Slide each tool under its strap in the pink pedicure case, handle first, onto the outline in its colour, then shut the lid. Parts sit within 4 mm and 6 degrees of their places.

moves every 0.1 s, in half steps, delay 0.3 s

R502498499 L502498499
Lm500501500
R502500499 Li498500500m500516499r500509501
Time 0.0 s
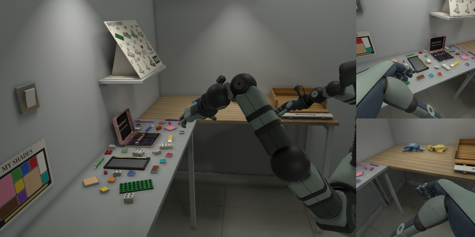C518 R613612589420560501512514598081t513490603i518589604m503590605r489590602e707596570 L514579489527565571596490473081t513510603i518411604m503411605r489410602e563584414

Li497500500m500537488r500536496
Li496500500m501547468r502554473
Li497500500m502536463r502544457
Lm501516473r502521462
Li499500500m501504488r501504480
Lm500502494r500501493
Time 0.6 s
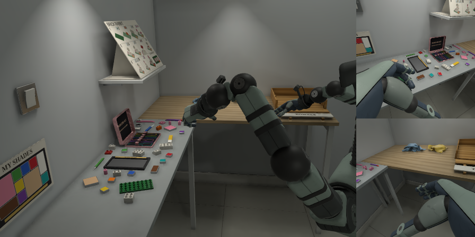C518 R613612589420560501512514598081t513490603i518589604m503590605r489590602e707596570 L514578489527565571596490473065t513510603i514411604m504455585r490457588e563584414

Lm500500496r500500496
Rm500499500 Lm500500497r500499497
Ri498500500m500484499r500491501 Lr500499498
Ri496500500m500463488r500464495
Ri496500500m501453468r502446473
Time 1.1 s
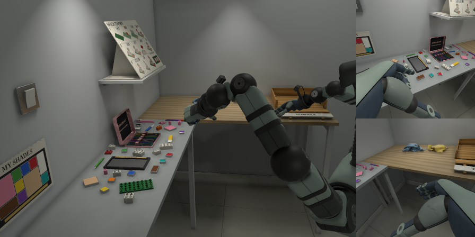C518 R613612589420560501512514598081t513490603i518589604m503590605r489590602e707596570 L514578489527565571596490473061t513511603i513411604m505464563r491467557e563584414

Ri497500500m502464463r502456456
Rm501484473r502480460
Rm501496488r501497478
Rm500498494
Rm500500496r500500497
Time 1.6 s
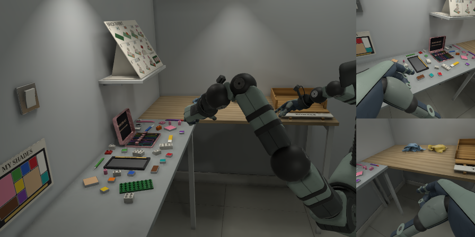C518 R613612589420560501512514598062t513490603i513589604m505539572r491534569e707596570 L514578489527565571596490473061t513511603i513411604m505463563r491466556e563584414

R502496499m500500497r500500499 L502496499
R502488499e500490500 L502490499e500492500
R502478499e498480501 L503480498e499482498
R502470499e498470501 L503470498e497472499
R502462499e500464500 L502462499e498464501
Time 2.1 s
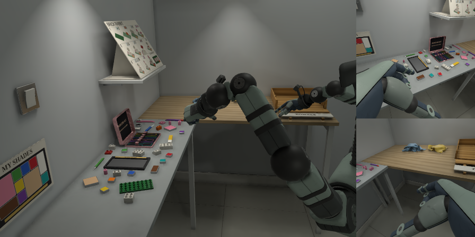C518 R613611589420560501512514598061t513489603i513589604m505537563r492534556e707596569 L513578489527565571596490473061t513511603i513411604m505463563r491466556e563584414

R502454499e499458498 L500454500e502456506
R502450499e499456498 L502448499e505452511
R502452499e499456498 L503452498e503454508
R502458499e500460500 L502458499e501460502
R502460499e498460501 L502460499e500460500
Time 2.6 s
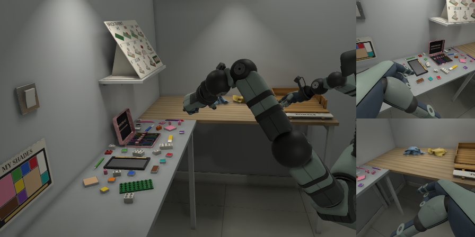C518 R613601589420560501512514598061t513489603i513589604m505537563r492534556e707587569 L514568489527565571596490473061t513511603i513411604m505463563r491466556e563575415

R502458499e498460501 L502458499e498460501
R502458499e500460500 L502458499e499460503
R502460499e500460500 L502460499e498462501
R502462499e498462501 L502462499e498462497
R502460499e498460501 L502460499e499460498
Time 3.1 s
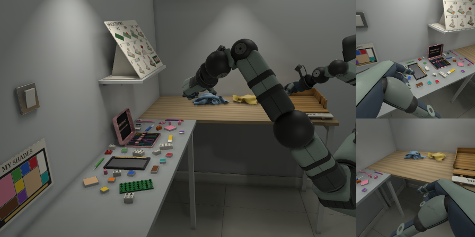C518 R613589589420560501512514598061t513489603i513589604m505537563r492534556e707575569 L514556489527565571596490473061t513511603i513411604m505463563r491466556e564563416

R502456499e500458500 L502456499e499458503
R503458498e500460500 L503458498e498460501
R503460498e498460501 L503458498e498460501
R501458497e498458501 L501458497e498460501
R502458499e498458501 L502458499e498460501
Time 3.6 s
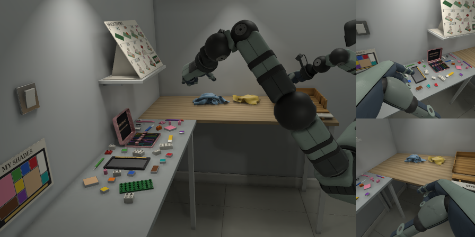C518 R613578589420560501512514598061t513489603i513589604m505537563r492534556e707564569 L514545489527565571596490473061t513511603i513411604m505463563r491466556e564552416

R502456499e500458500 L502456499e501458502
R502460499e500460500 L502460499e500460500
R502460499e498460501 L502460499e498462501
R502458499e498460501 L502458499e498460501
R502460499e498460501 L502460499e499460498
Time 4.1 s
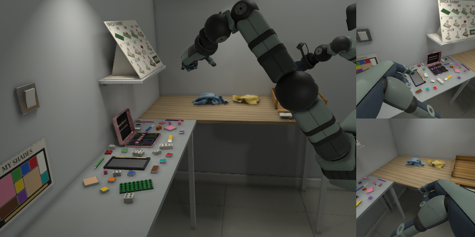C518 R613566589420560501512514598061t513489603i513589604m505537563r492534556e707552569 L514533489527565571596490473061t513511603i513411604m505463563r491466556e564540416

R502460499e500460500 L503460498e499462498
R503464498e501462502 L503464498e496466498
R503472498e501466504 L502472499e492470491
R502482499e499478503 L502482499e494482492
hold
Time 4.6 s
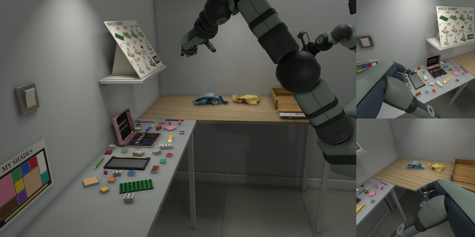C518 R613555589420560501512514598061t513489603i513589604m505537563r492534556e707541569 L514522489527566571596490473061t513511603i513411604m505463563r491466556e564529415

hold
hold
L503496498
Le492502510
hold
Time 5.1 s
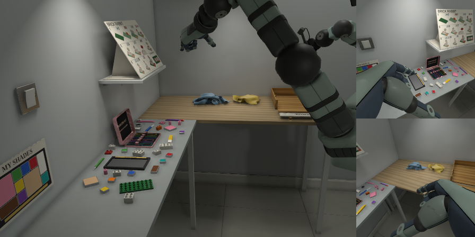C518 R613552589420560501512514598061t513489603i513589604m505537563r492534556e707536570 L513519489527565571596490473061t513511603i513411604m505463563r491466556e563525414

R498502494503496498500t500504501i500497501 L503508501497500502500t500496501i500503501
R498508487506492494500t500507501i500493501 L508520502493498504500t500493501i500507501
R498514479509486489500t500509499i500490498 L512534504487498506500t500491499i500510498
R497518473513480484500t500510494i500490493 L515548504479498509500t500490494i500510493
R494524470515476483500t500511489i500491489 L519556507476498511500t500489489i500510489
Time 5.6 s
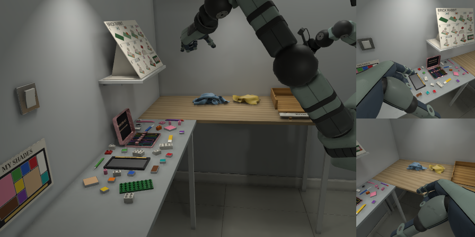C518 R613553588421561500510512599058t513491604i513587604m505537563r492534556e707536570 L514521489526567569596491473058t513509604i513413604m505463563r491466556e562526414

R492526469514474481500t500509488i500495493 L519560507476500511500t500489488i500509489
R491528468514472481500t500504494i500496494 L519560507476500511500t500490491i500509493
R490528463514470481500t500502497i500499498 L519562507474500512500t501490496i501509497
R490530463513470484500t500507500i500492498m500500499r500500499 L519562507476502514500t501490498i501510499e489508505
R490532463512468485500t500501498i500499498m500500499r500500499 L519562507476504514500t500495500i500505500
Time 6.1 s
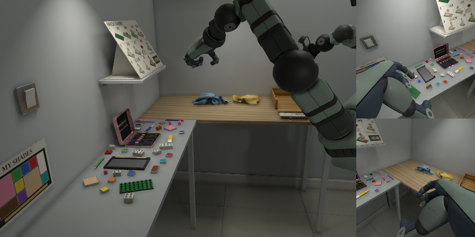C518 R611560580432573493489499599034t513507593i513572595m505537563r492534556e707536570 L518536490518582555597494476032t513491593i513431593m505463563r491466556e561528411

R487534463510468486500t500504499i500496499 L519566507474506512500i501505500
R484538458508468487500t500509498i501491497m500500497r500500498e486508514 L521570510474506512500i501503500
R479544454507466488500t500498499i500502499m500500501r500500501e474514522 L522574512474508515500i500503500
R472554451508466490500r500500501e469512523 L522578514474510515500t501497500
R467562447506466491500m500500502 L520584523476512514500t501499499
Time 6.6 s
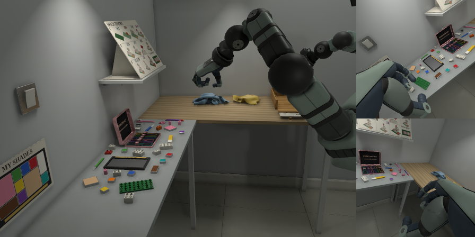C518 R608570570448584485460492591028t513512591i513567592m505537562r492534555e705537571 L522555492508594533596501474017t513482591i514441592m505463563r491466556e559530412

R461568442503468493500 L520586530476514514500t501494498i501506498m500500498r500500498
R457570439502472496500 L520584537477514513500t500499500i500501500m501500500r500500499
R453572437501474497500e421498519 L518582546479514512500t500498499i500502499m501500500
R452570438499476498500e407516526 L515578552483514511500t500500501i500497501m500500501r500500501
R451570441499480498500e401520520 L513574556485514510500
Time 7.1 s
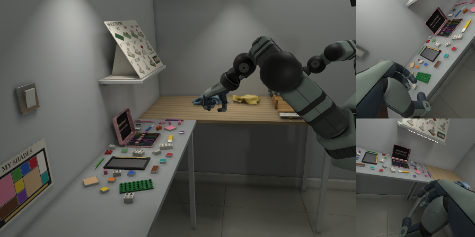C518 R599587555461589475433492573031t513509591i513569591m505537562r492534555e696538576 L527578498497600509592506462011t514478590i515446591m505463562r491466555e556530419

R450570439498482501500e398518510 L515572562487514509500
R450568439497484502500e400522502 L515568567488516508500
R448566441498486501500e399532500 L515568569488516508500
R447566442498486501500e403542495 L515568574488516508500
R446562444497486502500 L518568577490516507500
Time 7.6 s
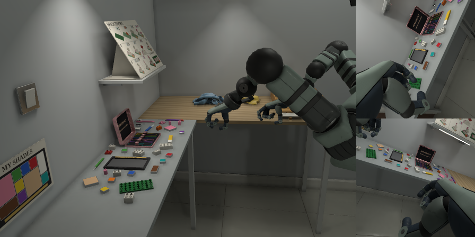C518 R586607538469589467419493558031t513509591i513569591m505537562r492534555e670540580 L531600514487599494586508449012t514478591i515443592m505464562r491466555e553530442

R446556447495486503500 L518564577493516507500
R448550451495486503500 L520560580493516507500
R449546452497488502500 L521558582492516506500
R452540457495488503500 L524554583493516504500e526554579
R454530463495490503500 L526546579496514505500e529554569
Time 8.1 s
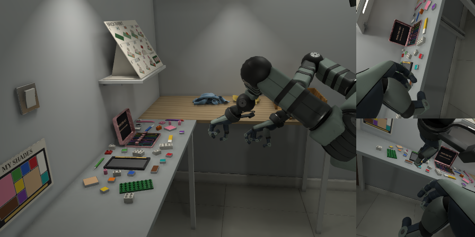C518 R570624522473587460412494547031t513509591i513569591m505537562r492534555e645551578 L534619535479597486576507436012t514478591i515443592m505463562r491466556e556538468

R463520474495492503500 L524534565498512504500
R475510481497494502500 L519522547498510501500
R488504489498496501500 L512510526498506501500
L506502508
L502498499
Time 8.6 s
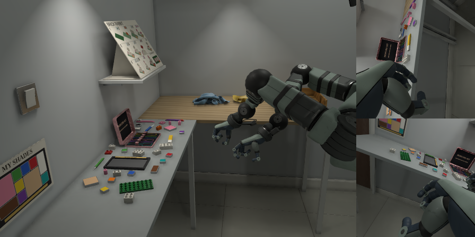C518 R558633513475585454408494539031t513509591i513569591m505537562r492534555e633563574 L540632556474595484567506426012t514478591i515443592m505463562r491466556e564551488

hold
R501498497
hold
hold
L502496496
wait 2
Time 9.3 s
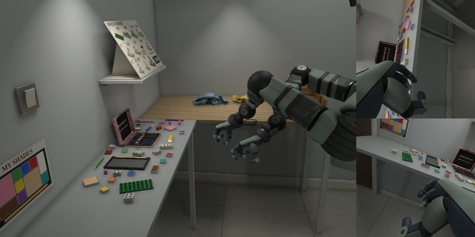C518 R557634512475585453408494538031t513509591i513569591m505537562r492534555e631564574 L541633559473595483566506425012t514478591i515443592m505463562r491466556e566553491

hold
L501500497e492510498
Le483520497
Le482522495
hold
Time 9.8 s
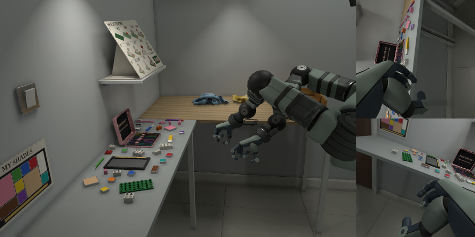C518 R557634512475585453408493538031t513509591i513569591m505537562r492534555e631564574 L541632558473595483566506425012t514478591i515443592m505463562r491466556e566552491

hold
R502498499
hold
hold
hold
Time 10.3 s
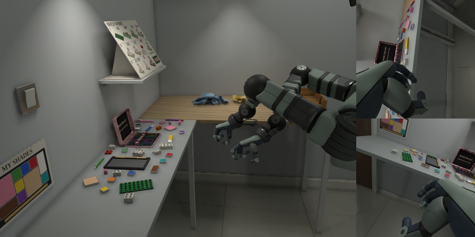C518 R557634512475585453408494538031t513509591i513569591m505537562r492534555e631564574 L541633558473595484566506425012t514478591i515443592m505463562r491466556e563556490

B503499501
B508496502
B513493503
L499502503500500500500 B518490504
L501500502 B524488505
B529485506
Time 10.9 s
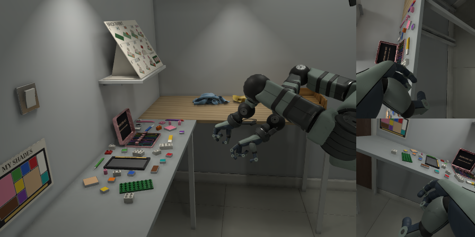C518 R556633513475585453407493537031t513509591i513569591m505537562r492534555e630564575 L540632560473595484566506425012t514478591i515443592m505463562r491466556e562556492

B533483507
B537481508
B541479508
B544478509
B547476510
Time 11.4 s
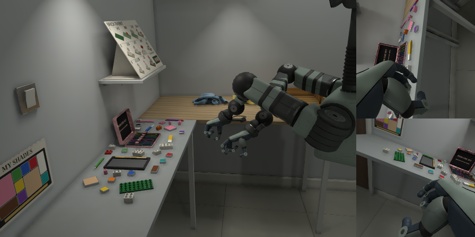C518 R548634527476585453407494535031t513509591i513569591m505537562r492534555e622564589 L531633573473595483568506427012t514478591i515443592m505463562r491466556e556556504

B550475511
B553473512
B553473511
B555472512
B556472512
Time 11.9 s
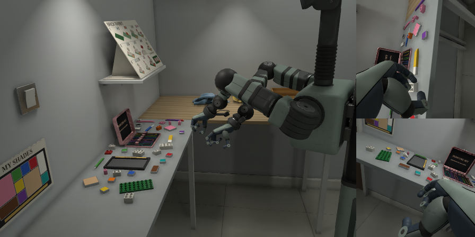C518 R534634550478585452405493531031t513509591i513569591m505537562r492534555e606564614 L515632595474595482571506429012t514478591i515443592m505463562r491466556e543556526

B556472512
B554473511
B554473512
B552474512
B550474511
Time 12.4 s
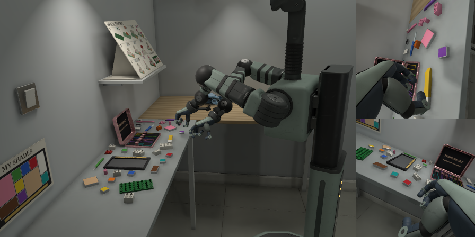C518 R517634576480585451404494527031t513509591i513569591m505537562r492534555e586564643 L496633620475595481574506433012t514478591i515443592m505463562r491466556e527555552

B548476510
B544478509
R502498496500500500500 B541479509
B536481508
B532484507
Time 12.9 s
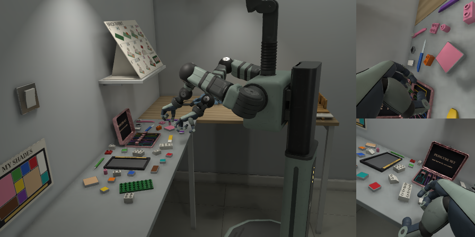C518 R500634599482585450403494523031t513509591i513569591m505537562r492534555e566564669 L477633642476595480577506436012t514478591i515443592m505463562r491466556e511555576

B528486506
B523488505
B518491504
B513493502
B507496501
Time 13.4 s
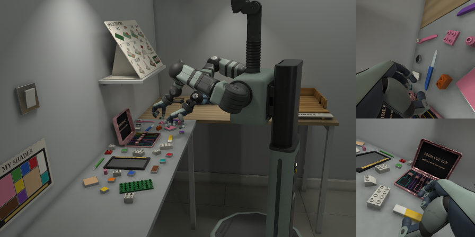C518 R488634614484585449402494520031t513509591i513569591m505537562r492534555e551564687 L464633656476595479578506438012t514478591i515443592m505463562r491466556e499555592

hold
hold
hold
hold
hold
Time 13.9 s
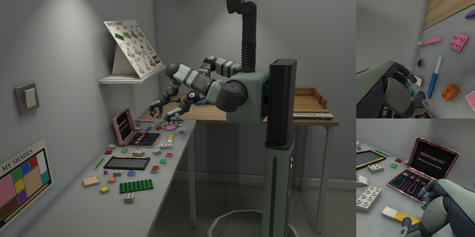C518 R485634618484585449402494520031t513509591i513569591m505537562r492534555e547564692 L461632660476595479579506439012t514478591i515443592m505463562r491466556e495555597

hold
hold
hold
L487508509
L471522522
L464538529
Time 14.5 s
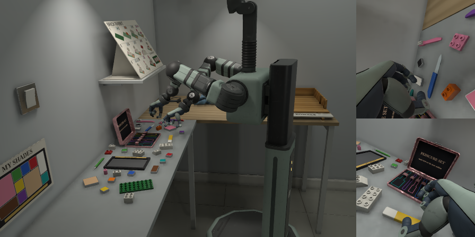C518 R485634617484585449402494520031t513509591i513569591m505537562r492534555e547564692 L461633660477595479579506439012t514478591i515443592m505463562r491466556e495555597

L462550530500502500500
L477548520
L494540506
L502522499
hold
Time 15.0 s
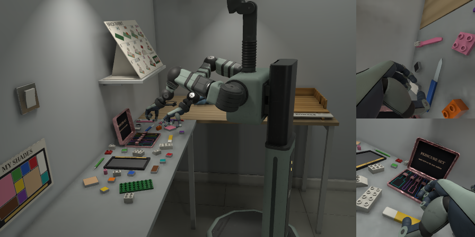C518 R485634617484585449402494520031t513509591i513569591m505537562r492534555e547564692 L453641666477595479579505438012t514478591i515443592m505463562r491466556e497564602

L501498497
hold
hold
L501502497
L503506498
L503508498
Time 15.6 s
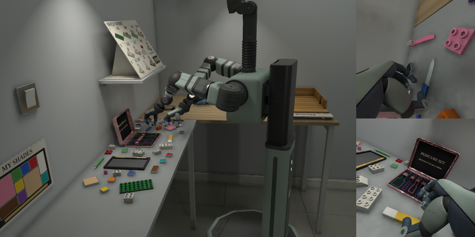C518 R485634617484585449402494520031t513509591i513569591m505537562r492534555e547564692 L452646667476595479578506438012t514478591i515443592m505463562r491466556e497568604

L502506499
L502506499
L501508497
L501508497
L502508496
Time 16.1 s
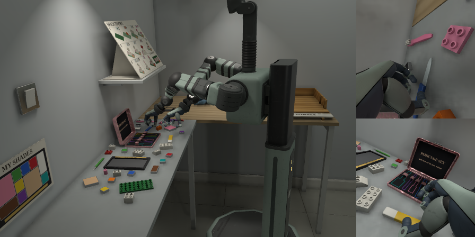C518 R485634617484585449402494520031t513509591i513569591m505537562r492534555e547564692 L452648667476595479578506438012t514478591i515443592m505463562r491466556e497570604

L503508498
L502506499
L501498497
hold
hold
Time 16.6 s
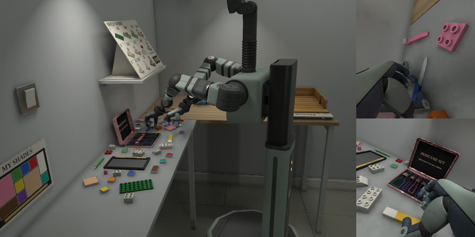C518 R485634617484585449402494520031t513509591i513569591m505537562r492534555e547564692 L452650667476595479578506438012t514478590i515443592m505463562r491466556e497571605

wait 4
L502500499
hold
Lt501500500
hold
hold
hold
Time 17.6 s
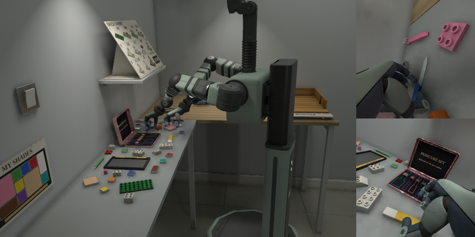C518 R485634617484585449402494520031t513509591i513569591m505537562r492534555e547564692 L452650667477595479578506438012t514478590i515443592m505463562r491466556e497571605

Lt501499500i500502500
Lt500495500i500505500
Li500505500
Li500505500
Li500505500
Lt500502500i500502499
Lt501498498i501504497m500500498r500500498
Lt501494497i501506496m500500497
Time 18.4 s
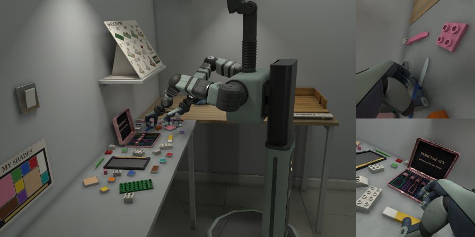C518 R485634617484585449402494520031t513509591i513569591m505537562r492534555e547564692 L452650667477595479578506438005t514474591i515448592m505464562r491466556e497571605

Lt501493497i501506497r500500497
Lt501493497m500500497
Lt501496499i501503500r500500498
Lt500497499i500502500m500500497r500500498
Lr500500498
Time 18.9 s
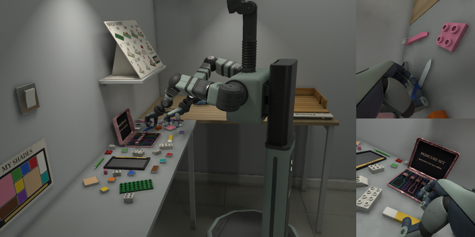C518 R485634617484585449402494520031t513509591i513569591m505537562r492534555e547564692 L452651667477595479578506438004t514474590i515450590m505463560r492466553e497571605

R503500498 L502496496t501496498i500504499m500500497r500500498
R513508501 L503484491501504502500r500499498
R527520504502500499500 L502468482503508501500
R545530506505502497500 L506464462502518499500
R554538509504502495500 L511468445500530500500
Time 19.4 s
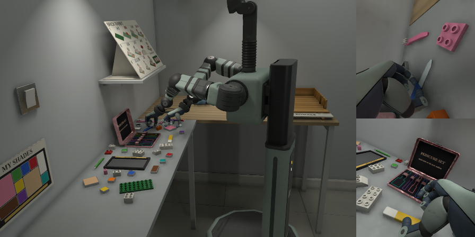C518 R486634617484585449402494520031t513509591i513569591m505537562r492534555e547564692 L452650666476595479578506438004t514473590i515450591m505463555r492466550e497571605

R552536513504502495500 L515476432499536498500
R543526517504502495500 L517482431501536497500
R527514523505500497500 L516488434501536497500m500499499r500499499
R516506528505500497500 L518490433501536497500
R498496533 L517492431501536497500e477488400
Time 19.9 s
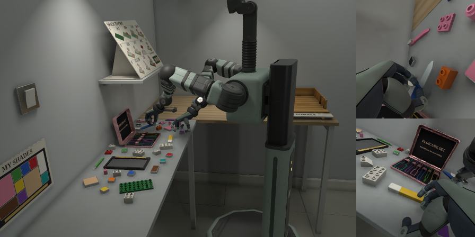C518 R498643621487587452402496521031t513509591i513569591m505537562r492534555e549567695 L454642654472595486561506421004t515473590i515451592m505463555r491465549e488557588

R481488537 L517492431501538497500t500495498i501504498e481496400
R459482539 L516492434500538500500t500496498e488500402
R441480542 L516494437500536500500
R426482540e499498498 L518496440501536497500
R413484536e484504487 L516494444501536497500
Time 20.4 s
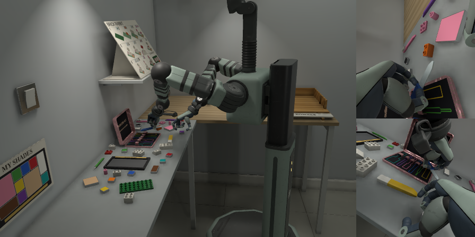C518 R497643630488588454402498521031t513509591i513569591m505537562r492534555e554566700 L459640636470595497529506405004t515473590i515451592m505462554r491464548e481551560

R405488530e469510475 L514496450499536498500
R400492526500500500500e462512468 L515498454499534498500
R400498526e456514459 L515498461500532500500
R402502527500502500500e456522455 L516500466500530500500
R410510527e456532452 L515508468499528498500
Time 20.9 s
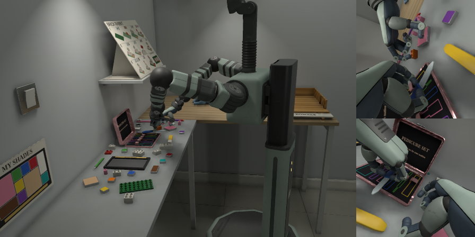C518 R470639640489588454402498521031t513509591i513569591m505537562r492534555e550567697 L463639619473596508492506401004t515473590i515451592m505462554r491464548e483553534

R419518523 L512516475499524498500
R446526517 L509526484500516500500
R476530511 L506530494500508500500
R494520506 L504520499
L504506499498500501500
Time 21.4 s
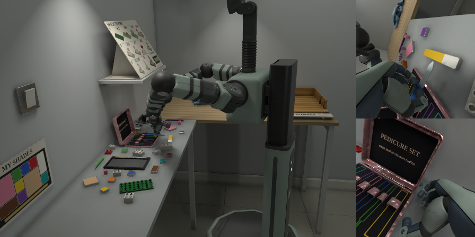C518 R448642646489588454402499521031t513509591i513569591m505537562r492534555e541572686 L466641612476596514470507405004t515473590i515451592m505462554r491464548e484555527

hold
hold
hold
hold
R504498502 L502498503
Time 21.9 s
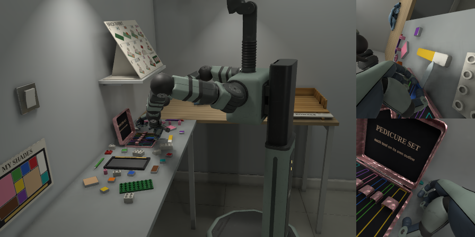C518 R446646647489588455402498521031t513509591i513569591m505537562r492534555e539576683 L466645612476596514468506406004t515473590i515451592m505462554r491464548e483557528

R504496502
R504496502 L504498502
hold
hold
hold
R503500501
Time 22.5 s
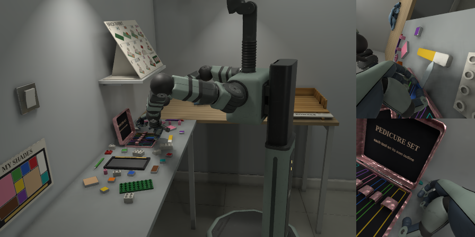C518 R446646647489588455402498521031t513509591i513569591m505537562r492534555e539576683 L466645612476596514468506405004t515473590i515451592m505462554r491464548e483557528

R502504499
R502508499
R502508499
R501508497
R501508497
R502508496
R503508498
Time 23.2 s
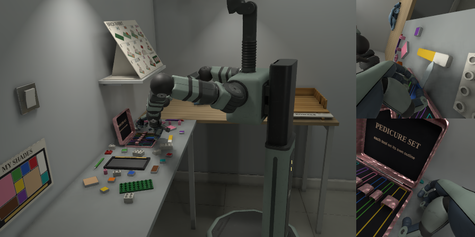C518 R446647647489588455402498521031t513509591i513569591m505537562r492534555e538577683 L466645612476596514468506406004t515473590i515451592m505462554r491464548e483557528

R502506496
R501504494
R502500492
R501498490
R501498487
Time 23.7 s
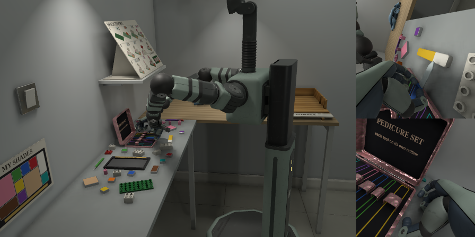C518 R446650646489588455402498521031t513509591i513569591m505537562r492534555e538579682 L466645612476596514468506405004t515473590i515451592m505462554r491464548e483557528

R501498487
R501498487
R500498486t501499500
R500498486
R500500486
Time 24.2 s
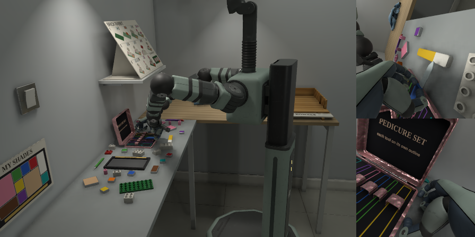C518 R445650644489588455402498521031t512510591i513569591m505537562r492534555e537579680 L467645612476596514468506406004t515473590i515451592m505462554r491464548e483557528

R501500487t502499500
R500500486
R500498486
R501498483i499501501
R500498486t502499500
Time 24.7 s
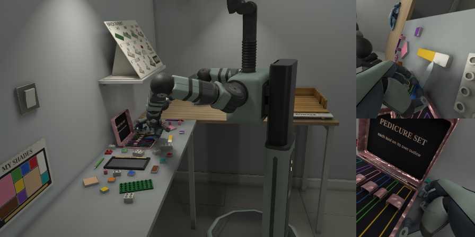C518 R445650641488588455402498522031t512509591i513569591m505537562r492534555e536579679 L467645612476596514468506406004t515473590i515451592m505462554r491464548e483557528

R501498487
R502500492t502500500
hold
Rt502500500
hold
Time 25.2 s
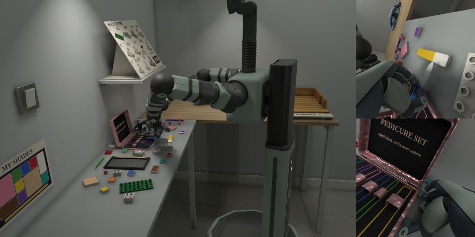C518 R444650638488588455402498522032t512509591i513569592m505537562r492534555e535579677 L466645612476596514468506405004t515473590i515451592m505462554r491464548e483557528

R503498501i500500499
hold
Rt500501500i500499500
R503494501t499505499i500495500
R504490502i501495500
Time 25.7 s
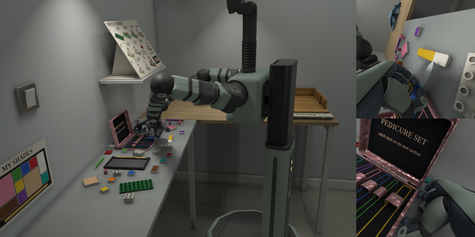C518 R444650637489588455402498521032t514509591i513570591m505537562r492534555e535580676 L466645612476596514468506405004t515473590i515451592m505462554r491464548e483557528

R502488503498500501500t500505500i501495500
R502488503t500504500i501495500
R505488504i500495500
R505488504t500502500i500495500
R503488501498502501500t500502500i500495500
R502490499498502504500t500502500i500495500
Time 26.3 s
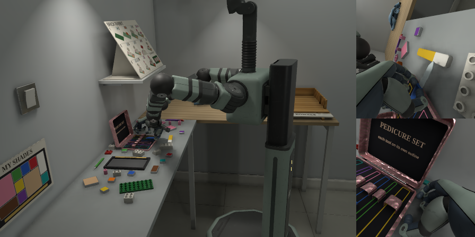C518 R444648637488588454402498521023t514515590i514564591m505537562r492534555e535578677 L466645612476596514468506405004t515473590i515451592m505462554r491464548e483557528

R499492498494502506500t501503500i501495500
R497494495493504507500t501504500i501495500
R497496492494504506500t501504500i501495500
R499498491498502504500t500504500i500495500
R499500491t500504500i500495500
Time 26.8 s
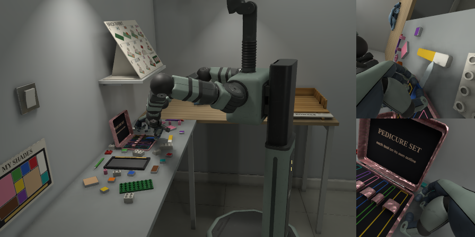C518 R443646637486587452403496523016t514518590i514556592m505537562r492534555e536578679 L466645612476596514468506406004t515473590i515451592m505462554r491464548e483557528

R499502491498500501500t500504500i500496500
R501504494t500504500
R502504496t500504500
R503506498t500504500i500499500
R503506501 Lt501496499
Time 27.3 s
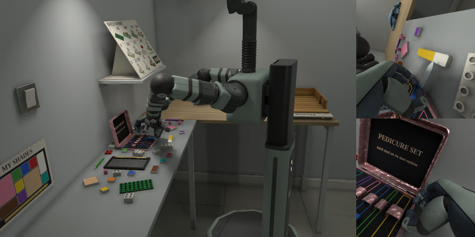C518 R442646635482585450403494525006t514524591i515549592m505537562r492534555e536579678 L466645612476596514468506406004t515473590i515451592m505462554r491464548e483557528

Rt500504500
R503500501t501503498i501495498m500500499
Rt500500499i500499500m501500500
Rt500501499i500499499m500500501
Rt500501501i500502501m500500501
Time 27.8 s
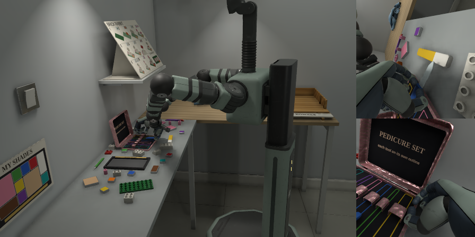C518 R442648634482585450403494525000t515530591i515548592m505537562r492534555e535580677 L466645612476596514468506405004t515473590i516451592m505462554r491464548e483557528

R503502501t500501501
R503504501
R503506501
R503506501
R504508499
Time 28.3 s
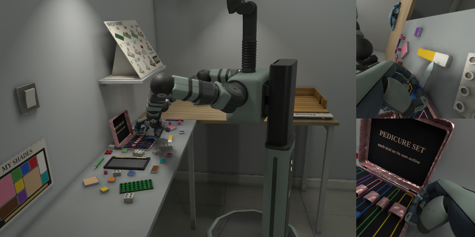C518 R442648634482585450403494525000t515531590i516547592m505537563r492534555e535581677 L466645612476596514468506405004t515473591i516451592m505462554r491464548e483557528

R504508499
R503508501
Rt499499501
Ri499500500
Rt498498502
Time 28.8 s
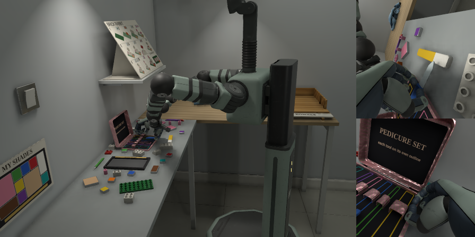C518 R442649634482585450403494525000t516532589i516547592m505537563r492534555e535582677 L467645612476596514468506405004t515473591i516451592m505462554r491464548e483557528

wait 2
R503508501 L498502501494496502500
Rt497498502 L496504501488492503500
L493504500485490503500
Rt497498503 L493504500487490502500
L489504502492494503500
Rt496497503 L483504504
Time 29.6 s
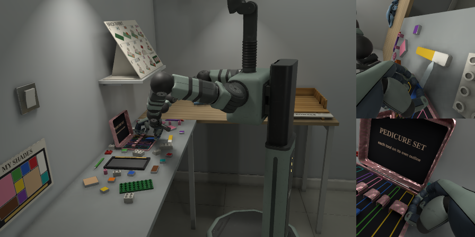C518 R442649634482585450403494525000t516532590i515547592m505537563r492534555e535582677 L466646612474596509471501404004t515473591i516451592m505462554r491464548e483556531

L482502505
L482500505
L482502505499500503500
L480502506501500504500
R503508501 L478502507501500504500
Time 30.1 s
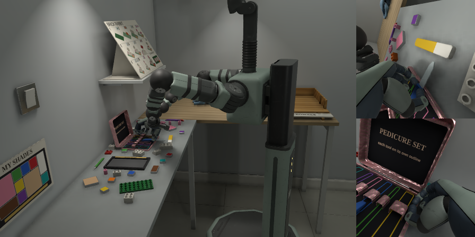C518 R442649634482584450403494525000t515532590i515547592m505537563r492534555e535582677 L462647612473596502475495403004t515473591i516451592m505462554r491464548e482554535

L478500507502500503500
Rt496496503 L478498507
L477498506
L477500508
L477500508
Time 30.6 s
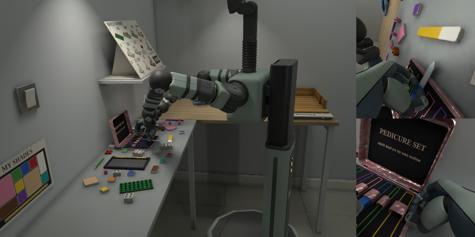C518 R442649634482584450403494525000t515532590i515547592m505537563r492534555e535582677 L456647614470595503475495403004t515473591i516451592m505462554r491464548e481555538

L480498506
L482498505
L486498504
R506508501 L489498505
hold
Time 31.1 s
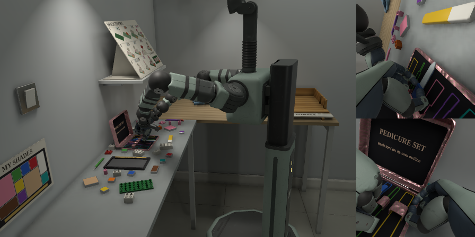C518 R442649634482584450403494525000t514532591i515547592m505537563r492534555e535582677 L449647615470595503475495403004t516473591i516451592m505462554r491464548e480556541

hold
Lt500495497
Rt497496502 Lt500494497i500505498r500500499
Lt500495497i500504498
R504504502 Lt500498499i500502499r500499500
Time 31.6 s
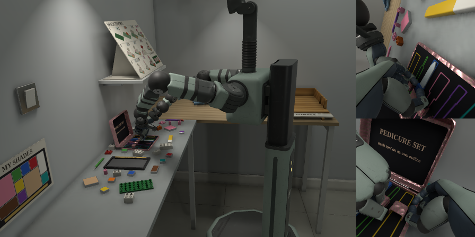C518 R442649634482584450403494525000t514532591i515547592m505537563r492534555e535582677 L447647616470595503475495403004t516473591i516451592m505462554r491464548e480557542

R504498502 L503496501t500501500i501500500r500500501
R504480502 L504480499i500499500
R506458506 L514464503502500503500t500502500
R511442517t501500500 L543472514509504513500t500504500i499495500m500501503r500501502e506492477
R520440530t502503498 L572488529516508523500t499503500m500500505r500501504
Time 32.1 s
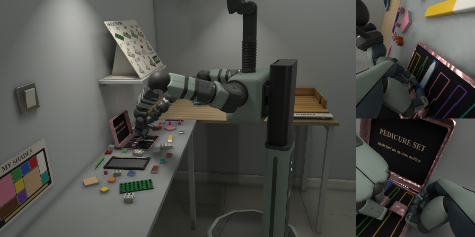C518 R442649634482585450403494525000t514531591i515547592m505537563r492534555e535581677 L447647616470595503475495403004t515473590i515451592m505462554r491464548e480557542

R535440542t503503498 L581498547518508524500t499501500m500500505r500502505
R544440545 L579498565516506521500i500498500m500500505r500501504
R540450538 L569500579513504516500m500501504r500501503
R530462528 L560502587509502511500r500500502
R519474518 L553506590506502506500e493512591
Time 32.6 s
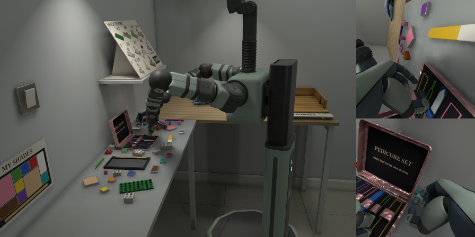C518 R446635640482585450403494525000t514530591i515547592m505537563r492534555e540571685 L459642623457589514471502404009t515477590i515446592m505463558r492465552e481555538

R511480512 L548504593e500514594
R505484511 L543504594
R504486509 L541504595501500502500
R503488508 L541502598
R503490508 L536502598
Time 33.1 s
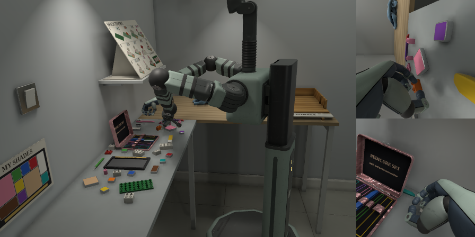C518 R453626648482585450403494525000t515531591i515547592m505537563r492534555e547563692 L475643647450584522469506405009t514476590i515445592m505464562r492466555e479557560

R500490507 L532500599e532522584
R497490507 L530498595e535526578
R499490506 L528492592e539526573
R499492506 L522490584
R499494503 L517490565
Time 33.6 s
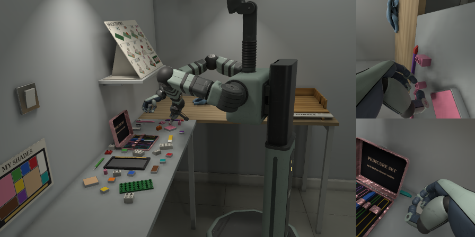C518 R453623650482585450403494525000t515531591i515547592m505537563r492534555e548562693 L485644674450584522469506405009t514476590i515445592m505464562r492466555e486560586

R500494500 L512490543
L506494520
R501498497
hold
hold
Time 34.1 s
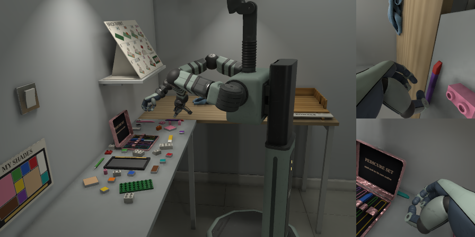C518 R452621652482585450403494525000t515531591i515547592m505537563r492534555e549561693 L490642695450584522469506405009t514476590i515445592m505464562r492466555e496565602

L501498497
hold
L501498497
R501500494 L499498496
hold
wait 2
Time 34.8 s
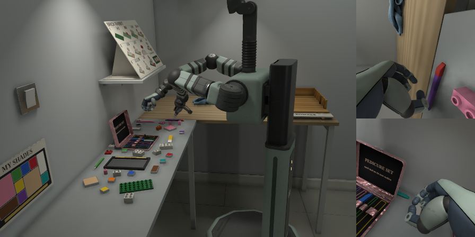C518 R452621652482585450403494525000t515531591i515547592m505537563r492534555e549561693 L490642696450584522469506405009t514476590i515445592m505464562r492466555e496565602

L502500496t500502500i500499500
L502504496
L502508496501500502500
L502508496
L502508496501502502500
L501508494
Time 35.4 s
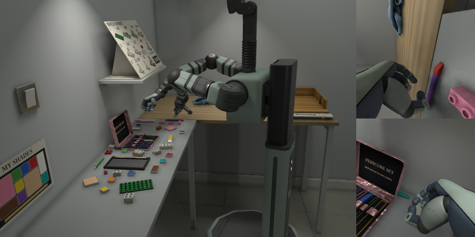C518 R452621652482585450403494525000t515531591i515547592m505537563r492534555e548561693 L490643695450584522469506405011t514477590i515444592m505464562r492466555e496565602

L501508494501500502500
L501508494
L502510496
L501510497
L502508499
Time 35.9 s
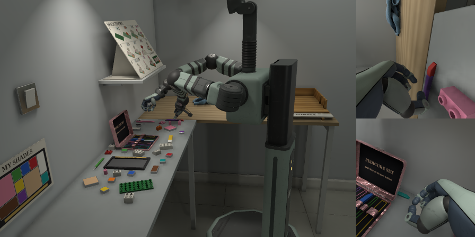C518 R452621652482585450403494525000t515531591i515547592m505537563r492534555e548561693 L490645695449583523468506405011t514478590i515444592m505464562r492466555e496567602

L502508499
L501508497
L501508497
L501508497
L502508499
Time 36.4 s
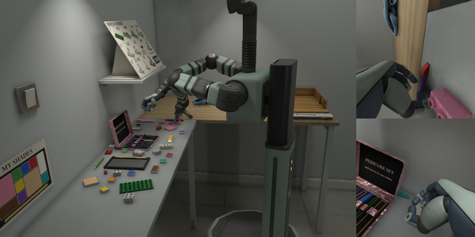C518 R452621652482585450403494525000t515531591i515547592m505537563r492534555e548561693 L490648695449583523468506405011t514478590i515444592m505464562r492466555e496569603

L502508499
L501498497
Lt501500501
hold
hold
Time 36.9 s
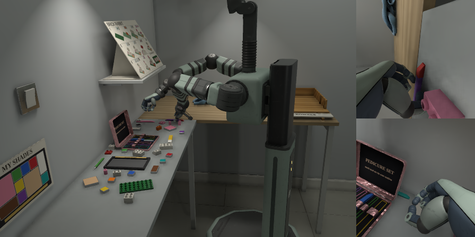C518 R452621651482585450403494525000t515531591i515547592m505537563r492534555e548561693 L490650695448582523468507405011t513478590i515444592m505464562r492466555e496570603

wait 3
L502500499
hold
Lt501501501
hold
hold
Lt501497500i500504500
Lt501495500i500505500
Li500505500
Li501505500
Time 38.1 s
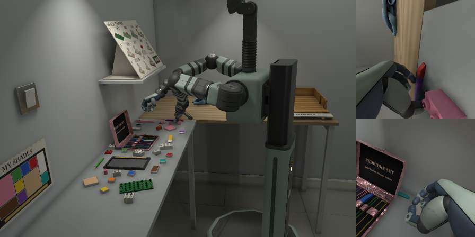C518 R452621651482585450403494525000t515531591i515547592m505537563r492534555e548561693 L490650695449583523468506405011t514478591i515444592m505464562r492466555e496570603

L501500497i501505500
Lt500498500i500505500
L501500497499500503500t500498500i500505500
Lt500500499i500503498
L501502497500500500500t501494496i502508495m500500498r500500499
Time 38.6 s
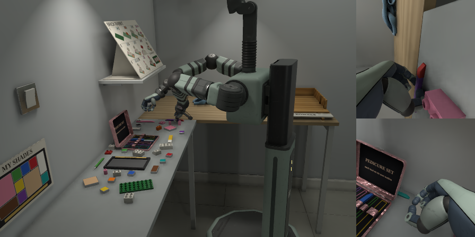C518 R452621651482585450403494525000t515531591i515547592m505537563r492534555e548561693 L490650695449583523468507405003t514473590i516451592m505464562r492466555e496570603

Lt502488493i503512491m500500497r500500497
Lt502486492i503513491
Lt502484492i503514491m500500497
Lm500500497r500500498
Lr500500498
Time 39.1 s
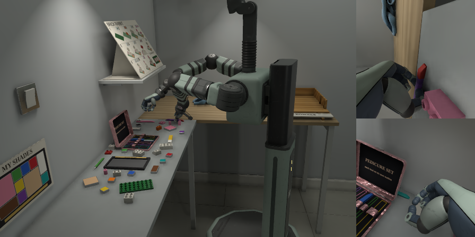C518 R452621652482585450403494525000t515531591i515547592m505537563r492534555e548561693 L490650695448582523468506406001t514472590i516454591m505464560r492466553e496570603

Lm500500497r500500498
R501500497 L497490495
R501502494 L492472488m500500498r500499498
R502506492 L487458470t503487493i503513492m500499498
R501510487 L482458440499498498500t502491496i502509495r500499498
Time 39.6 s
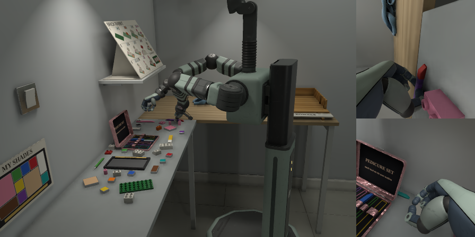C518 R452621651482585450403494525000t515531591i515547592m505537563r492534555e548561693 L490650694448582523468506406001t514472590i516453591m506464556r492466550e496570603

R500512486 L478464416498496497500t501493497i501507497r500499498
R499512484 L475474404499496496500t501492496i501507496m500499499e458468422
R497512485 L473484402499498496500t502491496i501509495r500499499e460478418
R497512488 L473486402498498497500t502492496i502508495e468476416
R497512488 L476488403498498497500t501493497i501507496e474480414
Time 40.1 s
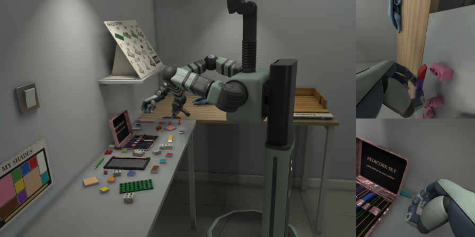C518 R452624649482585450403494525000t515531591i515547592m505537563r492534555e547562692 L485641680449583521470506405001t514472590i516454592m506463553r492464548e491559593

R493514486 L476490403498498497500e477486412
R488516482 L475492401498498497500
R485518481 L476492403499496496500
R482520481 L475494401499496496500
R482522481 L475494401498498497500
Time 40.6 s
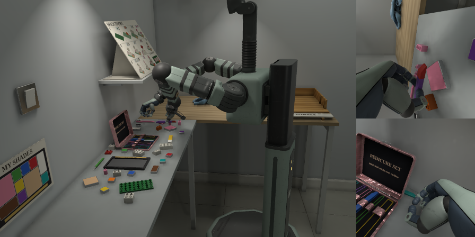C518 R450628646482585450403494525000t515531591i515547592m505537563r492534555e545565690 L478637653452585519472506404002t514472590i516454592m506462553r492464547e482553568

R483522478 L475494404498498497500e508508396
R484522477 L475494404498496497500e516514394
R486522478 L475496401498496497500
R488522479 L473496402498498497500
R494528480 L473504410497498495500
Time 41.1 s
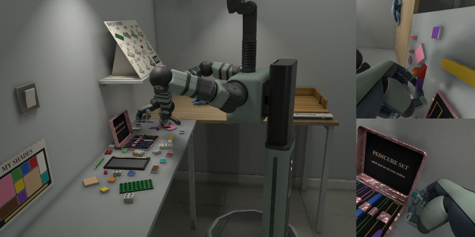C518 R444634640482585450403494525000t515531591i515547592m505537563r492534555e539569683 L471636625454587517475506403002t514472590i516454592m506462553r492464547e482552540

R498536482 L477518419497496495500
R501542490 L483526442
R502540496 L492528474
R503528501 L499520496
R503512501 L503508501
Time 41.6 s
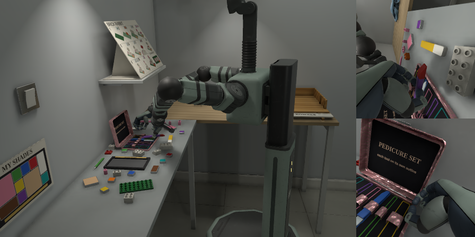C518 R441643634482585450403494525000t515531591i515547592m505537563r492534555e535576677 L463639600457589515478506403002t514472590i516454592m506462553r492464547e490558513

hold
hold
hold
hold
hold
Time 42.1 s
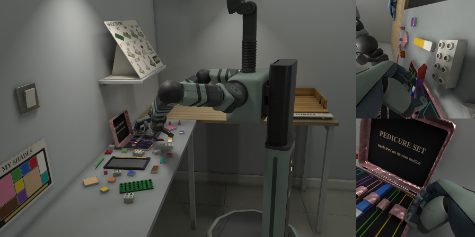C518 R441648634482585450403494525000t515531590i515547592m505537563r492534555e535580676 L463642599457589514478505403002t514472590i516454592m506462553r492464547e491561511

R504496502 L502498503
hold
R504498502 L504498502
hold
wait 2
R503502501
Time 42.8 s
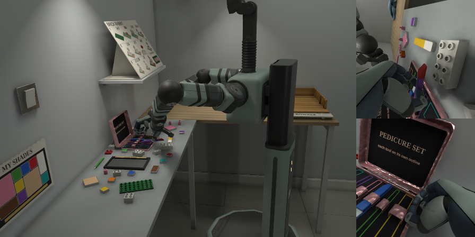C518 R441648634482585450403494525000t515531590i515547592m505537563r492534555e535580676 L463642599457589514478505403002t514472590i516454592m506462553r492464547e491561511

R503506501
R503508501
R503506501
R503506501
R503510501
hold
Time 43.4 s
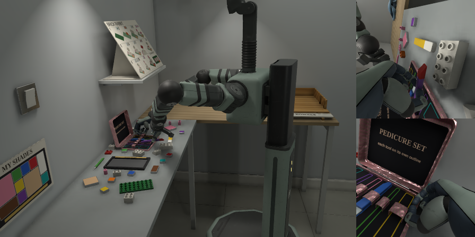C518 R441649634482585450403494525000t515531590i515547592m505537563r492534555e535581676 L463642599457589514478505403002t514472590i516454592m506462553r492464547e491561511

Rt498500501
hold
hold
Rt498499502 L497504502499504496500
R503510501 L493510504498506494500
L489514505499504498500
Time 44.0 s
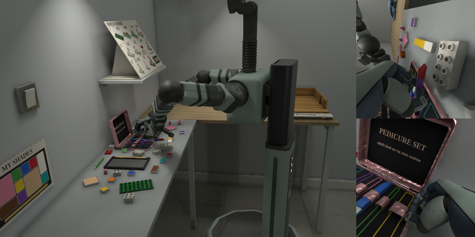C518 R441649634482584450403494525000t516532590i515547592m505537563r492534555e534581675 L463642599457589514478505403002t514472590i516454592m506462553r492464547e491561511

R504508499t497499502 L484514506502502503500
L483510504502500506500
R503508501 L483504504502500506500
Rt497498503 L483504507503500512500
L483508507504500517500
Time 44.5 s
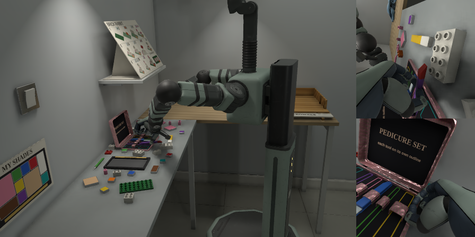C518 R441649634482584450403494525000t515532590i515547592m505537563r492534555e534581675 L460646600458590516475505403002t514472590i516454592m506462553r492464547e489561514

L482508505503500512500
L478504507502500506500
Rt497497502 L477500508
L477498506
L477498506
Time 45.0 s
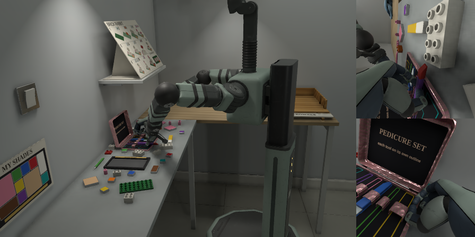C518 R441649634482584450403494525000t515532590i515547592m505537563r492534555e534581675 L454647601449584518474505403002t514472590i516454592m506462553r492464547e487563516

L477498506e494504509
Rt496497502 L480498506
R504508499 L482500505
L484498506
L489498505
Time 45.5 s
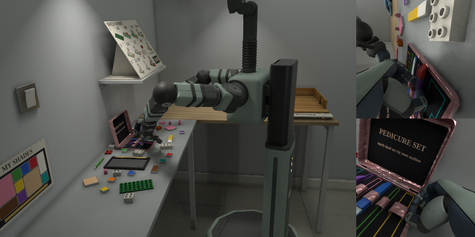C518 R441649634482584450403494525000t515532590i515547592m505537563r492534555e534581675 L447647603449584518474505404002t514472590i516454592m506462553r492464547e485564519

Rt497497502 L495498503
hold
hold
R504506502 Lt501496498i501503498
R504500502 L500496500t499500500i500501500
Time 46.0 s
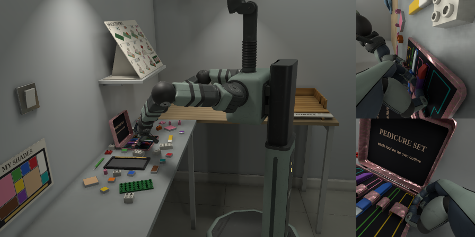C518 R441649634482584450403494525000t514532590i515547592m505537563r492534555e534581675 L444647604449584518474505404002t514472590i516454592m506462553r492464547e484564521

R506482501t498497502 L500480500t500501500i500499500
R508462504502500499500 L496464498500498500500
R523442516507500500500t501500500 L475464488501490502500t500501500i500498500m500500501r500500501
R543434524511500498500t502502499 L454476478501482502500t500503500i499494500m500501504r500501504
R558434533511500498500t502502498 L451490473500482500500t500502500m500502506
R568440537511498498500 L457500471498484501500t500501500m500501506r500501504
R572444539512498497500 L469508461498484501500t500499500m500500505r500501504
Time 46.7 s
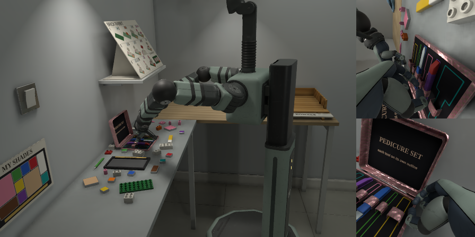C518 R443642635482586452403494525000t512529592i515547592m505537563r492534555e536574678 L441642603448584517477506403003t514473590i516453592m506462553r492464547e486561519

R570448537512500497500e549446537 L478510445500484500500m500500504r500501504
R559460531512500497500e539462527 L490504423500484500500m500500502r500501503
R542474523509498496500 L504500408501486502500m500500502
R525484517508498497500 L511496404500490500500e553534421
R514494514508500497500 L511492404500492500500e562552420
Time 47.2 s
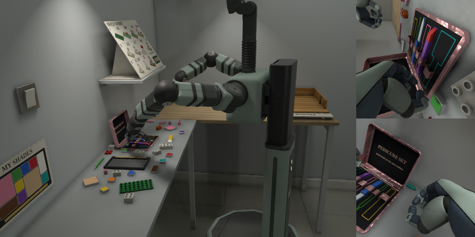C518 R460626646484591462403493524000t514531590i515547592m505537563r492534555e548556691 L430642592446584508494505400007t514475591i515447592m506464561r492466554e487563516

R512500514508500497500 L503488404498492501500
R511502512508500497500 L495488410498494501500
R508502512509500499500 L484484422500494500500
R507502510507500500500 L477482429
R507502510504500499500 L475484445499496498500
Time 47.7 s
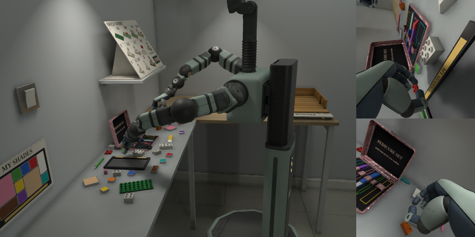C518 R467623651487594469403494522000t514531590i515547592m505537563r492534555e553550693 L430641565445583503504506400006t514474590i515447592m506464563r492466555e503575494

R506502508503500498500 L480486466
L490488485
L499494496
hold
hold
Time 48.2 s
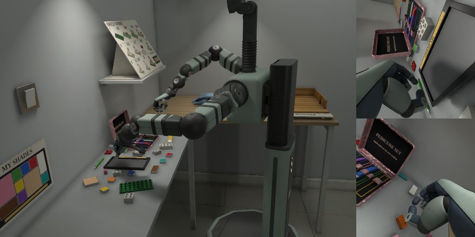C518 R469624653489596475403494522000t514531590i515547592m505537563r492534555e553549692 L424638548445584501507506400006t514474590i515447592m506464563r492466555e509585491

hold
hold
hold
L504498499
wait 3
B499499495
B497497486
L506496501 B495495476
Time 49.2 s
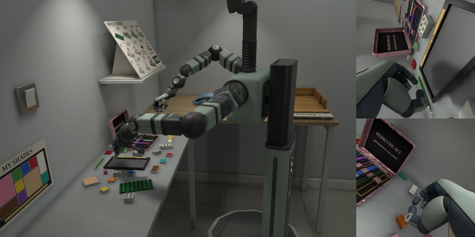C518 R469624653489596475403494522000t514531590i515547592m505537563r492534555e553549692 L424637547445584501507506400006t514474590i515447592m506464563r492466555e509585491

B494493466
B492491457
B490490449
B489489442
B488488436
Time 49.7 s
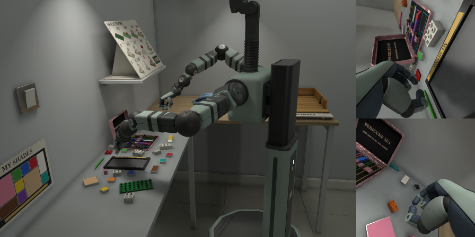C518 R478624665487596476405494531000t514531590i515547592m505537563r492534555e563549695 L424637563446584506499506400006t514474590i515447592m506464563r492466555e505585497

B486486431
B485485426
B485485423
B485485422
B485485421
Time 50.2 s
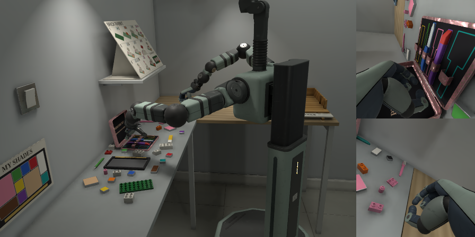C518 R508624692481596480415495553000t514531590i515547592m505537563r492534555e597549701 L432638606449584518475506403006t514474590i515447592m506464563r492466555e495585521

B485486423
B485486426
B486486429
B487487433
B488488440
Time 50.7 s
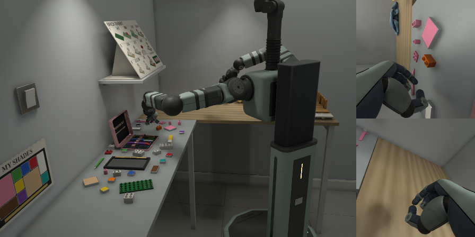C518 R554624714476596486435494575000t514531590i515547592m505537563r492534555e642549696 L456637655456584533447506415006t514474590i515447592m506464563r492466555e490585555

B490489446
B491491453
B493493462
B495495472
B497496482
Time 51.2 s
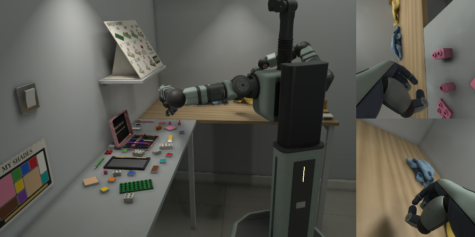C518 R594624721474596493454494589000t514531590i515547592m505537563r492534555e676549682 L484637687465584542429506430006t514474590i515447592m506464563r492466555e495585583

B498498491
hold
hold
hold
hold
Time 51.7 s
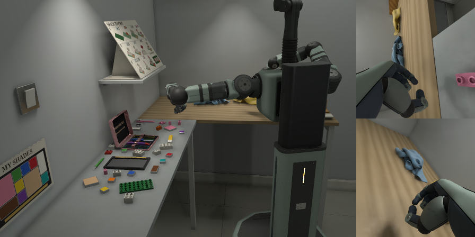C518 R607624721473596495462494592000t514531590i515547592m505537563r492534555e688549675 L495637696469584545423506436006t514474590i515447592m506464563r492466555e498585594

hold
L481498496500492500500t500502500i500497500
L455500494500484500500t500505500i500495500
L431504490500476500500t500504500
L411506489500468500500
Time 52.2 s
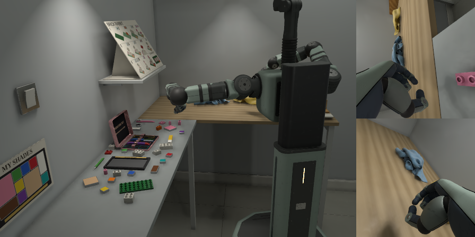C518 R607624721473596495461494592000t514531590i515547592m505537563r492534555e688549675 L494637696469584545424506436006t514474590i515447592m506464563r492466555e498585594

L401506496501466502500
L401508506501466502500
L397508515501466502500
L403506524501468502500
L413502522501470502500
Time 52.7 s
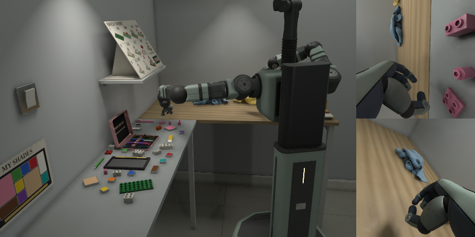C518 R607624721473596495461494592000t514531590i515547592m505537563r492534555e688549675 L471640695458584535444506418013t514478590i515442592m506464563r492466555e498583595

L425498514500470500500
L446494502500476500500
L469492494501484502500
L486492493501490502500
hold
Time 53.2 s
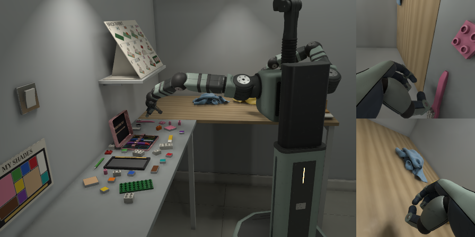C518 R607624721473596495461494592000t514531590i515547592m505537563r492534555e688549675 L446641699450584521470506405013t514478590i515442592m506464563r492466555e500572614

hold
hold
L502500496
L502502492
L501504490
L499506491
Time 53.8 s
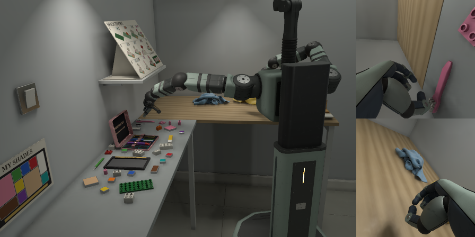C518 R607624721473596495461494592000t514531590i515547592m505537563r492534555e688549675 L442640699448584518476506403013t514478590i515442592m506464563r492466555e501572616

L500506493
L502506492
L501506490
L499506491
L500506493
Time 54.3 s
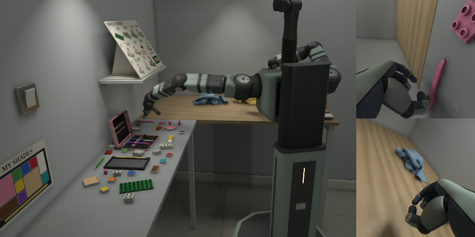C518 R607624721473596495461494592000t514531590i515547592m505537563r492534555e688549675 L442643697448584518476506403013t514478590i515442592m506464563r492466555e500573616

L501506494
L501506494
L502506496
L505506497
L503506498
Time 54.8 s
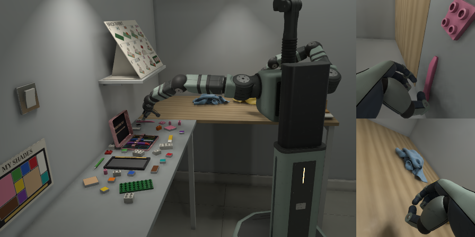C518 R607624721473596495461494592000t514531590i515547592m505537563r492534555e688549675 L441645696448584518476506403013t514478590i515442592m506464563r492466555e500575615

L503506498
L503506498
L503506498
L502506496
L502506496
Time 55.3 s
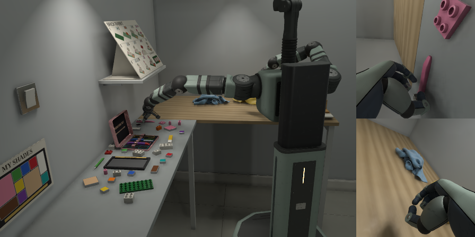C518 R607624721473596495461494592000t514531590i515547592m505537563r492534555e688549675 L441648696448584518476506403013t514478590i515442592m506464563r492466555e500576616

L503506498
L503496498
Lt501501501
hold
hold
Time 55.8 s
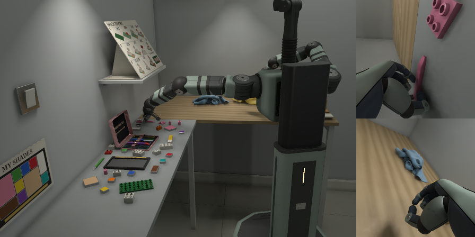C518 R607623721473596495461494592000t514531590i515547592m505537563r492534555e688549675 L441650695448584518476506403013t514478590i515442592m506464563r492466555e501578617

hold
hold
hold
L502500496
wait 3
Lt501497501i500504500
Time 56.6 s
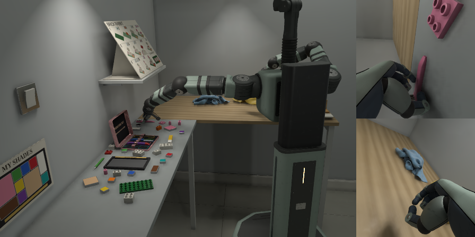C518 R607624721473596495461494592000t514531590i515547592m505537563r492534555e688549675 L441650695448584518476506403013t514478590i515442592m506464563r492466555e501577617

L503498498t501496501i500505500
Lt501496500i500505499
Li501505500
Lt501498500i501505500
Li501505500
Lt500498500i500505500
Lt500502500i500501500
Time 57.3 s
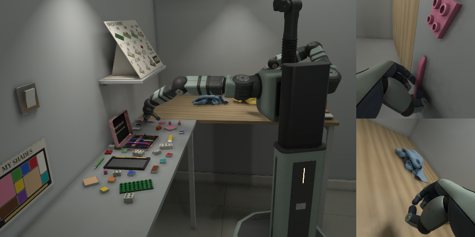C518 R607624721473596495461494592000t514531590i515547592m505537563r492534555e688549675 L441650695448584518476506403006t514474590i515448592m506464563r492466555e501577617

Lt501497498i501504497m500500499
Lt502491496i502508495m500500497r500500498
Lt502488494i502511493
Lt501490496i501509495m500500497r500500497
Lt501489495i501510494m500500497
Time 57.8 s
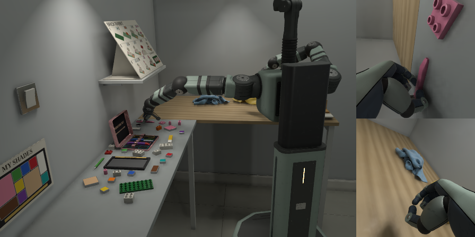C518 R607624721473596495461494592000t514531590i515547592m505537563r492534555e688549675 L441650696448584518476506403004t514474590i516452592m506464562r492466555e501577617

Lt501491496i501509495r500500498
Lt501490495i502510494m500500497r500500498
Lt501494497i501506496r500500498
Lt501495498i501505497m500500497r500500498
L503488498501498502500t501496498i501504498r500499498
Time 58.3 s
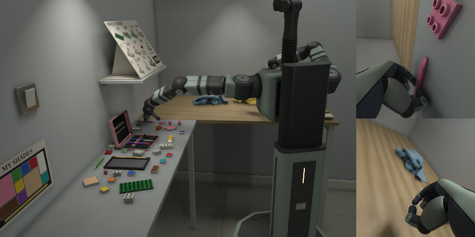C518 R607624721473596495461494592000t514531590i515547592m505537563r492534555e688549675 L441650695448584518476506403002t514473590i515452591m506463558r492466552e501577617

L506470498501494502500m500500498r500499498
L518460498502486499500m500499498
L532468498500474500500t501494498i501506498r500499499
L542480494500466500500
L544486490500464500500
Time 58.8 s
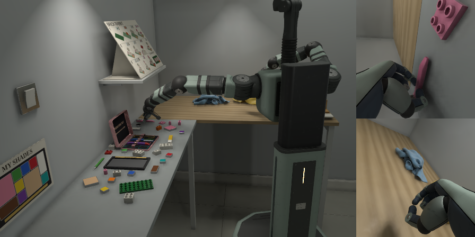C518 R607624721473596495461494592000t514531590i515547592m505537563r492534555e688549675 L441648695448584517478506403003t515473590i516452591m506463554r492465549e500575616

L545490485500464500500t501493497i501507496r500499499
L544490480498464501500t501491496i501508495
L547488476498464501500t501490496i501509495
L552488473500462500500t501489495i501510494
L555490471500462500500t501490496i501509495
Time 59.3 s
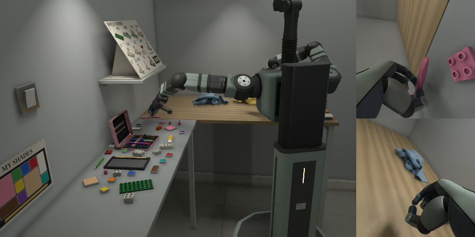C518 R607624721473596495461494592000t514531590i515547592m505537563r492534555e688549675 L452643693446584501508507401003t515473590i516453592m506462553r492464547e499571608

L557492470500464500500t501489495i501510494
L559492473500464500500t501488494i501512493
L561494476500462500500t501487493
L567496485500462500500
L569496492500462500500i501512492
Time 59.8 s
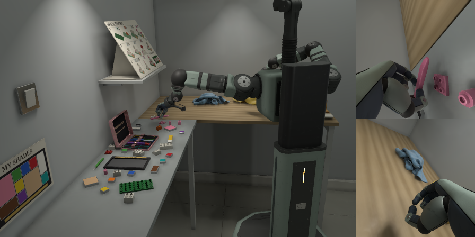C518 R607624721473596495461494592000t514531590i515547592m505537563r492534555e688549675 L466641686449584482542506409003t515473590i516453592m506462553r492464547e500567611

L570498497500462500500e565470605
L572498500500462500500t502489494i501511493e577472605
L568496501500462500500t502487493i502512492e581478593
L565498500500460500500t502489495i502510494e581484578
L562498495500460500500t501493497i501507496e578490566
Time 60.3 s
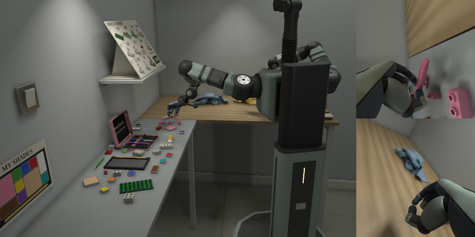C518 R607624721473596495461494592000t514531590i515547592m505537563r492534555e688549675 L484640682458584466570506429003t514473590i516453592m506462553r492464547e511558634

L558498490500462500500t501494498i500505497e570492552
L553504482500464500500e561498541
L546510475502466499500t501494497e547504531
L531520475502474499500e535510524
L518532483500486500500e529516522
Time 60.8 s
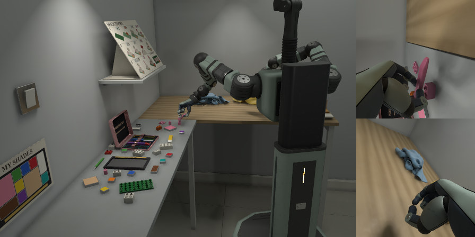C518 R607624721473596495461494592000t514531590i515547592m505537563r492534555e688549675 L502640681473584453591506459003t514473590i515453592m506462553r492464547e532554654

L506528491500494500500e521516517
hold
hold
hold
hold
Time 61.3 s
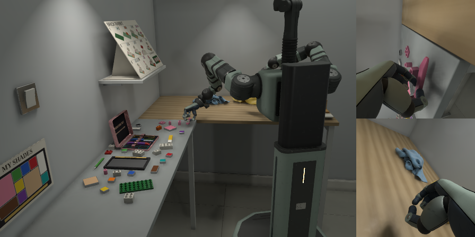C518 R607624721473596495461494592000t514531590i515547592m505537563r492534555e688549675 L509647676483584449597506478003t515473590i515453592m506462553r492464547e541556660

hold
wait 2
L501500497
L501504497
L501508497e516506509
L502508499e518504509
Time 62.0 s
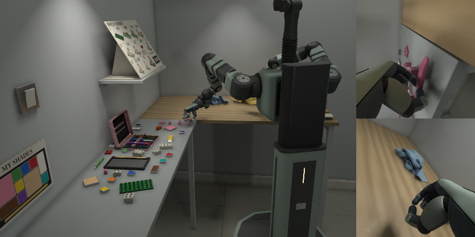C518 R607624721473596495461494592000t514531590i515547592m505537563r492534555e688549675 L509647676483584449597506478003t515473590i515453592m506462553r492464547e541556660

L503508501e516506509
L502508499e513508508
L501508497e513508508
L501508497e516506509
L501498497i501506497e501504502
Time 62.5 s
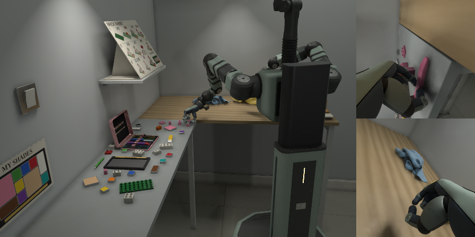C518 R607624721473596495461494592000t514531590i515547592m505537563r492534555e688549675 L509650676483584449597506478003t515473590i515453592m506462553r492464547e543556661

Lt501493497i502507496
hold
L502498499i501507496
hold
hold
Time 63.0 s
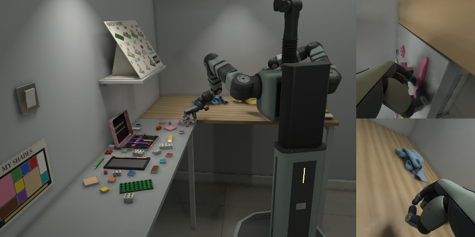C518 R607624721473596495461494592000t514531590i515547592m505537563r492534555e688549675 L509650676483584449597506478003t515473590i516452592m506462553r492464547e544557662

Lt500494498i501506497
Lt500497499i500503499
Lt500501500i500500499
Li500499500
Lt500501500
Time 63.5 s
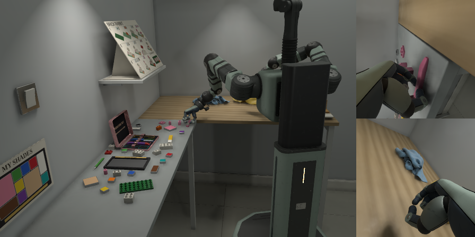C518 R607624721473596495461494592000t514531590i515547592m505537563r492534555e688549674 L509650676483584449597506478003t515473590i515452592m506462553r492464547e544556662

Lt500501500i500499500
Lt500502500i500498500
Lt500504500i499497500
Lt500502500i499497500m500500501r500500501
Lt501500500i499497500m500501504r500501504
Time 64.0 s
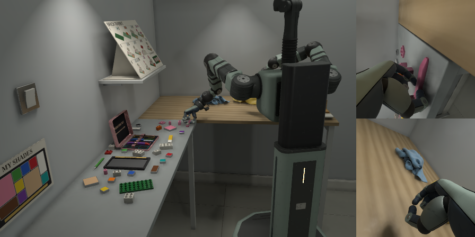C518 R607624721473596495461494592000t514531590i515547592m505537563r492534555e688549674 L509650676483584449597506478006t514475590i515451592m506462553r492464547e545556662

Lt500499500i500498500
L501482497t500499500m500501504r500501503
L499462496499502503500m500500502r500501501e518468495
L488458493501512509500t500499500m500500503r500501503e529462497
L473464489501522516500m500500504r500501503e529468497
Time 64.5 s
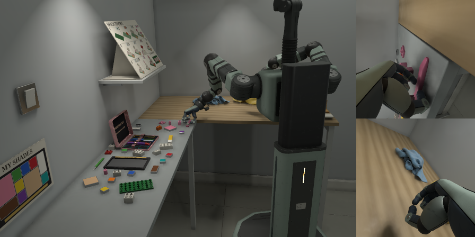C518 R607624721473596495461494592000t514531590i515547592m505537563r492534555e688549674 L509649676483584449597506478009t515476590i515447592m506464557r492465550e544555661

L447478475501524516500r500501503e506482494
L422490463500520514500r500500502e474492486
L408496456499514510500m500500501r500500502
L406500452502510506500
L409500450502506503500
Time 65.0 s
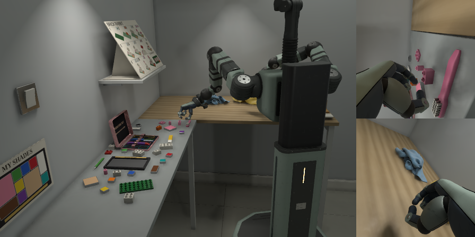C518 R607624721473596495461494592000t514531590i515547592m505537563r492534555e688549675 L500641673466582453592516463008t515476590i515446592m506464561r492466554e548548660

L411496449m500500501
L409492450
L409490453
L406488457
L405488458
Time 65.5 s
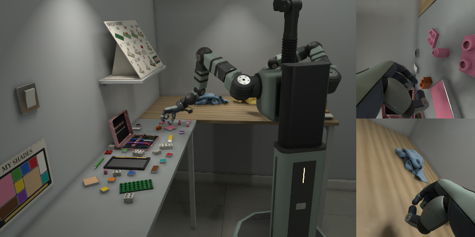C518 R607624721473596495461494592000t514531590i515547592m505537563r492534555e688549675 L473641660460580456588520458008t515476590i515446592m506464562r492466555e534547651

L407484465
L414480475
L430482484
L451484492
L473488496
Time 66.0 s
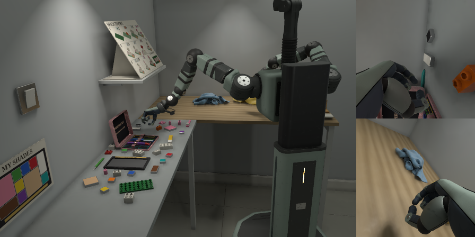C518 R607624721473596495461494592000t514531590i515547592m505537563r492534555e688549675 L446638649460580456588520458008t515475590i515446592m506464562r492466555e521547640

hold
hold
hold
hold
hold
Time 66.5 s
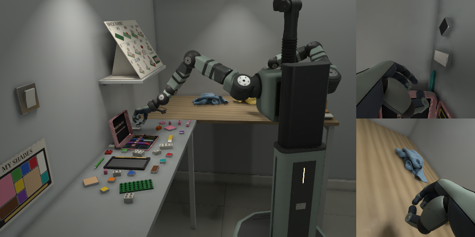C518 R607624721473596495461494592000t514531590i515547592m505537563r492534555e688549675 L437636647460580456588520458008t515475590i515446592m506464562r492466555e517549636

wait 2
Lt500500501
Lt500503505i499494506
Lt500514512i498483512
Lt500525514i498471512
Lt500528509i499474506
Lt498522501i500482499
Lt498512498
Li500497499
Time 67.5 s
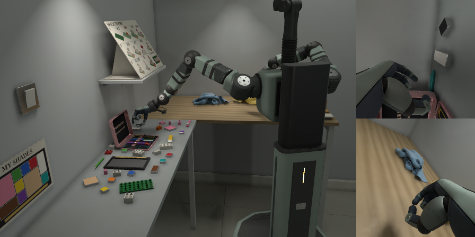C518 R607624721473596495461494592000t514531590i515547592m505537563r492534555e688549675 L437636648460580456588521458029t515488602i513429604m506464562r492466555e517549636

hold
hold
L499498498t500498501i500508502
L496500498t500495501i500511501
L493502497t500491501i500513501
L493502497499500498500t500489501i500511500
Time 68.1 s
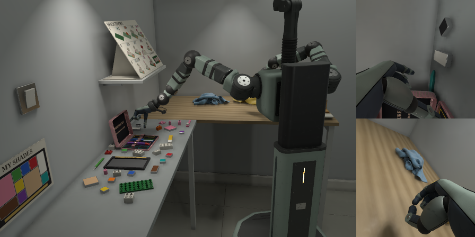C518 R607624721473596495461494592000t514531590i515547592m505537563r492534555e688549675 L437636648460580456588521458060t513510603i512411604m506464562r492466555e517549636

L493500497t500490500i500511500
L491500497t500494499i500511500
L491502497t500495498i500511500
L491502497t500493499
L489502498499502498500t500491500i500505500
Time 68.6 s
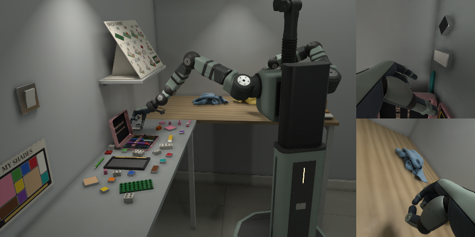C518 R607624721473596495461494592000t514531590i515547592m505537563r492534555e688549675 L435637647461580455588520458039t513498606i513429605m506464562r492466555e516550636

L486502497t500489500i500504500
L488502496499500498500t500489500
L489502498t500496500i501506499
L487502499t500501500i500501500
L486504497499500498500t499500500
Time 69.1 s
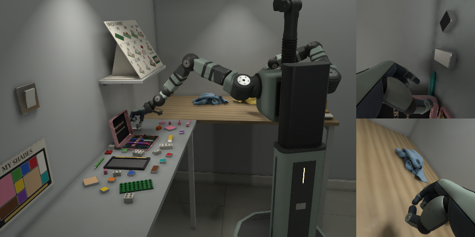C518 R607624721473596495461494592000t514531590i515547592m505537563r492534555e688549675 L431638647461580455588519457023t513488604i513440605m506464562r492466555e515553636

L488504496t500499500i500499500
L491502497t501490499i501509498m500500499r500500499
L492502498t500499500i500499500m499500500r500501500
L492500498t500499500i500499500r500501500
L492500498499502498500t499501500i499495501r500500501
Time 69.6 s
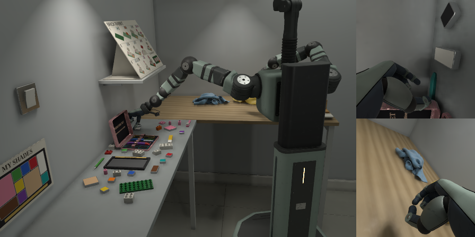C518 R607624721473596495461494592000t514531590i515547592m505537563r492534555e688549675 L427640647463581454589517457017t513483604i513443605m506464562r492466555e513556636

L491502497
L492502496
L495500496
L494498499
L494500499
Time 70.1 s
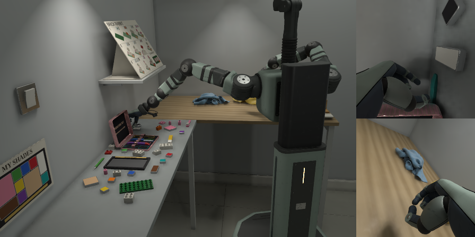C518 R607624721473596495461494592000t514531590i515547592m505537563r492534555e688549675 L424641647463581454588516456014t513479604i513443605m505464562r492466556e512559635

L496500498499500498500
L496500498
hold
hold
hold
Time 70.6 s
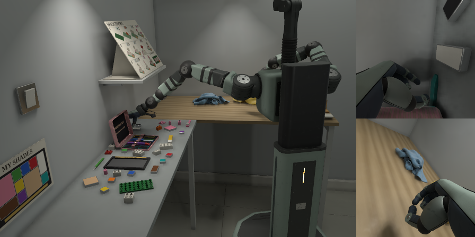C518 R607624721473596495461494592000t514531590i515547592m505537563r492534555e688549675 L422642646463581454589515456014t512479604i513443605m505464562r492466556e511561635

L501498497
L499502496
L499506496
L499506496
L499506496
L501506497
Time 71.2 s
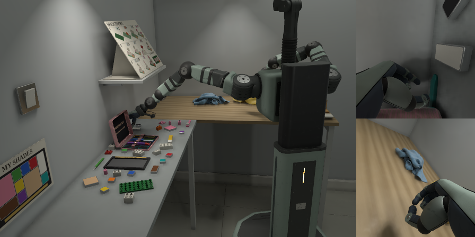C518 R607624721473596495461494592000t514531590i515547592m505537563r492534555e688549675 L421643646464581454589515456014t512479604i513443605m505464562r492466556e511562635

L502506496
L503506498
L503506498
L502506499
L502506499
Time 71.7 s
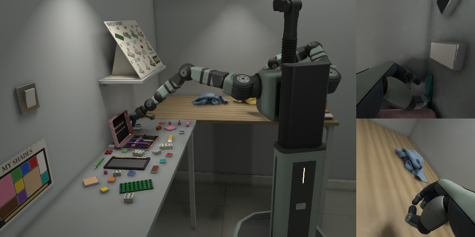C518 R607624721473596495461494592000t514531590i515547592m505537563r492534555e688549675 L420645646464581454589515456014t512479604i513443605m505464562r492466556e510564635

L503506498
L503506498
L503496498
Lt502500501
hold
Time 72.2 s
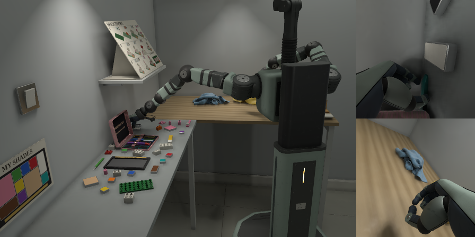C518 R607624721473596495461494592000t514531590i515547592m505537563r492534555e688549675 L420647646464581454589515456013t512479604i513443605m505464562r492466556e510566636

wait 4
Lt500501500
hold
hold
L501500497497500492500t500496500i500503500
L499500498494500484500t500494500i500505500
L502498499495500489500
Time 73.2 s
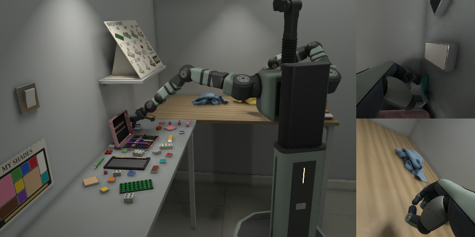C518 R607624721473596495461494592000t514531590i515547592m505537563r492534555e688549675 L420647646464581454589515456013t512479605i513443605m505464562r492466556e510566636

Lt500495500i500505500
Lt500495500i500502500
Lt501496499i501504499m500500499r500500499
Li501505498m500500498r500500497
Lt501494498i501507498m501500497
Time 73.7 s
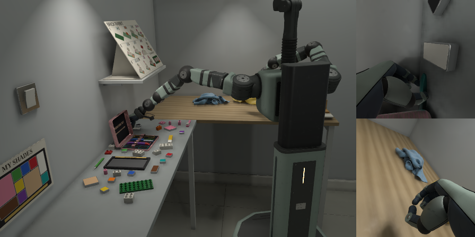C518 R607624721473596495461494592000t514531590i515547592m505537563r492534555e688549675 L420648646470582451589506456006t512474605i513446606m505464562r492466556e510567636

hold
Lm500500498r500500498
L502498499500502500500m500500498
L504498499499506498500
L510498501500512500500
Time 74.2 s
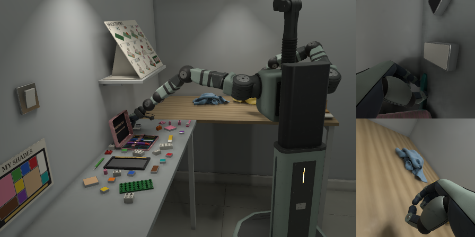C518 R607624721473596495461494592000t514531590i515547592m505537563r492534555e688549675 L420647646470582451589507456004t513473605i513449605m506464560r492466553e510567636

L517498501500520500500
L521498503500526500500
L523498502500526500500
L523498502500528500500
L523498502500528500500
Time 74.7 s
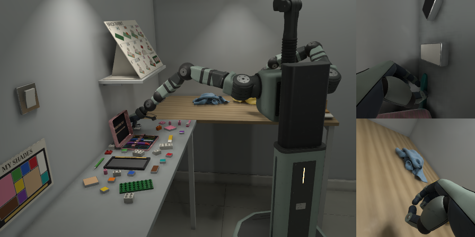C518 R607624721473596495461494592000t514531590i515547592m505537563r492534555e688549675 L422647647464582455583506445003t513472604i513449605m506464558r492466552e510563634

L522498500500528500500
L522498500500528500500
L521500498502530499500
L521500498502530499500
L519500497500528500500
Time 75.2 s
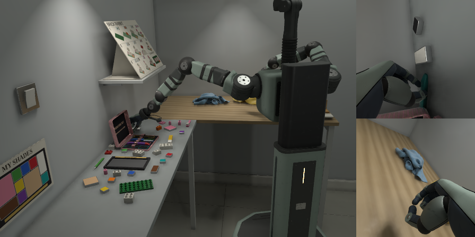C518 R607624721473596495461494592000t514531590i515547592m505537563r492534555e688549675 L428647648453581466566506425002t512471604i513449605m506464558r492466552e510556631

L518500498500528500500
L518500498500528500500
L518500498500530500500r500499499
L518500498500530500500i501505499m500499499
L517500496500528500500t501495499i501506499r500499499
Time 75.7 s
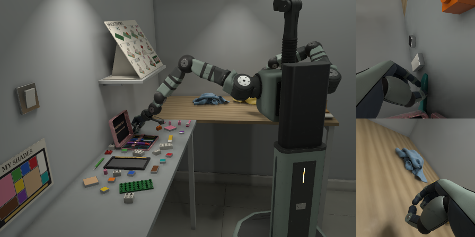C518 R607624721473596495461494592000t514531590i515547592m505537563r492534555e688549675 L432647649445581480542507410002t512471604i513449605m506464558r492466552e510553628

L517500496500528500500m500500498r500500499
L518500498500528500500m500500499r500500499
L519502499499530498500
L522502500499528498500
L526502502500524500500
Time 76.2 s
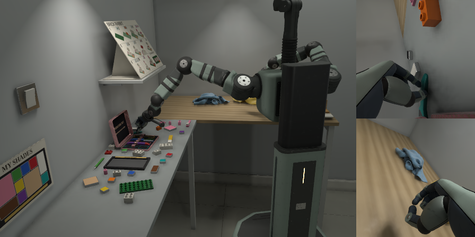C518 R607624721473596495461494592000t514531590i515547592m505537563r492534555e688549675 L437647649442581496516507402002t512471604i513450605m506463556r492465550e508555625

L528502510500514500500
L529502514499502498500e508488509
L527500518499488498500
L525502519500476500500
L521502520500472500500
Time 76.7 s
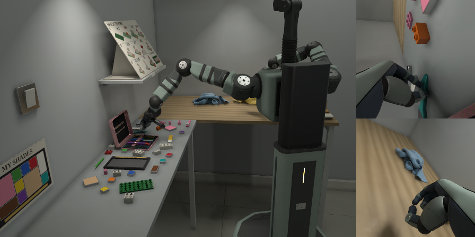C518 R607624721473596495461494592000t514531590i515547592m505537563r492534555e688549675 L443647651442581507497507400002t512471604i513450605m506463556r492465550e506556623

L517500518499472498500
L513500516499470498500
L513502516500470500500
L511500517500470500500
L510500515500470500500
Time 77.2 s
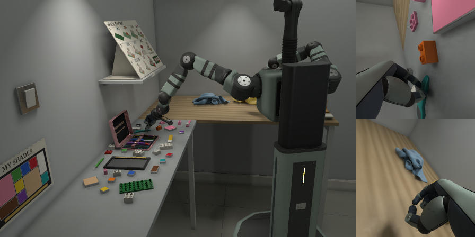C518 R607624721473596495461494592000t514531590i515547592m505537563r492534555e688549675 L448647656442582494519506402001t511471604i513451605m506463556r492465550e512550630

L508500516500470500500t504494499i500503499
L508500516500470500500
L508500516500470500500
L508500516500470500500
L506500516500470500500
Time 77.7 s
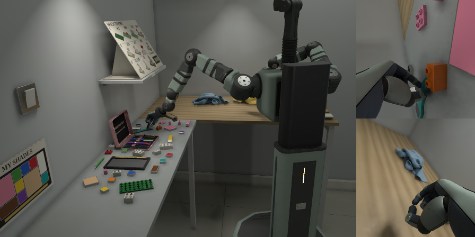C518 R607624721473596495461494592000t514531590i515547592m505537563r492534555e688549675 L451647660447582478547507412001t511470604i513451605m506463556r492465550e519546637

L506500516500470500500
L506500516500470500500
L506500516500470500500
L506500516500470500500
L506500513500472500500
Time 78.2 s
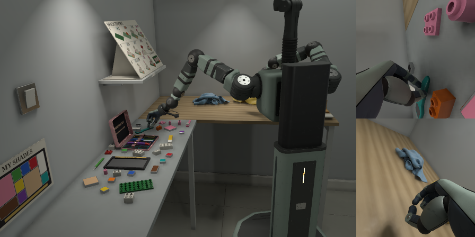C518 R607624721473596495461494592000t514531590i515547592m505537563r492534555e688549675 L452647664454582465567506426000t511470604i513450605m506463556r492465550e522548642

L505500511500476500500
L503500508500482500500
hold
hold
hold
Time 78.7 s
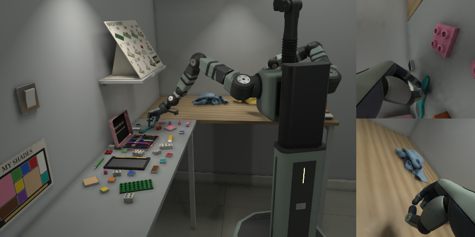C518 R607624721473596495461494592000t514531590i515547592m505537563r492534555e688549675 L454647668464582455583506445000t512470604i513450605m506463556r492465550e525553649

Rt500496500i499504500 Lt502498499i500502499
Rt500493500i499507500 Lt500501500i500501500
Li500499500
Lt500501500
Li500499500
Lt501501500i500498500
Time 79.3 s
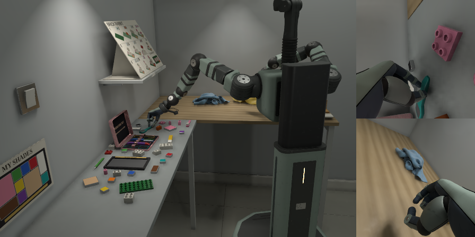C518 R607624721473596495461494592005t514527590i515552592m505537563r492534555e688549675 L454647668465582454584506446002t511471604i513450605m506463556r492465550e526554649

Lt501506500i499494500
Lt502507500i500493500m500501503r500501503
L502498499t502506500r500501504
Lt501502500i500499500m500501503r500501504
L504486499i499502500m500500503r500500503
R502498496502498499500 L506470501t500499500i500502500
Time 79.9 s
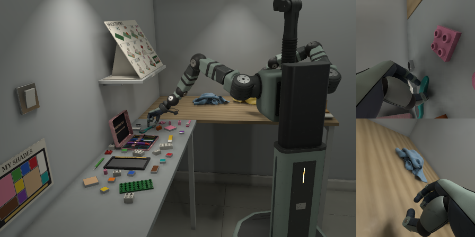C518 R607624721473596495461494592009t514524590i514554592m505537563r492534555e688549675 L454647668465582454584506447010t512477604i513443605m506464558r492466551e526555649

R503500493502496496500 L525466505500502500500
R502500492503496491500 L558480512502508499500m500499502
R501500490505494489500 L582486515504510499500
R497498492504494492500 L593478510503510498500e533458499
R494498492504494492500 L594466505502512499500e536450493
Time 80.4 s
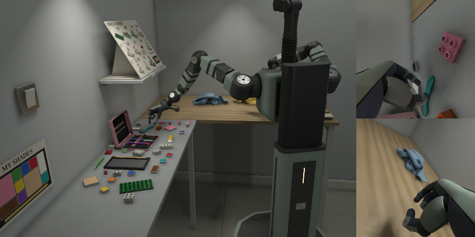C518 R607624720476597495460494591009t514524590i514554592m505537563r492534555e687549674 L458642669465582455584506445011t513477604i513444605m506464561r492466555e527550649

R493496493504496492500 L589458501502512499500
R491496494503496493500 L588456499503512498500
R488496493503494493500 L589456501503514498500
R491494494504494492500 L588462502502516496500
R491494494506494491500 L593470506504522495500
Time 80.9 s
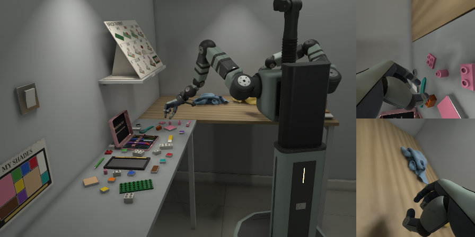C518 R606624719484599498455494589009t514524590i514554592m505537563r492534555e683546674 L482635672461584461577507436011t513477604i513444605m506463563r492466555e537537647

R496496493506494491500 L587484512504524495500
R498498494506494491500 L573496516504526495500
R499500496504496492500 L557504517504524495500
R499498496504496495500 L538506511504518495500
L521502506502510496500
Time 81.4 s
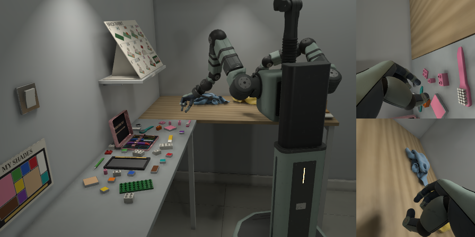C518 R603623718492600502449494586009t514524590i514554592m505537563r492534555e678544673 L506627675457586473563507423011t513477604i513444605m506463563r492466555e550525643

L508500502
hold
R503500498 L502498499
hold
B500502502
B498507508
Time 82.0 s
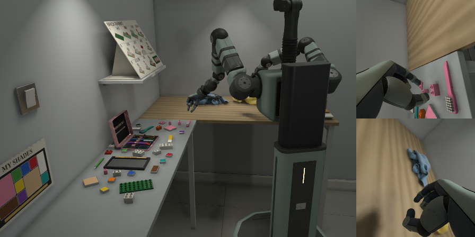C518 R603623717495600504447494584009t514524590i514554592m505537563r492534555e676543672 L513628677457588480554507416011t513477604i513444605m506463563r492466555e552524642

B495514516
B493521524
B491529532
B489535540
B486541547
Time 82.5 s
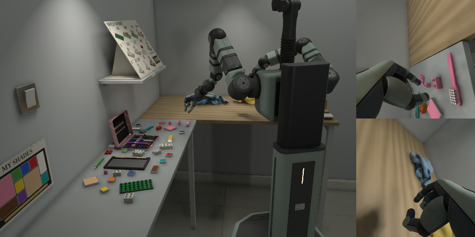C518 R596623715495600504444494583009t514524590i514554592m505537563r492534555e671543672 L507628672458588478557507418011t513477604i513444605m506463563r492466555e548524639

B484546553
B482551558
B480555563
B479557566
B478560569
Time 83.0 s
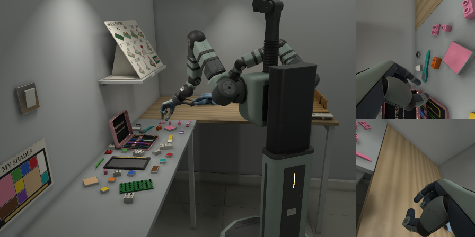C518 R546623694494600503428494570009t514524590i514554592m505537563r492534555e627543666 L468628634463588470572507431011t513477604i513444605m506463563r492466555e513524608

B477563572
B477563572
B477563573
B477561571
B478559568
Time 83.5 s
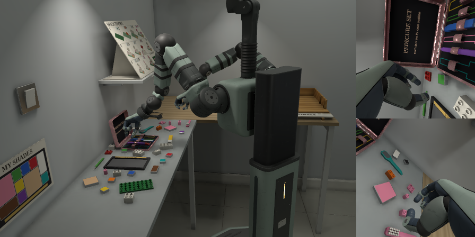C518 R494623655494600501414494550009t514524590i514554592m505537563r492534555e585543651 L432628578471588462586507450011t513477604i513444605m506463563r492466555e486524570

B479558567
B481555564
B482550558
B484546553
B486540546
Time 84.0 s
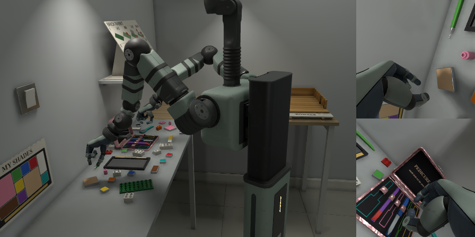C518 R449623600494600500404494526009t514524590i514554592m505537563r492534555e538543620 L410628509483588456597507475011t513477604i513444605m506463563r492466555e464523514

B489534539
B491528531
B494521523
B496514516
B498506508
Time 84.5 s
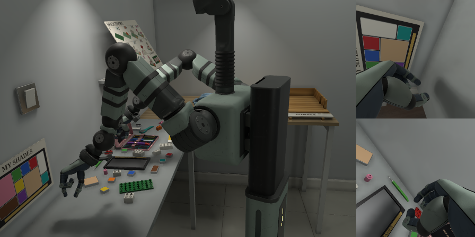C518 R428623556494600499400494508009t514524590i514554592m505537563r492534555e510543590 L406628459491588454600507493011t513477604i513444605m506463563r492466555e458524473

hold
hold
hold
hold
hold
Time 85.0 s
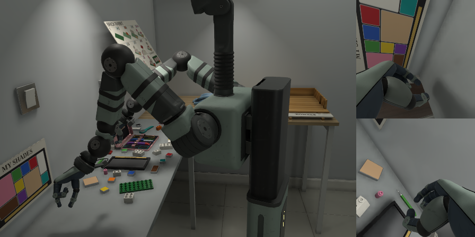C518 R425623546494600498400494504009t514524590i514554592m505537563r492534555e503543581 L407628449493588453600507497011t513477604i513444605m506463563r492466555e458524461

hold
R503498501
hold
hold
R501506509506496501500
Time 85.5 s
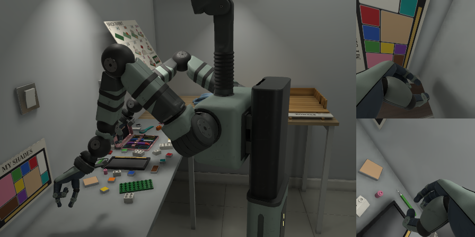C518 R425623546494600498400494504009t514524590i514554592m505537563r492534555e503543581 L407628449493588453600507497011t513477604i513444605m506463563r492466555e458524461

R497514517512492499500
R489524524517490501500
R483536525522486500500
R468548517526484502500
R454554507527482504500
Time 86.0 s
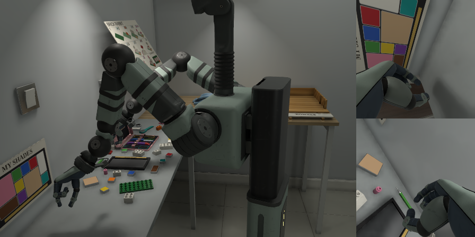C518 R424625549494600504400494499009t514524590i514554592m505537563r492534555e503543580 L407628449493588453600507497011t513477604i513444605m506463563r492466555e458524461

R447550497527482504500
R451542492525482505500
R466530492523484506500
R477518494522486507500
R486508497518490505500
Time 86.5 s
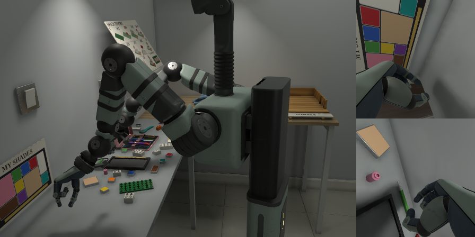C518 R412639552489596527402494482009t514524590i514554592m505537563r492534555e493552571 L406628449493588453600507497011t513477604i513444605m506463563r492466555e458524461

R493504500511492502500
R497502499504496502500
R501500502501500502500
hold
hold
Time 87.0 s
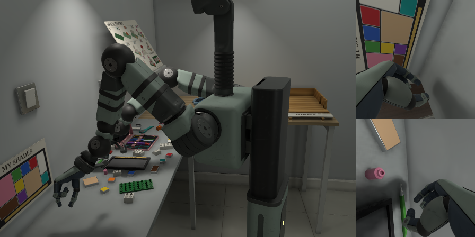C518 R406643551482590540405494470009t514524590i514554592m505537563r492534555e489557563 L407628449493588453600507497011t513477604i513444605m506463563r492466555e458524461

hold
R500500500
R496504501
R494508499
R494508499500502500500
R494506499
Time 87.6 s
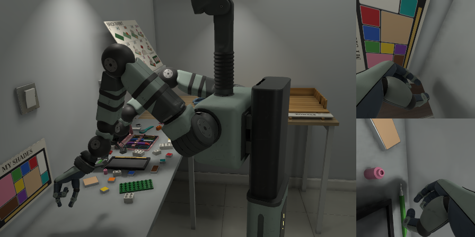C518 R405643551482590540405494471009t514524590i514554592m505537563r492534555e489557563 L407628449493588453600507497011t513477604i513444605m506463563r492466555e458524461

R496506498
R496506501500502500500
R496506501
R494506499
R494506499
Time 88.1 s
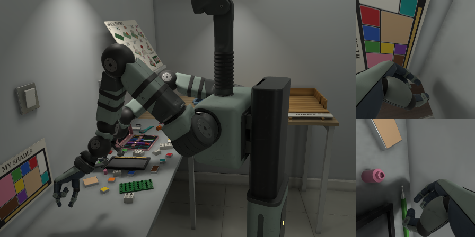C518 R403645551483590541404494472009t514524590i514554592m505537563r492534555e487560561 L407628449493588453600507497011t513477604i513444605m506463563r492466555e458524461

R496506501498502501500
R498508501
R501508502
R503508501
R503508501
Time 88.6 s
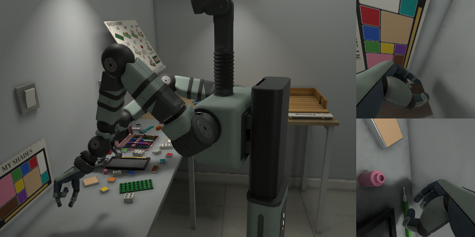C518 R401648551483590540404494473009t514524590i514554592m505537563r492534555e486563559 L407628449493588453600507497011t513477604i513444605m506463563r492466555e458524461

R503508501
R503506501
R503506501
R503508501
R503498501
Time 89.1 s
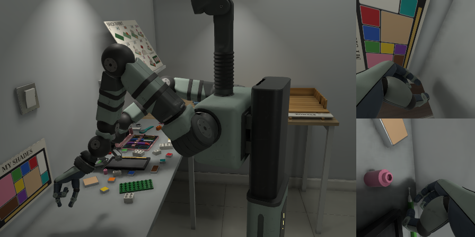C518 R401651551483590540404494473009t514524590i514554592m505537563r492534555e486566559 L407628449493588453600507497011t513477604i513444605m506463563r492466555e458524461

hold
hold
hold
hold
hold
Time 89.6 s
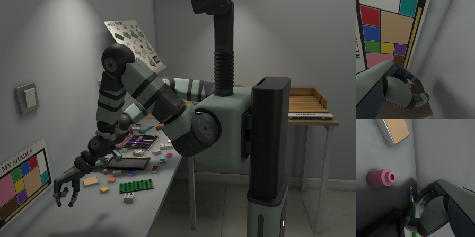C518 R401651551483590540404494473009t514524590i514554592m505537563r492534555e486566559 L407628449493588453600507497011t513477604i513444605m506463563r492466555e458524461

hold
R503500501
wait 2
Rt501503501i501496500
Rt501505501i501495500
Ri501495500
Rt500503500i500495500
Ri500495500
Rt500497499i500499499
Rt501503497i501495496m500500498r500500499
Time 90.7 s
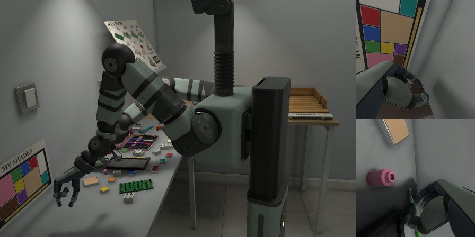C518 R401651551483590540404494473002t514528591i515550592m505537563r492534555e486566559 L407628449493588453600507497011t513477604i513444605m506463563r492466555e458524461

Rt502510494i502490493m500500497r500500497
Rt502514492i503487492
Rt502509496i502492496m500500497
Rt501506498i501494498m500500497r500500498
Rr500500498
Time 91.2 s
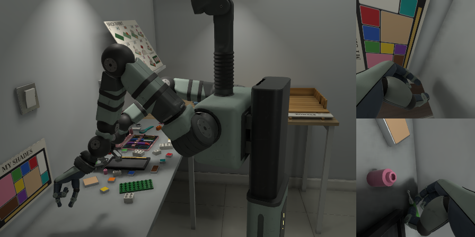C518 R401651551483590540404494473000t514529589i516547590m505537561r492534554e486566559 L407628449493588453600507497011t513477604i513444605m506463563r492466555e458524461

Ri499495498m500500497r500500498
Rr500500498
hold
Rm500500498r500501498
hold
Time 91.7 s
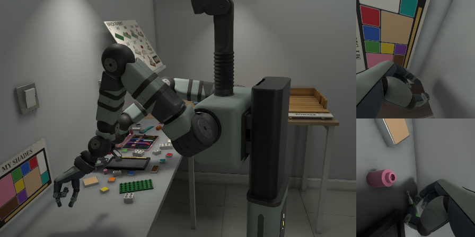C518 R401651551483590540404494473000t514529590i516546591m505537556r492534551e486566559 L407628449493588453600507497011t513477604i513444605m506463563r492466555e458524461

R504502502
Rm500501498r500501499
Rt501507497i501494497r500501499
Rt502509496i502492496
Rt502510495i502491495r500501499
R503498501t502512493i502489493 L502498503t500499500i500502500
R504488499t501514492i500488492 L504498514503502501500t500496500i500505500
R503476498500498500500i500487491 L507498529507504500500
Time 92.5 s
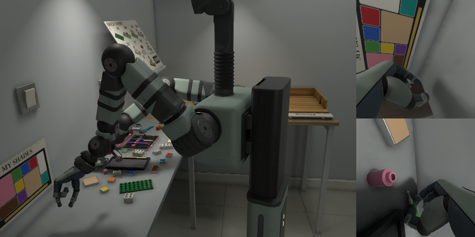C518 R401651551483590540404494473001t514529590i516546591m506538553r492536548e486566559 L407628449493588453600507497011t513477604i513444605m506463563r492466555e458524461

R503472498501496502500t502510495i501490495 L514498558516508499500t500496500i500505500
R507478496501492502500t501506497i500495497 L519498583523512499500t500496500i501505500
R513484501500486500500t502506497 L520496599528514498500t500496500
R523492509500484500500 L520496602529516497500t500499500i500501500
R538494521500480500500 L520494602530516494500t500496498i500505498m500500499r500500499
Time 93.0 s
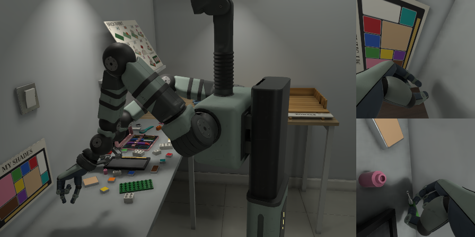C518 R401648550482590540404494472000t514529590i516546591m506538553r492536547e486563559 L408628456492591459600506494005t513473604i513449605m506463563r492466555e459523462

R554490534500476500500 L522492601530516494500t500499500i500501500m499500500r500500501
R569486550500474500500 L521488597528516496500t500499500i500501500r500500501
R583484563499474498500e556462585 L519486590527516494500t500497499i501503499m500500498r500500499
R588484567499476498500i501494497 L520484580524514493500t500496499i501505498m500500497r500500497
R586486568499476498500t501508496i502492496 L517486573523512494500t500496499
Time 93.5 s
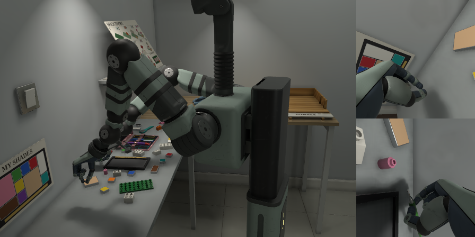C518 R409645554476590537410494456001t515529590i516546591m506538553r492536547e491555569 L413628485491599487598506481000t513469603i514454605m505463562r492466555e462520461

R586486568499476498500t501510495i502491495 L515488567522510493500m500500497r500500498
R584486569499476498500t500509495i501492495 L515488562520510494500t500499500i500501500r500500498
R583486570500474500500t501510495i500491495 L514488565520510494500m500500498e481514496
R584488572500474500500t502511494i500490493 L514490572520512494500i500501500r500499498
R579492572499472498500t503513493i503488492e579504551 L515496581521512491500t500502501i499497501m500501504r500500504
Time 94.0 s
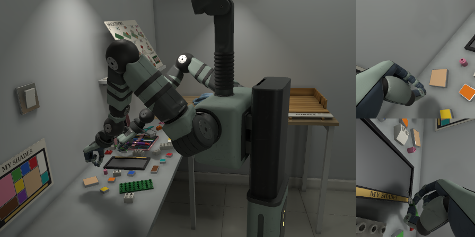C518 R432641572468590530423494436000t515529590i518546591m506538553r492536547e509545591 L417624508497599510595506471000t513467603i514457604m505463559r492466553e461521459

R573494574499470498500t502515492i503487491 L515500588521512491500
R565496569499470498500 L515504595521512491500
R558498562501472497500t501516491i503485491 L514508601521510491500
R546498551501474497500t502514492i503487492 L513514599517510493500i500499500m500499501
R536496543500474500500t501510495i502491495 L512518598516510494500
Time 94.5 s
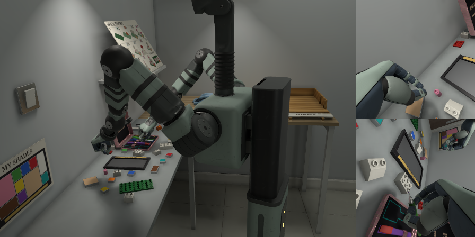C518 R453638592462590519442493419001t515529590i516546591m506538552r492536547e532544606 L421622530506596529592506461000t513468604i514454605m505464561r492466554e456526462

R533498538500476500500t500508496i501493496 L513522599514508493500
R528498534501478497500 L514524601513506494500
R524498529501480497500t501507497 L515522598511506495500
R522496526500480500500 L517522597509504496500
R520496523500482500500 L517518594508504497500
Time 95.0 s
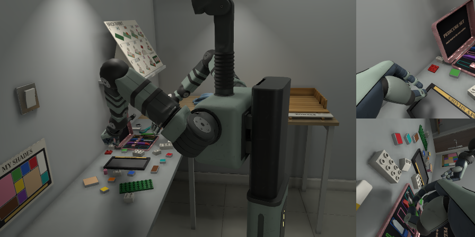C518 R466638606458590509465493407000t515529590i517546592m506538552r492536547e540547610 L425627559516589542588506454000t513469605i514453605m505463562r492466555e451537477

R518498519502484499500 L519514586506502498500
R512496514500486500500 L517508565
R507496507499490498500 L513504544
R506498501 L506500520
hold
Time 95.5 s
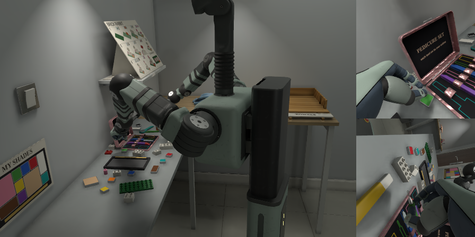C518 R471638614458591502483494402001t515529590i515546592m506538552r492536547e540549611 L430632587522585548587506451000t513469605i514453605m505463562r492466555e453551495

hold
hold
hold
hold
R499496496
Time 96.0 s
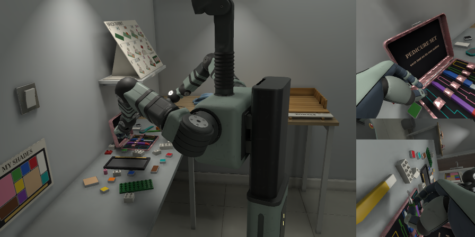C518 R472637615459591499487493401001t515529590i515546592m506538552r492536547e540550612 L431633593521585548587506451000t513469605i514453605m505463562r492466555e455554500

R498496494 L498498494
hold
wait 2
R501514497501498502500 L502522496
R499530498 L503544493500498500500
R499534498500498500500 L502550496
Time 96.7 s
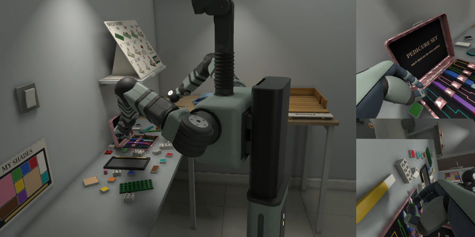C518 R472637615459591499487493401001t515529590i515546592m506538552r492536547e539550611 L431633593521585548587506451000t513469605i514453605m505463562r492466555e455554500

R501530497 L501540497
R502516496 L501524497
hold
R501498497
hold
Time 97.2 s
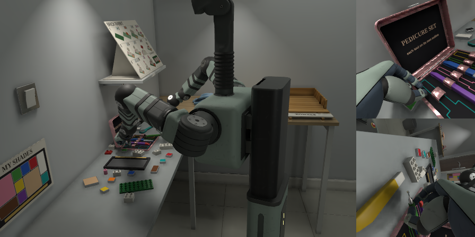C518 R472644615459591499488493401001t515529590i515546592m506538552r492536547e537555613 L431643592521585548587506452000t513469605i514453605m505463562r492466555e454561502

hold
L501502497
L502506496
L502506496
L501506497
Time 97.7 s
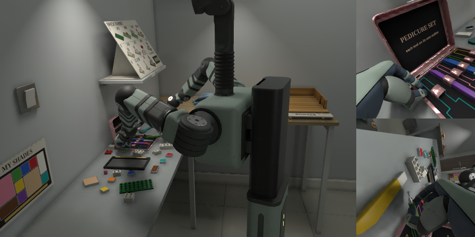C518 R471645615458591499488493401001t515529590i515546592m506538552r492536547e537556613 L431644592521585548587506452000t513469605i514453605m505463562r492466555e454562502

L501508497t499500500
hold
hold
hold
R502498499 Lt497500500
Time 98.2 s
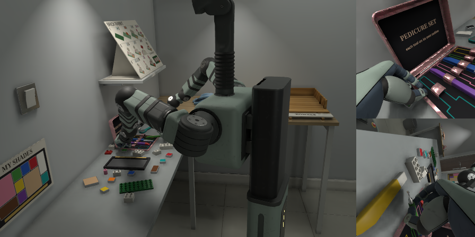C518 R472645615458591499488494401001t515529590i515546592m506538552r492536547e536556613 L431645592521585549587506452000t514468604i514453605m505463562r492466555e454563502

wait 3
R498502497500506500500 Lt496500500
R495506496501510502500 L502508499
R496508498501512502500
R494506499501510502500
R488506501501506502500 L501506497t496501500
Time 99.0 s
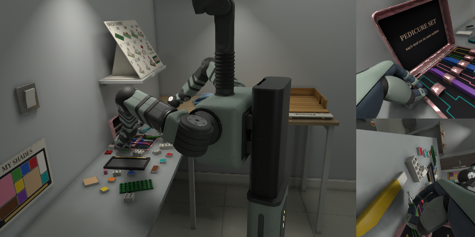C518 R471645615458591500485494401001t515529590i515546592m506538552r492536547e537556613 L431645592521585549587506452000t514468604i514453605m505463562r492466555e454563502

R483506499
R479504502 L501508497500500500500
R481500503499500503500 Lt495501500
R481500503
R481502503502500503500
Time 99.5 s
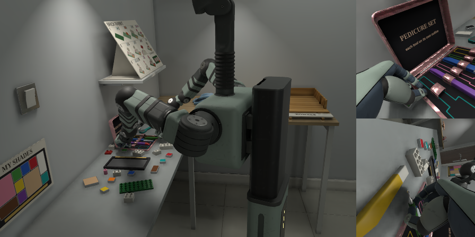C518 R468647615457590503480494402001t515529590i515546592m506538552r492536547e536557613 L431645592521585549587506452000t513468604i514453605m505463562r492466555e454563502

R478502503502500503500
R476500504501500504500 L501508497
R476500504
R476500504
R476498504
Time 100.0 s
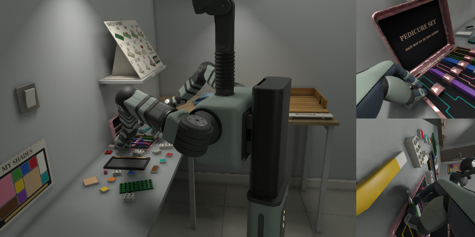C518 R462648616455589504480494402001t515529590i515546592m506538552r492536547e533561613 L431645592521585549587506452000t513468604i514453605m505463562r492466555e454563502

R476498504
R478498503
R481498503 Lt495502500
R483498504 L501506497
R487498502
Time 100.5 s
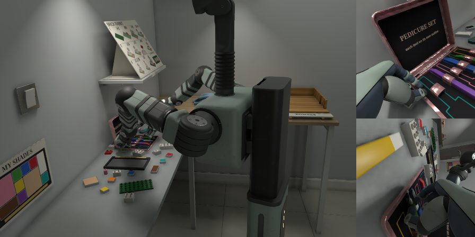C518 R456648618454589504480494402001t515529591i515546592m506538552r492536547e529565613 L431645592521585549587506452000t513468604i514453605m505463562r492466555e454563502

L501508497
Lt495501500
L502508496
hold
Rt500506498i501494497
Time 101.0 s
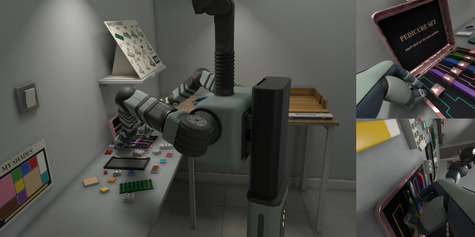C518 R452648619454589504480494402001t515529591i515546592m506538552r492536547e527568612 L431645592521585549587506452000t513469604i514453605m505463562r492466555e454563502

Rt500502499i500498499
Rt500499500i500501500
hold
Rt500499500i500501500
Rt500498500i500501500
Rt500497500i499503500
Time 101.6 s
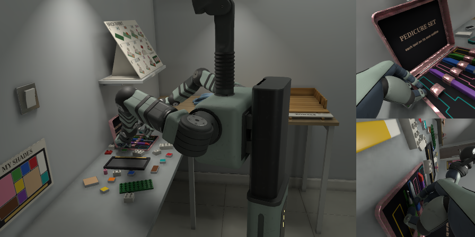C518 R452648619454589504480494402002t515528591i515547592m506538552r492536547e527568612 L431645592521585549587506452000t512468604i514453605m505463562r492466555e454563502

Ri499504500m500500502r500499501
Rt500499500i500504500m500499505r500499504
Rt500501500m500498506
R502498499m500499506r500499505
R504482502500502500500m500500505r500499504
R512468507500508500500r500499504
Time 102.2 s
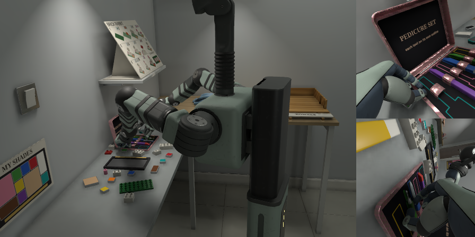C518 R452648619454589504480494402006t515525591i515552592m506537556r492535549e527568612 L431645592521585549587506452000t512468604i514453605m505463562r492466555e454563502

R534476518501518502500 Lt496502500
R557492532501526502500m500500501e560472515
R571500534501532502500
R576500531502534503500
R577496528502534503500 Lt496502501
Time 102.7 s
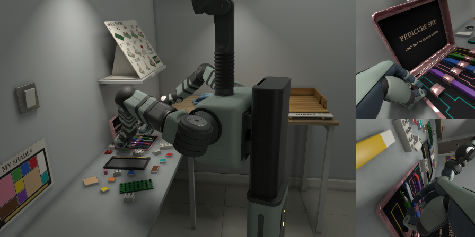C518 R458644623454588509470494405006t515526591i515552592m506536562r492534555e531562613 L431645592521584549587506452000t513468604i514453605m505463562r492466555e454563502

R577492526502534503500
R575492522502534503500
R570492523501534502500
R563492526503534501500
R554492527503534501500 Lt496503500
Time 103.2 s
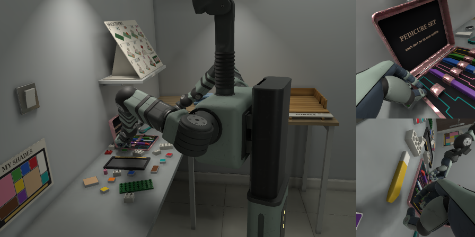C518 R478643632456587525441494419005t515526591i515552592m506536562r492534555e553554615 L431645592521585549587506452000t512468605i514453605m505463562r492466555e454563502

R545494528501534502500
R537496531504534502500
R530496535504534502500e509486492
R527494537504534502500e488482493
R521494539503534501500e482482495
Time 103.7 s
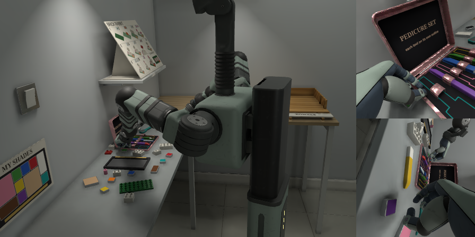C518 R494641640466585539418493443005t515526591i515552592m506536562r492534555e569550613 L431645592521584549587506452000t513468605i514453605m505463562r492466555e454563502

R519496540503534501500e481486496
R520496542504536502500e479488497
R520494544506536501500e487494499 Lt496503500
R519496547504534499500
R521498546503532501500
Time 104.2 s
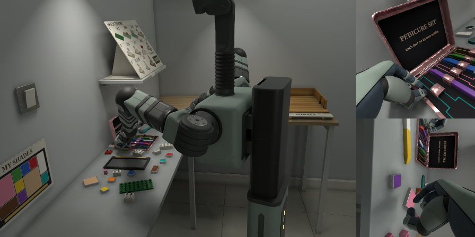C518 R501641652480584551404493472005t515526591i515552592m506536562r492534555e568546611 L431645592521585549587506452000t513468604i514453605m505463562r492466555e454563502

R523500545503532501500
R520500542503530501500
R517500532503522501500 Lt496503501
R514500522503516501500
R509500511
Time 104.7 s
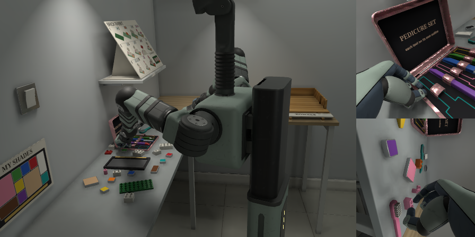C518 R508640665497582557400493504005t515526591i515552592m506536562r492534555e566545611 L431645592521585549587506452000t513469604i514453605m505463562r492466555e454563502

R501500502502502499500
hold
hold
Rt500499500i500502500
R499502498t500495500i499505499
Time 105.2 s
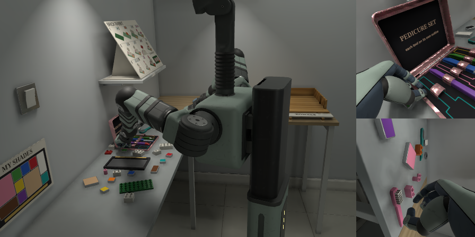C518 R510641670503581558401493514005t515526591i515552592m506536562r492534555e566546611 L431645592521585549587506452000t513468604i514453605m505463562r492466555e454563502

R496506498t499492501i498508499
R496508498
R499508498t499496500i499504500
R496508498i500501500 Lt496502500
R496508498
R498510497
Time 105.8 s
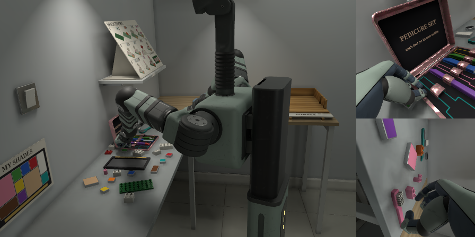C518 R509642670503581558401493514016t514520591i514559591m506536562r492534555e565547612 L431645592521585549587506452000t513469604i514453605m505463562r492466555e454563502

R498510497
R496508498
R496508498
R497508499
R499508498
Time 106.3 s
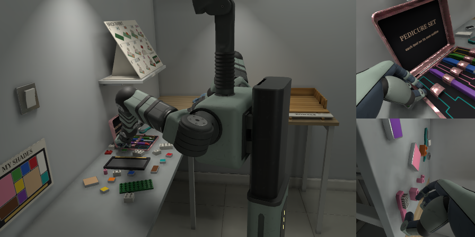C518 R509645669503581558401493514017t514519591i514561591m506536562r492534555e564550613 L431645592521585549587506452000t513468604i514453605m505463562r492466555e454563502

R501508497e503512505
R499508498e505512504
R500508500
R501508497
R501508497
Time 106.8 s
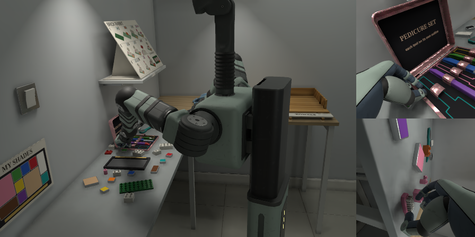C518 R508648669503581558401493514017t514519591i514561591m506536562r492534555e564552614 L431645592521585549587506452000t513468604i514453605m505463562r492466555e454563502

R501508497
R499508498
R501508497
R501498497
Rt502499500 L501506497
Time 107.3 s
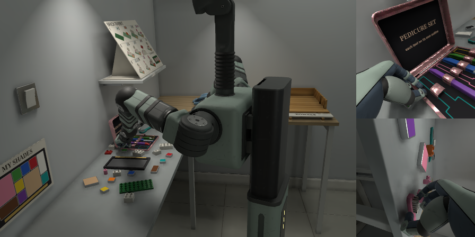C518 R508651670503581558401493514017t514519591i514561591m506536562r492534555e564554615 L431645592521585549587506452000t513468604i514453605m505463562r492466555e454563502

hold
hold
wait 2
R502490499
R502484499
R501488497 L502508496
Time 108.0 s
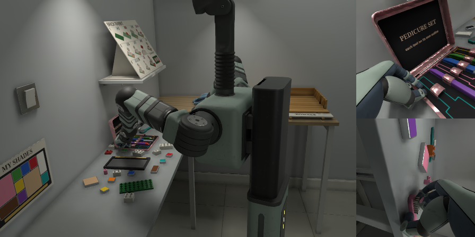C518 R508651670503581558401493514018t514518590i514561591m506536562r492534555e564555615 L431645592521585549587506452000t513468604i514453605m505463562r492466555e454563502

Lt496501500
hold
Lt496501501
Rt500502500i500498500
Rt500505500i500495500
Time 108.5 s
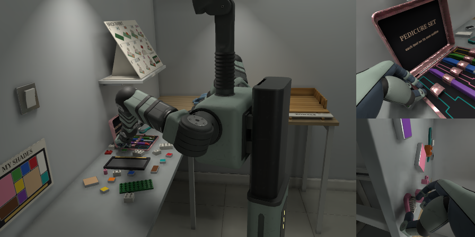C518 R508649669503581558401493514018t514518590i514561591m506536562r492534555e564553615 L431645592521585549587506452000t513468604i514453605m505463562r492466555e454563502

L501508497t496502500
Ri501495500
Rt500502500i501495500 Lt496503500
Rt500502500i500495500
Rt500502500i500495500
Rt500503500i500495500
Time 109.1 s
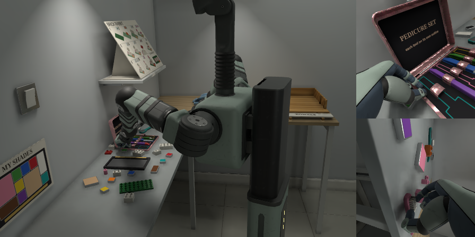C518 R508649670503581558401493514010t514523590i515555591m506536562r492534555e564553615 L431645592521585549587506452000t513468605i514453605m505463562r492466555e454563502

Rt500503500i500495500
Rt500499500i500499500
Rt501505498i501495497m500500499r500500499
Rt501511494i502490493m500500497r500500498
Rt502516492i503486491
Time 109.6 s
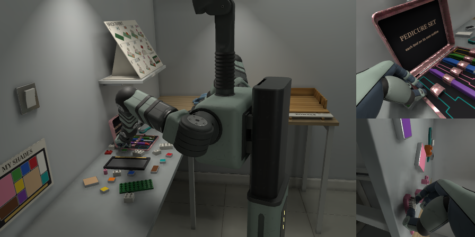C518 R508649669503581558401493514005t514525591i515549592m506536562r492534555e564553615 L431645592521585549587506452000t513468605i514453605m505463562r492466555e454563502

Rm500500497r500500498 Lt496503500
Rt502516492i503485491m500500497r500500498
Rr500500498
Rm500500497r500500498
R502496499
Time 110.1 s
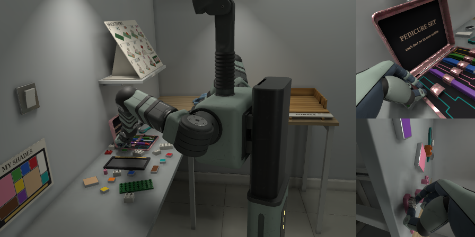C518 R508649669503581558401493514004t515526590i515549592m506536559r492534553e564553615 L431645592521585549587506452000t513468604i514453605m505463562r492466555e454563502

R507480500i503485490m500500497r500500498
R511462498500498500500
R497454478500486500500
R478456457500474500500m500501499r500501498
R473470448500468500500
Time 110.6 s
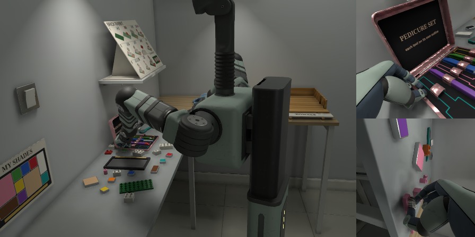C518 R509646670503581558401493514004t515526590i515548592m506536554r492534550e564551614 L431645592521585549587506452000t512469604i514453605m505463562r492466555e454563502

R472482447499466498500
R471488445499464498500e502494496 Lt496502500
R471494445500464500500r500501499
R472498447500464500500 L502508496
R473500448498464501500 Lt496502501
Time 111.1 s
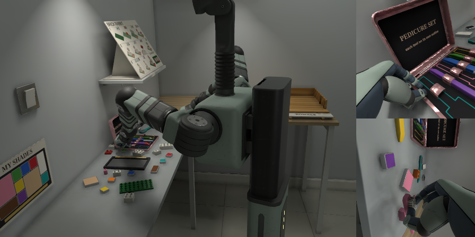C518 R503638658488582557401494487004t515526591i515548592m506537553r492535548e565543610 L431645592521585549587506452000t513469604i514453605m505463562r492466555e454563502

R473502448497466499500
R471504449499466498500
R471506449500464500500
R470508451500464500500
R470508451499466498500
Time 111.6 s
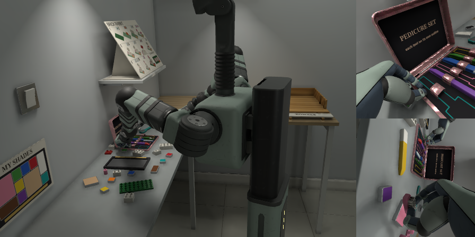C518 R494638643469582548411494455004t515526591i515548592m506537553r492536547e564543610 L431645592521585549587506452000t513468604i514453605m505463562r492466555e454563502

R467504447497464499500 Lt497503500
R466502446498464501500e474510505
R466500446500464500500e471508503
R465498444499466498500e464504500
R464496442499466498500e460502498
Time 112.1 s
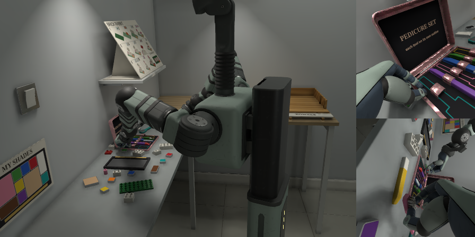C518 R485640629455582535432493427004t515526591i515548592m506537553r492536547e557545611 L431645592521585549587506452000t513468604i514453605m505463562r492466555e454563502

R465492439500464500500e459500496
R465490439500464500500e458500494 Lt496502501
R470496443500468500500
R475504447500472500500
R483516463500480500500
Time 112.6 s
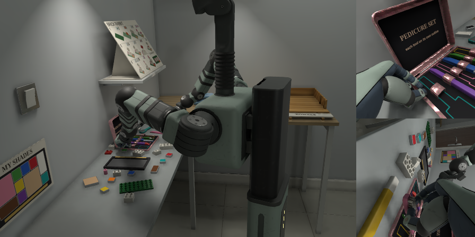C518 R475639613446583518460494409004t515526591i515548592m506537553r492536547e547545611 L431645592521585549587506452000t513468604i514453605m505463562r492466555e454563502

R492526484499490498500
R498518494
hold
Lt496503500
hold
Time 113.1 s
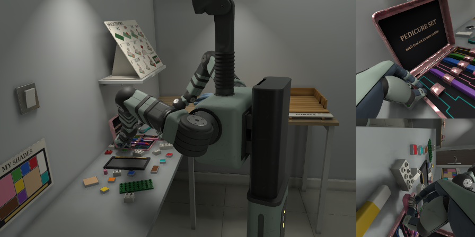C518 R470643603445583507478493403004t515526591i515548592m506537553r492536547e538548610 L431645592521585549587506452000t513468605i514453605m505463562r492466555e454563502

R499500498
R496504498500498500500
R492508496499494498500
R486508497
R483508499
R482504502
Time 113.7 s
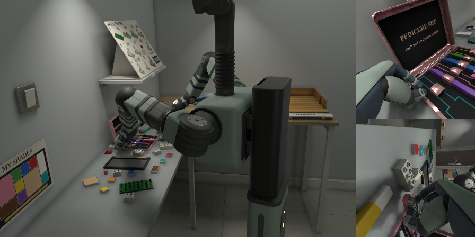C518 R470643603445583506479493402004t515526591i515548592m506537553r492536547e537549610 L431645592521585549587506452000t513468604i514453605m505463562r492466555e454563502

R481502503501500502500
R481500503502500503500
R481502503502500503500
R479502504502500503500
R477500506
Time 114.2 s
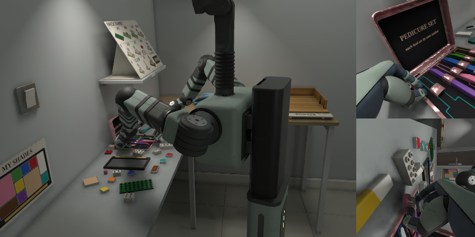C518 R465645603445583505480493402004t515526591i515548592m506537553r492536547e533552610 L431645592521585549587506452000t513468604i514453605m505463562r492466555e454563502

R476500504499502503500
R474498505
R476498504
R476496504 Lt497503501
R479498504
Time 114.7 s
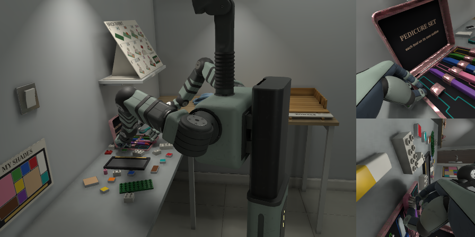C518 R458646605443582506480493402004t515526591i515548592m506537553r492536547e530555610 L431645592521585549587506452000t513468604i514453605m505463562r492466555e454563502

R481498503
R484498501
R488498501 Lt496503501
R494498502
hold
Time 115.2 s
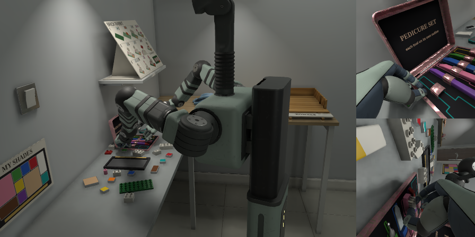C518 R452646607443582506480493402004t515526591i515548592m506537553r492536547e527558610 L431645592521585549587506452000t513468604i514453605m505463562r492466555e454563502

hold
Rt501512494i502488493
Rt500504498i501496498
Rt500499500i499500500
R501500497i498501500 L502508496t496504500
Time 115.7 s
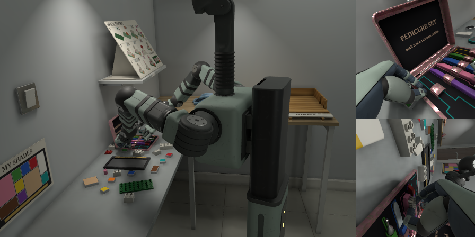C518 R451646607442582506480493402004t515526591i515548592m506537553r492536547e526559610 L431645592521585549587506452000t513468605i514453605m505463562r492466555e454563502

Rt500499500i499501500
Rt500499500i500501500
Rt499496500i499503500
Rt500496500i499504499 L502506496
Rt500498500m500500501r500499501
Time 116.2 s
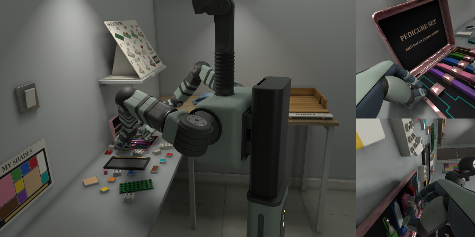C518 R451646607442582506480493402006t515525591i515550592m506537553r492536547e526559610 L431645592521585549587506452000t513468604i514453605m505463562r492466555e454563502

Rt500501500i500503500m500499505r500499504
R501496497t500503500m500500505r500498506 L502508496
R499480498i500501500m500500505r500499506
R499466498502506499500m500500505r500499504
R497474499502518499500r500500503
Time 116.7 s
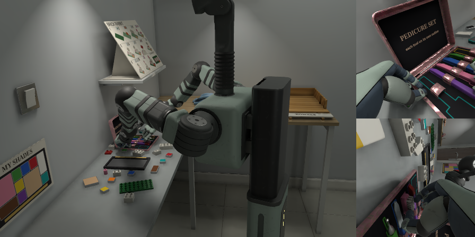C518 R451646607442582506480493402011t514522591i515554592m506537556r492535549e526559610 L431645592521585549587506452000t513468604i514453605m505463562r492466555e454563502

R494490502500528500500 Lt496503501
R496498501499532498500
R500502500501534497500
R505502497502534499500e513484498
R508498494500534500500
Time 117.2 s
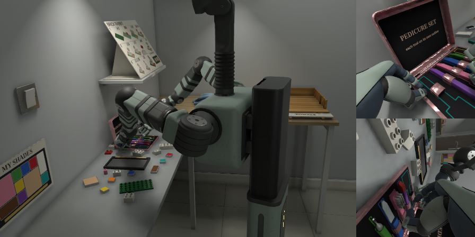C518 R450641608445582517462494408009t514524591i515555592m506537562r492534555e528552608 L431645592521585549587506452000t513468604i514453605m505463562r492466555e454563502

R512494492499536498500
R514492493501534497500
R517490493502534499500
R522488493500534500500
R524490493500534500500
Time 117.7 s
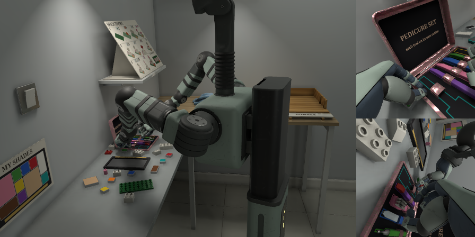C518 R452641607454583532436494423009t514524591i515555592m506537562r492534555e532548608 L431645592521585549587506452000t513468605i514453605m505463562r492466555e454563502

R528494496499534498500
R531498496499534498500
R533500499499534498500
R538504503499534498500 Lt496504500
R543508503499534498500
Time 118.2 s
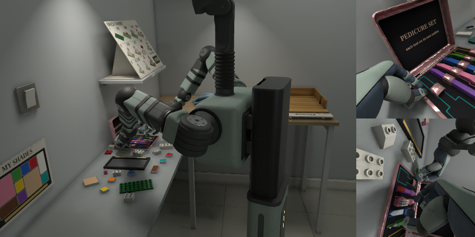C518 R460639607468584545415495448009t514524591i515555592m506537562r492534555e535541605 L431645592521585549587506452000t513468605i514453605m505463562r492466555e454563502

R547512505501534497500
R549512506502534499500e499496498 Lt496504501
R549508506500532500500e498498497
R547508505500528500500
R537506504499522498500 Lt495504501
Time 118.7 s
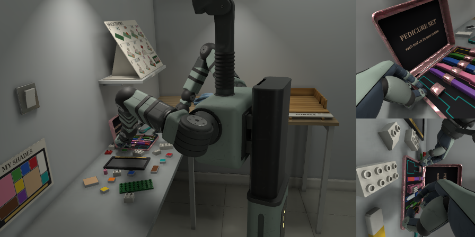C518 R472641609486584552402496479009t514524591i515555592m506537562r492534555e535538603 L431645592521585549587506452000t513468604i514453605m505463562r492466555e454563502

R527504501499516498500
R513502498500508500500
hold
hold
hold
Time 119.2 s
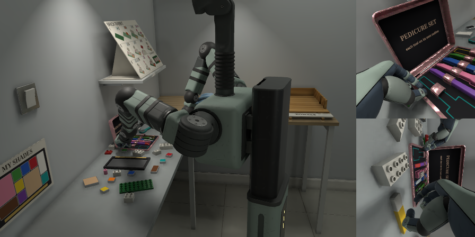C518 R482643610497585553400496500009t514524591i515555592m506537562r492534555e534536602 L431645592521585549587506452000t513468604i514453605m505463562r492466555e454563502

R501500497t499496500i499504500
R501504494t499493500i499507500
R500508493
R500510493
R500508493
R502508492
R502508492 Lt495503501
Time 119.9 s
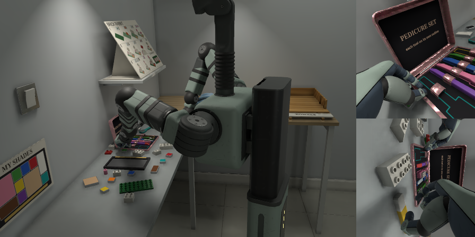C518 R483644609497585553400496501018t514519591i514561592m506537562r492534555e533537602 L431645592521585549587506452000t513468604i514453605m505463562r492466555e454563502

R501508494
R501510494
R501510497
R499508498
R500508500 Lt496504500
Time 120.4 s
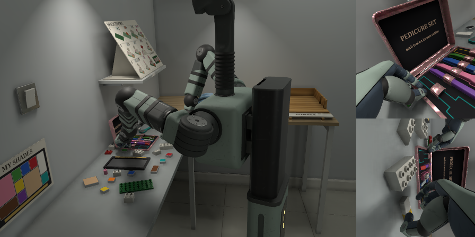C518 R483647608497585553400496501019t513517591i514562592m506537562r492534555e531540602 L431645592521584549587506452000t513468605i514453605m505463562r492466555e454563502

R501508497
R501508497
R501508497
R501510497 L502506496
R500510500
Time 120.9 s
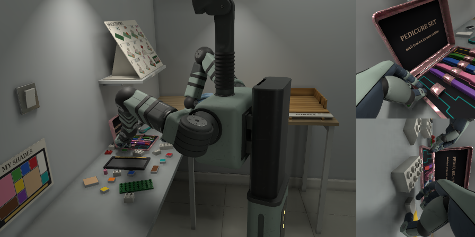C518 R483649607497585553400496501019t513517591i514562592m506537562r492534555e529542603 L431645592521585549587506452000t513468604i514453605m505463562r492466555e454563502

R502498499 L502508496
Lt496504501
R499498498
hold
hold
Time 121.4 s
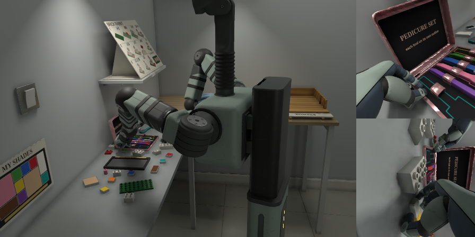C518 R483651607497585553400496501019t513517590i514562592m506537562r492534555e529544604 L431645592521584549587507452000t513468604i514453605m505463562r492466555e454563502

hold
R500500500
R500502500
hold
R501500497 Lt495505500
hold
Rt501500500
Rt501501500i500498500
Rt502505500i501495500 Lt495504501
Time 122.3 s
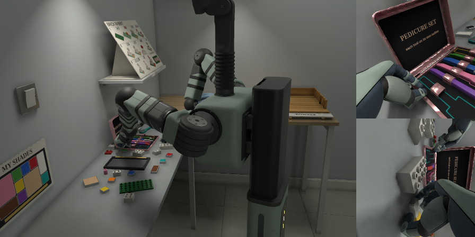C518 R483651607497585553400496501019t513517590i514562592m506537562r492534555e528544604 L431645592521584549587506452000t513468604i514453605m505463562r492466555e454563502

L502508496
Rt501504500i500495500
Ri501495500
Ri501495500
Rt501502500i501495500
Rt500503500i500495500 Lt495503501
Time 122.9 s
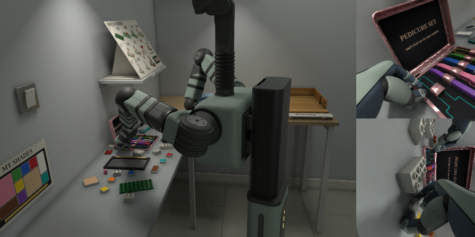C518 R483651607497585553400496501013t514522590i514557592m506537562r492534555e528544604 L431645592521584549587507452000t513468604i514453605m505463562r492466555e454563502

Rt500502500i500497499
Rt501508497i501492496m500500498r500500498
Rt502514494i503487492m500500497
Rt502513494r500500498
Rt502514493i502486491m500500497r500500498
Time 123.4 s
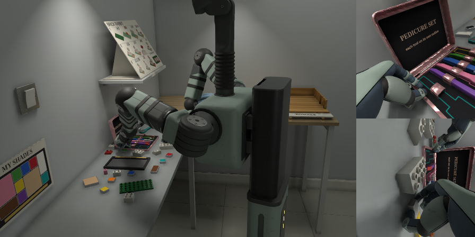C518 R483651607497585553400496501009t514523591i515552592m506537562r492534555e528544604 L431645592521584549587507452000t513468604i514453605m505463562r492466555e454563502

Ri500487492r500500498 Lt495504501
Rm500500497r500500498
Rr500500498
Rt502512494i502487493m500500497r500500498
R498498501t502514493i503486492r500500498
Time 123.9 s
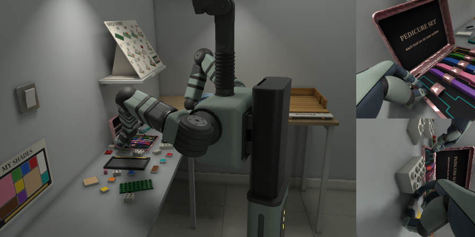C518 R483651607497585553400496501008t514524590i518552591m506537558r492534552e528544604 L431645592521584549587507452000t513468604i514453605m505463562r492466555e454563502

R495482503m500500498r500500498
R488464508500496500500t501512494i502487493m500501498r500501498
R473464511500484500500t500507496i501492496
R459474515500472500500t500505497i501494497r500501499 L502508496
R456486517500466500500r500501499
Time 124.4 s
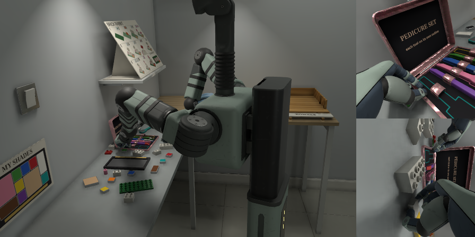C518 R482650608497585553400496501008t515524591i515552591m506537554r492534549e529542603 L431645592521584549587507452000t513468605i514453605m505463562r492466555e454563502

R460492519500464500500
R470498520500464500500
R479500519500464500500
R486500519499464498500t500506497i501493497
R492498517499466498500t500505497 Lt495505500
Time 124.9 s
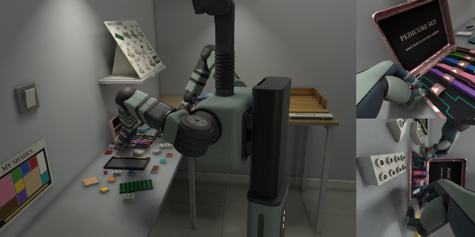C518 R472644612484585550403496476008t515524590i515553591m506538553r492536547e537540605 L431645592521585549587506452000t513468605i514453605m505463562r492466555e454563502

R498498516498466501500
R504496514498466501500e519518514
R509494513500464500500e515514512 L502508496t495504501
R512494511499464498500e508512509
R513494508499464498500
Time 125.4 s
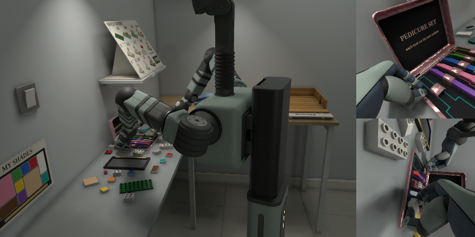C518 R468644617468585541417496445008t515524590i515553591m506538553r492536547e541544609 L431645592521584549587506452000t513469604i514453605m505463562r492466555e454563502

R513492506500466500500
R516490506500466500500
R518490505499466498500 Lt496504501
R515490504499464498500
R514492503499464498500
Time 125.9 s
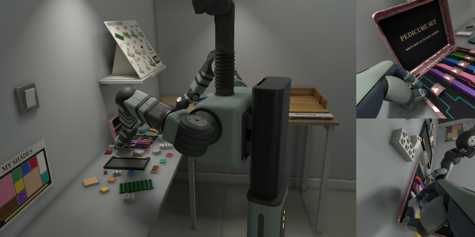C518 R471642620456585528441496420008t515524590i515553591m506538553r492536547e544547611 L431645592521584549587506452000t513468604i514453605m505463562r492466555e454563502

R513500501499468498500
R513508501500472500500
R509522499500480500500
R503530498500490500500
R502520499
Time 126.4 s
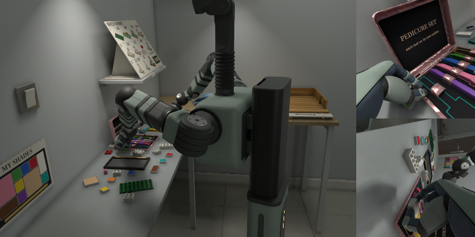C518 R475640621450586512470496405008t515524590i515553591m506538553r492536547e543550612 L431645592521584549587506452000t513468605i514453605m505463562r492466555e454563502

hold
R499498498502500499500
Lt496504500
hold
R501500497
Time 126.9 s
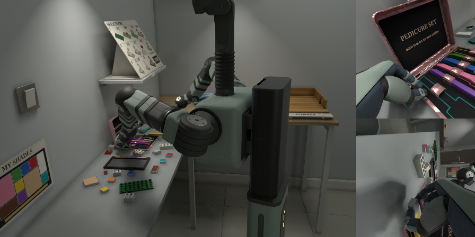C518 R476645621449586507479496402008t515524590i515553591m506538553r492536547e541555614 L431645592521585549587506452000t513468605i514453605m505463562r492466555e454563502

R498504497499498498500
R495506496498496497500t499505497
R489506498
R484506501 Lt496503501
R482504502
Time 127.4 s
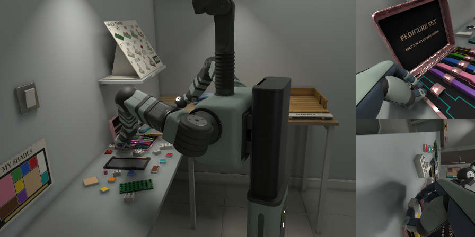C518 R476646621450587507480496402008t515524590i515553591m506538553r492536547e540555614 L431645592521585549587506452000t513468604i514453605m505463562r492466555e454563502

R481500503501500502500
R481500503
R478498503
R478498503
R476498504
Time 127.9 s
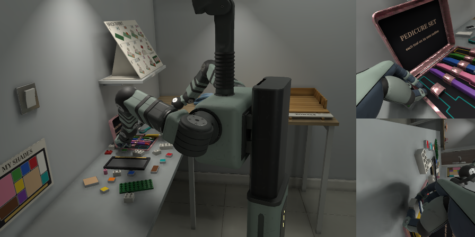C518 R471648622451587506481496402008t514524590i515553592m506538553r492536547e537559614 L431645592521585549587506452000t513468604i514453605m505463562r492466555e454563502

R476500504
R476500504
R476498504
R478498503 Lt495503500
R478498503
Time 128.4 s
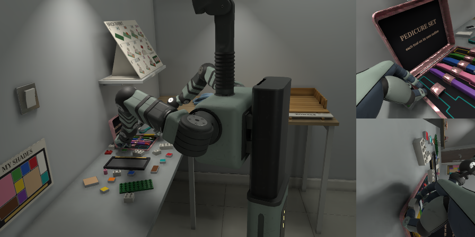C518 R465648624451587506481496402008t514524590i515553592m506538553r492536547e534563614 L431645592521585549587506452000t513468604i514453605m505463562r492466555e454563502

R481498503
R484498501 Lt495503501
R487498502 L502508496
hold
hold
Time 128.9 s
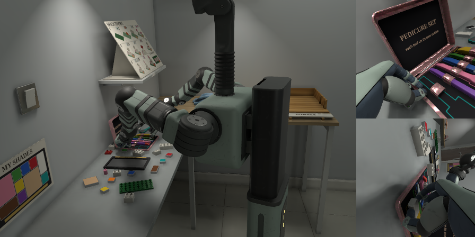C518 R459648625451587506481496402008t514524590i515553592m506538553r492536547e530567613 L431645592521585549587506452000t513468604i514453605m505463562r492466555e454563502

hold
Rt500502499i501496499
Rt500501500i500499500
Rt500499500i500501500
Lt496504500
Rt500498499i500501499
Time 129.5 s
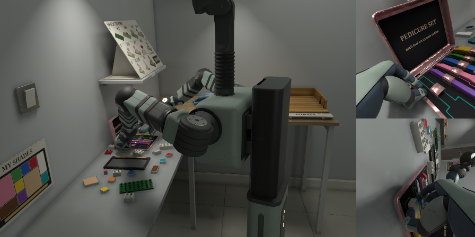C518 R457648626451587506481496402009t514524590i515553592m506538553r492536547e529568613 L431645592521584549587506452000t513468605i514453605m505463562r492466555e454563502

Ri500501500
R501498497t499497500i499503500
Rt500499501i500503500m500499502r500499502
R499488498m500500505r500499504
R499470503500504500500i500501500m500500505r500498505
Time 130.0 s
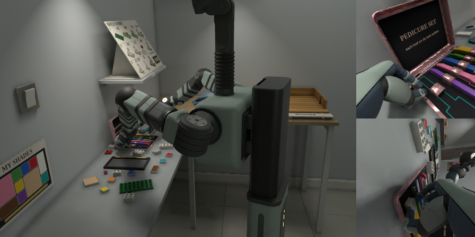C518 R457648626451587506481496402012t514522590i515555592m506538553r492536547e529568613 L431645592521585549587506452000t513468604i514453605m505463562r492466555e454563502

R497466514500512500500m500500505r500499505 Lt495503501
R493474529501524502500m500500505r500499504
R489486538501532502500m500499504r500500503
R489494541500536500500
R489500541501536502500
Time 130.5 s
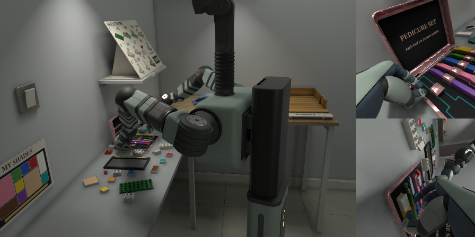C518 R456642628451587509475496403014t514521591i514557592m506537559r492534553e530565613 L431645592521584549587506452000t513468604i514453605m505463562r492466555e454563502

R489502541501536502500
R489502538501536502500
R490502535503536501500
R492502534503536501500
R491502533501536502500e504502499
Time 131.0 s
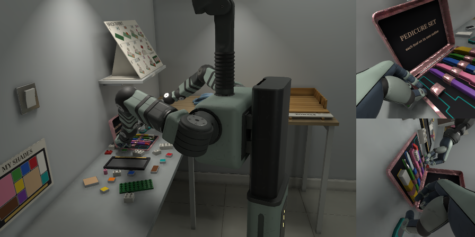C518 R453642641456586525444496417013t514521591i514557592m506536562r492534555e533564614 L431645592521584549587506452000t513468604i514453605m505463562r492466555e454563502

R491502530500536500500
R492502527502536499500
R491502523503536501500
R493502519503536501500
R494502516501536502500
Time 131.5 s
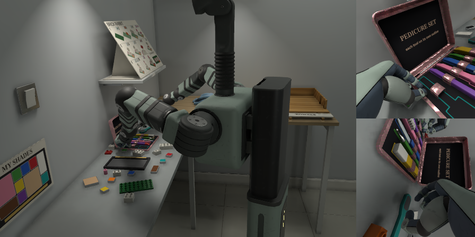C518 R451643651467586540419496441013t514521591i514557592m506536562r492534555e533563614 L431645592521585549587506452000t513468604i514453605m505463562r492466555e454563502

R494500513501536502500 Lt496504501
R496500508502536499500
R493500504502536499500
R493500500503536501500
R492500496503536501500
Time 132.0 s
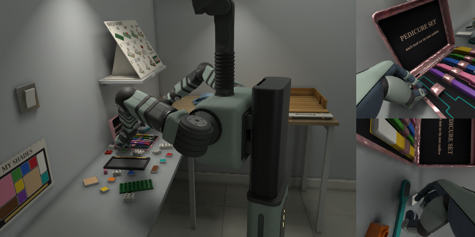C518 R450644657483585549404496473013t514521591i514557592m506536562r492534555e530561612 L431645592521584549587506452000t513468604i514453605m505463562r492466555e454563502

R492500491502536499500
R489500488500536500500
R487498487500536500500e461508481
R484498487502536499500e456514477
R484496484502536499500
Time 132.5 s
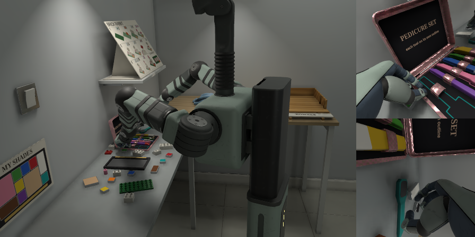C518 R448644657501584553400497507013t514521591i514557592m506536562r492534555e524559608 L431645592521585549587507452000t513468605i514453605m505463562r492466555e454563502

R484494479502534499500
R485492481502526499500
R490494485502520499500
R494496492500512500500
R499498496500506500500
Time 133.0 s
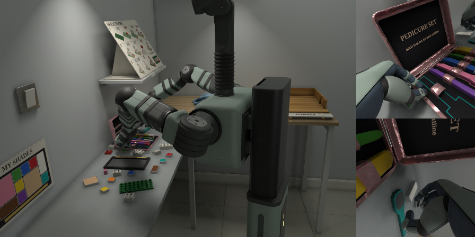C518 R444643653519584551408497539013t514521591i514557592m506536562r492534555e512561601 L431645592521584549587506452000t513468605i514453605m505463562r492466555e454563502

R501498497
hold
hold
R501500497t500497500i500503500
R502504499t499493500i499507500
R500508500t499490500i499510500
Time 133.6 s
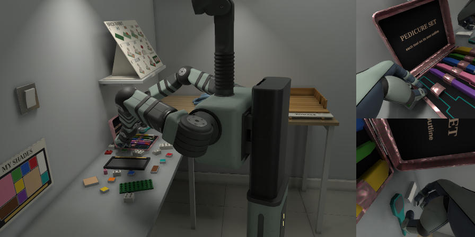C518 R443643651523584549412497547013t514521591i514557592m506536562r492534555e508562598 L431645592521585549587507452000t513468605i514453605m505463562r492466555e454563502

R500508500
R501508497t499496500
R501510497
R501510497
R502508499 Lt496505500
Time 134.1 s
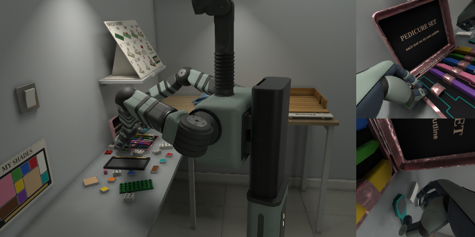C518 R443645651523584549412497547027t513512591i513567592m506536562r492534555e508563598 L431645592521585549587507452000t513468605i514453605m505463562r492466555e454563502

R500508500
R499508498 Lt495505500
R501508497
R501508497 Lt495504501
R502508499
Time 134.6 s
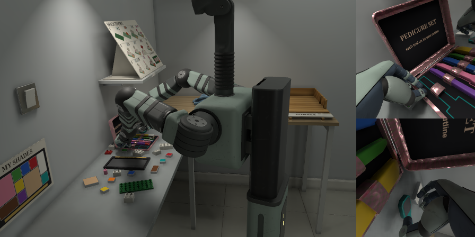C518 R443648652523584549412497547028t513511591i513568592m506536562r492534555e507565598 L431645592521585549587506452000t513469604i514453605m505463562r492466555e454563502

R501506497
R501508497
R501508497 Lt495504501
R502508499 Lt495503501
R502508499
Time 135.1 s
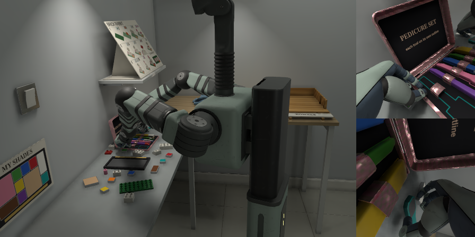C518 R443650651523584549412497547028t513511591i513568592m506536562r492534555e506567598 L431645592521585549587507452000t513468604i514453605m505463562r492466555e454563502

R501498497
R502498499
hold
hold
hold
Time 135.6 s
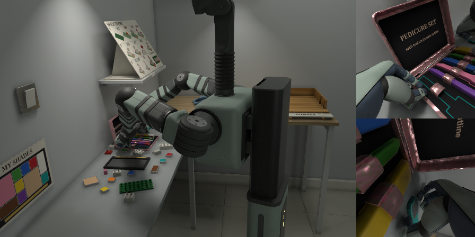C518 R443651651523584549412497547028t512511591i513568592m506536562r492534555e506568598 L431645592521584549587507452000t513468604i514453605m505463562r492466555e454563502

hold
Lt495504500
R502500499
hold
Lt495504501
hold
Rt500499499
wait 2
R501500497t501504500i500496500
Rt501505500i500495500
Ri500495500
Ri501495500
Ri501495500
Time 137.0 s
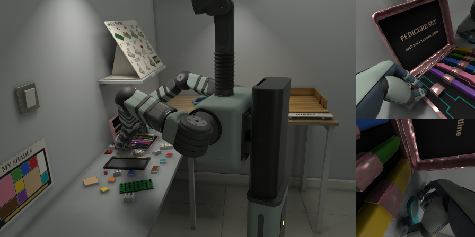C518 R443651652523584549412497547028t512512590i513567592m506536562r492534555e506568598 L431645592521585549587507452000t513468604i514453605m505463562r492466555e454563502

Rt501502500i501495500
Ri501495500
Ri500497500
Rt501504499i501494498
Rt501510497i502489495m500500498r500500498
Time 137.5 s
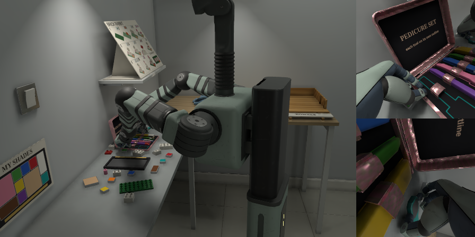C518 R443651651523584549412497547019t513516590i514560592m506536562r492534555e506568598 L431645592521584549587507452000t513468604i514453605m505463562r492466555e454563502

Rt502515495i503485492m500500497
Rr500500498
Rt502517494i503483492m500500497r500500498
Rm500500497r500500498
Rr500500498
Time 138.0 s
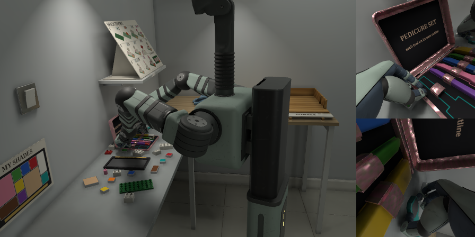C518 R443651651523584549412497547017t513518591i515558592m506536560r492534553e506568598 L431645592521584549587507452000t513468604i514453605m505463562r492466555e454563502

Rm500500497r500500498
hold
R502492496m500500498r500500498
R504472495499498498500
R508456490500490500500t503515494i500485493m500501498r500501498
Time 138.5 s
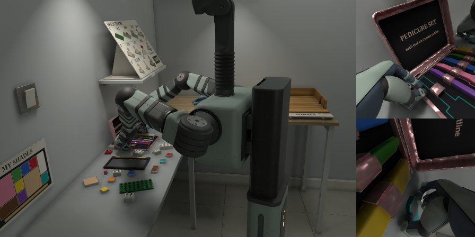C518 R443651651523584550412497547016t513518591i517558592m506536556r492534550e506568598 L431645592521584549587507452000t513468604i514453605m505463562r492466555e454563502

R518456476498478501500t502509496i498489496
R527466465498468501500t502507497i498491497
R529476461498464501500m500501499r500501499
R529484461497464499500i501491497
R528488460497464499500
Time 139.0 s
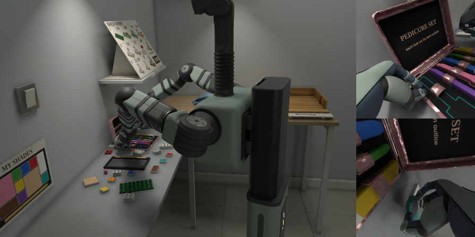C518 R446643648517584551407497536017t514518591i515558592m506537553r492535548e511559600 L431645592521584549587506452000t513468604i514453605m505463562r492466555e454563502

R526488459496466501500
R526490459496466501500t499507497
R524492457497464499500e551494519
R523492458497464499500
R523492458496464498500
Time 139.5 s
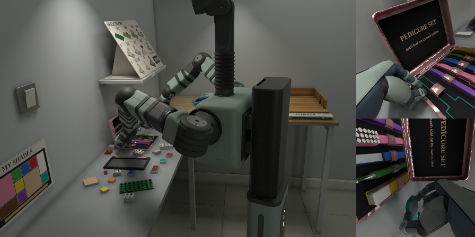C518 R453639637499586551400497503017t515518591i514558592m506538552r492536547e528549606 L431645592521584549587506452000t513468604i514453605m505463562r492466555e454563502

R521492455496464498500
R519494456497464499500
R517494457497464499500
R517494457496464498500
R518496455496466498500
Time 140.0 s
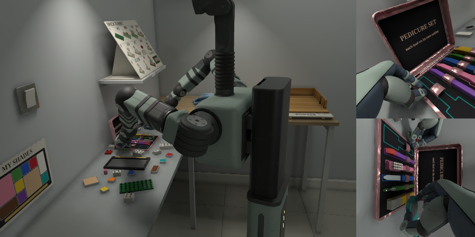C518 R459637624481587545406497465017t514518591i514558592m506538552r492536547e543546610 L431645592521584549587507452000t513468604i514453605m505463562r492466555e454563502

R515496454497466499500
R516496456496464498500 Lt496504500
R514494457498464497500
R515496454498464497500 Lt496504501
R515498454498466497500
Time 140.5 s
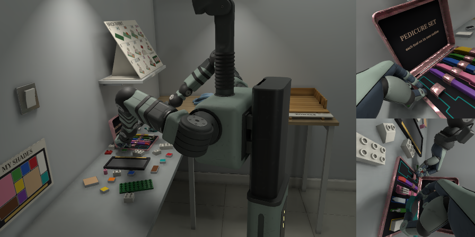C518 R463636613469589534421496439017t514518591i514558592m506538552r492536547e547546611 L431645592521584549587507452000t513468604i514453605m505463562r492466555e454563502

R515496454498466497500e500500500
R515496454498464497500
R515498454498464497500t499507497
R513504455499466498500
R513512458499468498500
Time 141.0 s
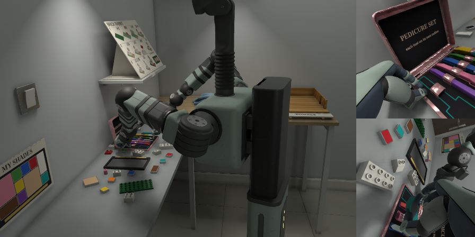C518 R467635599462590519449497414017t514518591i514558592m506538552r492536547e548544610 L431645592521585549587507452000t513468604i514453605m505463562r492466555e454563502

R509520467498476497500
R507530481499486498500
R503526491500494500500
R501512497
hold
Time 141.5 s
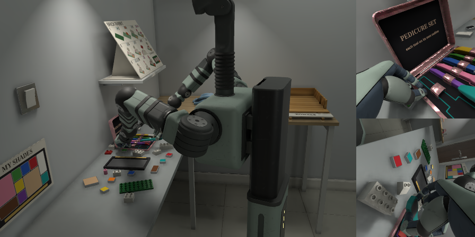C518 R470638589460591508472496404017t514518591i514558592m506538552r492536547e544544609 L431645592521584549587506452000t513468605i514453605m505463562r492466555e454563502

hold
R495502496506496498500
R492506496512492497500
R491506494512490497500 L502508496
R491506494513490498500
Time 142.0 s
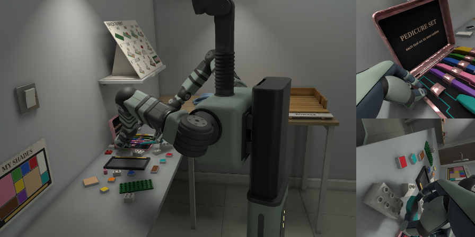C518 R470641589460591508474497404017t514518591i514558592m506538552r492536547e542546610 L431645592521585549587507452000t513468605i514453605m505463562r492466555e454563502

R489510498508494502500t499507496i502491497
R486512500503498505500
R483508504502500506500
R482506505502500506500
R481510503504500509500
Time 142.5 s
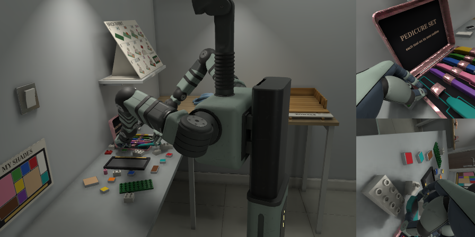C518 R467644588460590514481507402017t513518591i514558592m506538552r492536547e535544607 L431645592521584549587506452000t513468605i514453605m505463562r492466555e454563502

R482512502504500514500
R481508503502500511500
R478502503
R473498503 Lt496505500
R473498503t499508497i501490496
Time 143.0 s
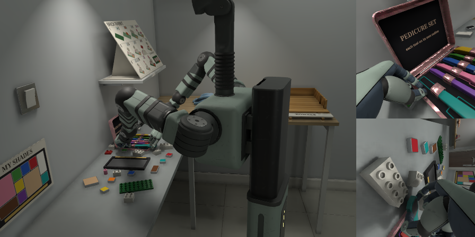C518 R462647590452586516480508402017t513519591i515558593m506538552r492536547e532548608 L431645592521585549587506452000t513468605i514453605m505463562r492466555e454563502

R476498504t499509496i501488495
R477498506t500511495i502487494
R479498504t500510496i502488495
R479498502t499507497i501491497
R484498501 L502508496t496504501
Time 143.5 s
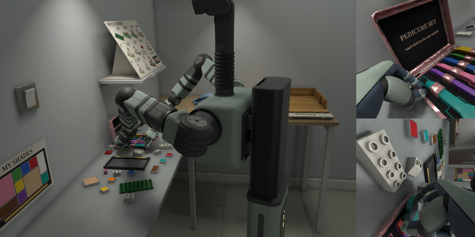C518 R455647591451586516480507402017t513518591i514558593m506538552r492536547e528550607 L431645592521585549587506452000t513469604i514453605m505463562r492466555e454563502

R487498502
Lt495503501
Ri502491496
Rt499508496i502490496
Rt499507496i502491496
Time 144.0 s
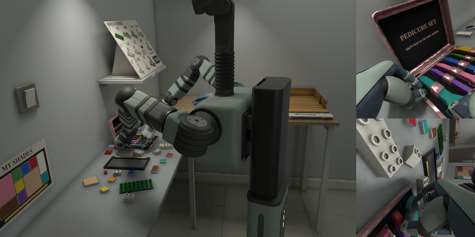C518 R450647593451586516480507402017t513518591i514558593m506538552r492536547e525552606 L431645592521585549587507452000t513469604i514453605m505463562r492466555e454563502

Rt499506497i501492497 L502504496t496507501i500497500
Rt500502499i500497499 L505486489t496511502i499494500
R501496497t500499500i499500500 L507462481t496517501i499490500
R501482497i500501500 L502446474502502503500t500514500i499489500
R509468499t500498500i500503500m500499502r500499501 L497446473502502506500t502509499i499488500
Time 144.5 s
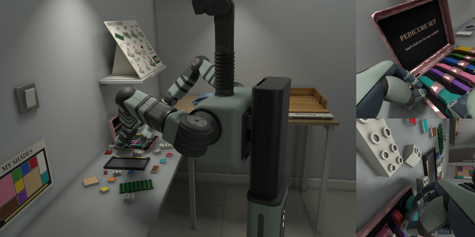C518 R450647593451586516480507402017t513518591i515558593m506538552r492536547e525552606 L431645592521585549587506452000t513469604i514452605m505463562r492466555e454563502

R535452503t499495500i499506500m500499505r500499504e542470506 L492456474502502506500t503507499i500488500
R560438511t500497500i499505499m500498506 L486464476503504508500t502508499i500488500
R579438515m500499506r500499505 L471460478503504512500t501507500
R587444515i500501499m500500505r500499504 L456452484504506517500
R584450514r500499504 L440448497505506518500
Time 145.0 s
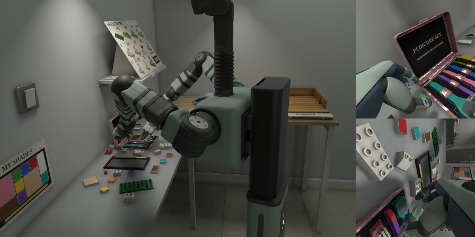C518 R455639594451586516480507402022t513515591i514562592m506537555r492535549e530547607 L430633586518585549586510450026t512487604i513435605m505463562r492466555e454552496

R573458516m499500502 L436450509505506518500
R546474515 L451464513504504514500
R519490514m500500501 L472480512503502508500
R505498511 L482490505502502506500
R502498506 L489492502
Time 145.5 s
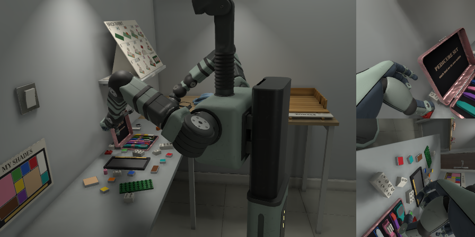C518 R476625598451585516480507402023t514514591i513564591m505536562r492533555e555536606 L415620585507585552581526447035t512493605i513429605m505463562r492466555e452547491

R503498501
hold
L502498496
hold
L500498500
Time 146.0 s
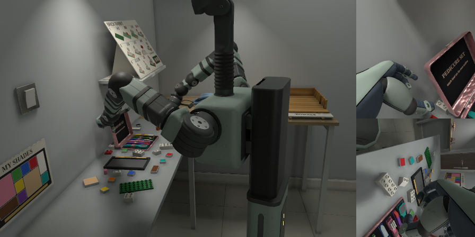C518 R477624601451586516480507402023t514514591i513564591m505536562r492534555e557536605 L412618587505585553579529446035t512493605i513429605m505463562r492466555e452548492

L503494512503502501500
L508492526
L509494532
L511498531
L512498521
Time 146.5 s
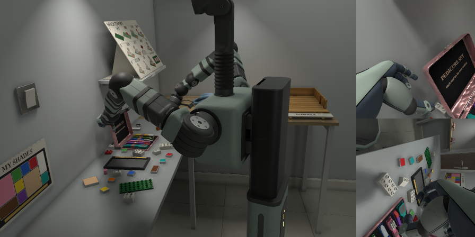C518 R477624601451586516480507402023t514514591i513564591m505536562r492534555e557536606 L412617589506584554579530446035t512493605i513429605m505463562r492466555e452549493

R501498497 L514496507
L518492498
L522490493
L525488491499502498500
L531488489496502498500
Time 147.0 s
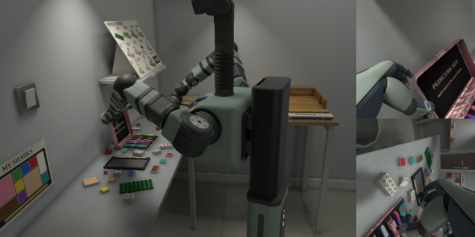C518 R477624601451586516480507402023t514514591i513564591m505536562r492534555e557536605 L415617596506584554579529446035t512493605i513428605m505463562r492466555e455551497

L541488485495504496500
L551490483494506494500
L560494479493506493500
L568500479493506493500
L570510487493506493500
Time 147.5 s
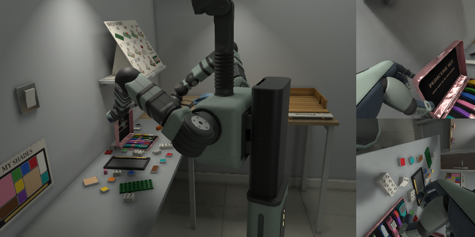C518 R477624601451586516480507402023t514514591i513564591m505536562r492534555e557536605 L424614593509586551578526443035t512493605i513428605m505463562r492466555e457545496

L570518494492506491500
L565526497490506492500
L559532499491508494500
L549534498493506493500
L543536500494506494500
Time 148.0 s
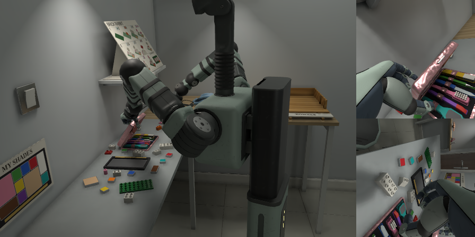C518 R477624601451586516480507402023t514514591i513564591m505536562r492534555e557536606 L443617590518588544576516437035t512493605i513428605m505463562r492466555e462539495

L536536500494506494500
L532536501494504494500e491530516
L526532502495504496500e482534509
L516530502496504498500e488530511
L513526501496502498500e493528512
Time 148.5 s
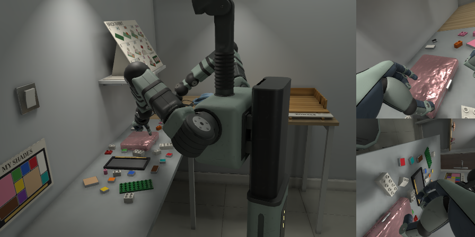C518 R477624601451586516480507402023t514514591i513564591m505536562r492534555e557536606 L455627591525590536573507432035t512493605i513428605m505463562r492466555e464542500

L513522501496502498500e493524507
L510518501e490524507
L505516497e491522504
L502514496e495516503
L503510498e498512504
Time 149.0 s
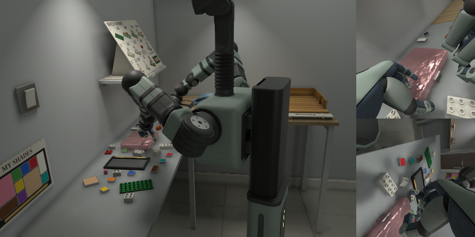C518 R477624601451586516480507402023t514514591i513564591m505536562r492534555e557536605 L460635592529590532571502430035t512493605i513428605m505463562r492466555e461549502

L503506498
L502504496
L502500496
hold
hold
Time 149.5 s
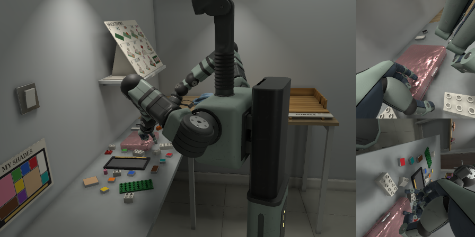C518 R477624601451586516480507402023t514514591i513564591m505536562r492534555e557536605 L461639592529590532571502430035t512493605i513428605m505463562r492466555e460552503

Rt500498500i500502500 L505478489t500501500i500499500
Rt498495500i499505500 L509456477t500505500i500495500
Rt499492504i499509504 L515440454t500508500i500492500
Rt499490508i499510508 L523434434t500511500i500490500
Rt500489511i500511511 L527434429t500511499i500489499
Rt502490510i500509510 L526440430t500510498i500491498
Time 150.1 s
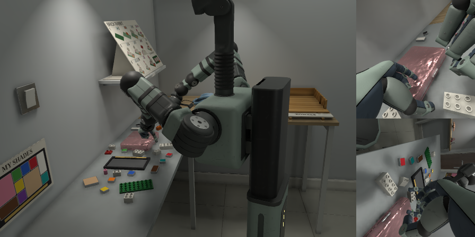C518 R477625601451586516480507402026t513513591i513566591m505536562r492534555e557536605 L462634589529590532571502430037t512495605i513427605m505463562r492466555e460548501

Rt502489505i501510505 L522454442
Rt501490501i501508501 L515470461
Rt499494499 L508486480
Rt499496499 L503494493
hold
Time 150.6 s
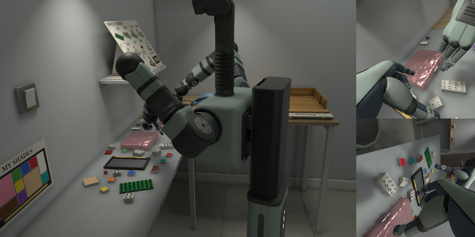C518 R477624601451586516480507402051t514496604i512584605m505536562r492534555e557536606 L468618572528590532571503430059t512509603i512412604m505463562r492466555e461531486

hold
hold
hold
hold
hold
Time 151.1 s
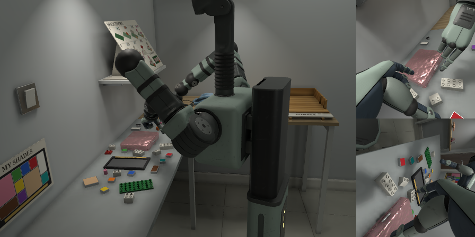C518 R477624601451586516480507402061t513489603i513589604m505536562r492534555e557536606 L469616570528590532571502430061t512511603i512411603m505463562r492466555e461530483

hold
hold
hold
hold
hold
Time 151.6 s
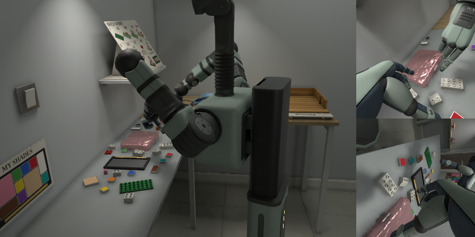C518 R477624601451586516480507402061t513489603i513589604m505536562r492534555e557536606 L469616570529590532571502430061t512511603i512411603m505463562r492466555e461530483

hold
hold
hold
hold
hold
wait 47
done
